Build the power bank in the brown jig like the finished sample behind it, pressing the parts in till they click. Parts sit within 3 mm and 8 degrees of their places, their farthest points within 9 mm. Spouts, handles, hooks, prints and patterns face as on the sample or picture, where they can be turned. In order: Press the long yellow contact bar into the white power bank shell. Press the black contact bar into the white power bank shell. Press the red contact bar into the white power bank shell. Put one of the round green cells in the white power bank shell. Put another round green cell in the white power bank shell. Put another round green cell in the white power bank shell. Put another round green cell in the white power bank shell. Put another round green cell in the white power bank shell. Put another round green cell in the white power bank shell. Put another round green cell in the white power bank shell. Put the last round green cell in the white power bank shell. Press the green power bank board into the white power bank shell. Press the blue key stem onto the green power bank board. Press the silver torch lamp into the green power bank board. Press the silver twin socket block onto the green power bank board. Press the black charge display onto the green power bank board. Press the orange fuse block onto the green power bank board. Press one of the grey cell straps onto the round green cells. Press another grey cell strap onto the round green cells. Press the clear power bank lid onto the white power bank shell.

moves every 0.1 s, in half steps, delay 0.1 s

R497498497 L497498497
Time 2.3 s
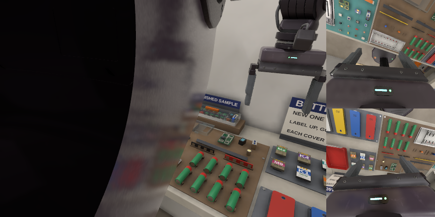C525 R565546353500600500406500534110e585454285 L477545393500600500594500466110e408458370

B502503501
B507512503
R496498501 L496500501 B513524506
B518535508
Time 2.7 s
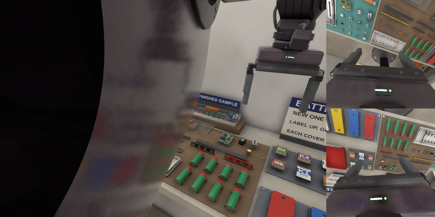C525 R563546355499600500406499534110e584454287 L475544395499600501594501466110e406458372

B523543511
B527550513
B529553514
B529553513
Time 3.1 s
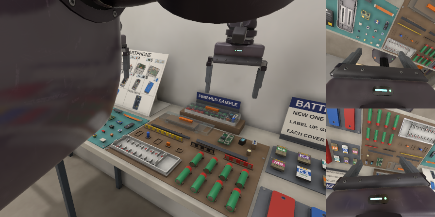C525 R543546378500600500405500530110e568453307 L453545413500600500595500470110e388458385

B527551512
B525547511
B521539510
B516530508
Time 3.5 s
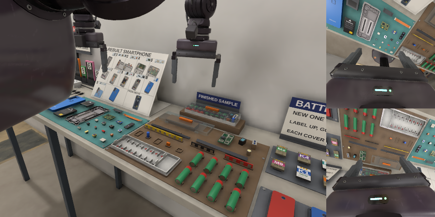C525 R522546399500600500404500527110e550454329 L431545431500600500596500473110e367458402

B510519505
B505508502
hold
hold
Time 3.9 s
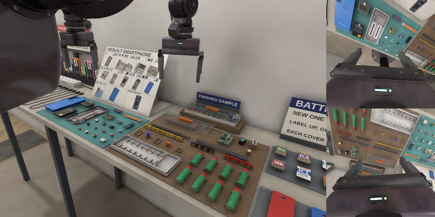C525 R514546406500600500403500525110e542454339 L423545437500600500597500475110e357458408

hold
hold
hold
hold
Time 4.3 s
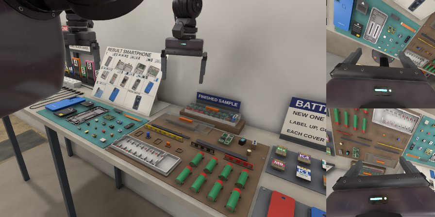C525 R516546405500600500403500525110e542454339 L425545436500600500597500475110e358458408

hold
hold
hold
hold
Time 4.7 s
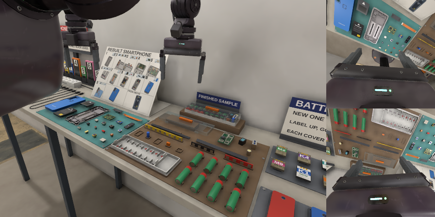C525 R515546405500600500403500525110e542454339 L424545437500600500597500475110e358458408

R499498498
R502496499
R509494495502502499500
R518490493502506499500
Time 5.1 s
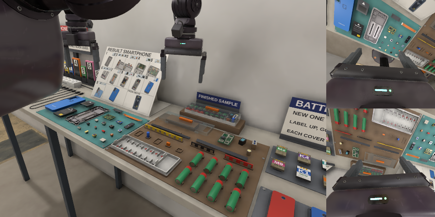C525 R516546405500600500403500525110e542454339 L424545437500600500597500475110e358458408

R524488491502506499500e500492490
R530486489502506496500e499486486
R533484486502508496500e502490483
R536482484503510497500e504492476
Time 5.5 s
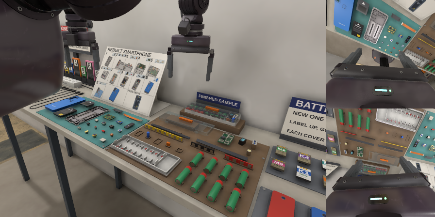C525 R522544403502600501405501530110e543452335 L424545437500600500597500475110e358458408

R540482483503512497500e506492472
R543480480503512497500e506492469
R545480476504512499500e505494465
R544480472504514499500e507496461
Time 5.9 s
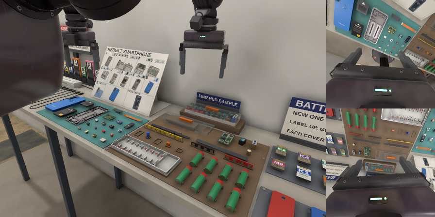C525 R532540399503600504408502539110e544451327 L424545437500600500597500475110e358458408

R543482470504514499500e507498461
R541484469504514502500e507502458
R538488464505516503500e507506455
R532490463507516505500e507510455
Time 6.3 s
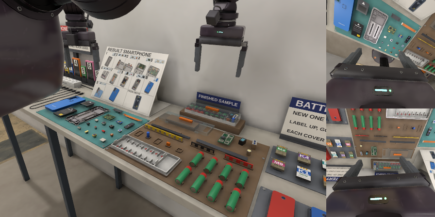C525 R542536393502600507413499548110e546451316 L424545437500600500597500475110e358458408

R528494464505514506500e507514458
R520498465505512509500e505518459
R513502469506512511500e508526460
R506506469505510512500e509530464
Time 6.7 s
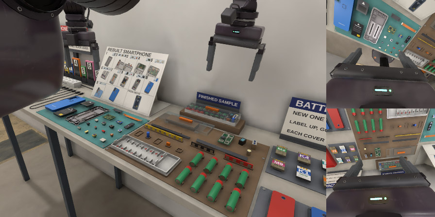C525 R547536385497599512418491557110e548455304 L424545437500600500597500475110e358458408

R498512473506508513500e507532468
R488516479507506515500e507536471
R479520487506502516500e509542477
R472524492506498516500e511550485
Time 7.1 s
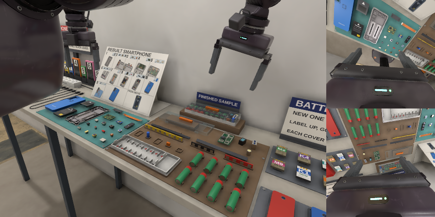C525 R547539381487598517423479561110e550464295 L424545437500600500597500475110e358458408

R465530498508492516500e511556491
R457534504508488516500e512560498
R449538511508482516500e512562511
R442542517509476514500e513568525
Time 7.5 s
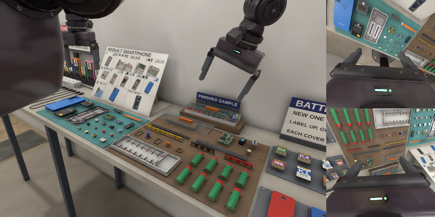C525 R539546382473594521423466554110e552475292 L424545437500600500597500475110e358458408

R435542525510470512500
R429538530512466508500e510562544 Le504502502
R423538529511464507500e507556549
R422530531511462504500e506544560
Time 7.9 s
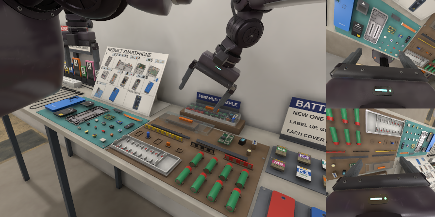C525 R522557389459589520415454527110e554491301 L424545437500600500597500475110e358458408

R423526529511460501500e502534566
R425522528512458498500e499524568
R428520523512458495500e498514569
R436516519511458491500e495504569
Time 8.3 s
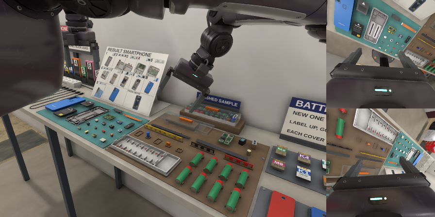C525 R508562395454588514411454499110e555495311 L424545437500600500597500475110e358458408

R443514516510458490500e492496569
R452514514508460488500e490486570
R463512512507462486500e488482567
R474510509507462484500e486480561
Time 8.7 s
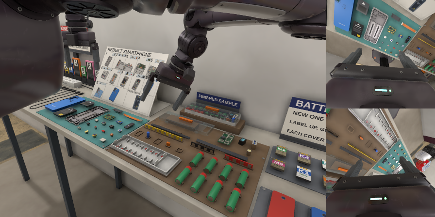C525 R497566400459591506413463468110e554494326 L424545437500600500597500475110e358458408

R481510508509464482500e486472555
R489508506508466481500e483466548
R498504507505470481500e483466548 Le504500502
R505502506505472481500e480468542
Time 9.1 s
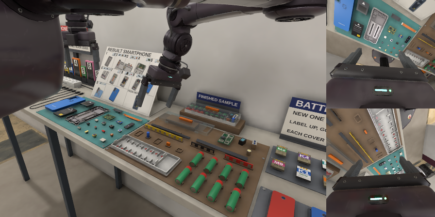C525 R494568402471596501421477443110e551488337 L424545437500600500597500475110e358459408

R511502504505474481500e482466535
R515500506503478482500e481464534
R518498506503480482500e480468532
R519498505502482483500e485468523
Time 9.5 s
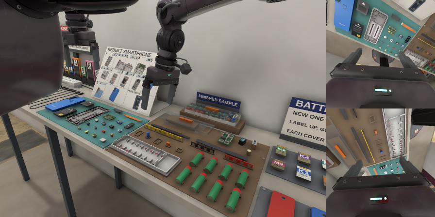C525 R497569404487599499432490427110e547479346 L424545437500600500597500475110e358458408

R519496505503486485500e484474521
R518494503503488487500e484480518
R515494503501490489500e489482515
R514496501501492492500e489482512
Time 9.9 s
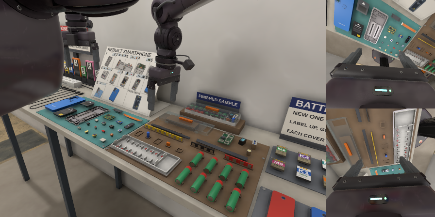C525 R502568405497600500439498421110e544473348 L424545437500600500597500475110e358458408

R508496501501494494500
R504496499502496496500
R502498499
hold
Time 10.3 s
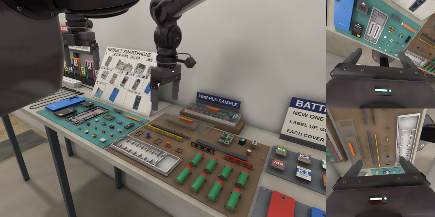C525 R503568406500600500442500419110e543471349 L424545437500600500597500475110e358458408

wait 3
R497498497
R496496495
hold
hold
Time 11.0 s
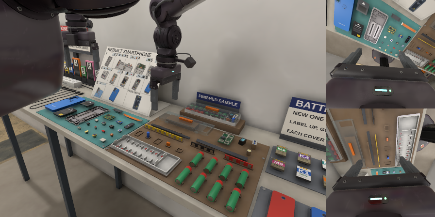C525 R503567405500600500441500419110e544471349 L424545437500600500597500475110e358458408

R498510501499500498460
R497526505499500498460
R495550512500500500460
R494572518
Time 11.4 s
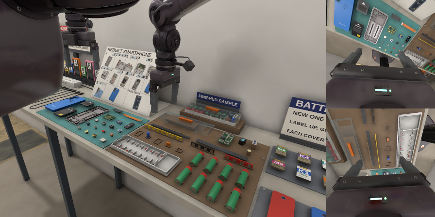C525 R503572406500600500441500419110e543473351 L424545437500600500597500475110e358458408

R492584519e478534539
R494582518500498500460
R495560512502498499460
R497536505503500500460
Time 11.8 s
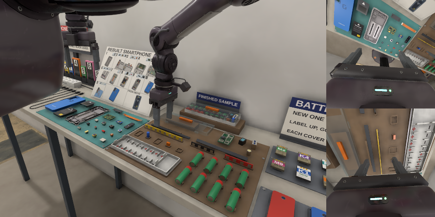C525 R502590411500600499442499419061e538480358 L424545437500600500597500475110e358458408

R497514503501500502460
R499502498500500500473
hold
hold
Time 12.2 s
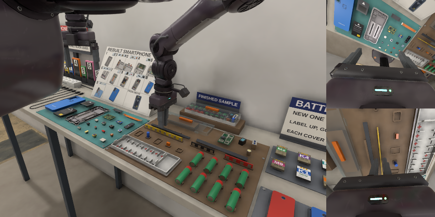C525 R502593412500600500442500419013e537483360 L424545437500600500597500475110e358458408

R499508498
R500518497
R500522497
R499518498
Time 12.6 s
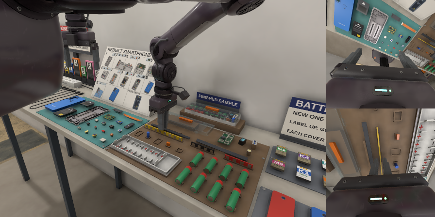C525 R502596411500600499442500419013e537484360 L424545437500600500597500475110e358458408

R499514498
R499508498
R499502498
hold
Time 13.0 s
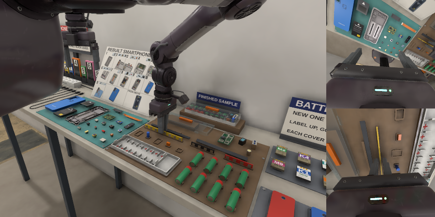C525 R502599412500600500442500419013e536486361 L424545437500600500597500475110e358458408

hold
hold
R499498498501500502487
hold
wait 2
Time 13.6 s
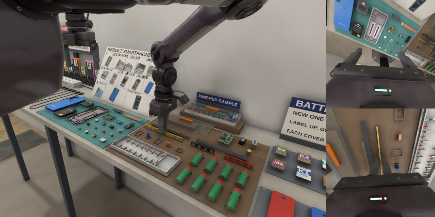C525 R502599412499600500442500419013e537486361 L424545437500600500597500475110e358458408

hold
hold
R499494498
R499476498
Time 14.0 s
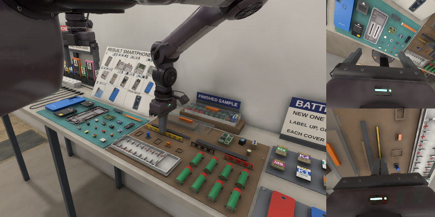C525 R502599412499600500442500419002e537486361 L424545437500600500597500475110e358458408

R497456497
R491454486
R484462474499500498500e503478495
R469478453e503484495
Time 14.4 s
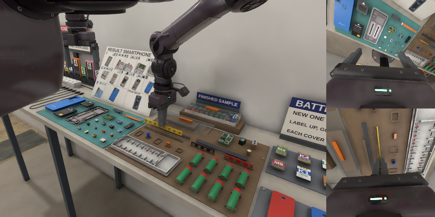C525 R501591410499600500442500419002e538483359 L424545437500600500597500475110e358458408

R454492434
R449506425
R450512430
R461514446
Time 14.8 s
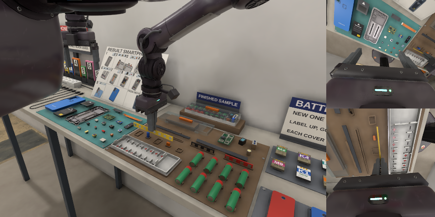C525 R491590396500600500442500418002e540482357 L424545437500600500597500475110e358458408

R476512468
R489506483
hold
hold
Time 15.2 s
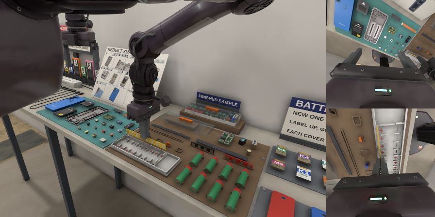C525 R486592390500600500442500418002e540484357 L424545437500600500597500475110e358458408

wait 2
R499500498
R499504498
R499508498
R500510500
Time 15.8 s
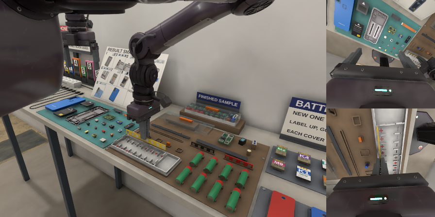C525 R486593390500600500442500418002e540485357 L424545437500600500597500475110e358458408

R499510498e494500508
R500510497
R499508498
R500506500
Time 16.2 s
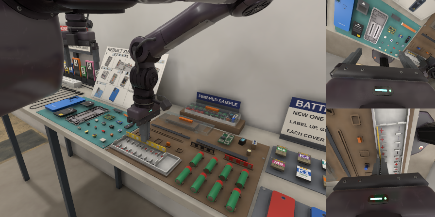C525 R486595390500600500442500418002e539485358 L424545437500600500597500475110e358458408

R501502502
R501500502
R500502500
R499504498
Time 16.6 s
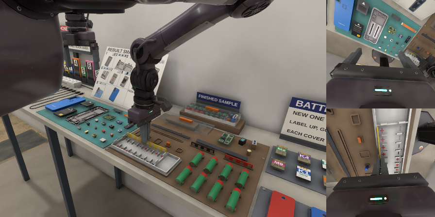C525 R487596391500600499442499418002e539486358 L424545437500600500597500475110e358458408

R499508498
R499508498
R500506497
R499506498
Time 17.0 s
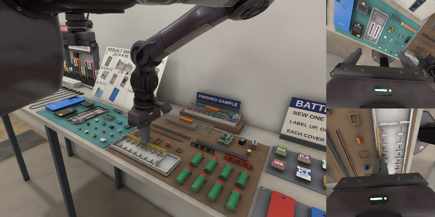C525 R487598391500600500442500418002e539487358 L424545437500600500597500475110e358458408

R499510498
R499514498
R499518498
R499524498
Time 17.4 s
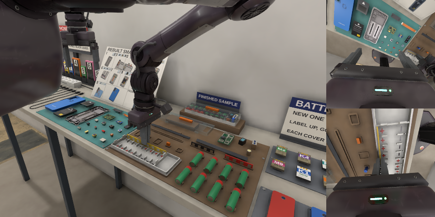C525 R487598391500600500442500418002e539487358 L424545436500600500597500475110e358458408

R500500500
hold
hold
hold
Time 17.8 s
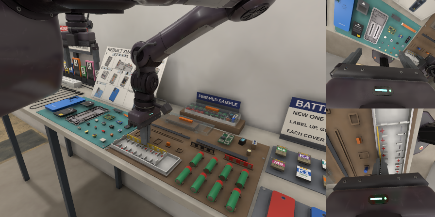C525 R487598391500600499442499418002e539487358 L424545437500600500597500475110e358459408

hold
hold
R497498500502500499511
hold
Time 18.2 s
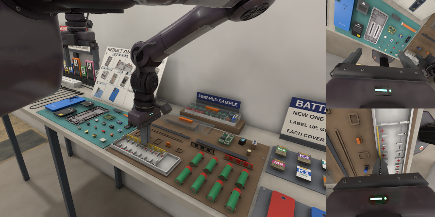C525 R487598391500600499442500418002e539487358 L424545437500600500597500475110e358458408

hold
hold
hold
hold
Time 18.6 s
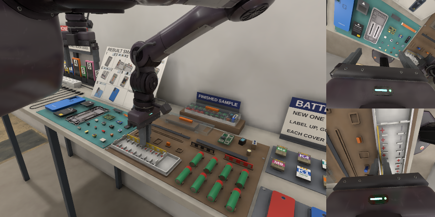C525 R486598391500600500442500418013e539487359 L424545437500600500597500475110e358458408

R500494497
R500474497
R503456497
R516458497
R537472495
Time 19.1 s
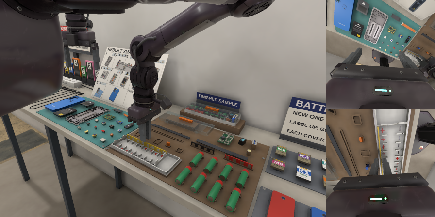C525 R487593391500600500442500418013e540485357 L424545437500600500597500475110e358458408

R573480494e533480449
R604486494e544494425
R623494492e546512411
R627504491e535514420
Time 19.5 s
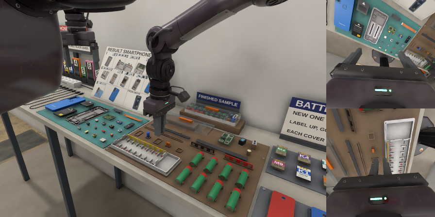C525 R502588390500600500442500418013e547481345 L424545437500600500597500475110e358458408

R621512493e525518433
R607518492
R577518493
R543514498
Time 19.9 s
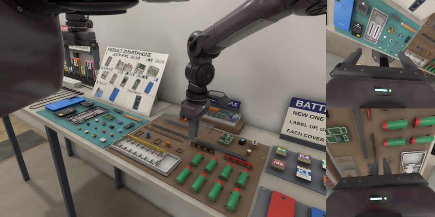C525 R529591388500600500442500418013e553485328 L425545436500600500597500475110e358458408

R517506499
hold
R496498498
hold
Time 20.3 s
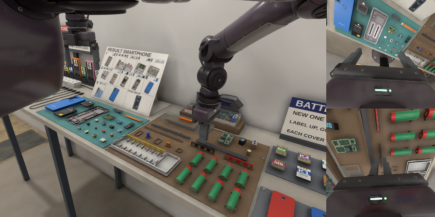C525 R536593388500600500442500418013e554486326 L424545437500600500597500475110e358458408

R497502497
R497510497
R496516498
R497520500
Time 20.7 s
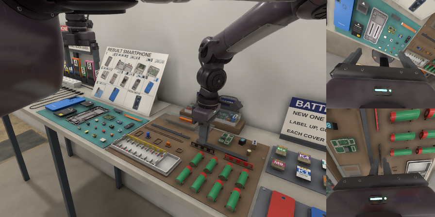C525 R535595388500600500442500418013e554487327 L424545437500600500597500475110e358458408

R499520498
R497514497
R499506498
R499502498
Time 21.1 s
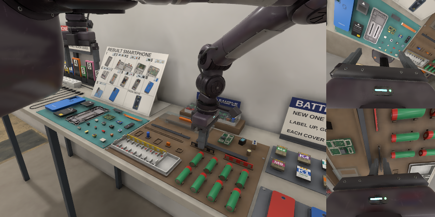C525 R535598388500600500442500418013e553488328 L424545437500600500597500475110e358458408

hold
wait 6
R499498498500500500487
hold
hold
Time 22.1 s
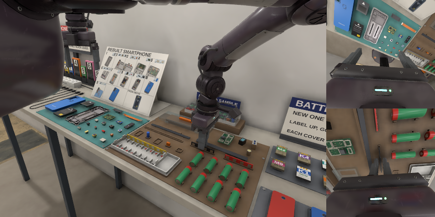C525 R535599388500600500442500418013e553488328 L424545437500600500597500475110e358458408

hold
hold
hold
R497492497
R497472497
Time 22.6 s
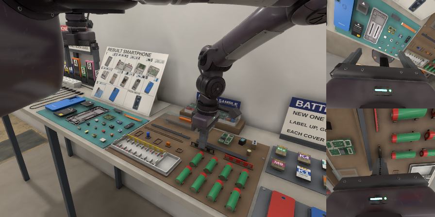C525 R535599388500600500442500418002e553488328 L424545437500600500597500475110e358458408

R495454497
R478450492
R458458483
R425472471
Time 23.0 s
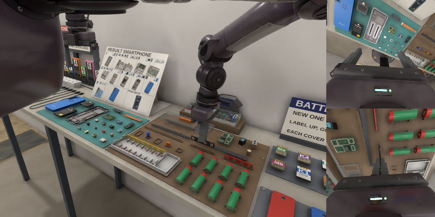C525 R534591387500600500442500418002e554486325 L424545437500600500597500475110e358458408

R393484461e495494519 Le504500502
R374494454e491496539
R370502452e485504557
R375514452e480512573
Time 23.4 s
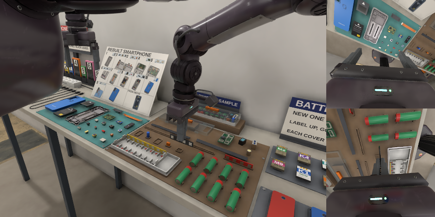C525 R512587380501600500442501418002e553485328 L424545437500600500597500475110e358458408

R388520458e472518580
R418518469e472520564
R451514481e482514541
R478508489
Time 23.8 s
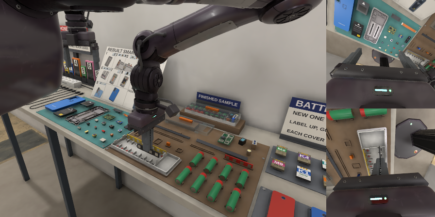C525 R489591371501600500442500418002e548489343 L424545437500600500597500475110e358458408

hold
hold
R500498500
hold
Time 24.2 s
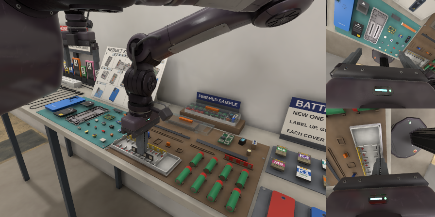C525 R486592370500600500442500418002e547490346 L424545437500600500597500475110e358458408

R497504500
R499508498
R502510499
R500510500
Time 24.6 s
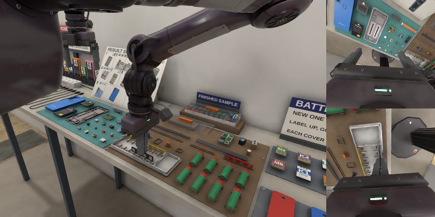C525 R486593370500600500442500418002e547490346 L424545437500600500597500475110e358458408

R499510498
R499508498
R497506497
R496502495
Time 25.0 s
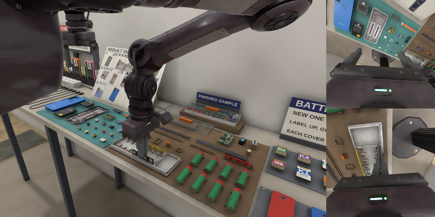C525 R486595371500600500442500418002e547491346 L424545437500600500597500475110e358458408

R496500495
R497502497
R499506498
R499508498
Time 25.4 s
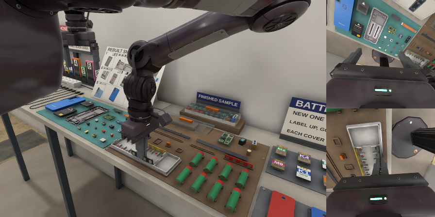C525 R486596370500600500442500418002e546492347 L424545437500600500597500475110e358458408

R499508498
R499506498
R499506498
R499510498
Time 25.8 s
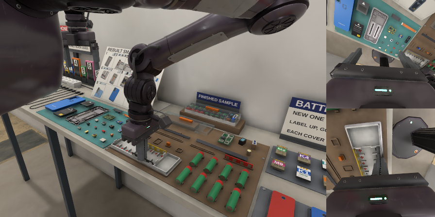C525 R486598370500600500442500418002e546493347 L424545437500600500597500475110e358458408

R499514498
R499518498
R499522498
R500500500
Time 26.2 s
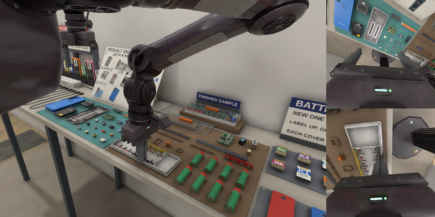C525 R486598370500600500442500418002e546493347 L424545436500600500597500475110e358458408

hold
hold
hold
hold
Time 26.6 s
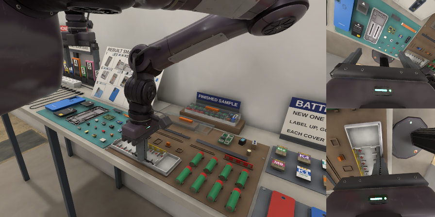C525 R486598370500600499442499418002e546493347 L424545437500600500597500475110e358458408

hold
R499500498500500500511
hold
hold
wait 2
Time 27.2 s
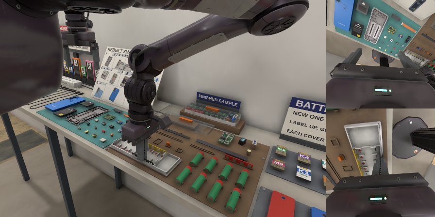C525 R486598370500600500442500418004e546493347 L424545437500600500597500475110e358458408

hold
R499490498
R500468497
R506456498
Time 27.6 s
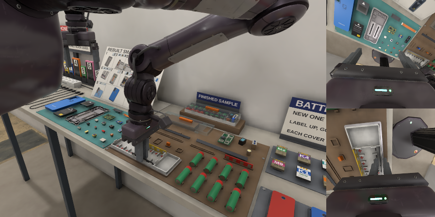C525 R486598370500600500442500418013e546493347 L424545437500600500597500475110e358458408

R518462500
R541474500
R577482499
R604486500
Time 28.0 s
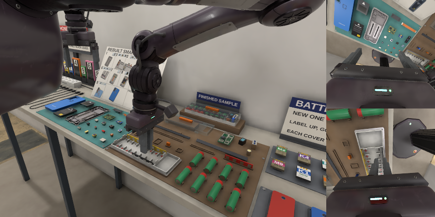C525 R491590370500600500442500418013e550489340 L424545437500600500597500475110e358458408

R617490500e525486402
R622496500e516492409
R622500500e508500421
R622502500e502502439
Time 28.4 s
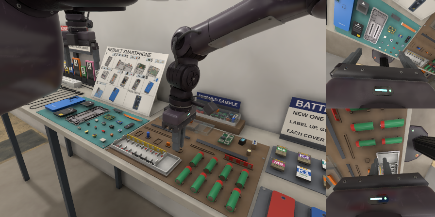C525 R520588370500600500442500418013e555487312 L425545436500600500597500475110e358458408

R621506502
R619510503
R615514501
R597514501502500499500
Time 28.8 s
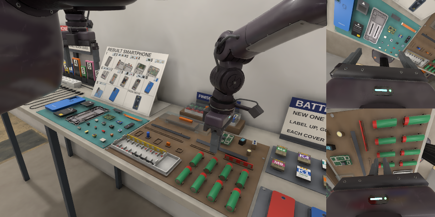C525 R544590371500600499442499418013e555487306 L424545437500600500597500475110e358458408

R565512501
R536508499
R512502498
hold
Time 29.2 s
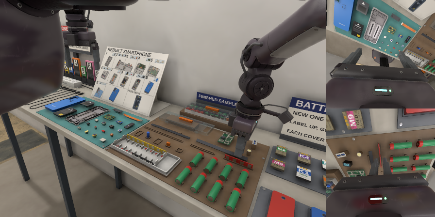C525 R560593371499600500442500418013e555487305 L425545437500600500597500475110e358458408

hold
hold
R499508498
R497518500
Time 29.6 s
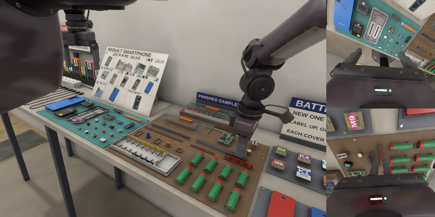C525 R560593371500600500442500418013e555488306 L424545437500600500597500475110e358458408

R496520498
R497520497
R499514498
R497508500
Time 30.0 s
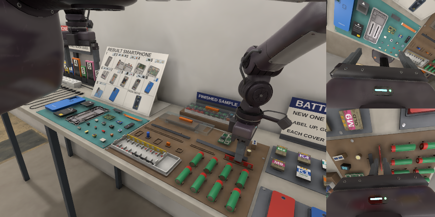C525 R560597370500600500442500418013e555488307 L424545437500600500597500475110e358458408

hold
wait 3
R499498498500500500487
hold
hold
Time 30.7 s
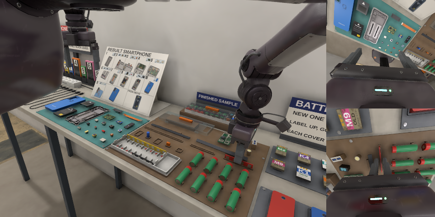C525 R560599371500600500442500418013e555488308 L424545437500600500597500475110e358458408

hold
hold
hold
R496494498
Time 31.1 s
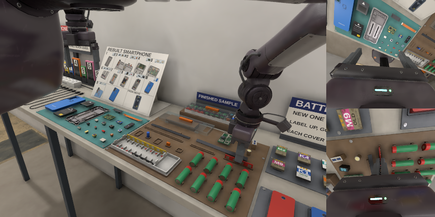C525 R560599371500600500442500418002e555488308 L424545437500600500597500475110e358458408

R496474498
R496454498
R482452500
R461460503
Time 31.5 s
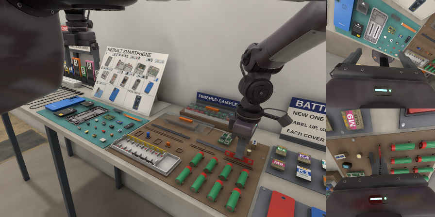C525 R560594371500600500442500418002e555488306 L424545437500600500597500475110e358458408

R427474506
R396484513
R376490514
R369492514
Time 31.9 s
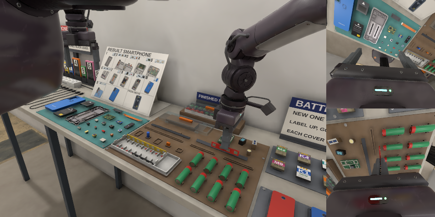C525 R542587373500600500442500419002e555487309 L424545437500600500597500475110e358458408

R368496513e498496577
R368498516e492494594
R368500516e481502606
R368504513500500500500e469506616
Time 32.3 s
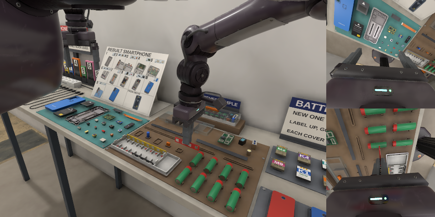C525 R516587377500600500442500418002e555487322 L424545437500600500597500475110e358458408

R369508514
R369510514
R374512513
R385514512
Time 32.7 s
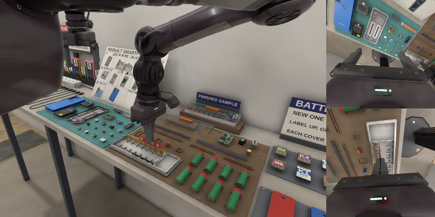C525 R487589381501600500442500418002e546490348 L424545437500600500597500475110e358458408

R415512507
R449508504e461510540
R477504501e481502518
Re494500505
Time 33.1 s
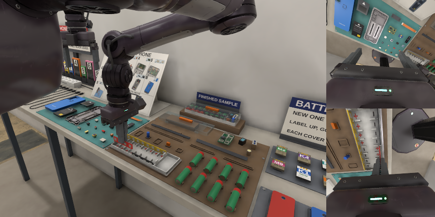C525 R468592383501600500442500418002e533494364 L424545437500600500597500475110e358458408

hold
hold
hold
hold
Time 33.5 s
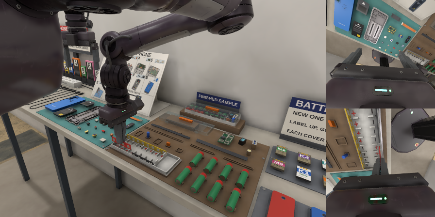C525 R468592383500600500442500418002e532494365 L424545437500600500597500475110e358458408

hold
R502500499
hold
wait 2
R499502498
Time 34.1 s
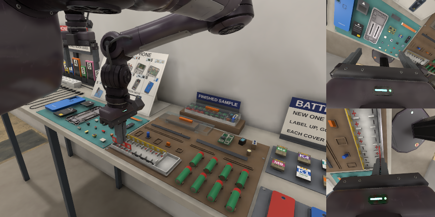C525 R468592383500600500442500418002e533494365 L424545437500600500597500475110e358458408

R499506498
R500508497
R500510497
R500510497
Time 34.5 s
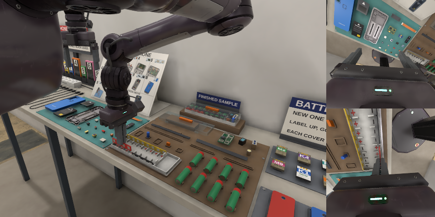C525 R468594383500600500442500418002e532495365 L424545437500600500597500475110e358458408

R499510498
R497508497
R498504494
R498500494
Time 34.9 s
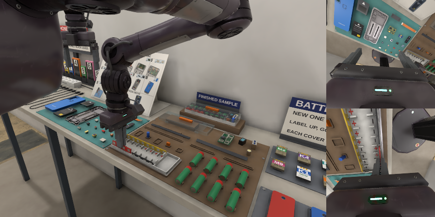C525 R468596383500600500442500418002e532496365 L424545437500600500597500475110e358458408

R497502497
R497504497
R499506498
R499506498
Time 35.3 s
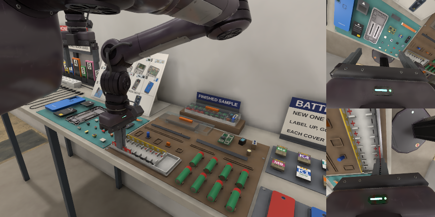C525 R468597383500600500442500418002e532497365 L424545437500600500597500475110e358458408

R500506500
R500506500
R499508498
R500512497
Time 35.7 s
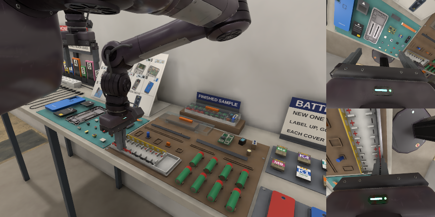C525 R468598383500600500442500418002e532498365 L424545437500600500597500475110e358458408

R500518497
R499520498
R500500500
hold
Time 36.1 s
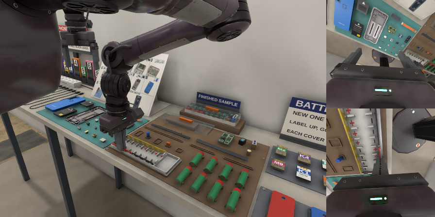C525 R468598383500600500442501418002e532498365 L424545436500600500597500475110e358458408

hold
hold
R499500498
hold
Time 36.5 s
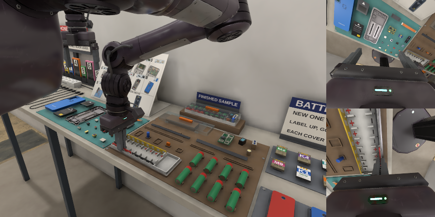C525 R468598383500600500442500418002e532498365 L424545437500600500597500475110e358458408

R499500498500500500540
R499500498500500500540
R499500498500500500540
R499500498500500500540
R499498498500500500540
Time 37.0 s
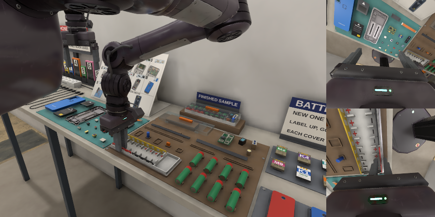C525 R468598383500600500442500418029e532498365 L424545437500600500597500475110e358458408

R500498497500500500540
hold
hold
hold
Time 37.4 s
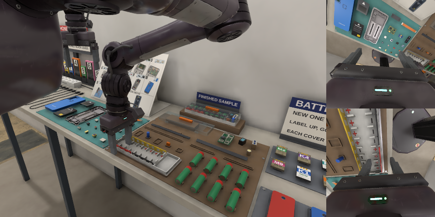C525 R468598383500600500442500418061e532498365 L424545437500600500597500475110e358458408

hold
R499494498
R499476498
R502458496
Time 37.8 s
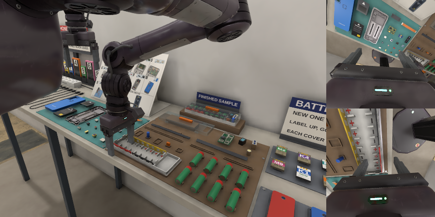C525 R468598383500600500442500418076e532498365 L424545437500600500597500475110e358458408

R512458490
R527470483
R554480468
R580484455e566478420
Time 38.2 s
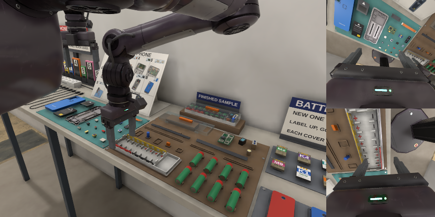C525 R472589380500600500442500418076e539493358 L424545437500600500597500475110e358458408

R595490448e571476397
R599496444
R599502441
R599508444
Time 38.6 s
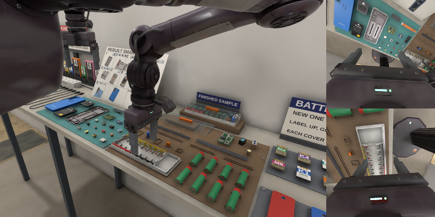C525 R493588369500600500442500418076e553489330 L424545437500600500597500475110e358458408

R593514447
R584518451
R563518464
R538512479
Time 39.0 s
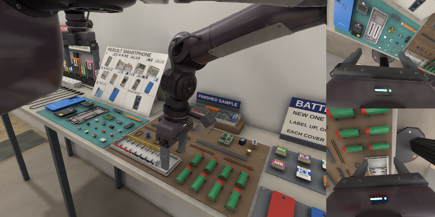C525 R511591358500600500442500418076e555489308 L424545436500600500597500475110e358458408

R515506490
hold
R499498498
hold
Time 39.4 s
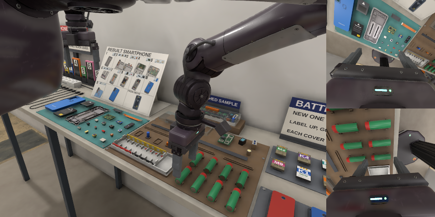C525 R516593356500600500442500418076e555489302 L424545437500600500597500475110e358458408

R499500498
R496506498
R496514498
R497518497502500499500
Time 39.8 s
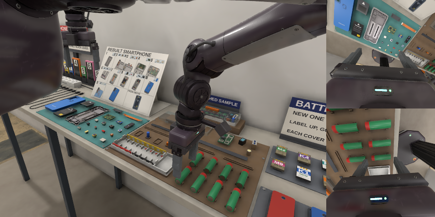C525 R516594355500600500442500418076e555489303 L424545436500600500597500475110e358458408

R499518498
R499514498
R497508500
hold
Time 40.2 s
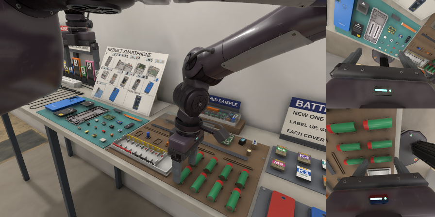C525 R516597356500600500442500418076e555490304 L424545437500600500597500475110e358458408

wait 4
R497498497
hold
hold
R497498500
hold
R497498500500500500460
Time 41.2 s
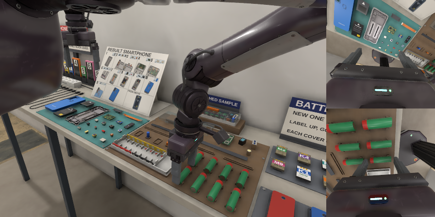C525 R516598356500600500442501418076e555490304 L424545437500600500597500475110e358458408

R499498498500500500460
R499498498500500500460
hold
R497498497500500500460
R497498497500500500490
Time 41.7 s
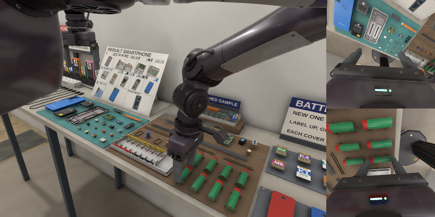C525 R516598356500600500442500418064e555490304 L424545437500600500597500475110e358458408

R497496500500500500490
R497476500500500500490
R497456500
R488452505
R477460516497500500500
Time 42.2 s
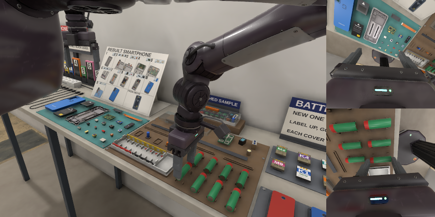C525 R516593356500600500442500418064e555489302 L424545437500600500597500475110e358458408

R458476534494500502500e505496579
R443492550491500505500e500494614
R435504556489500506500e491496624
R437510552492500506500
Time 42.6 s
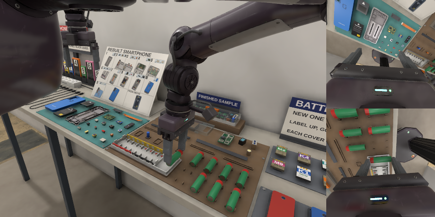C525 R508588363498600496442496418064e555488317 L424545436500600500597500475110e358458408

R451510535495500504500
R470508520497500503500
R485504507
hold
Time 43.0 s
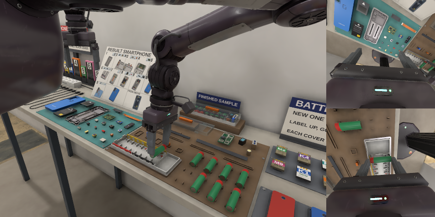C525 R498590372495599491442490419064e552489334 L424545437500600500597500475110e358458408

hold
hold
R500508500501500502500
R500516500
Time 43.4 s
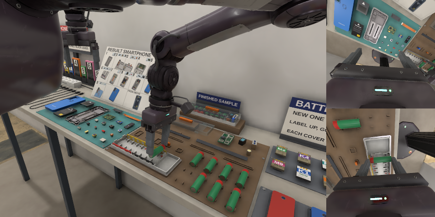C525 R497590372494599491442490419064e551490335 L424545437500600500597500475110e358458408

R500512500
R501506502
R501506502505500496500
R499510498509500492500
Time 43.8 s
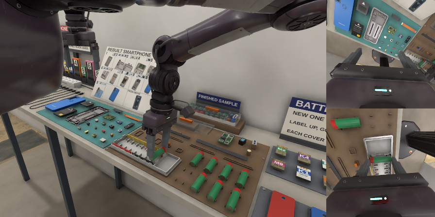C525 R498593373494599492443490419064e551491335 L424545437500600500597500475110e358458408

R499512498512500493500
R499510498511500494500
R499508498
R499508498503500497500
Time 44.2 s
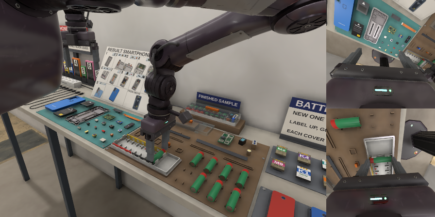C525 R498596373499600499442498418064e551492334 L424545437500600500597500475110e358458408

hold
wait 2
R499500498500500500512
hold
hold
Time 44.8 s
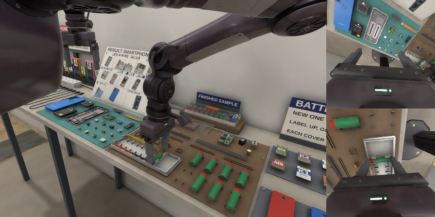C525 R498597373500600500442500418064e551493335 L424545437500600500597500475110e358458408

hold
hold
hold
R497486497
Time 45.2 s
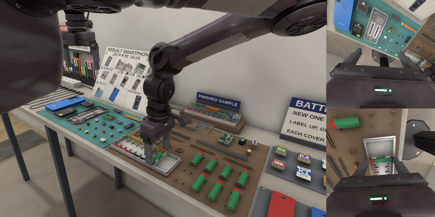C525 R498597373500600500442500418076e551493335 L424545437500600500597500475110e358458408

R497462497
R506458498
R520472499
R547486500
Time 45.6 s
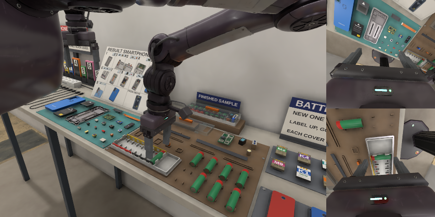C525 R499591373500600500442500418076e553490331 L424545437500600500597500475110e358458408

R579494502
R597500501
R602508501e508490447
R585514500
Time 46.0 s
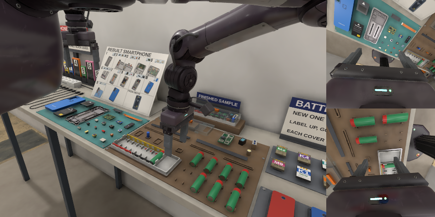C525 R514590373499600500442500418076e555489319 L424545437500600500597500475110e358458408

R557514500
R530510499
hold
hold
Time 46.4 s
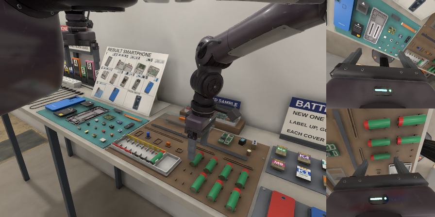C525 R528593373499600500442500418076e555488313 L425545437500600500597500475110e358458408

hold
hold
R499506498
R497514497500500497500
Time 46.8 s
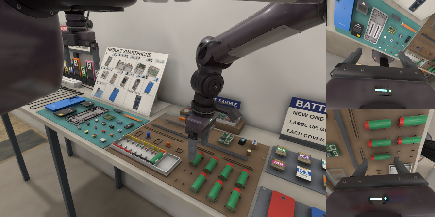C525 R528593373500600500442500418076e555488313 L424545437500600500597500475110e358458408

R497518497
R497518500
R497512500
R497506497
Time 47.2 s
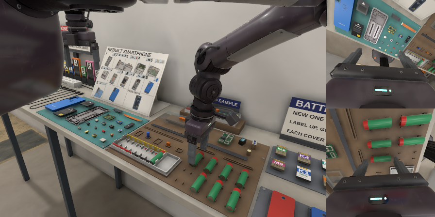C525 R528597373501600500442501418076e555489315 L424545437500600500597500475110e358458408

R497502497
hold
hold
R497498500500500500460
R497498500500500500460
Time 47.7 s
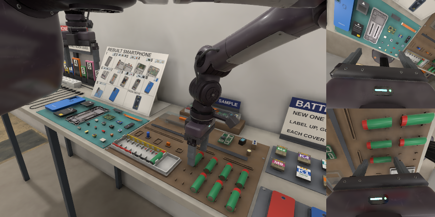C525 R528598373501600500442501418076e555489315 L424545437500600500597500475110e358458408

R499498498500500500460
R499498498500500500460
R499498498500500500490
R497498497500500500490
R497486497500500500490
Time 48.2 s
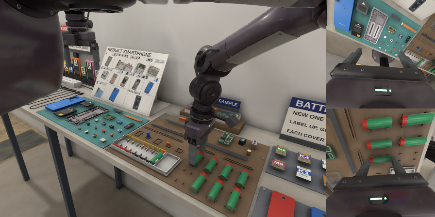C525 R528598373500600500442500418064e555489316 L424545437500600500597500475110e358458408

R499464498
R489452499
R472452500498500501500
R442464501494500502500
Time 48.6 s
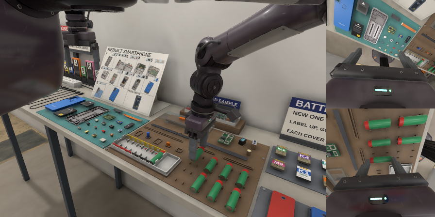C525 R528592373500600500442500418064e555488313 L425545437500600500597500475110e358458408

R407480507493500504500
R384496507491500505500e486498597
R377508508492500506500e474506607
R396514506494500505500e473508593
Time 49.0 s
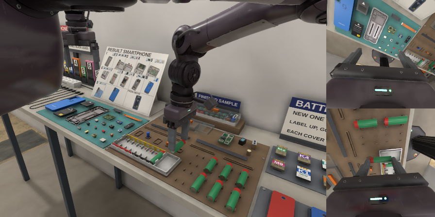C525 R509587374497600495442495418064e554488326 L424545437500600500597500475110e358458408

R428516500495500504500e477514563
R462510498e485508536
Re493506514
R499500498
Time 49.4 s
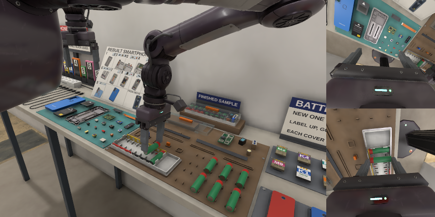C525 R493590376495600491443490419064e549490341 L424545437500600500597500475110e358458408

hold
hold
hold
R499506498
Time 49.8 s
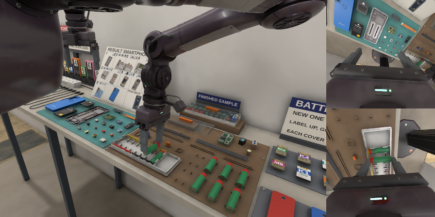C525 R493591376495600492443490419064e549490341 L424545437500600500597500475110e358458408

R499514498498500501500
R498512501
R500504503502500499500
R501506502505500496500
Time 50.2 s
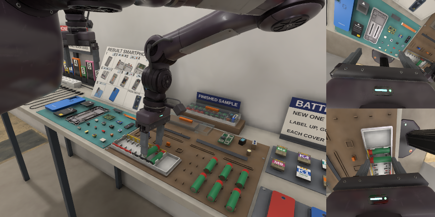C525 R493593376494599491443489419064e549491342 L424545437500600500597500475110e358458408

R499510498509500492500
R497512497511500491500
R497510497509500495500
R497508497506500498500
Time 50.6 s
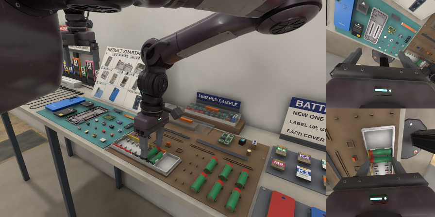C525 R493596376499600498442498418064e548493342 L424545437500600500597500475110e358458408

R500506497503500497500
hold
hold
R497498497500500500512
hold
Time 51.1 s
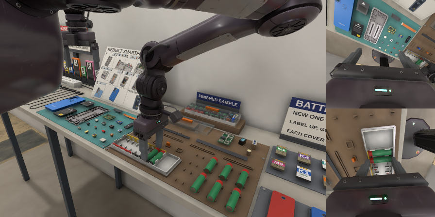C525 R493597376500600499442500418064e548493342 L424545437500600500597500475110e358458408

hold
hold
R499496498
R499476498
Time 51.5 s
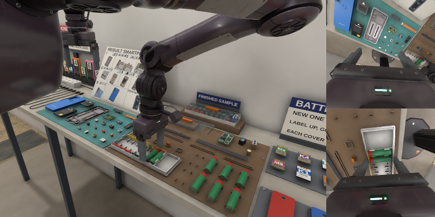C525 R493597376500600499442499418076e548493342 L424545437500600500597500475110e358458408

R500458497
R510464490
R523478478e515484467
R547486459e522484435
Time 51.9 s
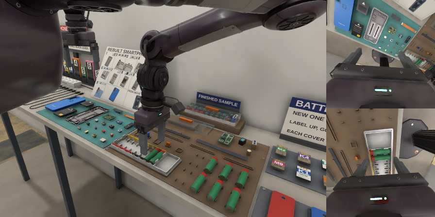C525 R495590374500600499442500418076e550491339 L424545437500600500597500475110e358458408

R568490444
R582496433
R585502427
R581510431502500499500
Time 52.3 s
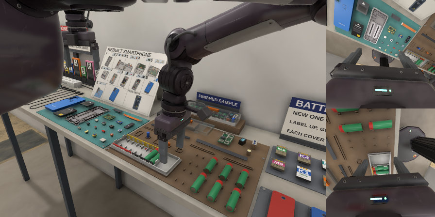C525 R513589360500600499442500418076e555488308 L425545436500600500597500475110e358458408

R573518437
R554518456
R532514473
R514506489500500500500
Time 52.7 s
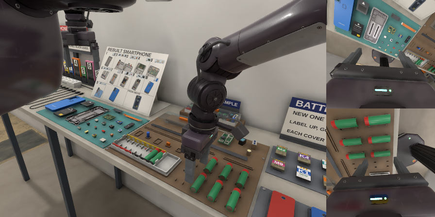C525 R524592350500600500442500418076e553488291 L424545436500600500597500475110e358458408

R503500495
hold
hold
R497506497
R497516497
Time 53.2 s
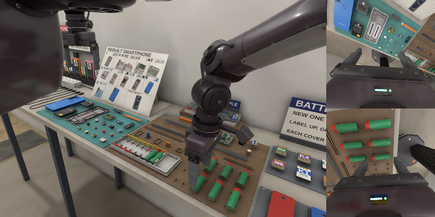C525 R526593349500600500442500418076e552488289 L424545437500600500597500475110e358458408

R496520498
R497516500
R499512498
R497508497
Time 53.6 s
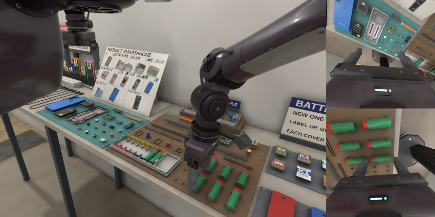C525 R526597349500600500442500418076e553488291 L424545437500600500597500475110e358458408

hold
hold
hold
R497498500500500500460
R497498500500500500460
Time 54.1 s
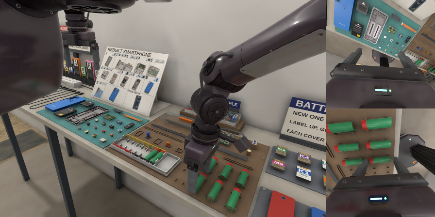C525 R525598349500600500442500418076e553489292 L424545437500600500597500475110e358458408

R499498498500500500460
R499498498
hold
R499498498500500500460
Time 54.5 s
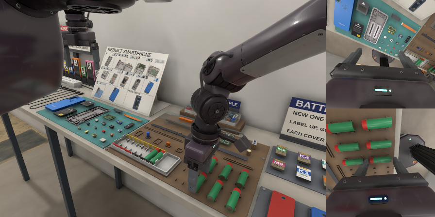C525 R525598349500600500442500418064e553489292 L424545437500600500597500475110e358458408

R499498498500500500490
R497498500502500499490
R497486500502500499490
R497464497
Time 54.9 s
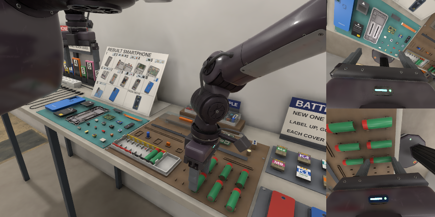C525 R525598349500600500442500418064e553489292 L424545437500600500597500475110e358458408

R491452502498500501500
R477454513
R457464533496500501500
R430476553494500502500
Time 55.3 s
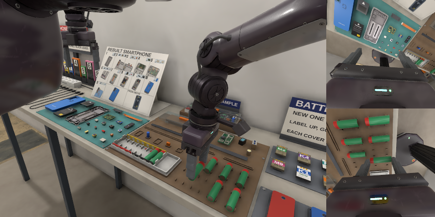C525 R522588351499600500442499418064e552488290 L424545436500600500597500475110e358458408

R411486568494500502500e517496649
R402496576494500505500e494494668
R402506576494500505500e477500661
R404514569494500505500e460510647
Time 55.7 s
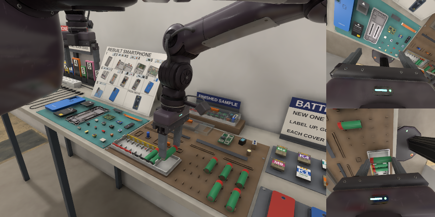C525 R504587367497600494442493419064e555488320 L424545437500600500597500475110e358458408

R418516555e458510615
R444516536500500503500
R471510519500500503500
R489504506
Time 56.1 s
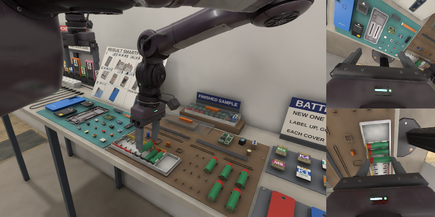C525 R488590378495599491442490419064e547490345 L424545437500600500597500475110e358458408

hold
hold
hold
hold
R502506499
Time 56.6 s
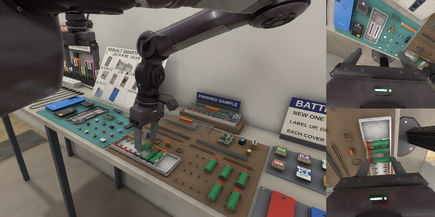C525 R488591379494599492443490419064e547490346 L424545437500600500597500475110e358458408

R502514499499500498500
R503512500
R503504503
R501506502505500496500
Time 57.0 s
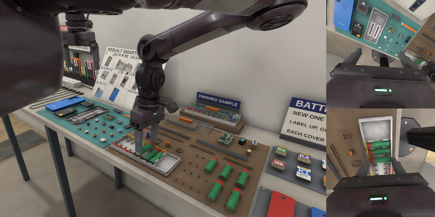C525 R489593379494599491442489419064e546491347 L424545437500600500597500475110e358458408

R499510498511500494500
R499512498512500493500
R499512498511500494500
R499508498
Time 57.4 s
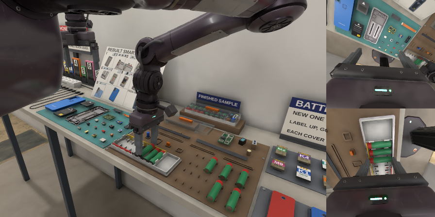C525 R489595379498600497442496418064e546492347 L424545436500600500597500475110e358458408

R499504498503500497500
hold
hold
hold
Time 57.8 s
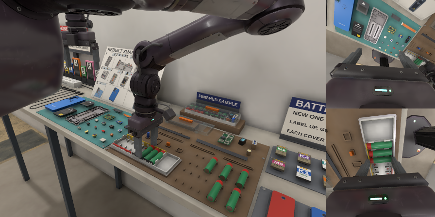C525 R489597379501600500442500418064e546493348 L424545437500600500597500475110e358458408

R499500498500500500512
hold
hold
hold
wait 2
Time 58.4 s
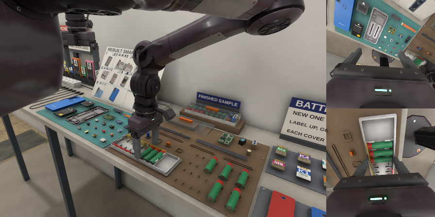C525 R489597379500600500442500418076e546493348 L424545437500600500597500475110e358458408

R497486497
R497464497
R507458496
R525472492
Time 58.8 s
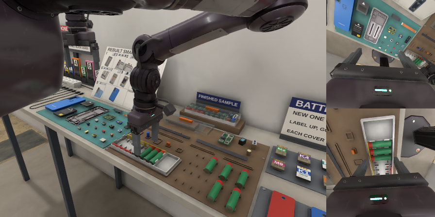C525 R489592379500600500442500418076e546492347 L424545437500600500597500475110e358458408

R554482487
R589486476e536482411
R614490468
R625498467
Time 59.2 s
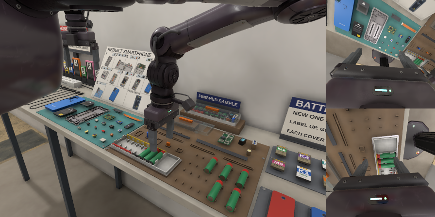C525 R504588375500600500442500418076e552488334 L424545437500600500597500475110e358458408

R625508467
R621516471
R598518474
R564516483
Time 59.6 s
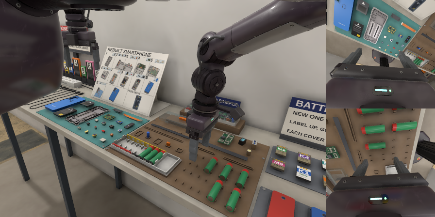C525 R531591368500600500442500419076e555488308 L425545436500600500597500475110e358458408

R532512492
R510504497
hold
hold
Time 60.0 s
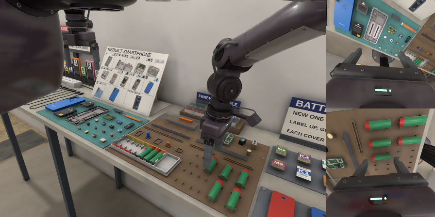C525 R538593366500600500442500418076e555488304 L424545437500600500597500475110e358458408

hold
hold
R496506498
R496514498501500502500
R497518497
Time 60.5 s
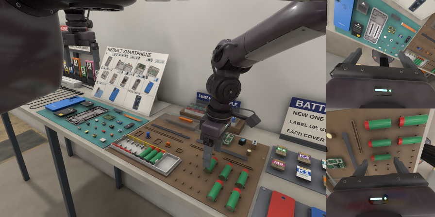C525 R538595366500600500442500418076e555488304 L424545437500600500597500475110e358458408

R497518497
R497512497
R499506498
hold
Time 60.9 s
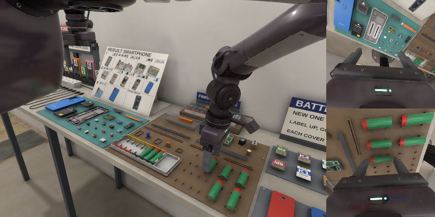C525 R538598366500600500442500418076e555489305 L424545437500600500597500475110e358458408

hold
R497498497
hold
R496498498500500500460
R497498500500500500460
R499498498500500500460
hold
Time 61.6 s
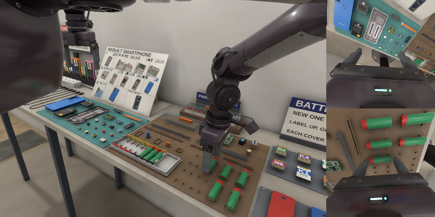C525 R538598366500600500442500418076e555489305 L424545437500600500597500475110e358458408

R499498498500500500460
R497498500500500500490
R496494498502500499490
R497476497502500499490
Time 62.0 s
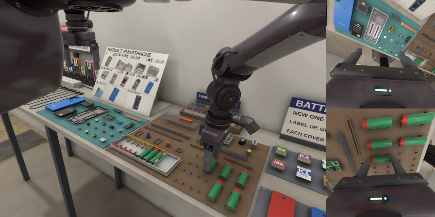C525 R538598366499600500442500418064e555489305 L424545437500600500597500475110e358458408

R496456498
R484450503498500501500
R468456508
R436470517496500501500
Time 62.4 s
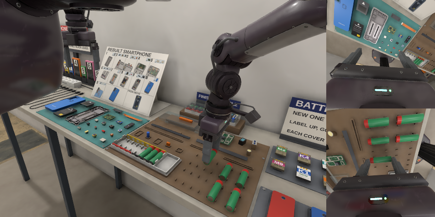C525 R536589367499600500442500418064e555488302 L424545436500600500597500475110e358458408

R409482525494500502500e502492578 Le504504502
R395490530494500502500e500490598
R389494529495500504500e490494604
R384502526495500504500e481500612
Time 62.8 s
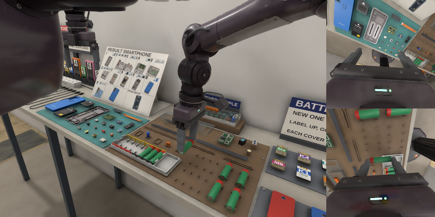C525 R516586373498600496442496418064e555487317 L424545437500600500597500475110e358458408

R387506526495500504500
R392512526495500504500
R402516526495500504500
R427516518
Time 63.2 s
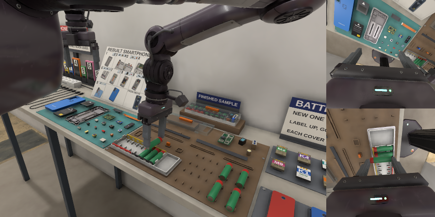C525 R492588379495600493442491419064e549488341 L424545437500600500597500475110e358458408

R456512510500500503500
R481504502
R496500498
hold
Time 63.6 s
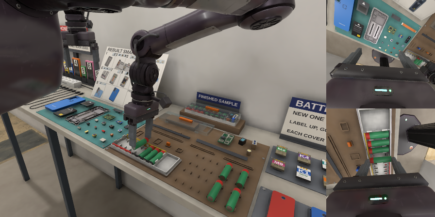C525 R484591382494599492443490419064e544491351 L424545437500600500597500475110e358458408

hold
hold
hold
R499506498
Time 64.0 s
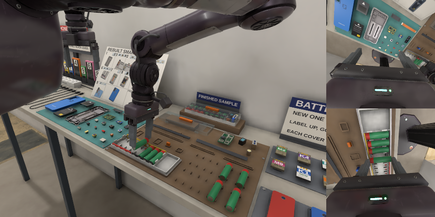C525 R484591382494599492443490419064e544491351 L424545437500600500597500475110e358458408

R499514498
R500512500
R503504503
R501506502505500496500e495494509
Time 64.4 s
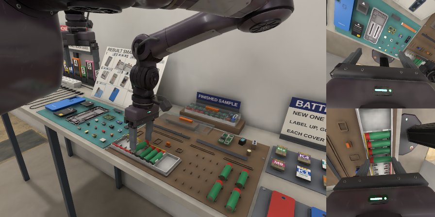C525 R484593382494599492443490419064e544492351 L424545437500600500597500475110e358458408

R499510498509500492500e493498511
R497510497509500492500
R497510497508500494500
R499510496506500495500
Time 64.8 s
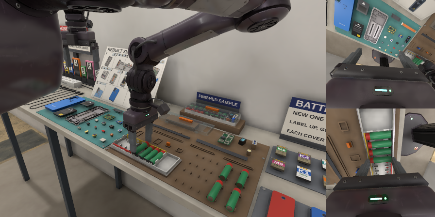C525 R484595382498600497442497418064e543492352 L424545437500600500597500475110e358458408

R499506496
hold
R499500498
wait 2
R499500498500500500512
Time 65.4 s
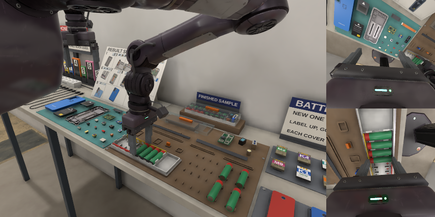C525 R484597382500600499442500418064e542493353 L424545437500600500597500475110e358458408

hold
hold
hold
hold
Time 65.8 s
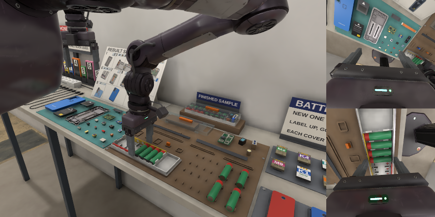C525 R484597382500600500442500418076e542493353 L424545437500600500597500475110e358458408

R499498498
R499486498
R497462497
R505458491
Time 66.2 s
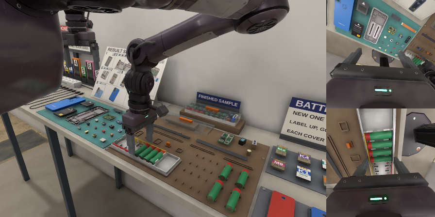C525 R484595382500600499442499419076e542493353 L424545437500600500597500475110e358458408

R520472483
R545484466
R571486444
R591490428
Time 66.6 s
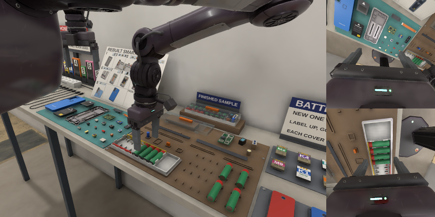C525 R491589377500600499442500418076e547490345 L424545437500600500597500475110e358458408

R602494419
R605498416
R606504418
R601512422
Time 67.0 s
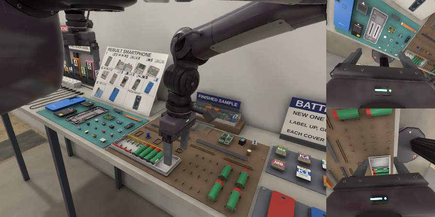C525 R513588359500600500442500418076e555488311 L425545436500600500597500475110e358458408

R595516424e469504368
R578516438
R551514458
R528510477
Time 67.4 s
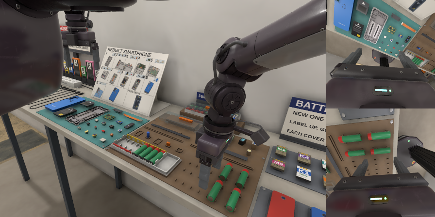C525 R533592344499600500442499419076e549489281 L424545436500600500597500475110e358458408

R509504492
hold
R496498498502500499500
R497498497
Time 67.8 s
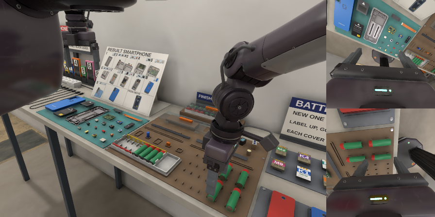C525 R535593343500600500442500418076e548489278 L424545437500600500597500475110e358458408

hold
R499502498
R499510498
R497516497
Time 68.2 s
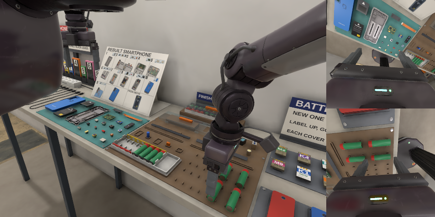C525 R535594342500600500442500418076e547489278 L424545436500600500597500475110e358458408

R497518497
R499516498
R499510498
R497504497
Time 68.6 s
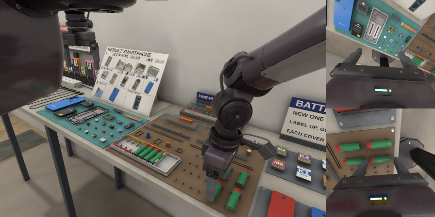C525 R535598342500600500442500418076e548488280 L424545437500600500597500475110e358458408

hold
R497498500
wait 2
R499498498500500500460
R499498498500500500460
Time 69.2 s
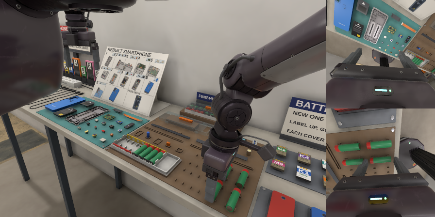C525 R535598342500600500442500418076e549488281 L424545437500600500597500475110e358458408

R499498498500500500460
hold
R497498500500500500460
R497498500500500500490
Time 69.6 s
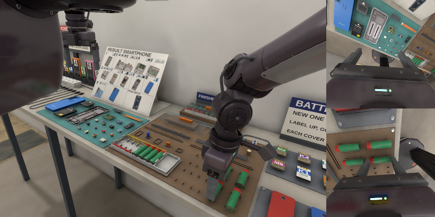C525 R535598342500600500442500418064e549488281 L424545437500600500597500475110e358458408

R499486498500500500490
R499464498500500500490
R493452501500494500500
R485456504500482500500
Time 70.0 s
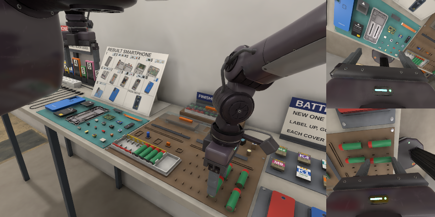C525 R535593342500600500443500418064e548488279 L425545437500600500597500475110e358458408

R475470513500464500500
R462482526498442501500
R452488537498426501500
R445490540498418501500
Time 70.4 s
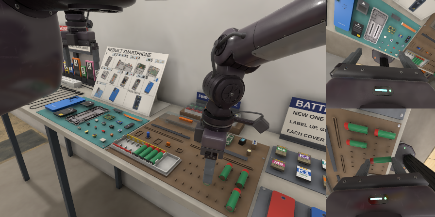C525 R527587348499600499482499402064e551488285 L424545437500600500597500475110e358458408

R444492539500414503500
R442494537498414504500
R442494537498414504500e515500594
R445496537501414504500e510492590
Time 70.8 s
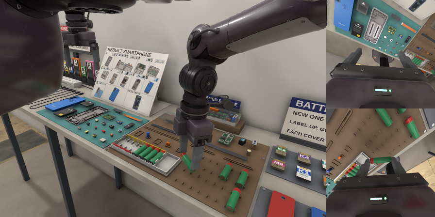C525 R517586356498600497539498408064e554488298 L424545437500600500597500475110e358458408

R445498540502414506500e501492590
R444498539499414506500e495496592
R444500539499414506500
R444502539502414506500
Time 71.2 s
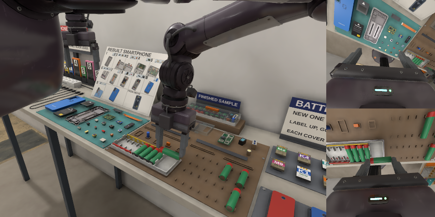C525 R505586365497600495588501452064e555487318 L424545437500600500597500475110e358459408

R444502539504414507500
R444504539501414507500
R444506539501414507500e466496585
R445506540504414507500e465492580
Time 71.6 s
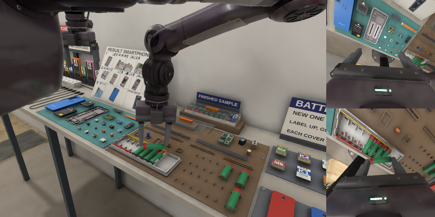C525 R491588375495600493597507525064e549487342 L424545437500600500597500475110e358458408

R446508539504416507500
R450510533502420509500
R459510529504436507500
R473508517502458506500
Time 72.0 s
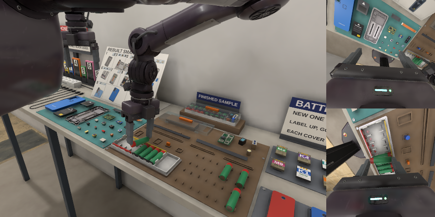C525 R482590383494599492569510571064e543487353 L424545437500600500597500475110e358458408

R485504507501476502500
R494500502
hold
hold
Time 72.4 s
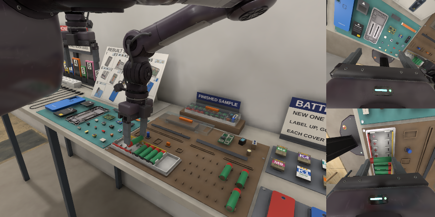C525 R479591385494599492558510581064e539487358 L424545437500600500597500475110e358458408

hold
hold
hold
R500500497
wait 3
R499506498
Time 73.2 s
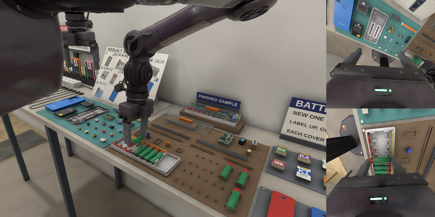C525 R479591385494599492558510581064e539487358 L424545437500600500597500475110e358458408

R499514498500498500500
R501510502
R503504503
R502506499505500496500
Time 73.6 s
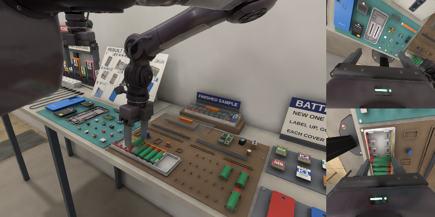C525 R480593386494599491557510582064e539488358 L424545437500600500597500475110e358458408

R500510497511500494500
R499512498511500494500
R499510498509500495500
R499508498506500495500
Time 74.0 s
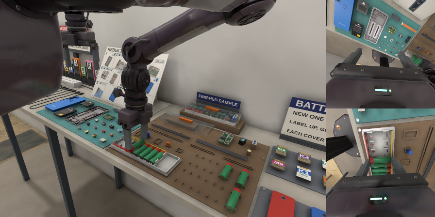C525 R480595385498600498557503582064e539489359 L424545437500600500597500475110e358458408

R499506498
hold
hold
hold
R500500497502500499512
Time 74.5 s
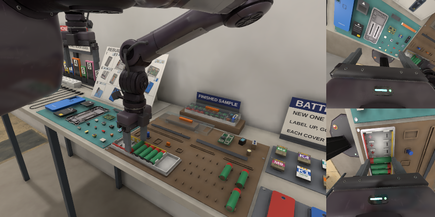C525 R479597385500600499557501582064e538490359 L424545437500600500597500475110e358458408

hold
R499498498500500500500
hold
hold
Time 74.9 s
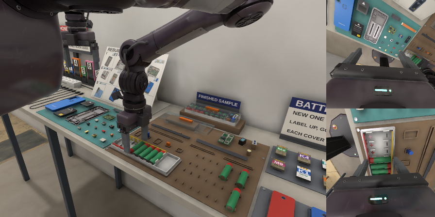C525 R480597385500600500557500582076e538490359 L424545437500600500597500475110e358458408

hold
R499486496
R499464496
R506460495
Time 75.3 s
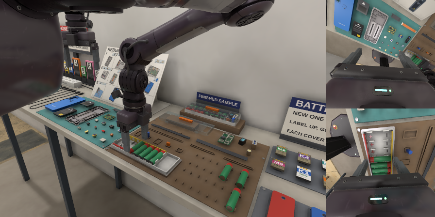C525 R480595385500600500557500582076e538490359 L424545437500600500597500475110e358458408

R521474491
R546486483e529484460
R577488471e547482428
R600488461e557486396
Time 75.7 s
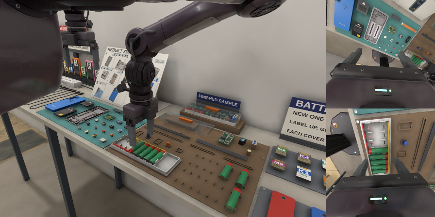C525 R487589383500600500557500582076e543486353 L424545437500600500597500475110e358458408

R609492457e553496382
R612496457
R612500457
R612504457
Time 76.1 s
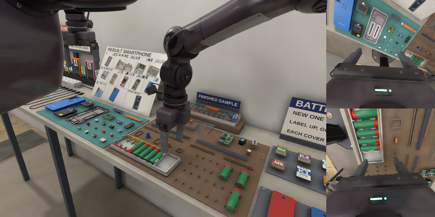C525 R512588373500600500557500582076e554484327 L425545436500600500597500475110e358458408

R612508457
R609510459
R605514460
R584516467
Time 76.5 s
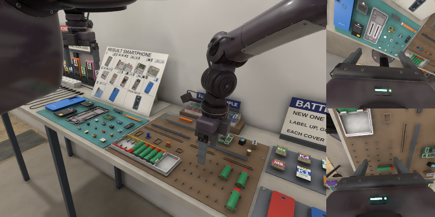C525 R539591363500600500557500582076e554488298 L424545437500600500597500475110e358458408

R555512478
R527506488
R509502495
hold
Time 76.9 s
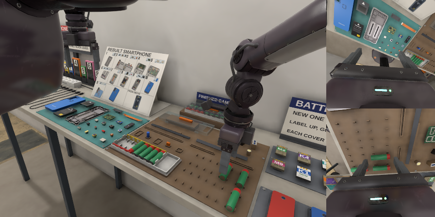C525 R547593359500600500557500582076e553488295 L424545437500600500597500475110e358458408

hold
hold
hold
hold
R494496499
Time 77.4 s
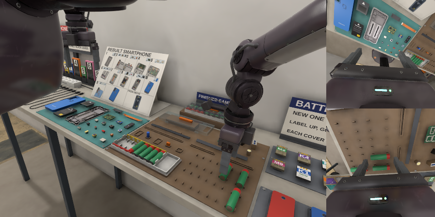C525 R548593359500600500557500582076e553488294 L424545437500600500597500475110e358458408

hold
hold
hold
R499506498
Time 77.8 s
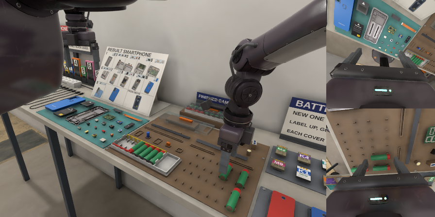C525 R547593360500600500557500582076e553488295 L424545437500600500597500475110e358458408

R500516497500502500500
R499518496
R497518497
R497514497
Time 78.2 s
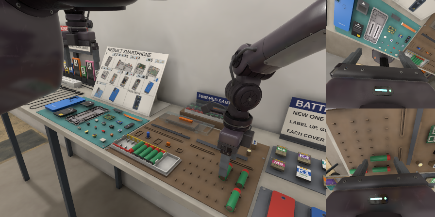C525 R547596360500600500558500581076e554488296 L424545437500600500597500475110e358458408

R497506500
R497500500
hold
hold
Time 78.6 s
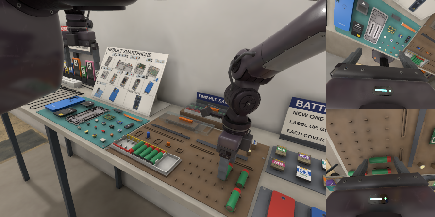C525 R547598360500600500558500581076e554488297 L424545437500600500597500475110e358458408

R499498498500500500460
R499498498500500500460
R499498498500500500460
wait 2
R497498497502500499460
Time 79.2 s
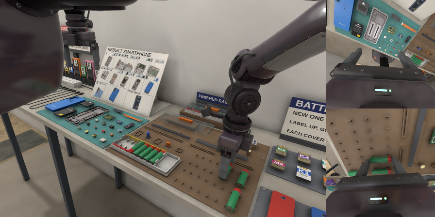C525 R547598360500600500558500581064e554488297 L424545437500600500597500475110e358458408

R496498498502500499490
R497498500500500500490
R499486498500500500490
R499464498
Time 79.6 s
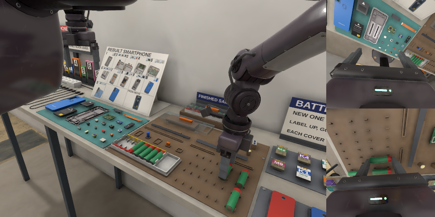C525 R547598359500600500558500581064e554488297 L424545437500600500597500475110e358458408

R493452501500506500500
R484456503500516500500
R468468508498534501500
R450480518498558501500
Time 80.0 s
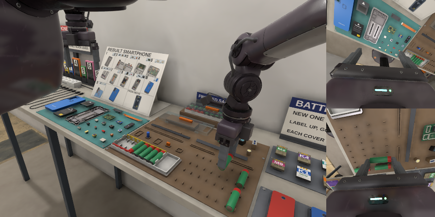C525 R545589360500600500565500576064e553488293 L424545436500600500597500475110e358458408

R437486524497574500500
R429490524496582501500
R429492524496588501500
R429494524497588500500
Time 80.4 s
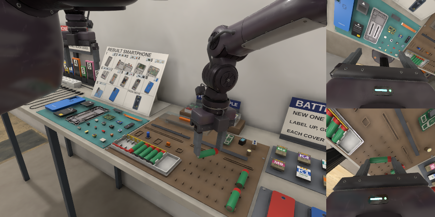C525 R532586366499600498596502528064e555487302 L424545437500600500597500475110e358458408

R427494524497588500500
R427496524497588500500
R429498524496588498500
R429498524496588498500e488500580
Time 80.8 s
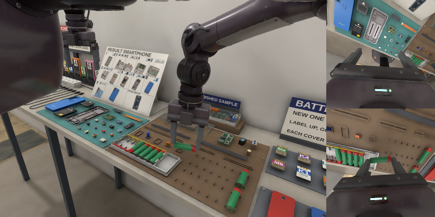C525 R514586373497600496589501455064e555488320 L424545437500600500597500475110e358458408

R428500526496588498500e484500581
R428500526493588498500
R428502523493588498500
R429506524495588497500
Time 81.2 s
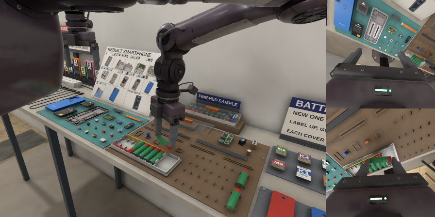C525 R501586378496600494549497413064e552488333 L424545437500600500597500475110e358458408

R429506524495588497500
R429506524493588495500e463518569
R431508523493584495500e458516568
R434510523493580495500
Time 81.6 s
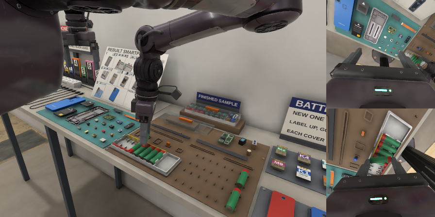C525 R485588384495600492485492402064e546492348 L424545437500600500597500475110e358458408

R446510519495566497500
R464508509497546497500
R480504504499526498500
hold
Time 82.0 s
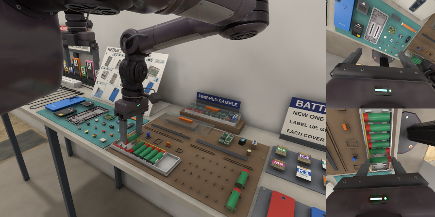C525 R475590388494599491444489418064e538497358 L424545437500600500597500475110e358458408

hold
hold
hold
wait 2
R502500499
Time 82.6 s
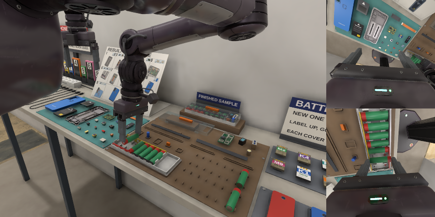C525 R475590388494599491443489419064e538497358 L424545437500600500597500475110e358458408

hold
hold
hold
R497506497502502499500
R497514497
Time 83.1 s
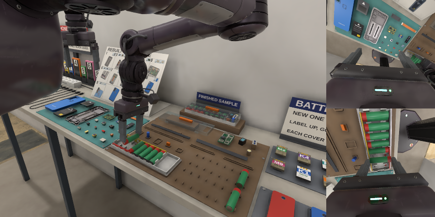C525 R475591388494599491443489419064e538497358 L424545437500600500597500475110e358458408

R500512500
R503504503
R503506500505500496500
R500512497511500494500
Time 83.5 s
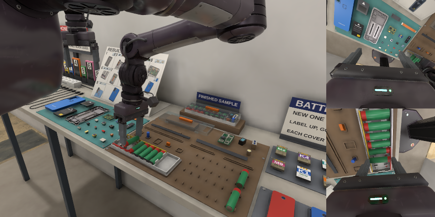C525 R475593389494599492442490419064e538498358 L424545437500600500597500475110e358458408

R497512497511500494500
R497510497509500495500
R499508498506500495500
R500506497
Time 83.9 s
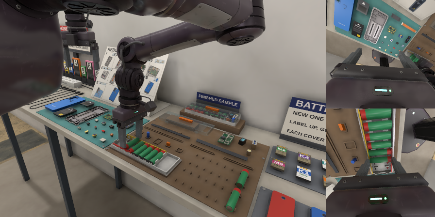C525 R475596388499600499442498419064e537500359 L424545437500600500597500475110e358458408

R500502497502500499500
hold
hold
R499498498500500500512
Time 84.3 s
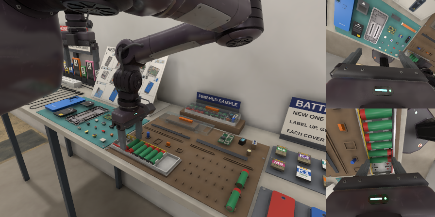C525 R475597388500600500442500419064e537500359 L424545437500600500597500475110e358458408

hold
hold
hold
hold
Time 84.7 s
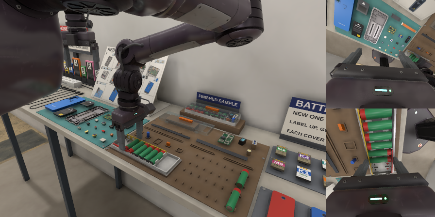C525 R475597389500600500442500419076e537500359 L424545437500600500597500475110e358458408

hold
R500488497
R500464497e501474504
R505458493e505458503
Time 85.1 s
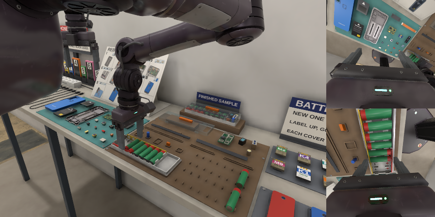C525 R475595388500600500442500419076e537500359 L424545437500600500597500475110e358458408

R517474483e512468490
R539488468e532480463
R566490448
R587488433
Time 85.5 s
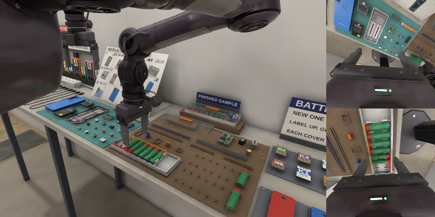C525 R484589382500600500442500419076e544492350 L424545437500600500597500475110e358458408

R596490428
R598494424
R597498426
R597500426
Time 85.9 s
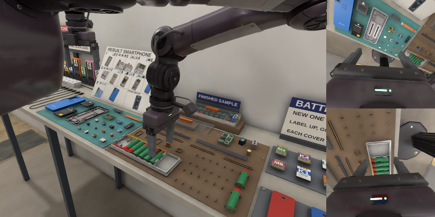C525 R503588367500600501442500418076e554490327 L425545436500600500597500475110e358458408

R598502424
R597506426
R597510426
R595512427
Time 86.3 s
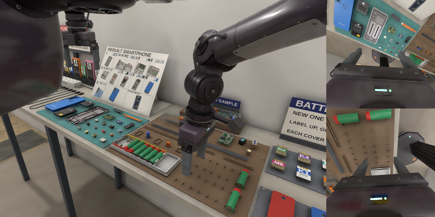C525 R527589349499600500442500419076e551488286 L424545436500600500597500475110e358458408

R591512431e464490416
R574512445e473496445 Le501504502
R548510463e487496472
R524506482e494498489
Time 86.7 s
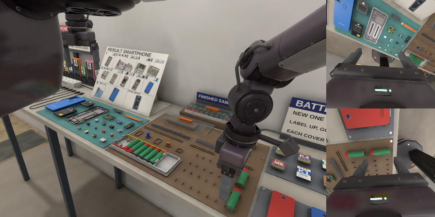C525 R543592337500600500442500419076e545486273 L424545436500600500597500475110e358459408

R508504491499500498500
hold
hold
hold
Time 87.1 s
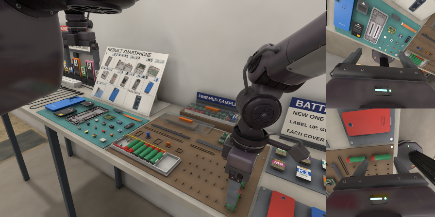C525 R545593336500600500442500419076e544486271 L424545437500600500597500475110e358459409

hold
hold
hold
R496498498
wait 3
R497506500
R497514500
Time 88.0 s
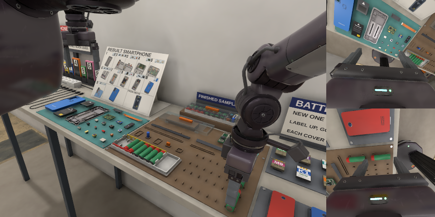C525 R544593335500600500442500419076e544486271 L424545437500600500597500475110e358459408

R499518498
R499516498
R496512498
R497506497500498500500
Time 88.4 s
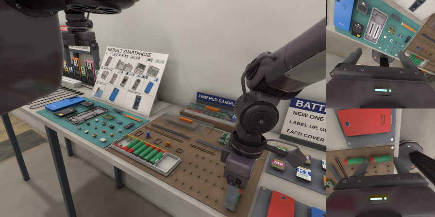C525 R544597336500600500442500419076e545486274 L424545437500600500597500475110e358459408

R499502498
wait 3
R497498500500500500460
R497498500500500500460
R499498498500500500460
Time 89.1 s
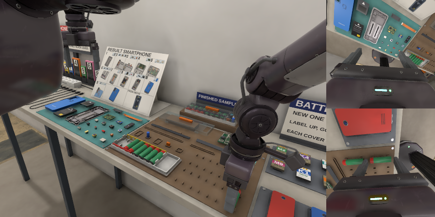C525 R544598336500600500443500418076e545486274 L424545437500600500597500475110e358459408

hold
R499498498500500500460
R497498500500500500490
R497486500502500499490
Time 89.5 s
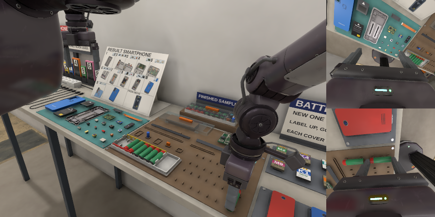C525 R544598336500600500443500418064e545486274 L424545437500600500597500475110e358459408

R499464498502500499490
R493452501500494500500
R482456507498484501500
R467468520498466501500
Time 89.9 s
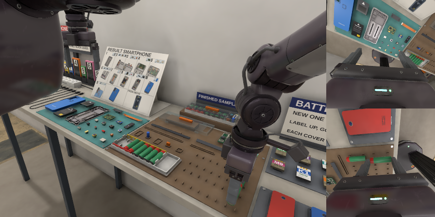C525 R543591336500600500446500416064e544485271 L424545436500600500597500475110e358459408

R450480536498442501500e525508539
R437488546498426501500e531512560
R430492550498418501500e535510577
R425492551500414503500
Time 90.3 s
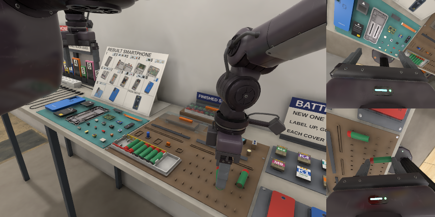C525 R534587343499600499481499402064e548486278 L424545437500600500597500475110e358459409

R424494549498414504500
R426494548499414506500
R427496550501414504500
R425498551501414504500
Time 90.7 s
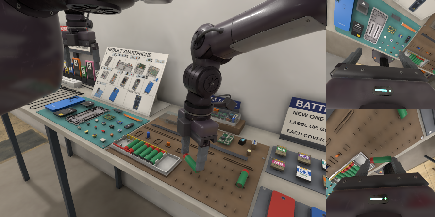C525 R517586357497600497554498416064e555489304 L424545437500600500597500475110e358459408

R425498551501414504500e499506615
R427500550501414507500e488500614
R428502551501414507500
R425502551502414506500
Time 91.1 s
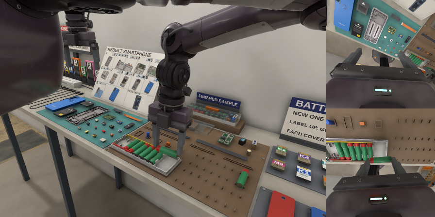C525 R501586369496600495595502468064e553490329 L424545437500600500597500475110e358459408

R425504551502414506500
R427506550501414507500
R427506550502416509500
R429508548505418509500
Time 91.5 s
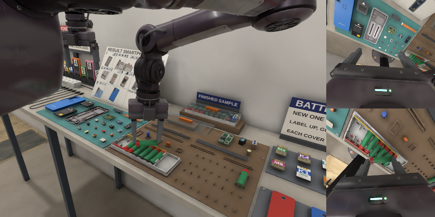C525 R485588381495600493594507533064e544492351 L424545437500600500597500475110e358459408

R433510547504420507500e443498575
R445510537502434506500
R463508525502456506500
R480504511501478504500
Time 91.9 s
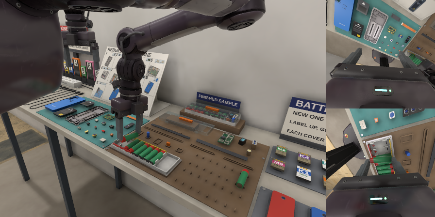C525 R473590390494599492566510575064e535492362 L424545437500600500597500475110e358458408

R494500502501492502500
hold
hold
hold
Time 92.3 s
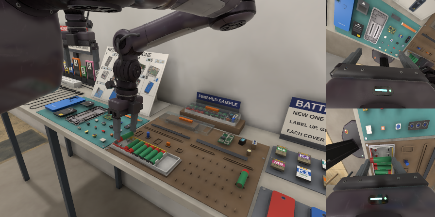C525 R470591391493599492557511581064e533492364 L424545437500600500597500475110e358458408

hold
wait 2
R502500499
hold
R500498497
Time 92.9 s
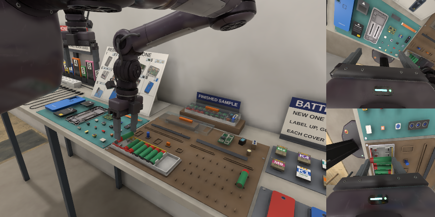C525 R470591392493599492558511581064e533492364 L424545437500600500597500475110e358458408

hold
R499500498
R499506498
R500512497500498497500
R502510499
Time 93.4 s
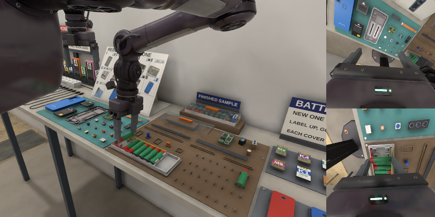C525 R470591392493599492558511581064e533493364 L424545437500600500597500475110e358458408

R501506502
R501508502505502496500
R499510498509500495500
R497510497511500494500
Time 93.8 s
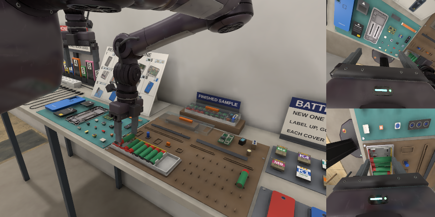C525 R471594392496600493558508581064e532494365 L424545437500600500597500475110e358458408

R497510497511500494500
R499510496
R500506497503500497500
hold
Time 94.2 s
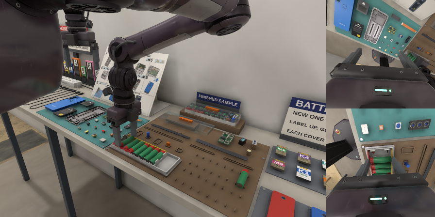C525 R470596392500600499557501582064e531495366 L424545437500600500597500475110e358458408

R499500498
hold
hold
R500498497500500500512
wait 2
R499498498
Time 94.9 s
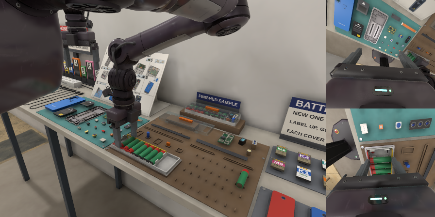C525 R471597392500600500558500582064e531495366 L424545437500600500597500475110e358458408

hold
hold
R499496498
R500476497
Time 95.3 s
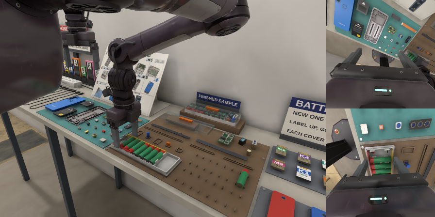C525 R470597392500600500558500582076e531495366 L424545437500600500597500475110e358458408

R502458496
R514466491
R534482482
R568488470
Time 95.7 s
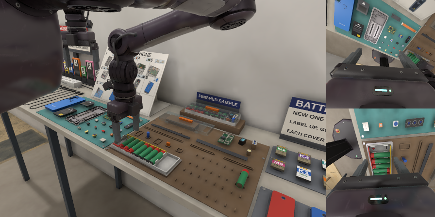C525 R473590390500600500557500582076e533492364 L424545437500600500597500475110e358458408

R597488457
R613490448e573476393
R620492445
R620496445
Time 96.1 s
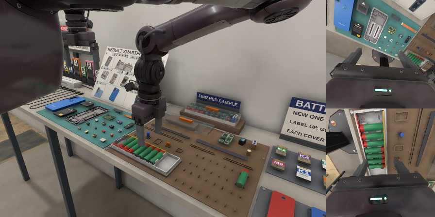C525 R498588379500600500557500582076e550487338 L424545437500600500597500475110e358458408

R620498445
R622502446
R622504446
R622506446
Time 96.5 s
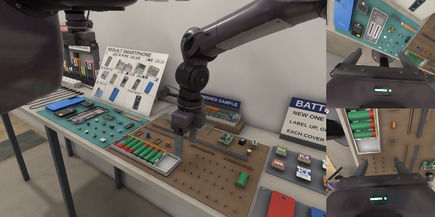C525 R522588369500600500558500582076e555487314 L424545437500600500597500475110e358458408

R619510446
R615514447
R603514452500500500500
R574512467
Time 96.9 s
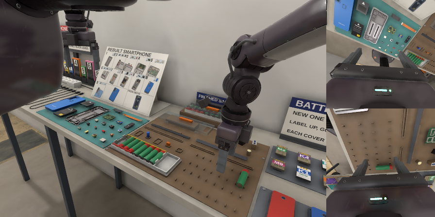C525 R548591357500600500558500582076e553488292 L424545436500600500597500475110e358459408

R543508480
R518504490
R503498497
hold
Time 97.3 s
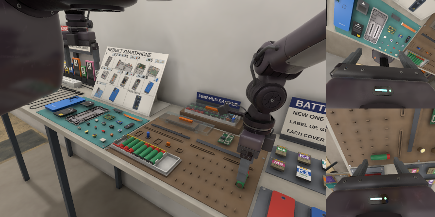C525 R557593353499600500558500582076e551488288 L424545437500600500597500475110e358459408

hold
hold
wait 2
R494498499
hold
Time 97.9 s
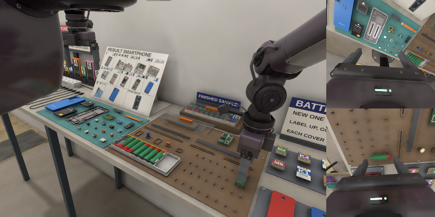C525 R557593353500600500558500582076e551488288 L424545437500600500597500475110e358459408

hold
hold
R499506498
R500516497
R499518496
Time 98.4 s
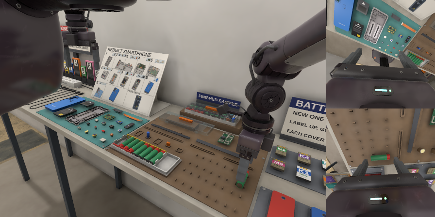C525 R557594353500600500558500582076e552488289 L424545437500600500597500475110e358459408

R499516498
R499512498
R496508498
hold
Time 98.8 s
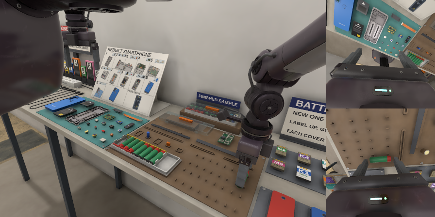C525 R557598353500600500558500582076e552488290 L424545437500600500597500475110e358459408

hold
R499498498
hold
R499498498500500500460
R499498498500500500460
R499498498502500499460
hold
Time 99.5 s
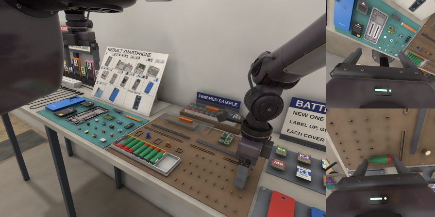C525 R557598353500600500558500582076e552488290 L424545437500600500597500475110e358459408

R496498498500500500460
R497498500500500500490
R497494500499500498490
R499474498499500498490
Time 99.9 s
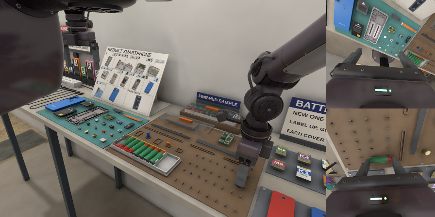C525 R557598353500600500558500582064e552488290 L424545437500600500597500475110e358459408

R496454498500502500500e493504482
R487452503500512500500e494506487
R474462509500524500500
R450474521498546501500
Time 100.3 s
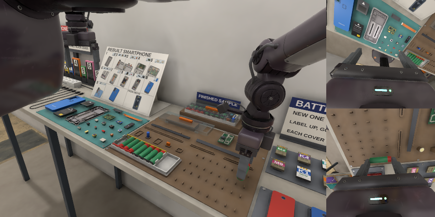C525 R556591353500600500561500579064e551489287 L424545437500600500597500475110e358459408

R429486530497568503500
R416490536497580500500
R411490537497586500500
R410492535497588500500
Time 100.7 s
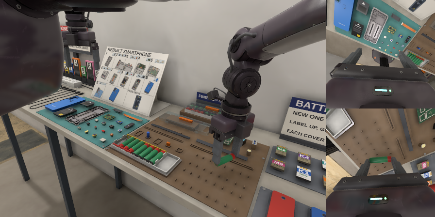C525 R539587361499600498593501536064e554488297 L424545437500600500597500475110e358459408

R410494535497588500500e510492588
R411494537497588500500e505490591
R411496537497588500500e498492598
R410500535494588499500
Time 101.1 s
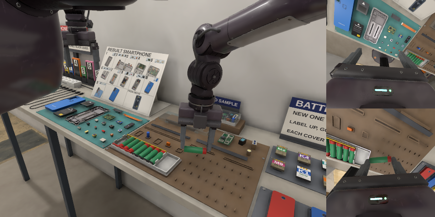C525 R523586369498600497598501478064e555487311 L424545437500600500597500475110e358458408

R410498538496588498500
R410500538496588498500
R411502537496588498500
R411504537495588497500
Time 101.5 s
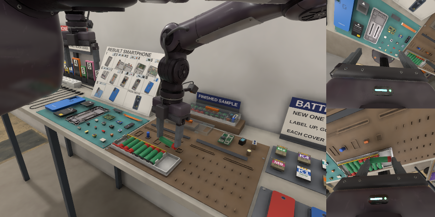C525 R503586378497600495563498422064e552487333 L424545437500600500597500475110e358459408

R410506535495588497500e451514595
R410506535493588495500e447518587
R411508537493588495500e444528577
R416510536495584497500e442526568
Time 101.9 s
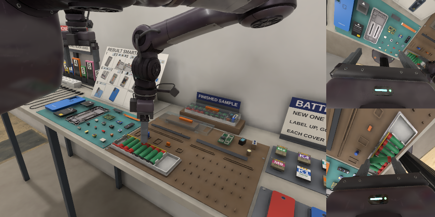C525 R484588386496600493501493400064e543491353 L424545437500600500597500475110e358458408

R425510531495576497500e443506563
R445508522496556495500e453504547
R466504512499534498500e469508525
R484502503500516500500e488504510
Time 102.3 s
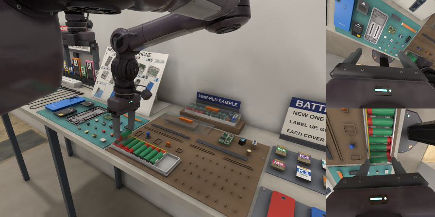C525 R467590394495599491446490416064e530495367 L424545437500600500597500475110e358458408

R497500500
hold
R502498499500500500500
hold
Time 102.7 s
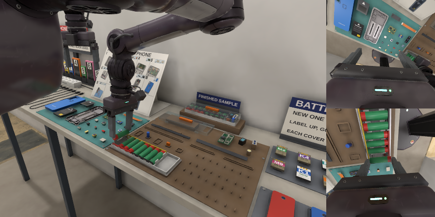C525 R465591394494599491443490419064e529495367 L424545437500600500597500475110e358458408

hold
hold
R503498497
hold
hold
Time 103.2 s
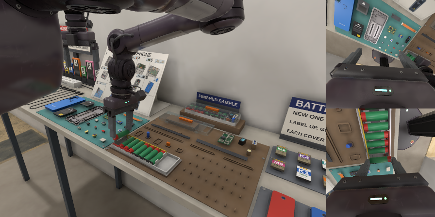C525 R466591394494599491443489419064e530495367 L424545437500600500597500475110e358458408

hold
R499508498
R499516498
R500512500
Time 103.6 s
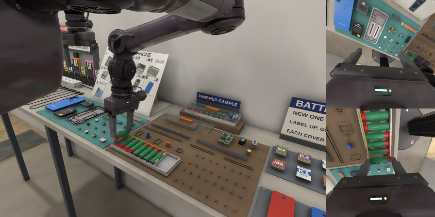C525 R466591395494599491443489419064e530495367 L424545437500600500597500475110e358459408

R501504502
R501506502505500496500
R499510498511500494500
R497512497511500494500
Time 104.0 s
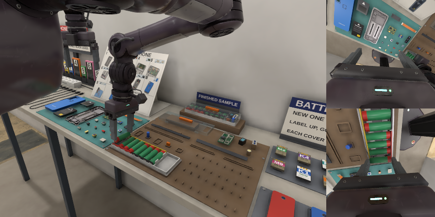C525 R466594395496600494443492418064e529497368 L424545437500600500597500475110e358459408

R499512496509500495500
R500508497506500495500
R499504498505500496500
R499502498
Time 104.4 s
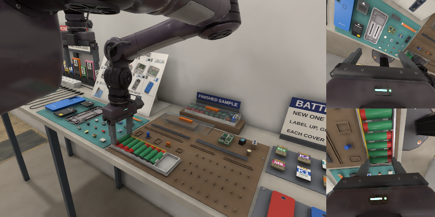C525 R466596395499600499442499418064e528498368 L424545437500600500597500475110e358459408

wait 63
R500500497500500500510
R500500497500500500508
hold
hold
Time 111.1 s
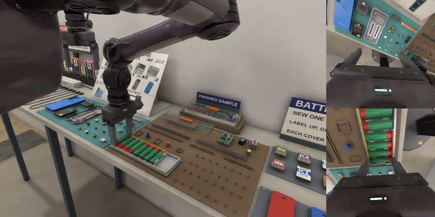C525 R466597395500600500442500418064e528498368 L424545437500600500597500475110e358459408

hold
hold
R499498498
R499478498
R502458499
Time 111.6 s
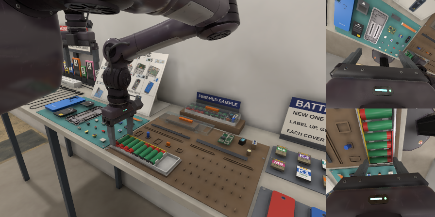C525 R466597395500600500442500418072e528498368 L424545437500600500597500475110e358459408

R516462500
R534480500
R566488505
R599488507e555478444
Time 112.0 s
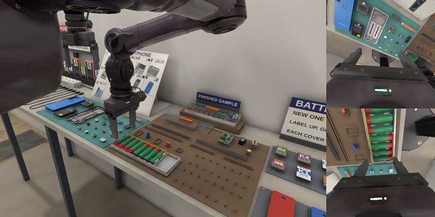C525 R470590395500600500443500418072e531494366 L424545437500600500597500475110e358459408

R619490509e561476432
R627492509e554480430
R628496511e545488432
R627496512e534486441
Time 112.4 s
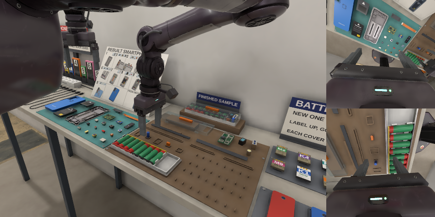C525 R495588397500600500442500418072e544489351 L424545437500600500597500475110e358459408

R627500509
R627502512
R627508512
R625510511
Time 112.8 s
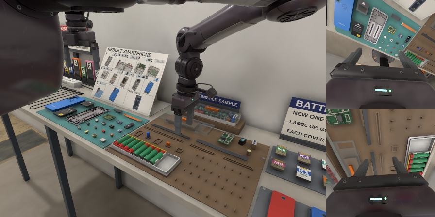C525 R523588400500600500442500418072e550488338 L424545437500600500597500475110e358459408

R621512509e500496497
R611514509
R582510508
R548508502
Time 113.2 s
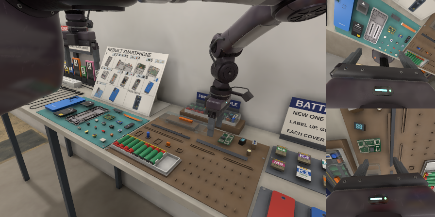C525 R551592402499600500442500418072e551487336 L425545437500600500597500475110e358458408

R520504502
hold
hold
hold
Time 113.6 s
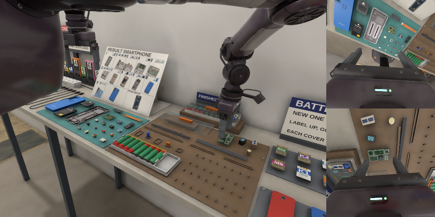C525 R558593402500600500443500418072e551488337 L424545437500600500597500475110e357458408

hold
hold
R497496497
R495496497
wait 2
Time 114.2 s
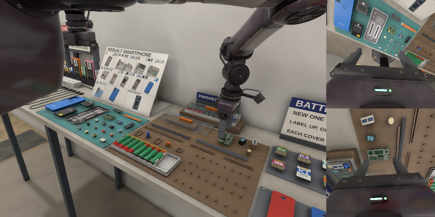C525 R558593402500600500443500418072e551488336 L424545437500600500597500475110e358458408

hold
R499500498500500500460
R499500498500500500460
R499502498500500500460
R499504498
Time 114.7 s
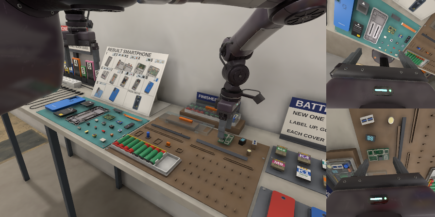C525 R558593402500600500442500418072e551488337 L424545437500600500597500475110e358458408

R497508497
R496512498500500500464
R497514500
R499514498
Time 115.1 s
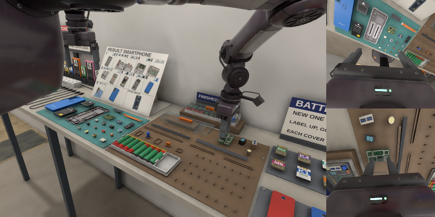C525 R558596402500600500442500418032e551489337 L424545437500600500597500475110e358458408

R497510497
R497506497
hold
hold
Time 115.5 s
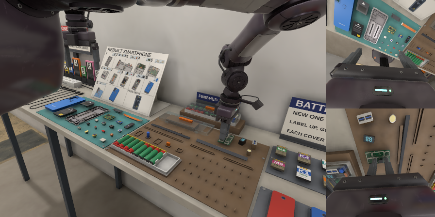C525 R558598402500600500442499418022e550491338 L424545437500600500597500475110e358458408

hold
R497498500500500500478
hold
hold
hold
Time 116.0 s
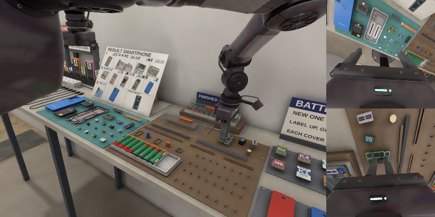C525 R558599402500600500442499418022e550491338 L424545437500600500597500475110e358458408

hold
hold
R497484497
R497462497
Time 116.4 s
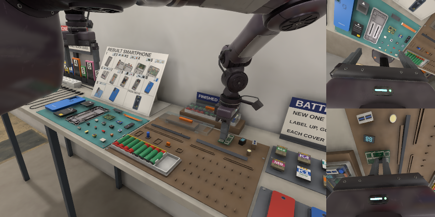C525 R558598402500600499442499418011e550491338 L424545437500600500597500475110e358458408

R489450493
R476454483
R452466467
R421478448498500501500
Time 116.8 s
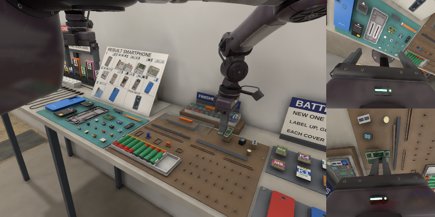C525 R554589400500600500442500418011e552487334 L424545437500600500597500475110e357458408

R398488433497500503500
R389496425495500504500e507498474
R385502423495500504500e504500483
R384508425495500504500e501508494
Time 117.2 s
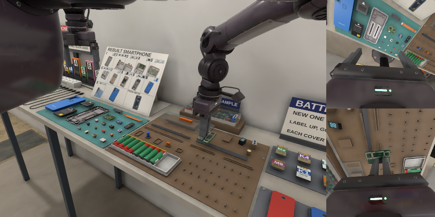C525 R529587384498600498442497418011e554487323 L424545437500600500597500475110e358458409

R388514427e500510503
R393518430497500503500
R410520442497500503500
R440516461497500503500
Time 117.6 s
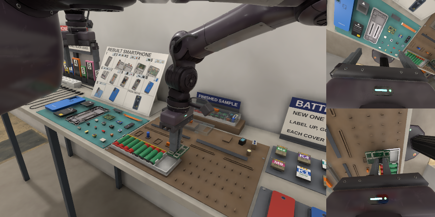C525 R508591371497600495442494418011e554488324 L424545437500600500597500475110e358458408

R468510480
R488504492
hold
hold
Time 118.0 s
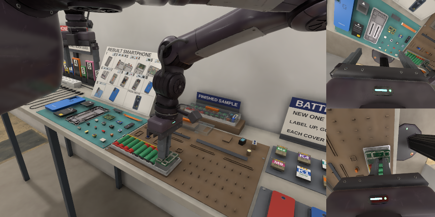C525 R502593367496600494442493419011e554490327 L424545437500600500597500475110e358458408

hold
R499500498
R499506498
R497510500
R497510500
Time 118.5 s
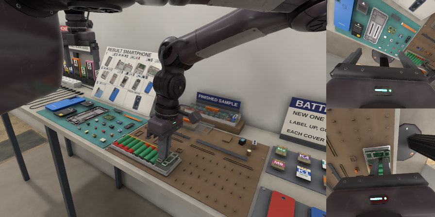C525 R502594367496600494442493419011e554491327 L424545437500600500597500475110e358458408

R497506500
R494504499
R494504499
R497506500
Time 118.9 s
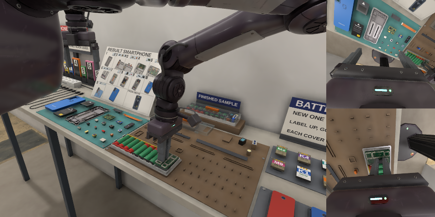C525 R501596367496600494442493419011e553491328 L424545437500600500597500475110e358458408

R501506502
R503502503
R501502502503500497500
R500504500506500495500
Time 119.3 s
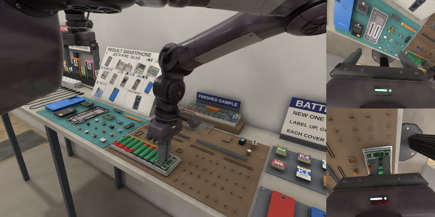C525 R502597368495600494442493419011e553492328 L424545437500600500597500475110e358458408

R499506498508500494500
R499508498506500495500
R499508498503500497500
R499506498502500499500
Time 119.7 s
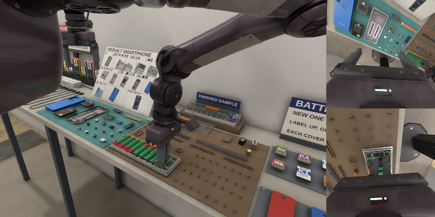C525 R502598368499600499442499418011e553493328 L424545437500600500597500475110e358458408

R499508498502500499500
R499510498
R499514498
R499518498
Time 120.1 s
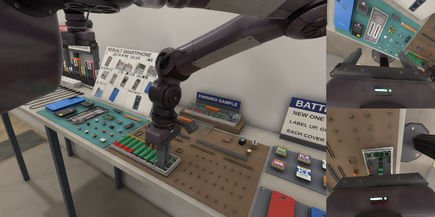C525 R502599367500600500442500418011e553493329 L424545436500600500597500475110e358458409

R499524498
R500500500500500500500
hold
hold
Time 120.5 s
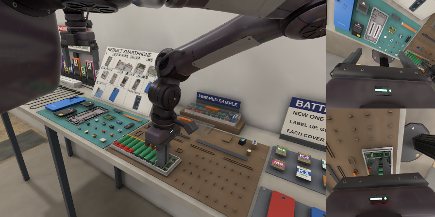C525 R502599368501600500442500418011e553493329 L424545436500600500597500475110e358459409

hold
R499500498
hold
hold
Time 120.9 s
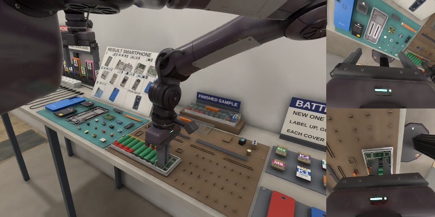C525 R502600368500600500442500418011e553493329 L424545436500600500597500475110e358459408

R499506498
R499510498
R500514497
R500518497
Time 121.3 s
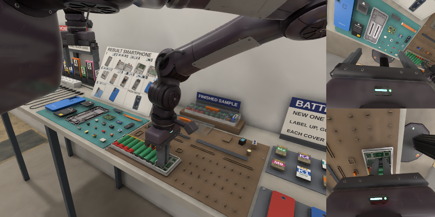C525 R502600368501600500442501418011e553494329 L424545436500600500597500475110e358458409

R500524497
R500528497
R500534497
R500500500
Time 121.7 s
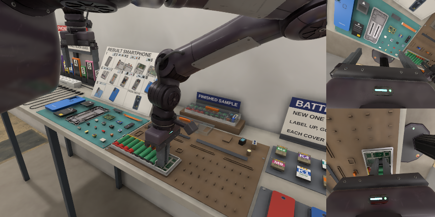C525 R502600367501600500442501418011e553494329 L424545436500600500597500475110e358459409

hold
R500500500
hold
hold
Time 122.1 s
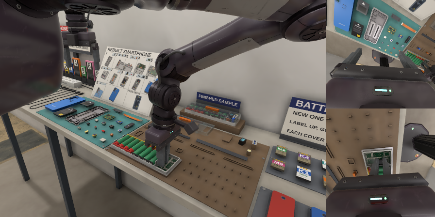C525 R502600367500600499442500418011e553494329 L424545437500600500597500475110e358459408

hold
R499500498501500502511
hold
hold
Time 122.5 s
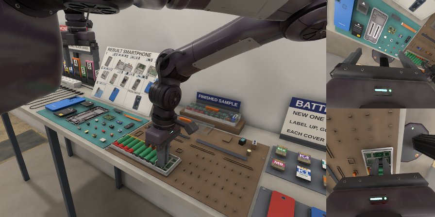C525 R502600367500600499442499418011e553494328 L424545437500600500597500475110e358458408

hold
R500500500
hold
R500490500
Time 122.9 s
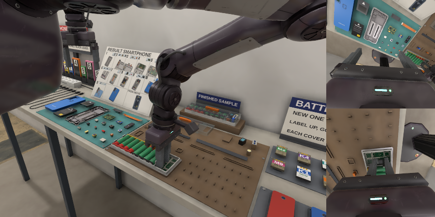C525 R502600367500600500442500418021e553494328 L424545437500600500597500475110e358458408

R499468498
R496452501
R491452515
R484464537
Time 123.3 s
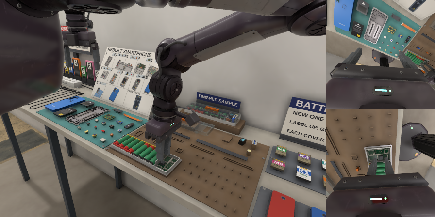C525 R502593368499600500442500418022e554492326 L424545437500600500597500475110e358458408

R472476567
R463488587e465494596
R461498597
R461504597
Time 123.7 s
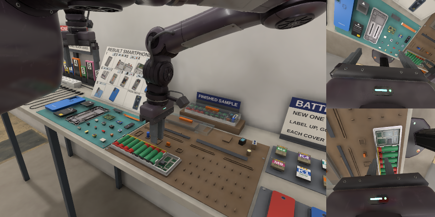C525 R495589387500600500442499418022e547490345 L424545437500600500597500475110e358458409

R462512589
R467514574
R479514551
R489510527
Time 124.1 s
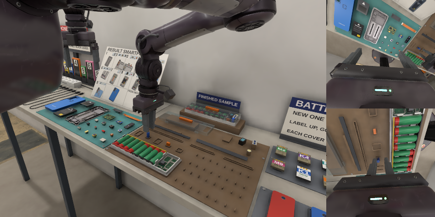C525 R489591403500600499442499418022e540492357 L424545437500600500597500475110e358458408

hold
hold
R500498497
hold
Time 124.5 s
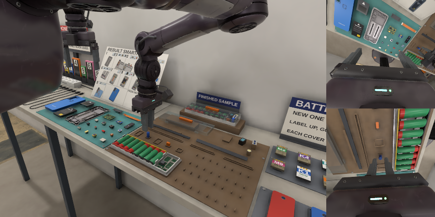C525 R488592405500600500442500418022e537493360 L424545437500600500597500475110e358458408

hold
hold
R502500499
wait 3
R497508497
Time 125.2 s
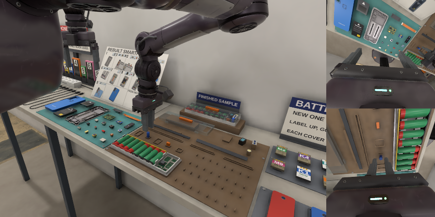C525 R488593406500600500442500418022e537493359 L424545437500600500597500475110e358458408

R497518497502500499500
R500520497
R500518497e490502510
R499514498e492500509
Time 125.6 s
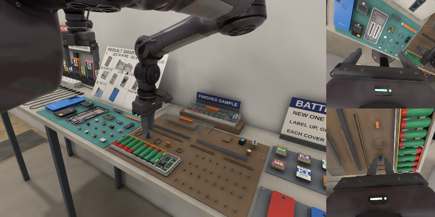C525 R488596405500600500442500418022e537495360 L424545437500600500597500475110e358458408

R499508498e494506505
hold
hold
hold
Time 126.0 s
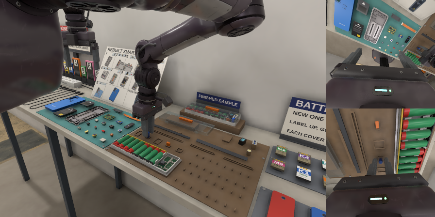C525 R488598405500600500442500418022e536495360 L424545437500600500597500475110e358458408

R499498498500500500478
hold
hold
hold
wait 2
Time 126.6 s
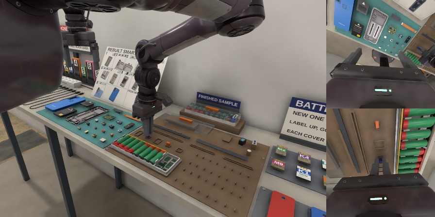C525 R488598405500600500442500418009e536495360 L424545437500600500597500475110e358458409

R499496498
R499476498
R501456494
R505452481
R509458464
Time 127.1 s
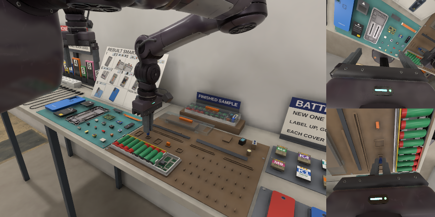C525 R488593405500600500442500418009e537493359 L424545437500600500597500475110e358458409

R521470434
R533482405
R539494387
R539502380e543496405
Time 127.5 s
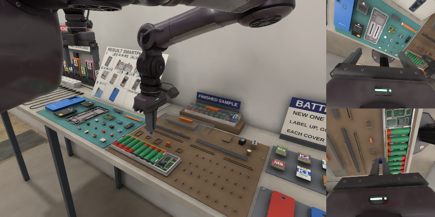C525 R493587392500600501442501418009e546490348 L424545437500600500597500475110e358458408

R537512384e535500401
R534518397e525506402
R523518424e516502428
R513514453e507502455
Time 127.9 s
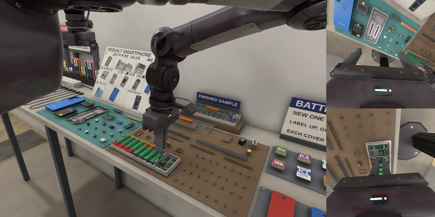C525 R502589364500600500442500418009e555490321 L424545436500600500597500475110e358458408

R505508481e503504482
R501502494
hold
hold
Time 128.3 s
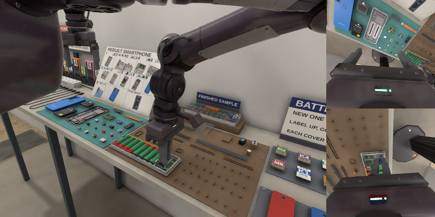C525 R503591360500600500442500418009e555491318 L424545437500600500597500475110e358458409

R497500500
R497504500
R499508498
R499510498
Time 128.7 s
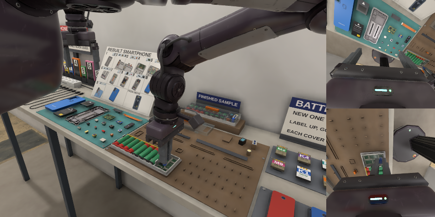C525 R503592361500600500442500418009e555491318 L424545437500600500597500475110e358458409

R496510498
R496510498
R499510498
R499508498
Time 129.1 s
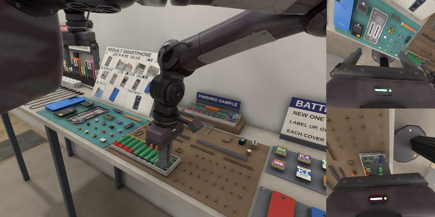C525 R503595361500600500442500418009e555492319 L424545437500600500597500475110e358458409

R499508498
R499508498
R496508498
R496510498
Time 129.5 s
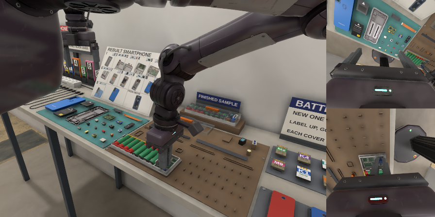C525 R503597361500600500442500418009e555492320 L424545437500600500597500475110e358458408

R499510498
R499514498
R499518498
R500500500500500500500
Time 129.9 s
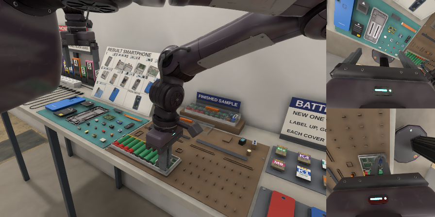C525 R503597361501600501443501418009e554493320 L424545436500600500597500475110e358458409

hold
hold
hold
hold
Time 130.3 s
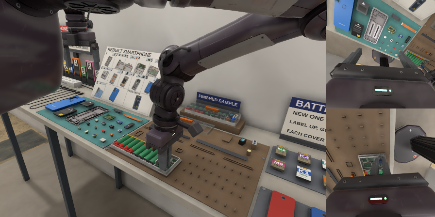C525 R503597361500600500443500418009e554493320 L424545437500600500597500475110e358459409

R499500498500500500500
R499500498500500500516
hold
hold
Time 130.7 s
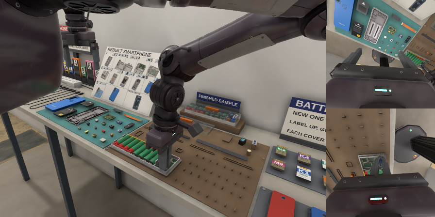C525 R503597361500600500443500418009e554493320 L424545437500600500597500475110e358458409

hold
hold
R497482500
R499460498
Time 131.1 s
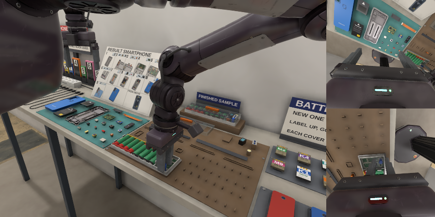C525 R503597360500600500443500418025e554493320 L424545437500600500597500475110e358458409

R507458502
R522472505
R552484516
R584488527
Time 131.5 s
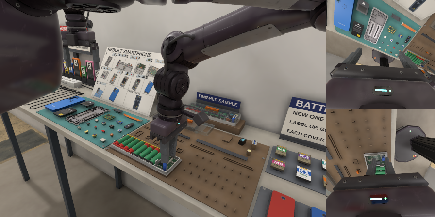C525 R507590362500600500443500418025e555490316 L424545437500600500597500475110e358458409

R604490531
R612492535
R615494535
R615498535
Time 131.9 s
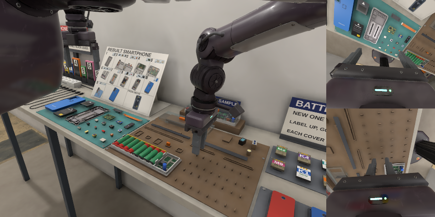C525 R531588369500600500443500418025e555488306 L425545437500600500597500475110e358458409

R613504537
R613508537e504496536
R609512535
R605514533
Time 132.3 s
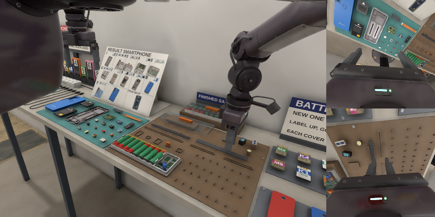C525 R557589377499600500443500418025e555488309 L424545437500600500597500475110e358458408

R580514522
R551510515
R524506507
hold
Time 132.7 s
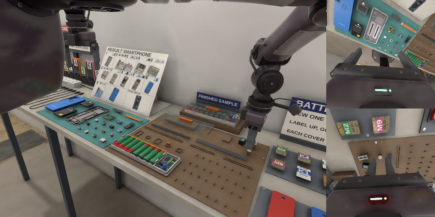C525 R573593382500600500443500418025e555489317 L425545437500600500597500475110e358458408

hold
hold
hold
hold
R497508497
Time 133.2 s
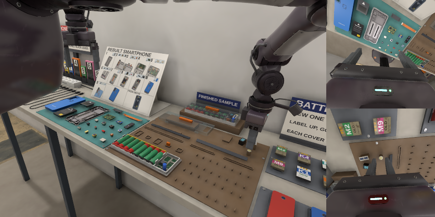C525 R573593382500600500443500418025e555489318 L424545437500600500597500475110e357458408

R497518497
R497522497498500501500
R497520497
R499516498
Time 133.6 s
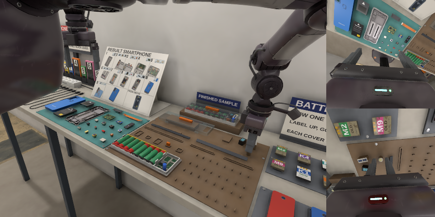C525 R573597382499600500443499418025e555490320 L424545437500600500597500475110e358458408

R499508498
hold
R496498498
hold
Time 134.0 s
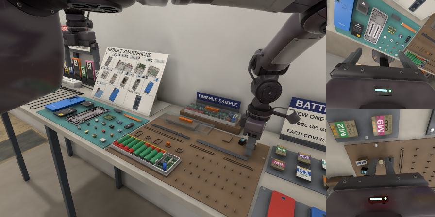C525 R573599382499600500443499418025e555491320 L424545437500600500597500475110e357458408

hold
R499498498
hold
R499498498499500498475
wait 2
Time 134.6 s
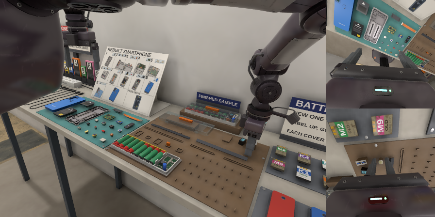C525 R573599382500600499443499418025e555491321 L424545437500600500597500475110e358458408

hold
hold
hold
hold
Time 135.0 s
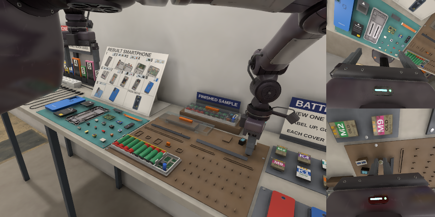C525 R573599382500600499443499418013e554491321 L424545437500600500597500475110e358458408

hold
R496484498
R496462498
R489450496
R474454493
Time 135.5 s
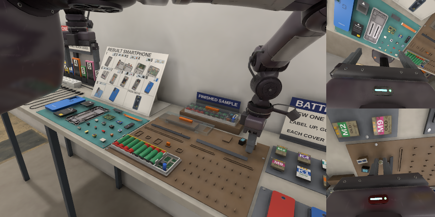C525 R573596382500600499443499418012e555490319 L424545437500600500597500475110e358458408

R444462489
R411474483
R387484479
R373490475501500502500
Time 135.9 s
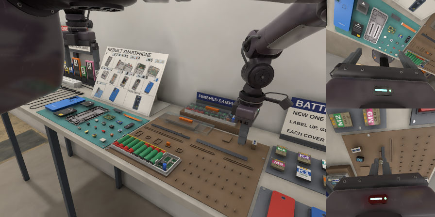C525 R561588380500600499443500418012e555488313 L424545437500600500597500475110e357458408

R370496475e501498502
R370502475e499498521
R373508478e499500537
R378514478e497510547
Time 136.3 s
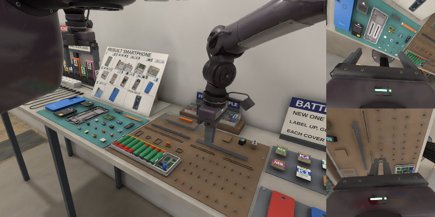C525 R533587375500600500442500418012e555488311 L424545436500600500597500475110e358458409

R401516480e497512547
R433514485
R464508491
hold
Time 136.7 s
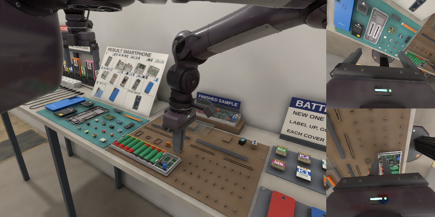C525 R512590371500600500443500418012e555490320 L424545437500600500597500475110e358458409

hold
hold
hold
R497502500
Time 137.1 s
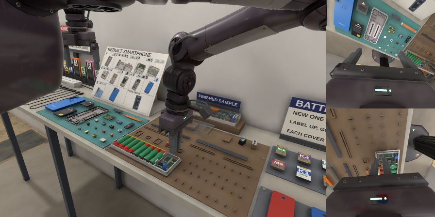C525 R510591371499600500443500418012e555490321 L424545437500600500597500475110e358458409

R497506500
R499508498
R499510498
R499510498
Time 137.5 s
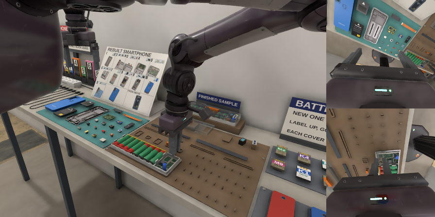C525 R510592371500600500443500418012e554490321 L424545437500600500597500475110e358458409

R499510498502500499500
R499510498
R499510498
R497508497
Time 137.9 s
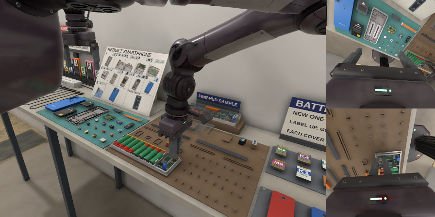C525 R511595371500600500443500418012e554491322 L424545437500600500597500475110e358458409

R497508497
R499508498
R497508500
R497508500
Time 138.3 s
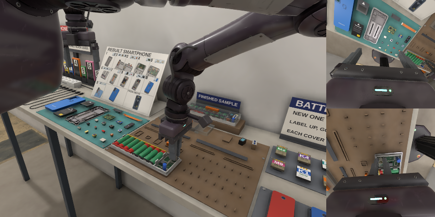C525 R511597371500600500443500418012e554492323 L424545437500600500597500475110e358458409

R499510498
R499512498
R499516498
R499522498
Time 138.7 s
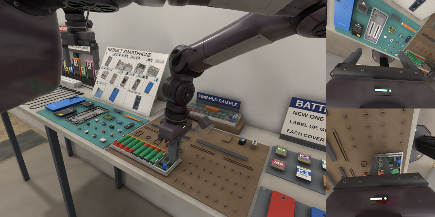C525 R510598371500600500443501418012e554492323 L424545436500600500597500475110e358458409

R499526498
R500500500
hold
hold
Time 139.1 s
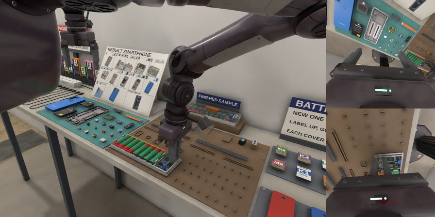C525 R510598371500600501443501418012e554493323 L424545436500600500597500475110e358459409

hold
hold
hold
R499498498500500500512
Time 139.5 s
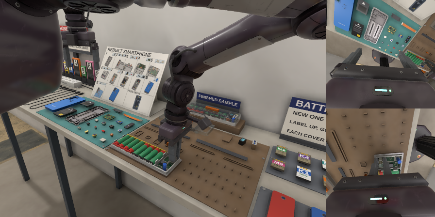C525 R510598371500600500443500418012e554493323 L424545436500600500597500475110e358458409

hold
hold
hold
hold
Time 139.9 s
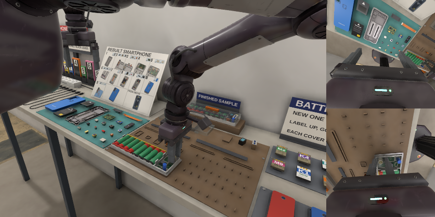C525 R510598371500600501443501418024e554493323 L424545437500600500597500475110e358458409

hold
R499490498
R499468498
R503456500500496500500
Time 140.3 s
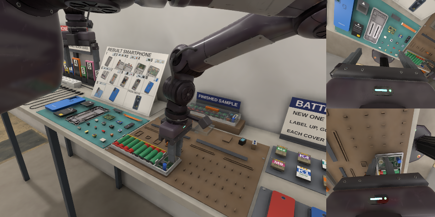C525 R511597371500600500443500418024e554492323 L424545437500600500597500475110e358458409

R517462504500488500500
R540472511500472500500
R572480521500450500500
R597486529499432498500
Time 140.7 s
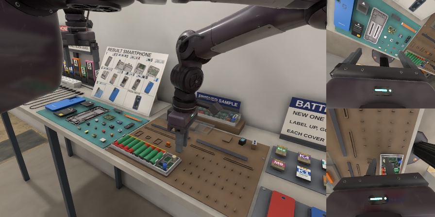C525 R517589373500600500457500410024e555490318 L424545437500600500597500475110e358458409

R612492535499422498500
R616494537500418500500
R617498536500418500500e500488513
R616502537502416499500
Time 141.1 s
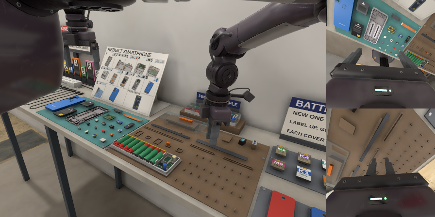C525 R543588381499600500514500401024e555488314 L425545437500600500597500475110e358458409

R616506537502416499500
R613510534502418499500
R609512532502422499500
R593514527500434497500
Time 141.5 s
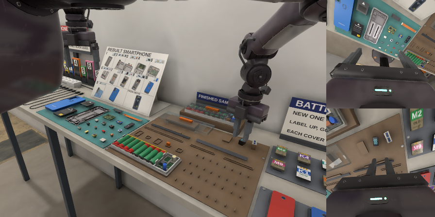C525 R569590389499600500569501428024e555487322 L424545437500600500597500475110e358458409

R562512519500454497500
R533508512502472499500
R513502503
hold
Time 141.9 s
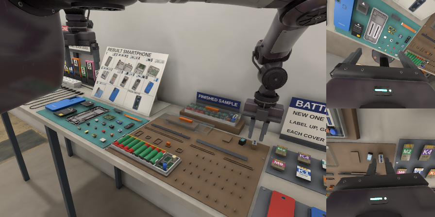C525 R582593393499600500588501453024e552489332 L424545437500600500597500475110e357458408

hold
hold
hold
hold
R495498497
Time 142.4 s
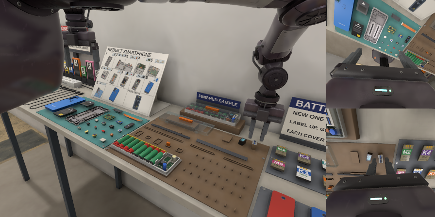C525 R582593392500600500588500452024e552489332 L424545437500600500597500475110e357458408

hold
hold
hold
R496506498
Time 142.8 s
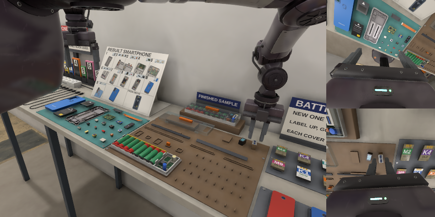C525 R581593392500600500588500452024e552489332 L424545437500600500597500475110e357458408

R497516497499498498500
R497520497
R497518497500500500500
R497514497
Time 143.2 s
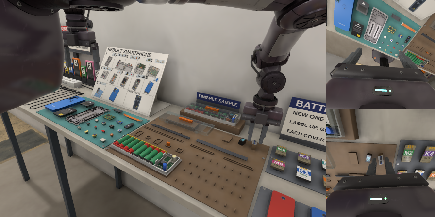C525 R581596392500600500588500453024e552490333 L424545437500600500597500475110e357458408

R497508497
hold
hold
hold
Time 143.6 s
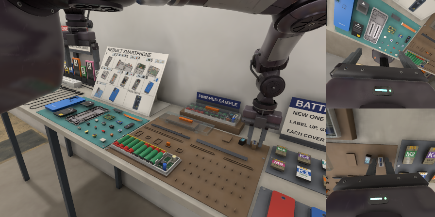C525 R582598392500600500588500453024e552491334 L424545437500600500597500475110e357458408

hold
hold
R499496498
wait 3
R497498497500500500476
hold
hold
R496496498
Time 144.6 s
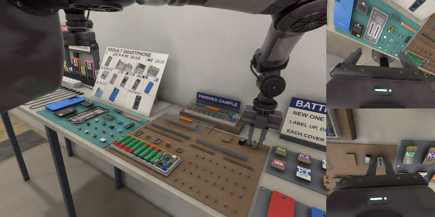C525 R582598392500600500588500453016e552491334 L424545437500600500597500475110e357458408

hold
hold
R497484497
R497462497
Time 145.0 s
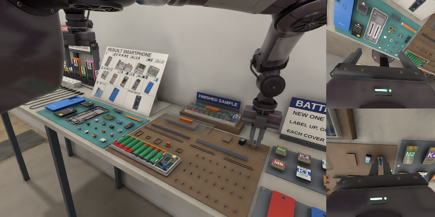C525 R581598392500600500588500453013e552491334 L424545437500600500597500475110e357458409

R489450496
R473454489e509478482
R445464478500502500500e509478464
R412474466500506500500
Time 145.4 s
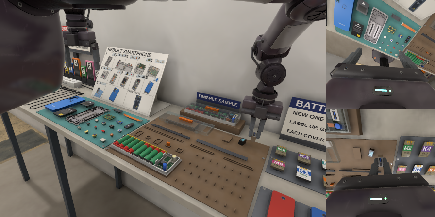C525 R578589391500600500588500453013e553487329 L424545437500600500597500475110e357458408

R389484457500506500500
R378488455500506500500
R371492453498506501500
R370498452498506501500
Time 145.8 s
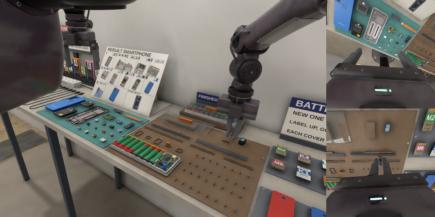C525 R553585382501600500586499449013e555485315 L424545436500600500597500475110e357458408

R373502452498506501500
R373506452
R377510454501504502500e499500524
R382514457501506502500
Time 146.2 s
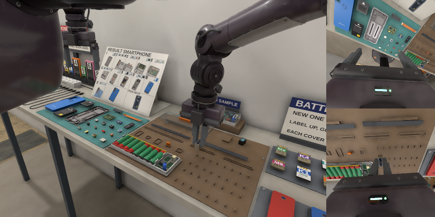C525 R525587372501600500584499446013e555487312 L424545437500600500597500475110e358458409

R404514465498506501500
R434512474498504501500
R464506485
R486502493
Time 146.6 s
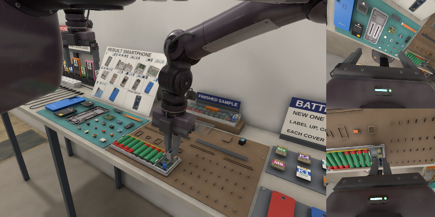C525 R506590366500600500582500442013e555488320 L424545437500600500597500475110e358458409

hold
hold
hold
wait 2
R498500501
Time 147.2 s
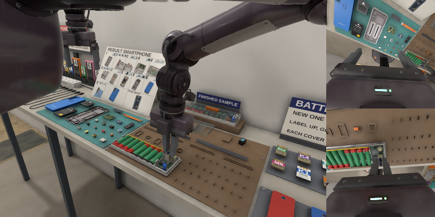C525 R506590366500600500582500442013e555488320 L424545437500600500597500475110e358458408

hold
hold
hold
R499500498
R499506498
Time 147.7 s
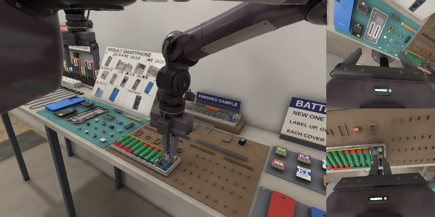C525 R506590366500600500582500442013e555488321 L424545437500600500597500475110e358458408

R497510497
R497510497
R497510497
R499508498
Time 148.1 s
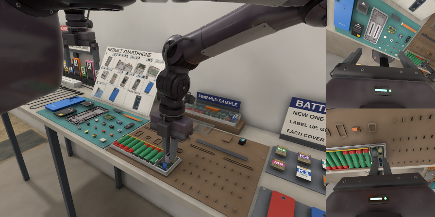C525 R506592366500600500582500442013e555489321 L424545437500600500597500475110e358458408

R499508498
R499510496
R497510497
R499510498
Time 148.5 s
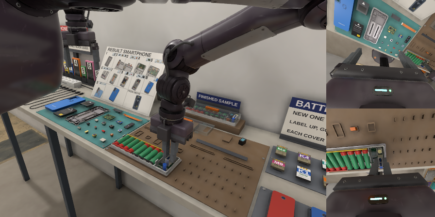C525 R506595365500600500582500442013e554489322 L424545437500600500597500475110e358458409

R499508498
R497508500
R497508500
R499508498
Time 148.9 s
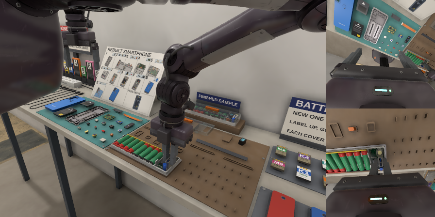C525 R506597366500600500582500443013e554490323 L424545437500600500597500475110e358458409

R499512498
R499516498
R499522498
R500500500500500500500
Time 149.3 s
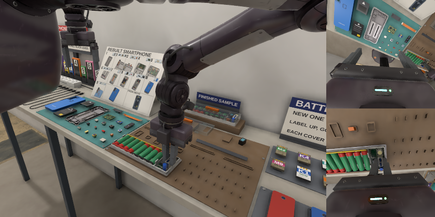C525 R506597366500600500582500443013e554490323 L424545436500600500597500475110e358458409

R500498500
hold
hold
hold
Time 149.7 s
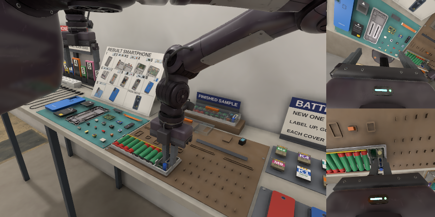C525 R506597366500600500582500443013e554491323 L424545437500600500597500475110e358459409

hold
R499498498500500500523
hold
hold
hold
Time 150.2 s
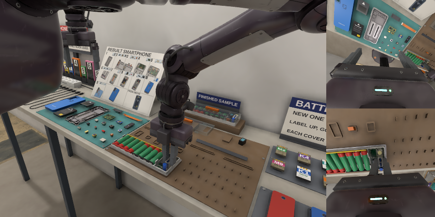C525 R506597366500600500582500443013e554491323 L424545437500600500597500475110e358458408

hold
hold
hold
R496482498
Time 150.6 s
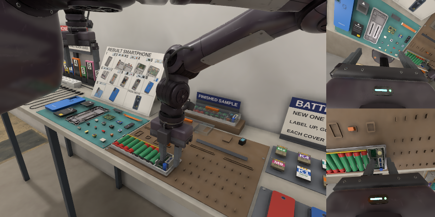C525 R506597366500600500582500443036e554490323 L424545437500600500597500475110e358458409

R499460498
R508460504500496500500
R522474511500488500500
R550484523500470500500
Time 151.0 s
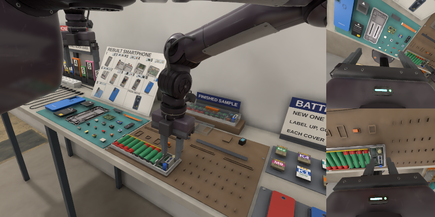C525 R509590367500600500584500446036e555488319 L424545437500600500597500475110e358458409

R580486540500454500500
R598488549500444500500
R609492553502440499500
R610496555502438499500e500490516
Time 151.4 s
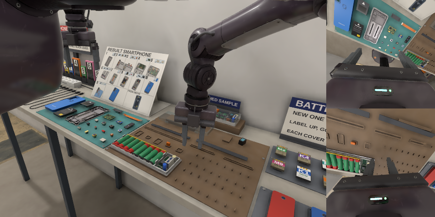C525 R527588376500600500597500478036e555487315 L424545437500600500597500475110e358458409

R610498555500436500500e497488534
R609504553500436500500e496492545
R607508554502436499500e490496554
R606510553502438499500
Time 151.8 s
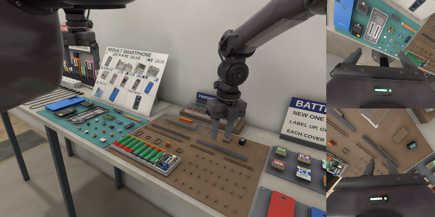C525 R555589389499600500595501531036e554485323 L424545437500600500597500475110e358458409

R600512550502442499500
R577514537502456499500
R547512523500472497500
R522504511500484497500
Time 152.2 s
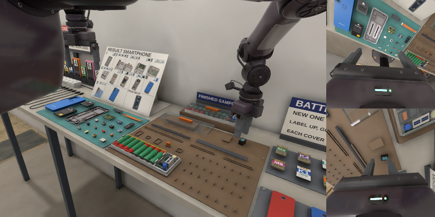C525 R573593398499600500579501561036e551486336 L425545437500600500597500475110e357458408

R506500501
hold
hold
hold
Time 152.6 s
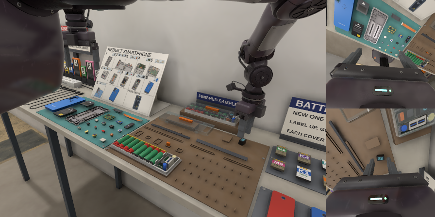C525 R574593398500600500578500563036e551486337 L424545437500600500597500475110e357458408

hold
R497508497
R499518496500498500500
R499522496
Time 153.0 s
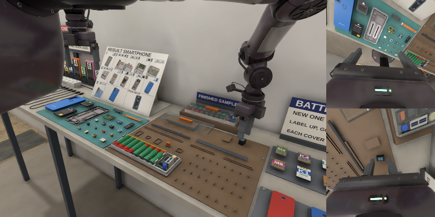C525 R574595398500600500578500563036e551487337 L424545437500600500597500475110e357458408

R497520497
R496514498
R496508498
hold
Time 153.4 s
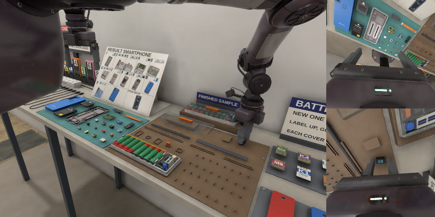C525 R574599398500600500577500564036e550489338 L424545437500600500597500475110e357458408

R499498498
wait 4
R497496497
R496496495
hold
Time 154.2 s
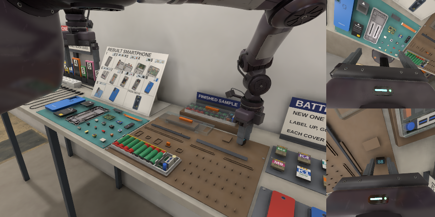C525 R574599398500600500577500564036e550489338 L424545437500600500597500475110e357458408

hold
hold
R497496500502500499464
hold
R497498497500500500500
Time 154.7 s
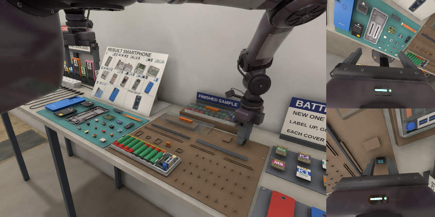C525 R574599398500600500577500564036e550489338 L424545437500600500597500475110e357458408

R497498497
hold
hold
R497484497
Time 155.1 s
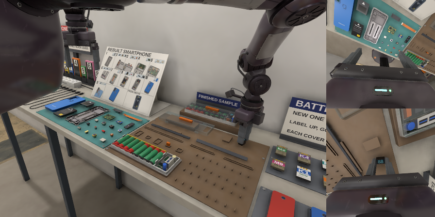C525 R574599398500600500577500564025e550489338 L424545437500600500597500475110e357458408

R497462497
R489452496
R475454489500498500500
R451464478500494500500
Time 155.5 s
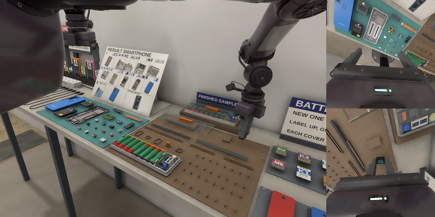C525 R571591397500600500577500564025e552485333 L424545437500600500597500475110e357458408

R422476468500490500500
R400484460500488500500
R388488455498488501500
R384492456498488501500
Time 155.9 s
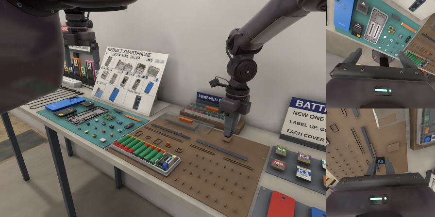C525 R554587390500600501572499570025e554484325 L424545437500600500597500475110e357458408

R384498456500488500500
R384502453500488500500
R384506453498488501500
R388510455498488501500e494502528
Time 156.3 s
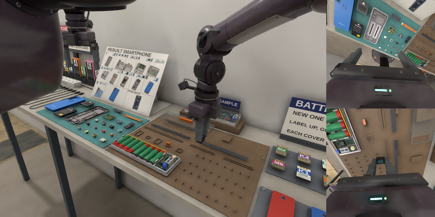C525 R526587380500600500564500577025e555485320 L424545437500600500597500475110e358458408

R393514458500488500500e492502540
R412514466501490502500e493502539
R441510476501494502500e494504531
R469506487500496500500e497506521
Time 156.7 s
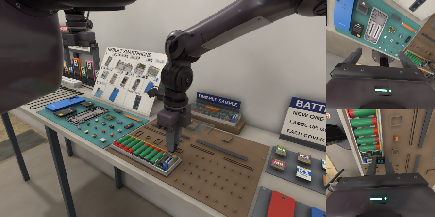C525 R508590373500600500559500581025e554485326 L424545437500600500597500475110e358458409

R488502495
hold
R499500498
hold
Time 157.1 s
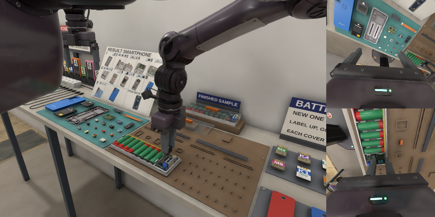C525 R505591373500600500558500582025e553486329 L424545437500600500597500475110e358458409

hold
hold
R502500499
hold
R499498498
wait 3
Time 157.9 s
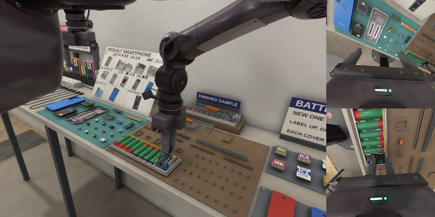C525 R506591373500600500558500582025e553486328 L424545437500600500597500475110e358458409

R499504498
R499508498
R499510498
R497510500
R497510500
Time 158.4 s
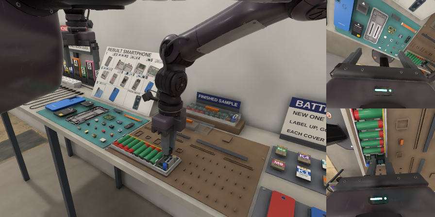C525 R506593373500600500558500582025e553487329 L424545437500600500597500475110e358458409

R496510498
R497508497
R499508498
R499510498
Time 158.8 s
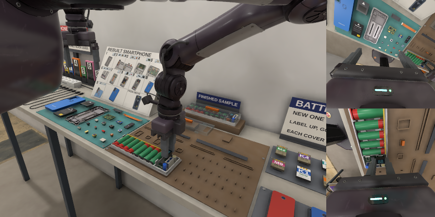C525 R506595373500600500558500582025e553488330 L424545437500600500597500475110e358458409

R499510498
R499508498
R499508498
R499508498
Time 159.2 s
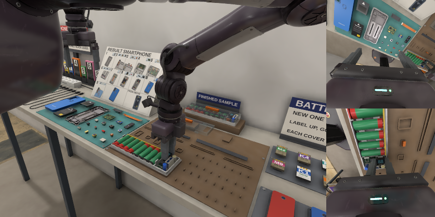C525 R506597373500600500558500582025e553489331 L424545437500600500597500475110e358458409

R499512498
R499516498
R499522498
R499524498
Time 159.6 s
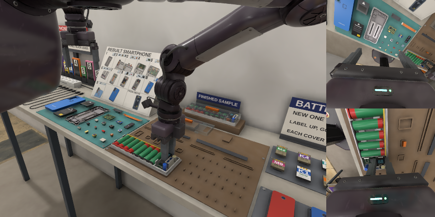C525 R506598373500600500558499582025e553489331 L424545436500600500597500475110e358458409

R500500500
hold
R499498498
hold
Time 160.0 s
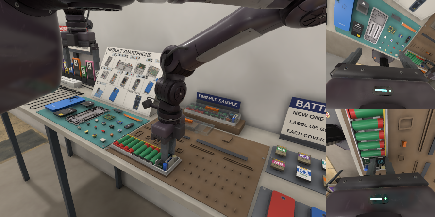C525 R506598373500600500558500582025e553489331 L424545437500600500597500475110e358459409

hold
hold
R499498498500500500510
R499498498500500500508
hold
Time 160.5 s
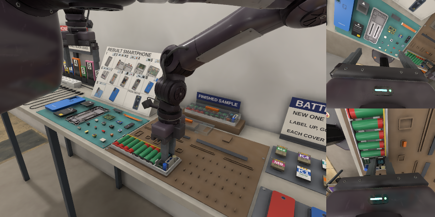C525 R506598373500600500558500582025e553489331 L424545437500600500597500475110e358458408

hold
hold
hold
R497490497
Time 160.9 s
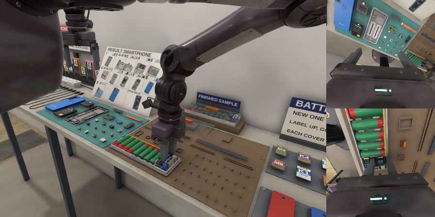C525 R506598373500600500558500582033e553489331 L424545437500600500597500475110e358458409

R497468497
R498456504
R498464520
R499482543498502501500
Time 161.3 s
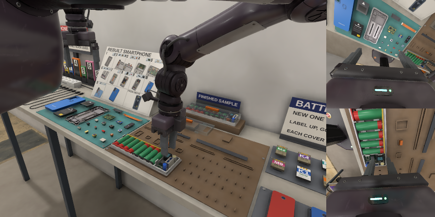C525 R506592374500600501558500582033e553487329 L424545437500600500597500475110e358458409

R501498574
R502508587500502500500
R498510567
R498508535502502499500e484496537
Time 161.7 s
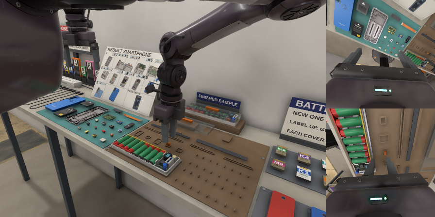C525 R506592389500600500559501581033e550487339 L424545437500600500597500475110e358458409

R499504511e491498518
Re495500509
hold
hold
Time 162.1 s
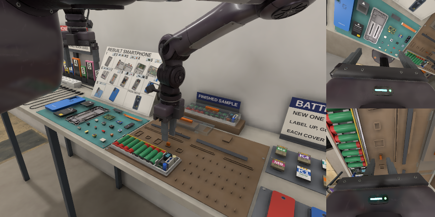C525 R506593392500600500559500580033e548486343 L424545436500600500597500475110e358458408

R500502500500500500484
R500508500
R500514497
R499516496
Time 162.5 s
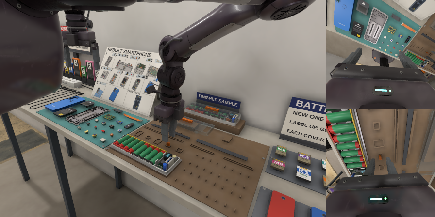C525 R507594393500600500559500580033e548487344 L424545437500600500597500475110e358458408

R497518497
R499516498
R499512498
R499506498
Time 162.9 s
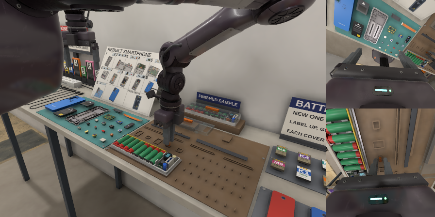C525 R507598392500600500559500580017e547488345 L424545437500600500597500475110e358458408

R499502498
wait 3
R499498498500500500483
hold
hold
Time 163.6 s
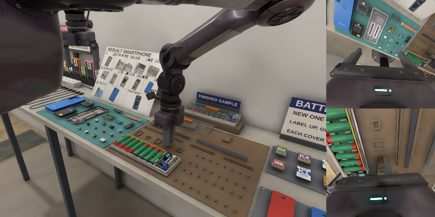C525 R507599392500600500559500580017e547489345 L424545437500600500597500475110e358458408

hold
hold
hold
R497486497
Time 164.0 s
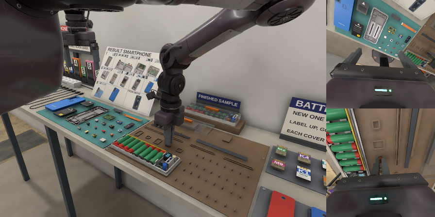C525 R507599392500600500559500580006e547489345 L424545437500600500597500475110e358458408

R497464497
R495452491
R492454478
R487466453500498500500
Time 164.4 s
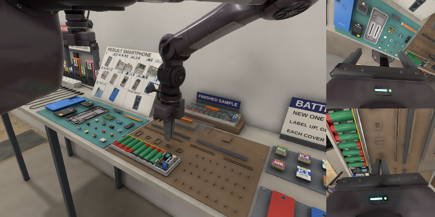C525 R506590390500600500559500580006e549486341 L424545437500600500597500475110e358458408

R482480424
R477496405
R476506401500498500500
R477510415
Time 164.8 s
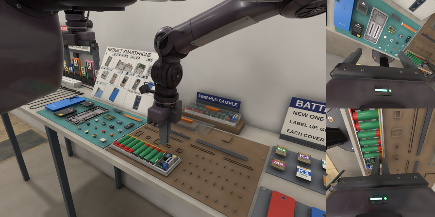C525 R502588374500600500559500581006e552486333 L424545437500600500597500475110e358458408

R483512444e504504483
R491510471
R495504491
R497500497
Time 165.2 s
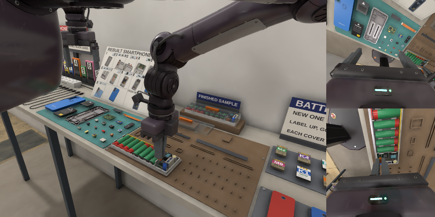C525 R499591364500600500558500581006e554487327 L424545437500600500597500475110e358458409

hold
hold
R499500498
R499506498
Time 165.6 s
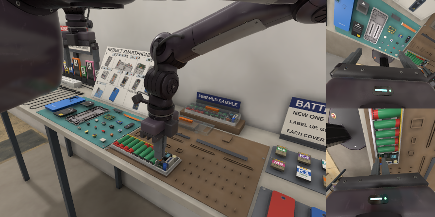C525 R499591364500600500558500581006e554487326 L424545437500600500597500475110e358458409

R499510498
R499510498
R497510497499498498500
R497510497
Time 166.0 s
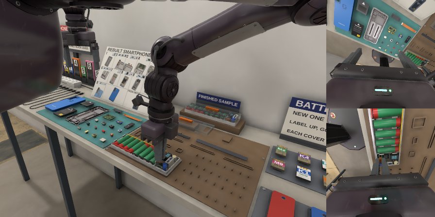C525 R499594364500600500557500582006e553488328 L424545437500600500597500475110e358458409

R497510500500500500500
R497510500
R499510498
R499508498
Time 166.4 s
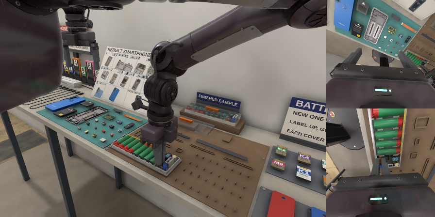C525 R499596364500600500557500582006e553489329 L424545437500600500597500475110e358458409

R499508498
R499508498
R497508497
R497510497
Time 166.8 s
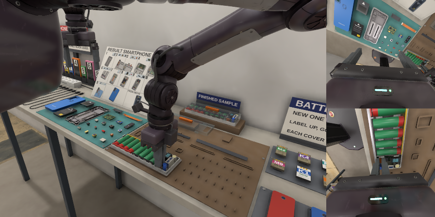C525 R499598364500600500557500582006e553490329 L424545437500600500597500475110e358458409

R497512497
R497516497
R499522498
R500500500500500500500
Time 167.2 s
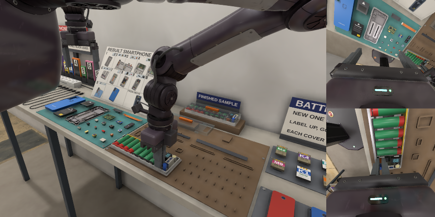C525 R499598364500600500557499582006e553490330 L424545436500600500597500475110e358458409

R499498498
hold
hold
hold
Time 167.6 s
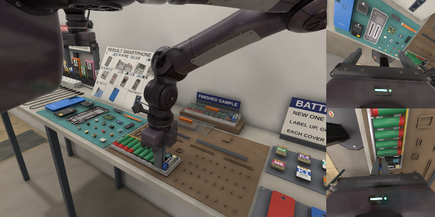C525 R499598364500600500557500582006e553491329 L424545437500600500597500475110e358458409

hold
R499498498500500500516
hold
hold
hold
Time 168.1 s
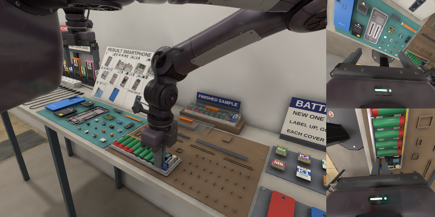C525 R499598364500600500557500582008e553491329 L424545437500600500597500475110e358458409

R497496497
R497478497
R500458500
R512458508
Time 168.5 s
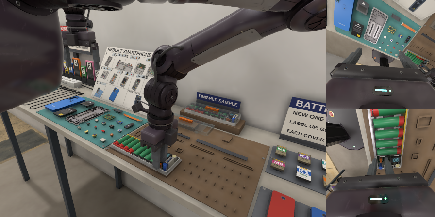C525 R499596364500600500557500582022e553490328 L424545437500600500597500475110e358458409

R527468520
R556478542499502498500
R585484565
R601494575500502500500
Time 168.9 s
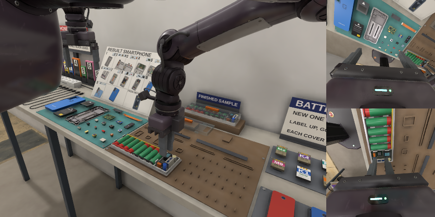C525 R506589369501600500558500582022e554487324 L424545436500600500597500475110e358458409

R606502581e497492515
R603510578500502500500e494494536
R595516572e490498544
R569518552e490504542
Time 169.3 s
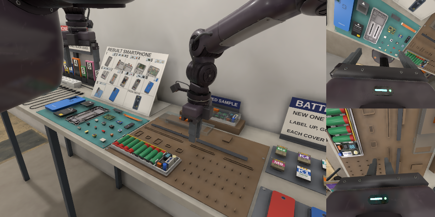C525 R530589386500600500559500581022e554485326 L425545437500600500597500475110e358458409

R542514533e493504532
R519508513
hold
hold
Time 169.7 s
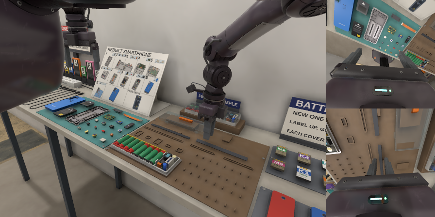C525 R541593395500600500559500581022e553485331 L424545437500600500597500475110e358458409

hold
R499512498500502500500
R497524497
R496528498
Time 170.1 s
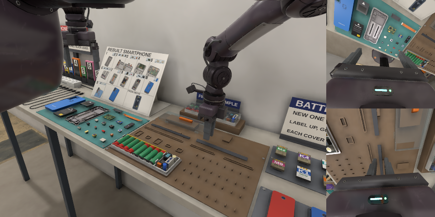C525 R541594394500600500560500580022e552486332 L424545437500600500597500475110e358458409

R497528500
R497520497
R497510497
R499504498
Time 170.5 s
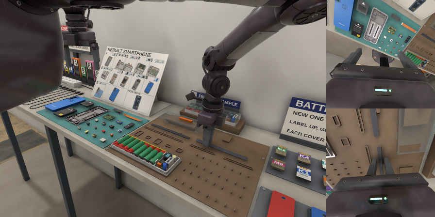C525 R541600394500600500560501580022e552488334 L424545437500600500597500475110e358458409

hold
hold
hold
R497496500502500499478
hold
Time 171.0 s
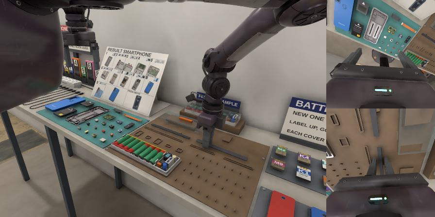C525 R541601394500600500560500580022e552489334 L424545437500600500597500475110e358458409

hold
hold
hold
hold
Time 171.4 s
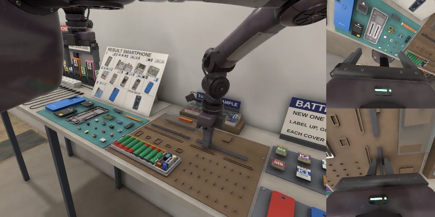C525 R541601394500600500560500580013e552489334 L424545437500600500597500475110e358458409

hold
hold
R497486497
R497464497
R490452498
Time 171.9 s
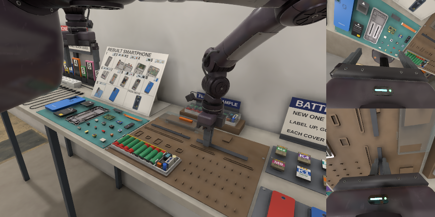C525 R541600394500600500560500580010e552488333 L424545437500600500597500475110e358458409

R475456495
R448466491
R417476488
R393484487498498501500
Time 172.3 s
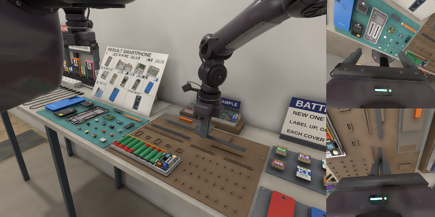C525 R535591394500600501560499580010e553486331 L424545437500600500597500475110e358458409

R381488484e487498544
R378492481e480498555
R377496482500498500500e474506563
R377502482e466510572
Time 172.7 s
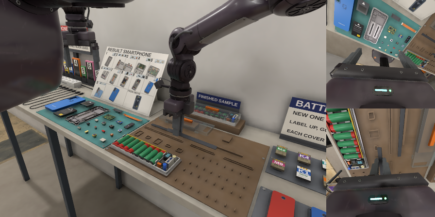C525 R510588391500600500559500581010e550485339 L424545437500600500597500475110e358458409

R379506483
R382508483
R388512483500498500500
R407512488
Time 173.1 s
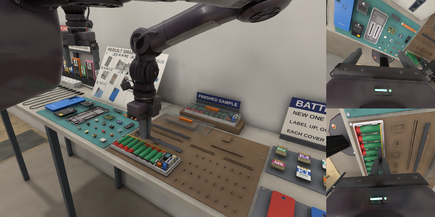C525 R484590388500600500558500581010e541488355 L424545437500600500597500475110e358458409

R438512491
R468508493
R489502496
hold
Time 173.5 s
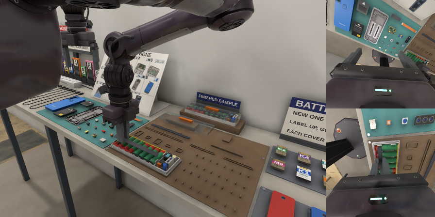C525 R469593386500600500558500582010e532493365 L424545437500600500597500475110e358458409

hold
hold
hold
R499506498 Le504510499
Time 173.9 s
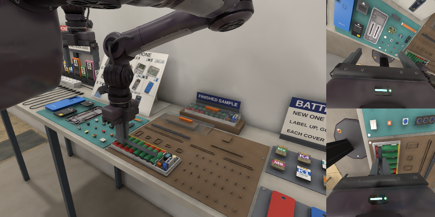C525 R469593386500600500558500582010e532493365 L424545437500600500597500475110e358458409

R499514498
R500512497
R500508497
R500508497
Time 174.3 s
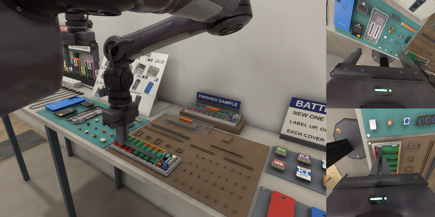C525 R469595386500600500558500582010e532495365 L424545437500600500597500475110e358459408

R499506498
hold
hold
R499500498500500500510
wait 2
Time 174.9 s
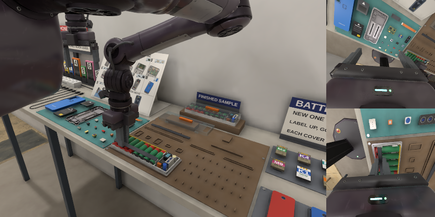C525 R469596386500600500558500582010e532496365 L424545437500600500597500475110e358459408

hold
hold
hold
R500496497
R503490495
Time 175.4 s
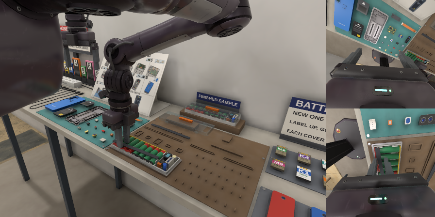C525 R469596386500600500558500582020e532496365 L424545437500600500597500475110e358459408

R509486492
R524488482
R538494474
R541500471
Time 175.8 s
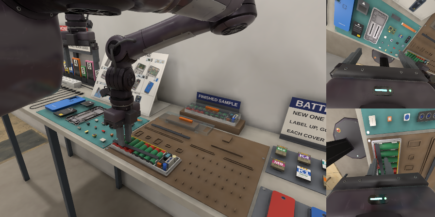C525 R472594384500600500558500582020e535494363 L424545437500600500597500475110e358459408

R535500474
R520500483
hold
hold
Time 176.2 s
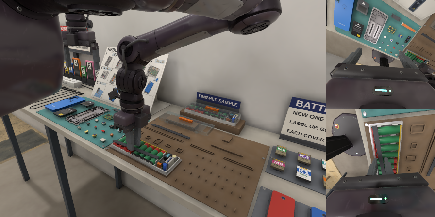C525 R479594379500600500558500582020e541493355 L424545437500600500597500475110e358459408

hold
R499498498500500500480
hold
hold
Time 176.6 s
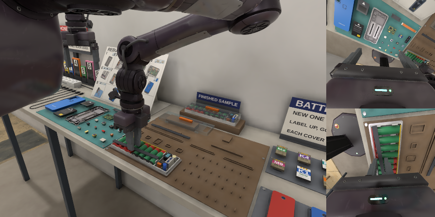C525 R479594379500600500558500582020e541493355 L424545437500600500597500475110e358459408

hold
hold
hold
hold
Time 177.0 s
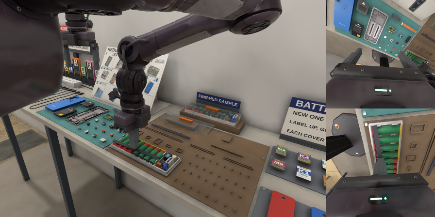C525 R479594379500600500558500582000e541493355 L424545437500600500597500475110e358459408

R499504498
R500508497
R500510497
R499510498
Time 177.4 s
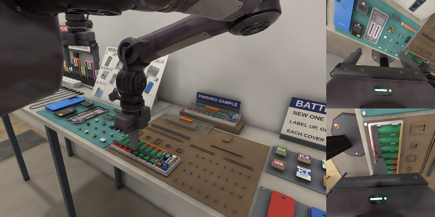C525 R479595379500600500558500582000e541494355 L424545437500600500597500475110e358459408

R499514498
R499518498
R499522498
R499528498
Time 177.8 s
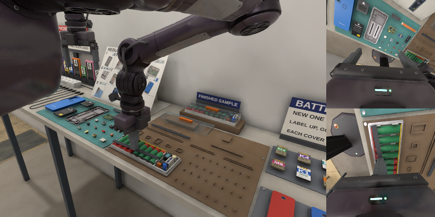C525 R479596379500600500558500582000e541494355 L424545436500600500597500475110e358459408

R499530498
R500500500
hold
hold
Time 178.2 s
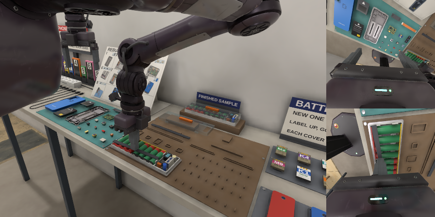C525 R479596380500600500558500582000e541494355 L424545437500600500597500475110e358459408

hold
hold
hold
R496482495500500500522
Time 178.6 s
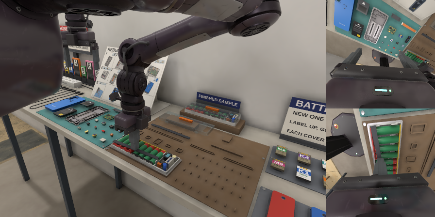C525 R479596380500600500558500582000e541494355 L424545437500600500597500475110e358459408

R500464497
R514466507
R529478520
R559484540
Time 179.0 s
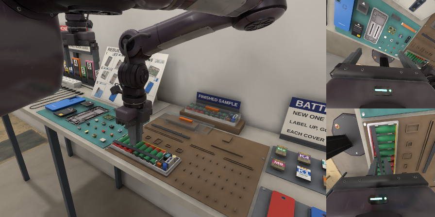C525 R481590381500600500558500582022e542492354 L424545437500600500597500475110e358459408

R585486559
R603494571
R608502574
R605512571e500490500
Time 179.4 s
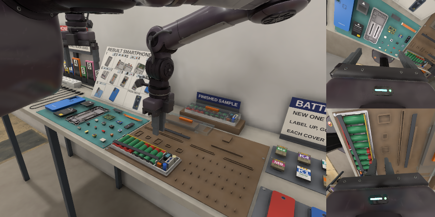C525 R501588395500600500558500582022e547488346 L424545437500600500597500475110e358459408

R595518565e493496514
R568516548
R538514528
R516508510
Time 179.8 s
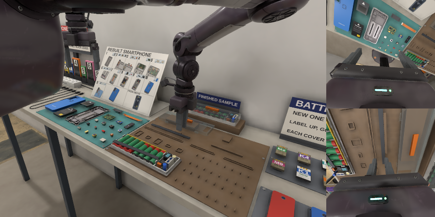C525 R520592407500600500558501582022e546488347 L424545437500600500597500475110e358459408

hold
hold
hold
R497498500
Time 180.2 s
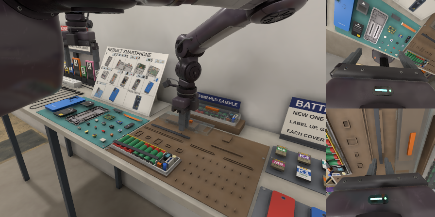C525 R521593408500600500558500582022e546488347 L424545437500600500597500475110e358459408

hold
R499506498
R497518497
R497526497
R499530498
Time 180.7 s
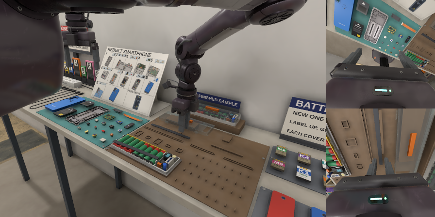C525 R521596408500600500558500582022e545490348 L424545437500600500597500475110e358459408

R499524498
R497516497
R499508498
hold
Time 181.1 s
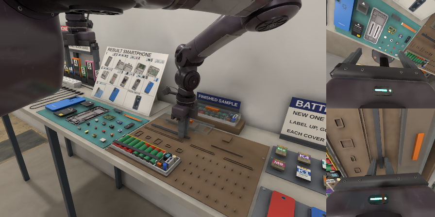C525 R521601408500600500558500582022e545492349 L424545437500600500597500475110e358459408

hold
hold
R497498500500500500478
hold
R497498497
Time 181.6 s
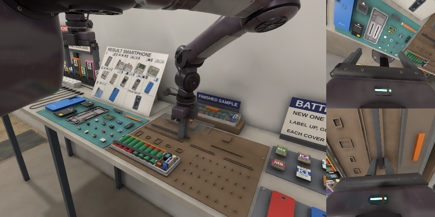C525 R521601408500600500558500582022e545492349 L424545437500600500597500475110e358459408

hold
hold
hold
R499486498
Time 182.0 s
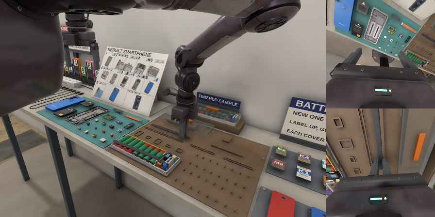C525 R521601408500600500558500582011e545492349 L424545437500600500597500475110e358459408

R499462498
R492450491
R481454477
R461466452
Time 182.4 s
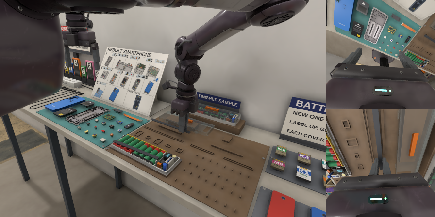C525 R519592406500600500558500582011e547488346 L424545437500600500597500475110e358459408

R438476424
R424490405
R419506398e509508482
R432514414e503510495
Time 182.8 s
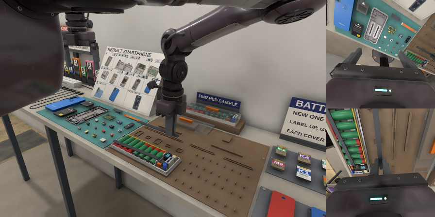C525 R506590390500600500558500582011e550488340 L424545437500600500597500475110e358459408

R454514444e498510504
R475510469e499504506
Re500504503
R497500497
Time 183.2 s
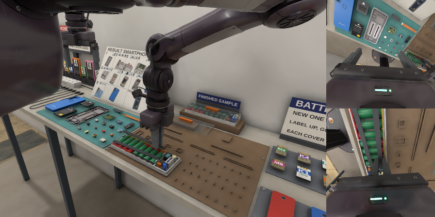C525 R497593379500600500558500582011e550490340 L424545437500600500597500475110e358459408

R499500498
hold
R497502500
R497510500
R499514498
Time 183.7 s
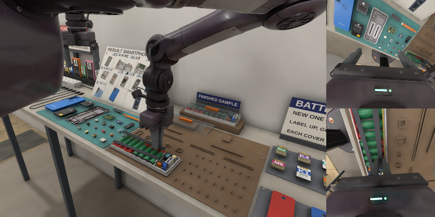C525 R497593379500600500558500582011e550491340 L424545437500600500597500475110e358459408

R499512498
R499508498
R499506498
hold
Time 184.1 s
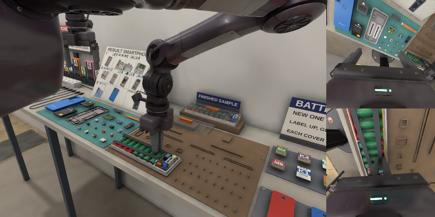C525 R497596379500600500558500582011e549492340 L424545437500600500597500475110e358459408

hold
R499500498502500499500
hold
hold
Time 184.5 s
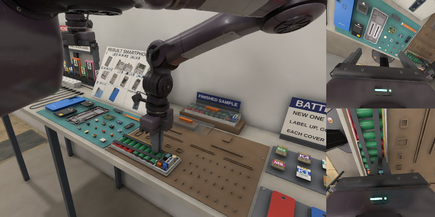C525 R497596379500600500558500582011e549492340 L424545437500600500597500475110e358459408

R499502498500500500510
hold
hold
hold
hold
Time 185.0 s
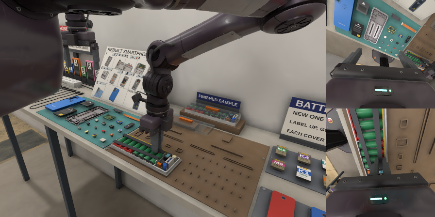C525 R497596379500600500558500582012e549492340 L424545437500600500597500475110e358459408

hold
R496494498
R491486502
R477484513
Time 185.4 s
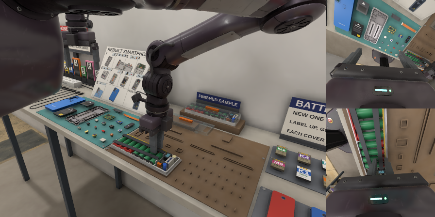C525 R496596379500600500558500582021e549492340 L424545437500600500597500475110e358459408

R459490526
R449496532
R449500532
R462498523
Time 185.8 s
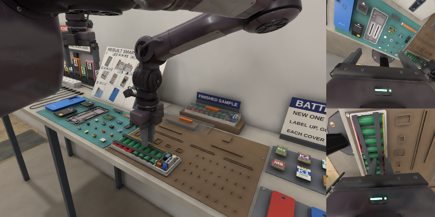C525 R488594386500600500558500582021e545492349 L424545437500600500597500475110e358459408

R482498507
hold
hold
hold
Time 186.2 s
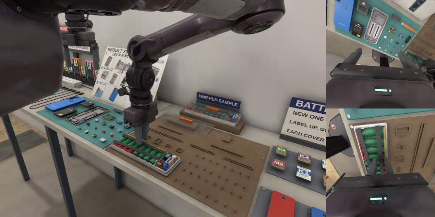C525 R484594388500600500558500582021e542493354 L424545437500600500597500475110e358459408

hold
hold
R500500500
hold
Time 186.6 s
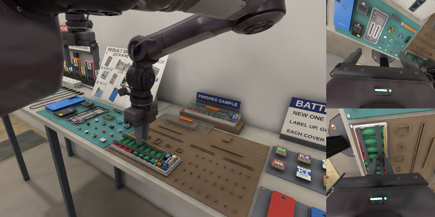C525 R484594388500600500558500582021e542493354 L424545437500600500597500475110e358459408

hold
R500498497
hold
R499498498500500500479
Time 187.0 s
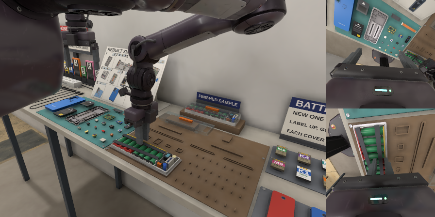C525 R485594388500600500558500582021e542493354 L424545437500600500597500475110e358459408

hold
hold
hold
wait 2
R499500498
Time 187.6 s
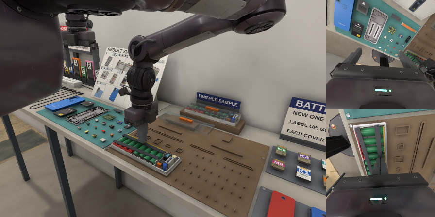C525 R485594388500600500558500582000e542493354 L424545437500600500597500475110e358459408

R499504498e494496508
R499508498
R499510498
R500510497
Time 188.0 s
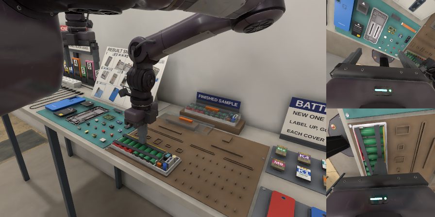C525 R485595388500600500558500582000e542493354 L424545437500600500597500475110e358459408

R500514497 L499500498
R500520497
R500524497
R500528497
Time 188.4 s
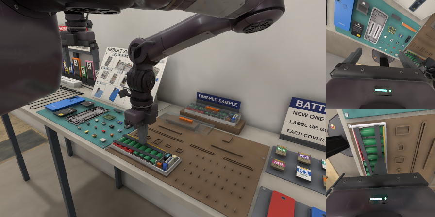C525 R485596388500600501558499582000e541493354 L424545436500600500597500475110e358459408

R500532497
R500500500500500500500
hold
L500498500
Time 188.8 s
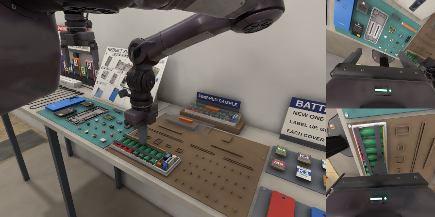C525 R485596388500600501558499582000e541493354 L424545436500600500597500475110e358459408

hold
hold
hold
R498492494498500501522
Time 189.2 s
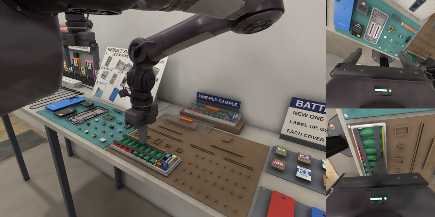C525 R485596388500600501558499582000e541493354 L424545437500600500597500475110e358459408

R498486491
R493484488
R486486480
R480492472
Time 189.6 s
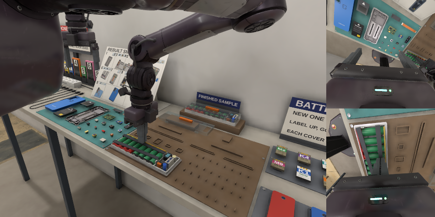C525 R484594387499600500558500582009e542492354 L424545437500600500597500475110e358459408

R478498467
R480504470
R485506479
R493510488
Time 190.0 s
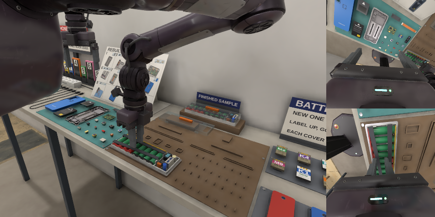C525 R480593381500600500558500582022e542493354 L424545437500600500597500475110e358459408

R496514495
R499512498
R499506498
R499502498
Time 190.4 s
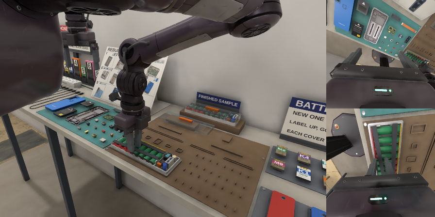C525 R479596380500600500558500582022e541495355 L424545437500600500597500475110e358459408

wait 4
R499498498500500500478
R497498497
hold
hold
hold
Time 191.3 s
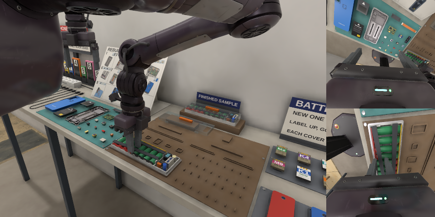C525 R479596380499600500558500582019e541495355 L424545437500600500597500475110e358459408

hold
hold
hold
hold
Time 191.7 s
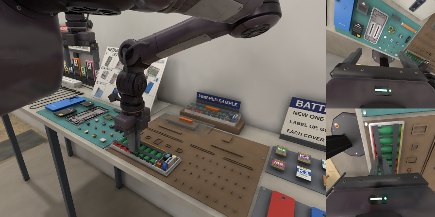C525 R479596380500600500556500583011e541495355 L424545437500600500597500475110e358459408

hold
hold
hold
R500500497502506499511
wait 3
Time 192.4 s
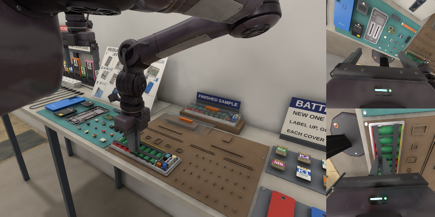C525 R479596380500600501556499583011e541495355 L424545437500600500597500475110e358459408

hold
hold
R499488498
R499468498
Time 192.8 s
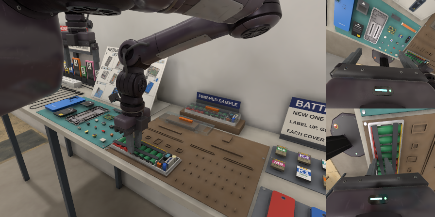C525 R479596379500600501558499582022e541495355 L424545437500600500597500475110e358459408

R504462505
R513474515
R531484534
R553486558
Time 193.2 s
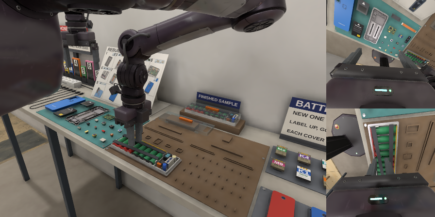C525 R480590381500600501558499582022e542492354 L424545437500600500597500475110e358459408

R567486575e508476491
R574488584
R576490585
R576494585
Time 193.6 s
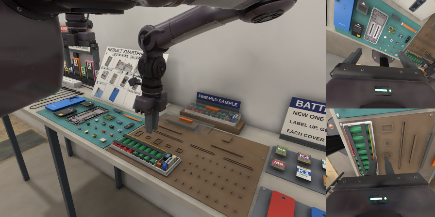C525 R494588397500600500558500582022e544488351 L424545437500600500597500475110e358459408

R576500585
R576504585
R573508582
R570512579
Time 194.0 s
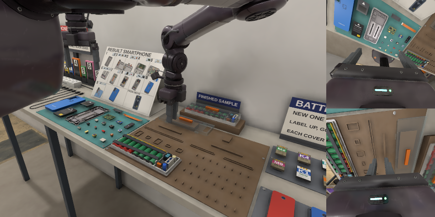C525 R512588416500600500558500582022e541487355 L424545437500600500597500475110e358459408

R558512564
R537510542
R519506520
hold
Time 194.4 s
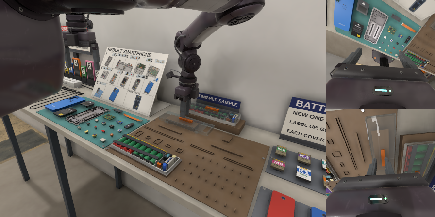C525 R525591430500600500558500582022e535490363 L424545437500600500597500475110e357459408

hold
hold
R499498498
R499504498
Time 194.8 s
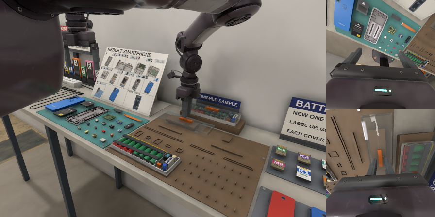C525 R526591431500600501558500582022e534490363 L424545437500600500597500475110e357459408

R499512496497500500500
R499516496
R497518497500500500500
R497516497
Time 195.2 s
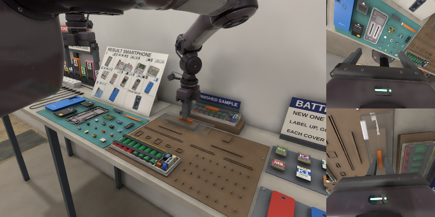C525 R526593431500600499558501582022e533491364 L424545437500600500597500475110e357459408

R497510497
R497504497
hold
hold
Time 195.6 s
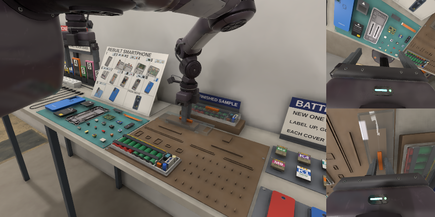C525 R526596431500600500558500582022e533493365 L424545437500600500597500475110e357459408

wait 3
R499496496
hold
R497498497
hold
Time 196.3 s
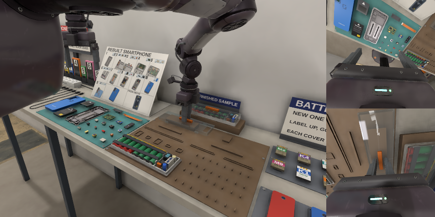C525 R526596431500600500558500582022e533493364 L424545437500600500597500475110e357459408

R497498497
R497498497500500500478
hold
hold
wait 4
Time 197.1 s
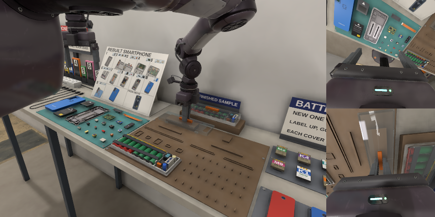C525 R526596431500600500558500582011e533493364 L424545437500600500597500475110e357459408

hold
R499482498
R499458498
R494446489
R482454476
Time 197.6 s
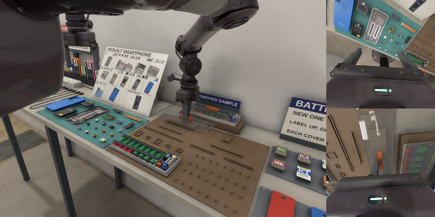C525 R526592431500600500558500582011e534490364 L424545437500600500597500475110e357459408

R466468453498500501500e519478479 Le505502503
R446478428
R429484408497500503500
R423490397494500502500
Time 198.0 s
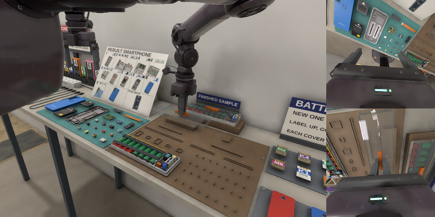C525 R518585421499600499558501582011e540485357 L424545437500600500597500475110e357459408

R421496394
R418504394497500503500
R420510397495500504500
R424514402495500504500e502514496
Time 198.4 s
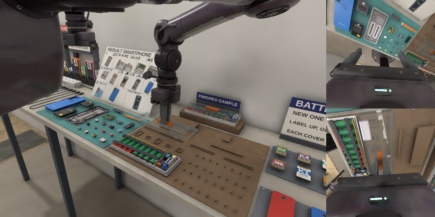C525 R501584399498600497558503581011e546486348 L424545437500600500597500475110e357459408

R440516420497500503500e497508505
R458514446e497512505
R476508471498500501500e497510505
hold
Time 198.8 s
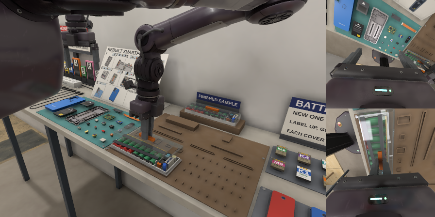C525 R487587381496600495558506581011e546489348 L424545437500600500597500475110e358459408

R499500496
hold
R499498498
hold
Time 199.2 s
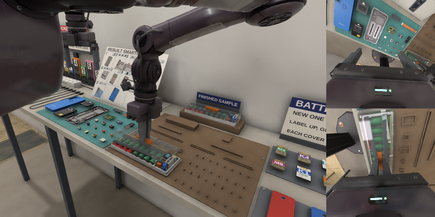C525 R487588381496600494558507581011e546489348 L424545437500600500597500475110e358459409

hold
R497500500
hold
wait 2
R500502497
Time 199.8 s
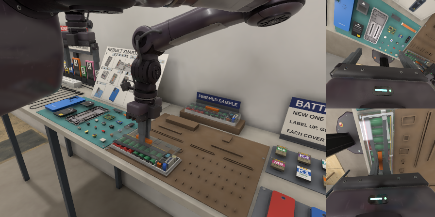C525 R486588381496600494558507581011e546490348 L424545437500600500597500475110e358459408

R500506497
R499508498
R499510498
R499510498
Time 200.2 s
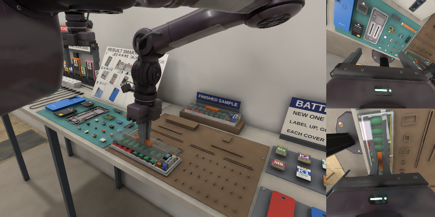C525 R487590381496600494558507581011e546490348 L424545437500600500597500475110e358459408

R499508498
R499508498
R499510498
hold
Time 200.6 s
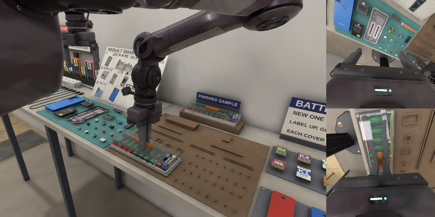C525 R487592381496600495558507581011e545491348 L424545437500600500597500475110e358459409

R499502496
hold
R496500495
R496500495503500497500
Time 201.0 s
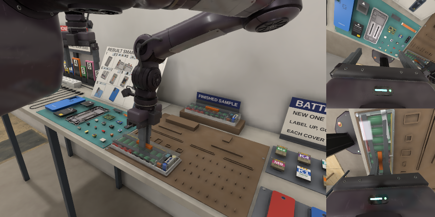C525 R487593381496600495558507581011e545492349 L424545437500600500597500475110e358459408

R496502495506500495500
R497504497506500495500
R499504498507500496500
R499506498
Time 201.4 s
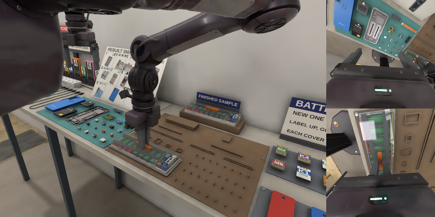C525 R486594380499600499558501581011e545492349 L424545437500600500597500475110e358459409

R499510498
R499514498
R499518498
R499522498
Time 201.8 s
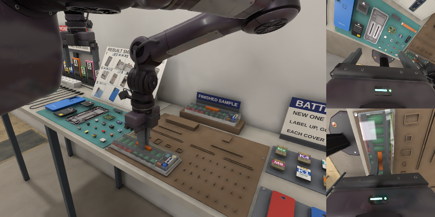C525 R486594380500600500558500581011e545493349 L424545436500600500597500475110e358459409

R500500500
hold
R499500498
R499500498500500500500
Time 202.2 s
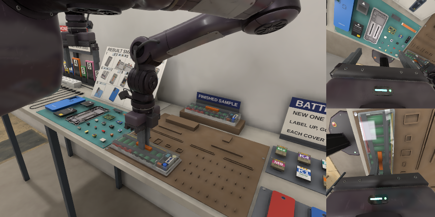C525 R486594380500600500558500582011e545493349 L424545437500600500597500475110e358459409

hold
hold
R499500498500500500540
R499500498500500500540
R499500498500500500540
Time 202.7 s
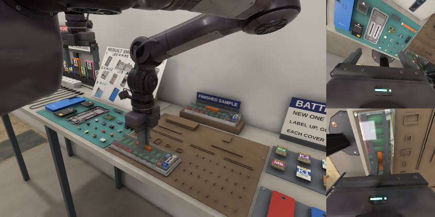C525 R486594380500600500558500582011e545493349 L424545437500600500597500475110e358459408

R499500498500500500540
R497498497500500500534
hold
R499498498
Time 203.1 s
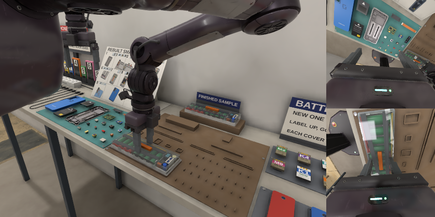C525 R486595380500600500558500582051e545493349 L424545437500600500597500475110e358459408

hold
hold
hold
R499494498
R499478498
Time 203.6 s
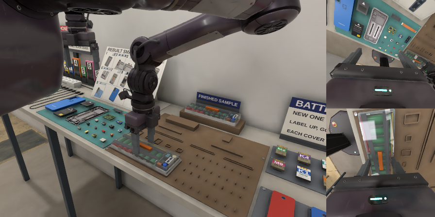C525 R486594380500600500558500582060e545493349 L424545437500600500597500475110e358459408

R499460498
R501444502
R505436506
R510438512e500460497
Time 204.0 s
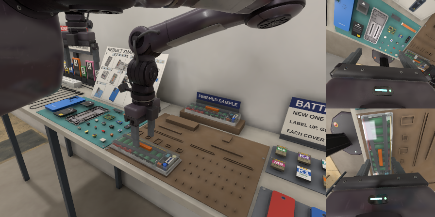C525 R487585381500600500558500582060e546488347 L424545437500600500597500475110e358459408

R512444518e497448503
R514454520e497460500
R512468518e497472500
R509482514e495478504
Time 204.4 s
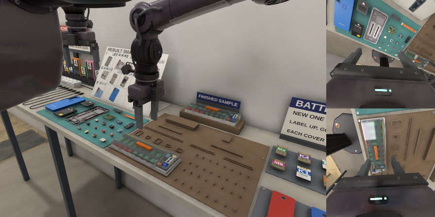C525 R490574385500600500558500582060e547479346 L424546437500600500597500475110e358459409

R505488509e494482505
hold
hold
hold
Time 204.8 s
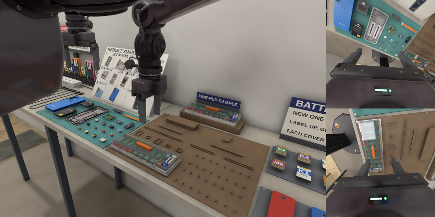C525 R491572387500600500558500582060e546477346 L424545437500600500597500475110e358459408

hold
hold
hold
hold
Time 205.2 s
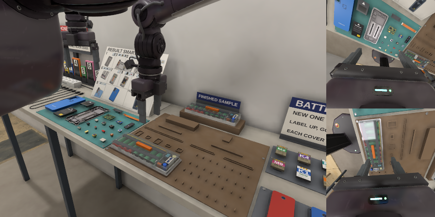C525 R491572387500600500558500582060e546477346 L424545437500600500597500475110e358459408

hold
hold
hold
hold
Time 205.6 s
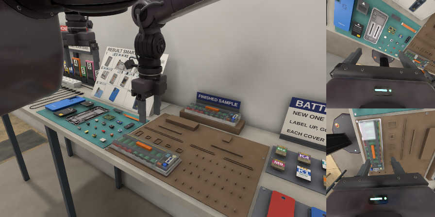C525 R491572387500600500558500582060e546477346 L424545437500600500597500475110e358459408

done
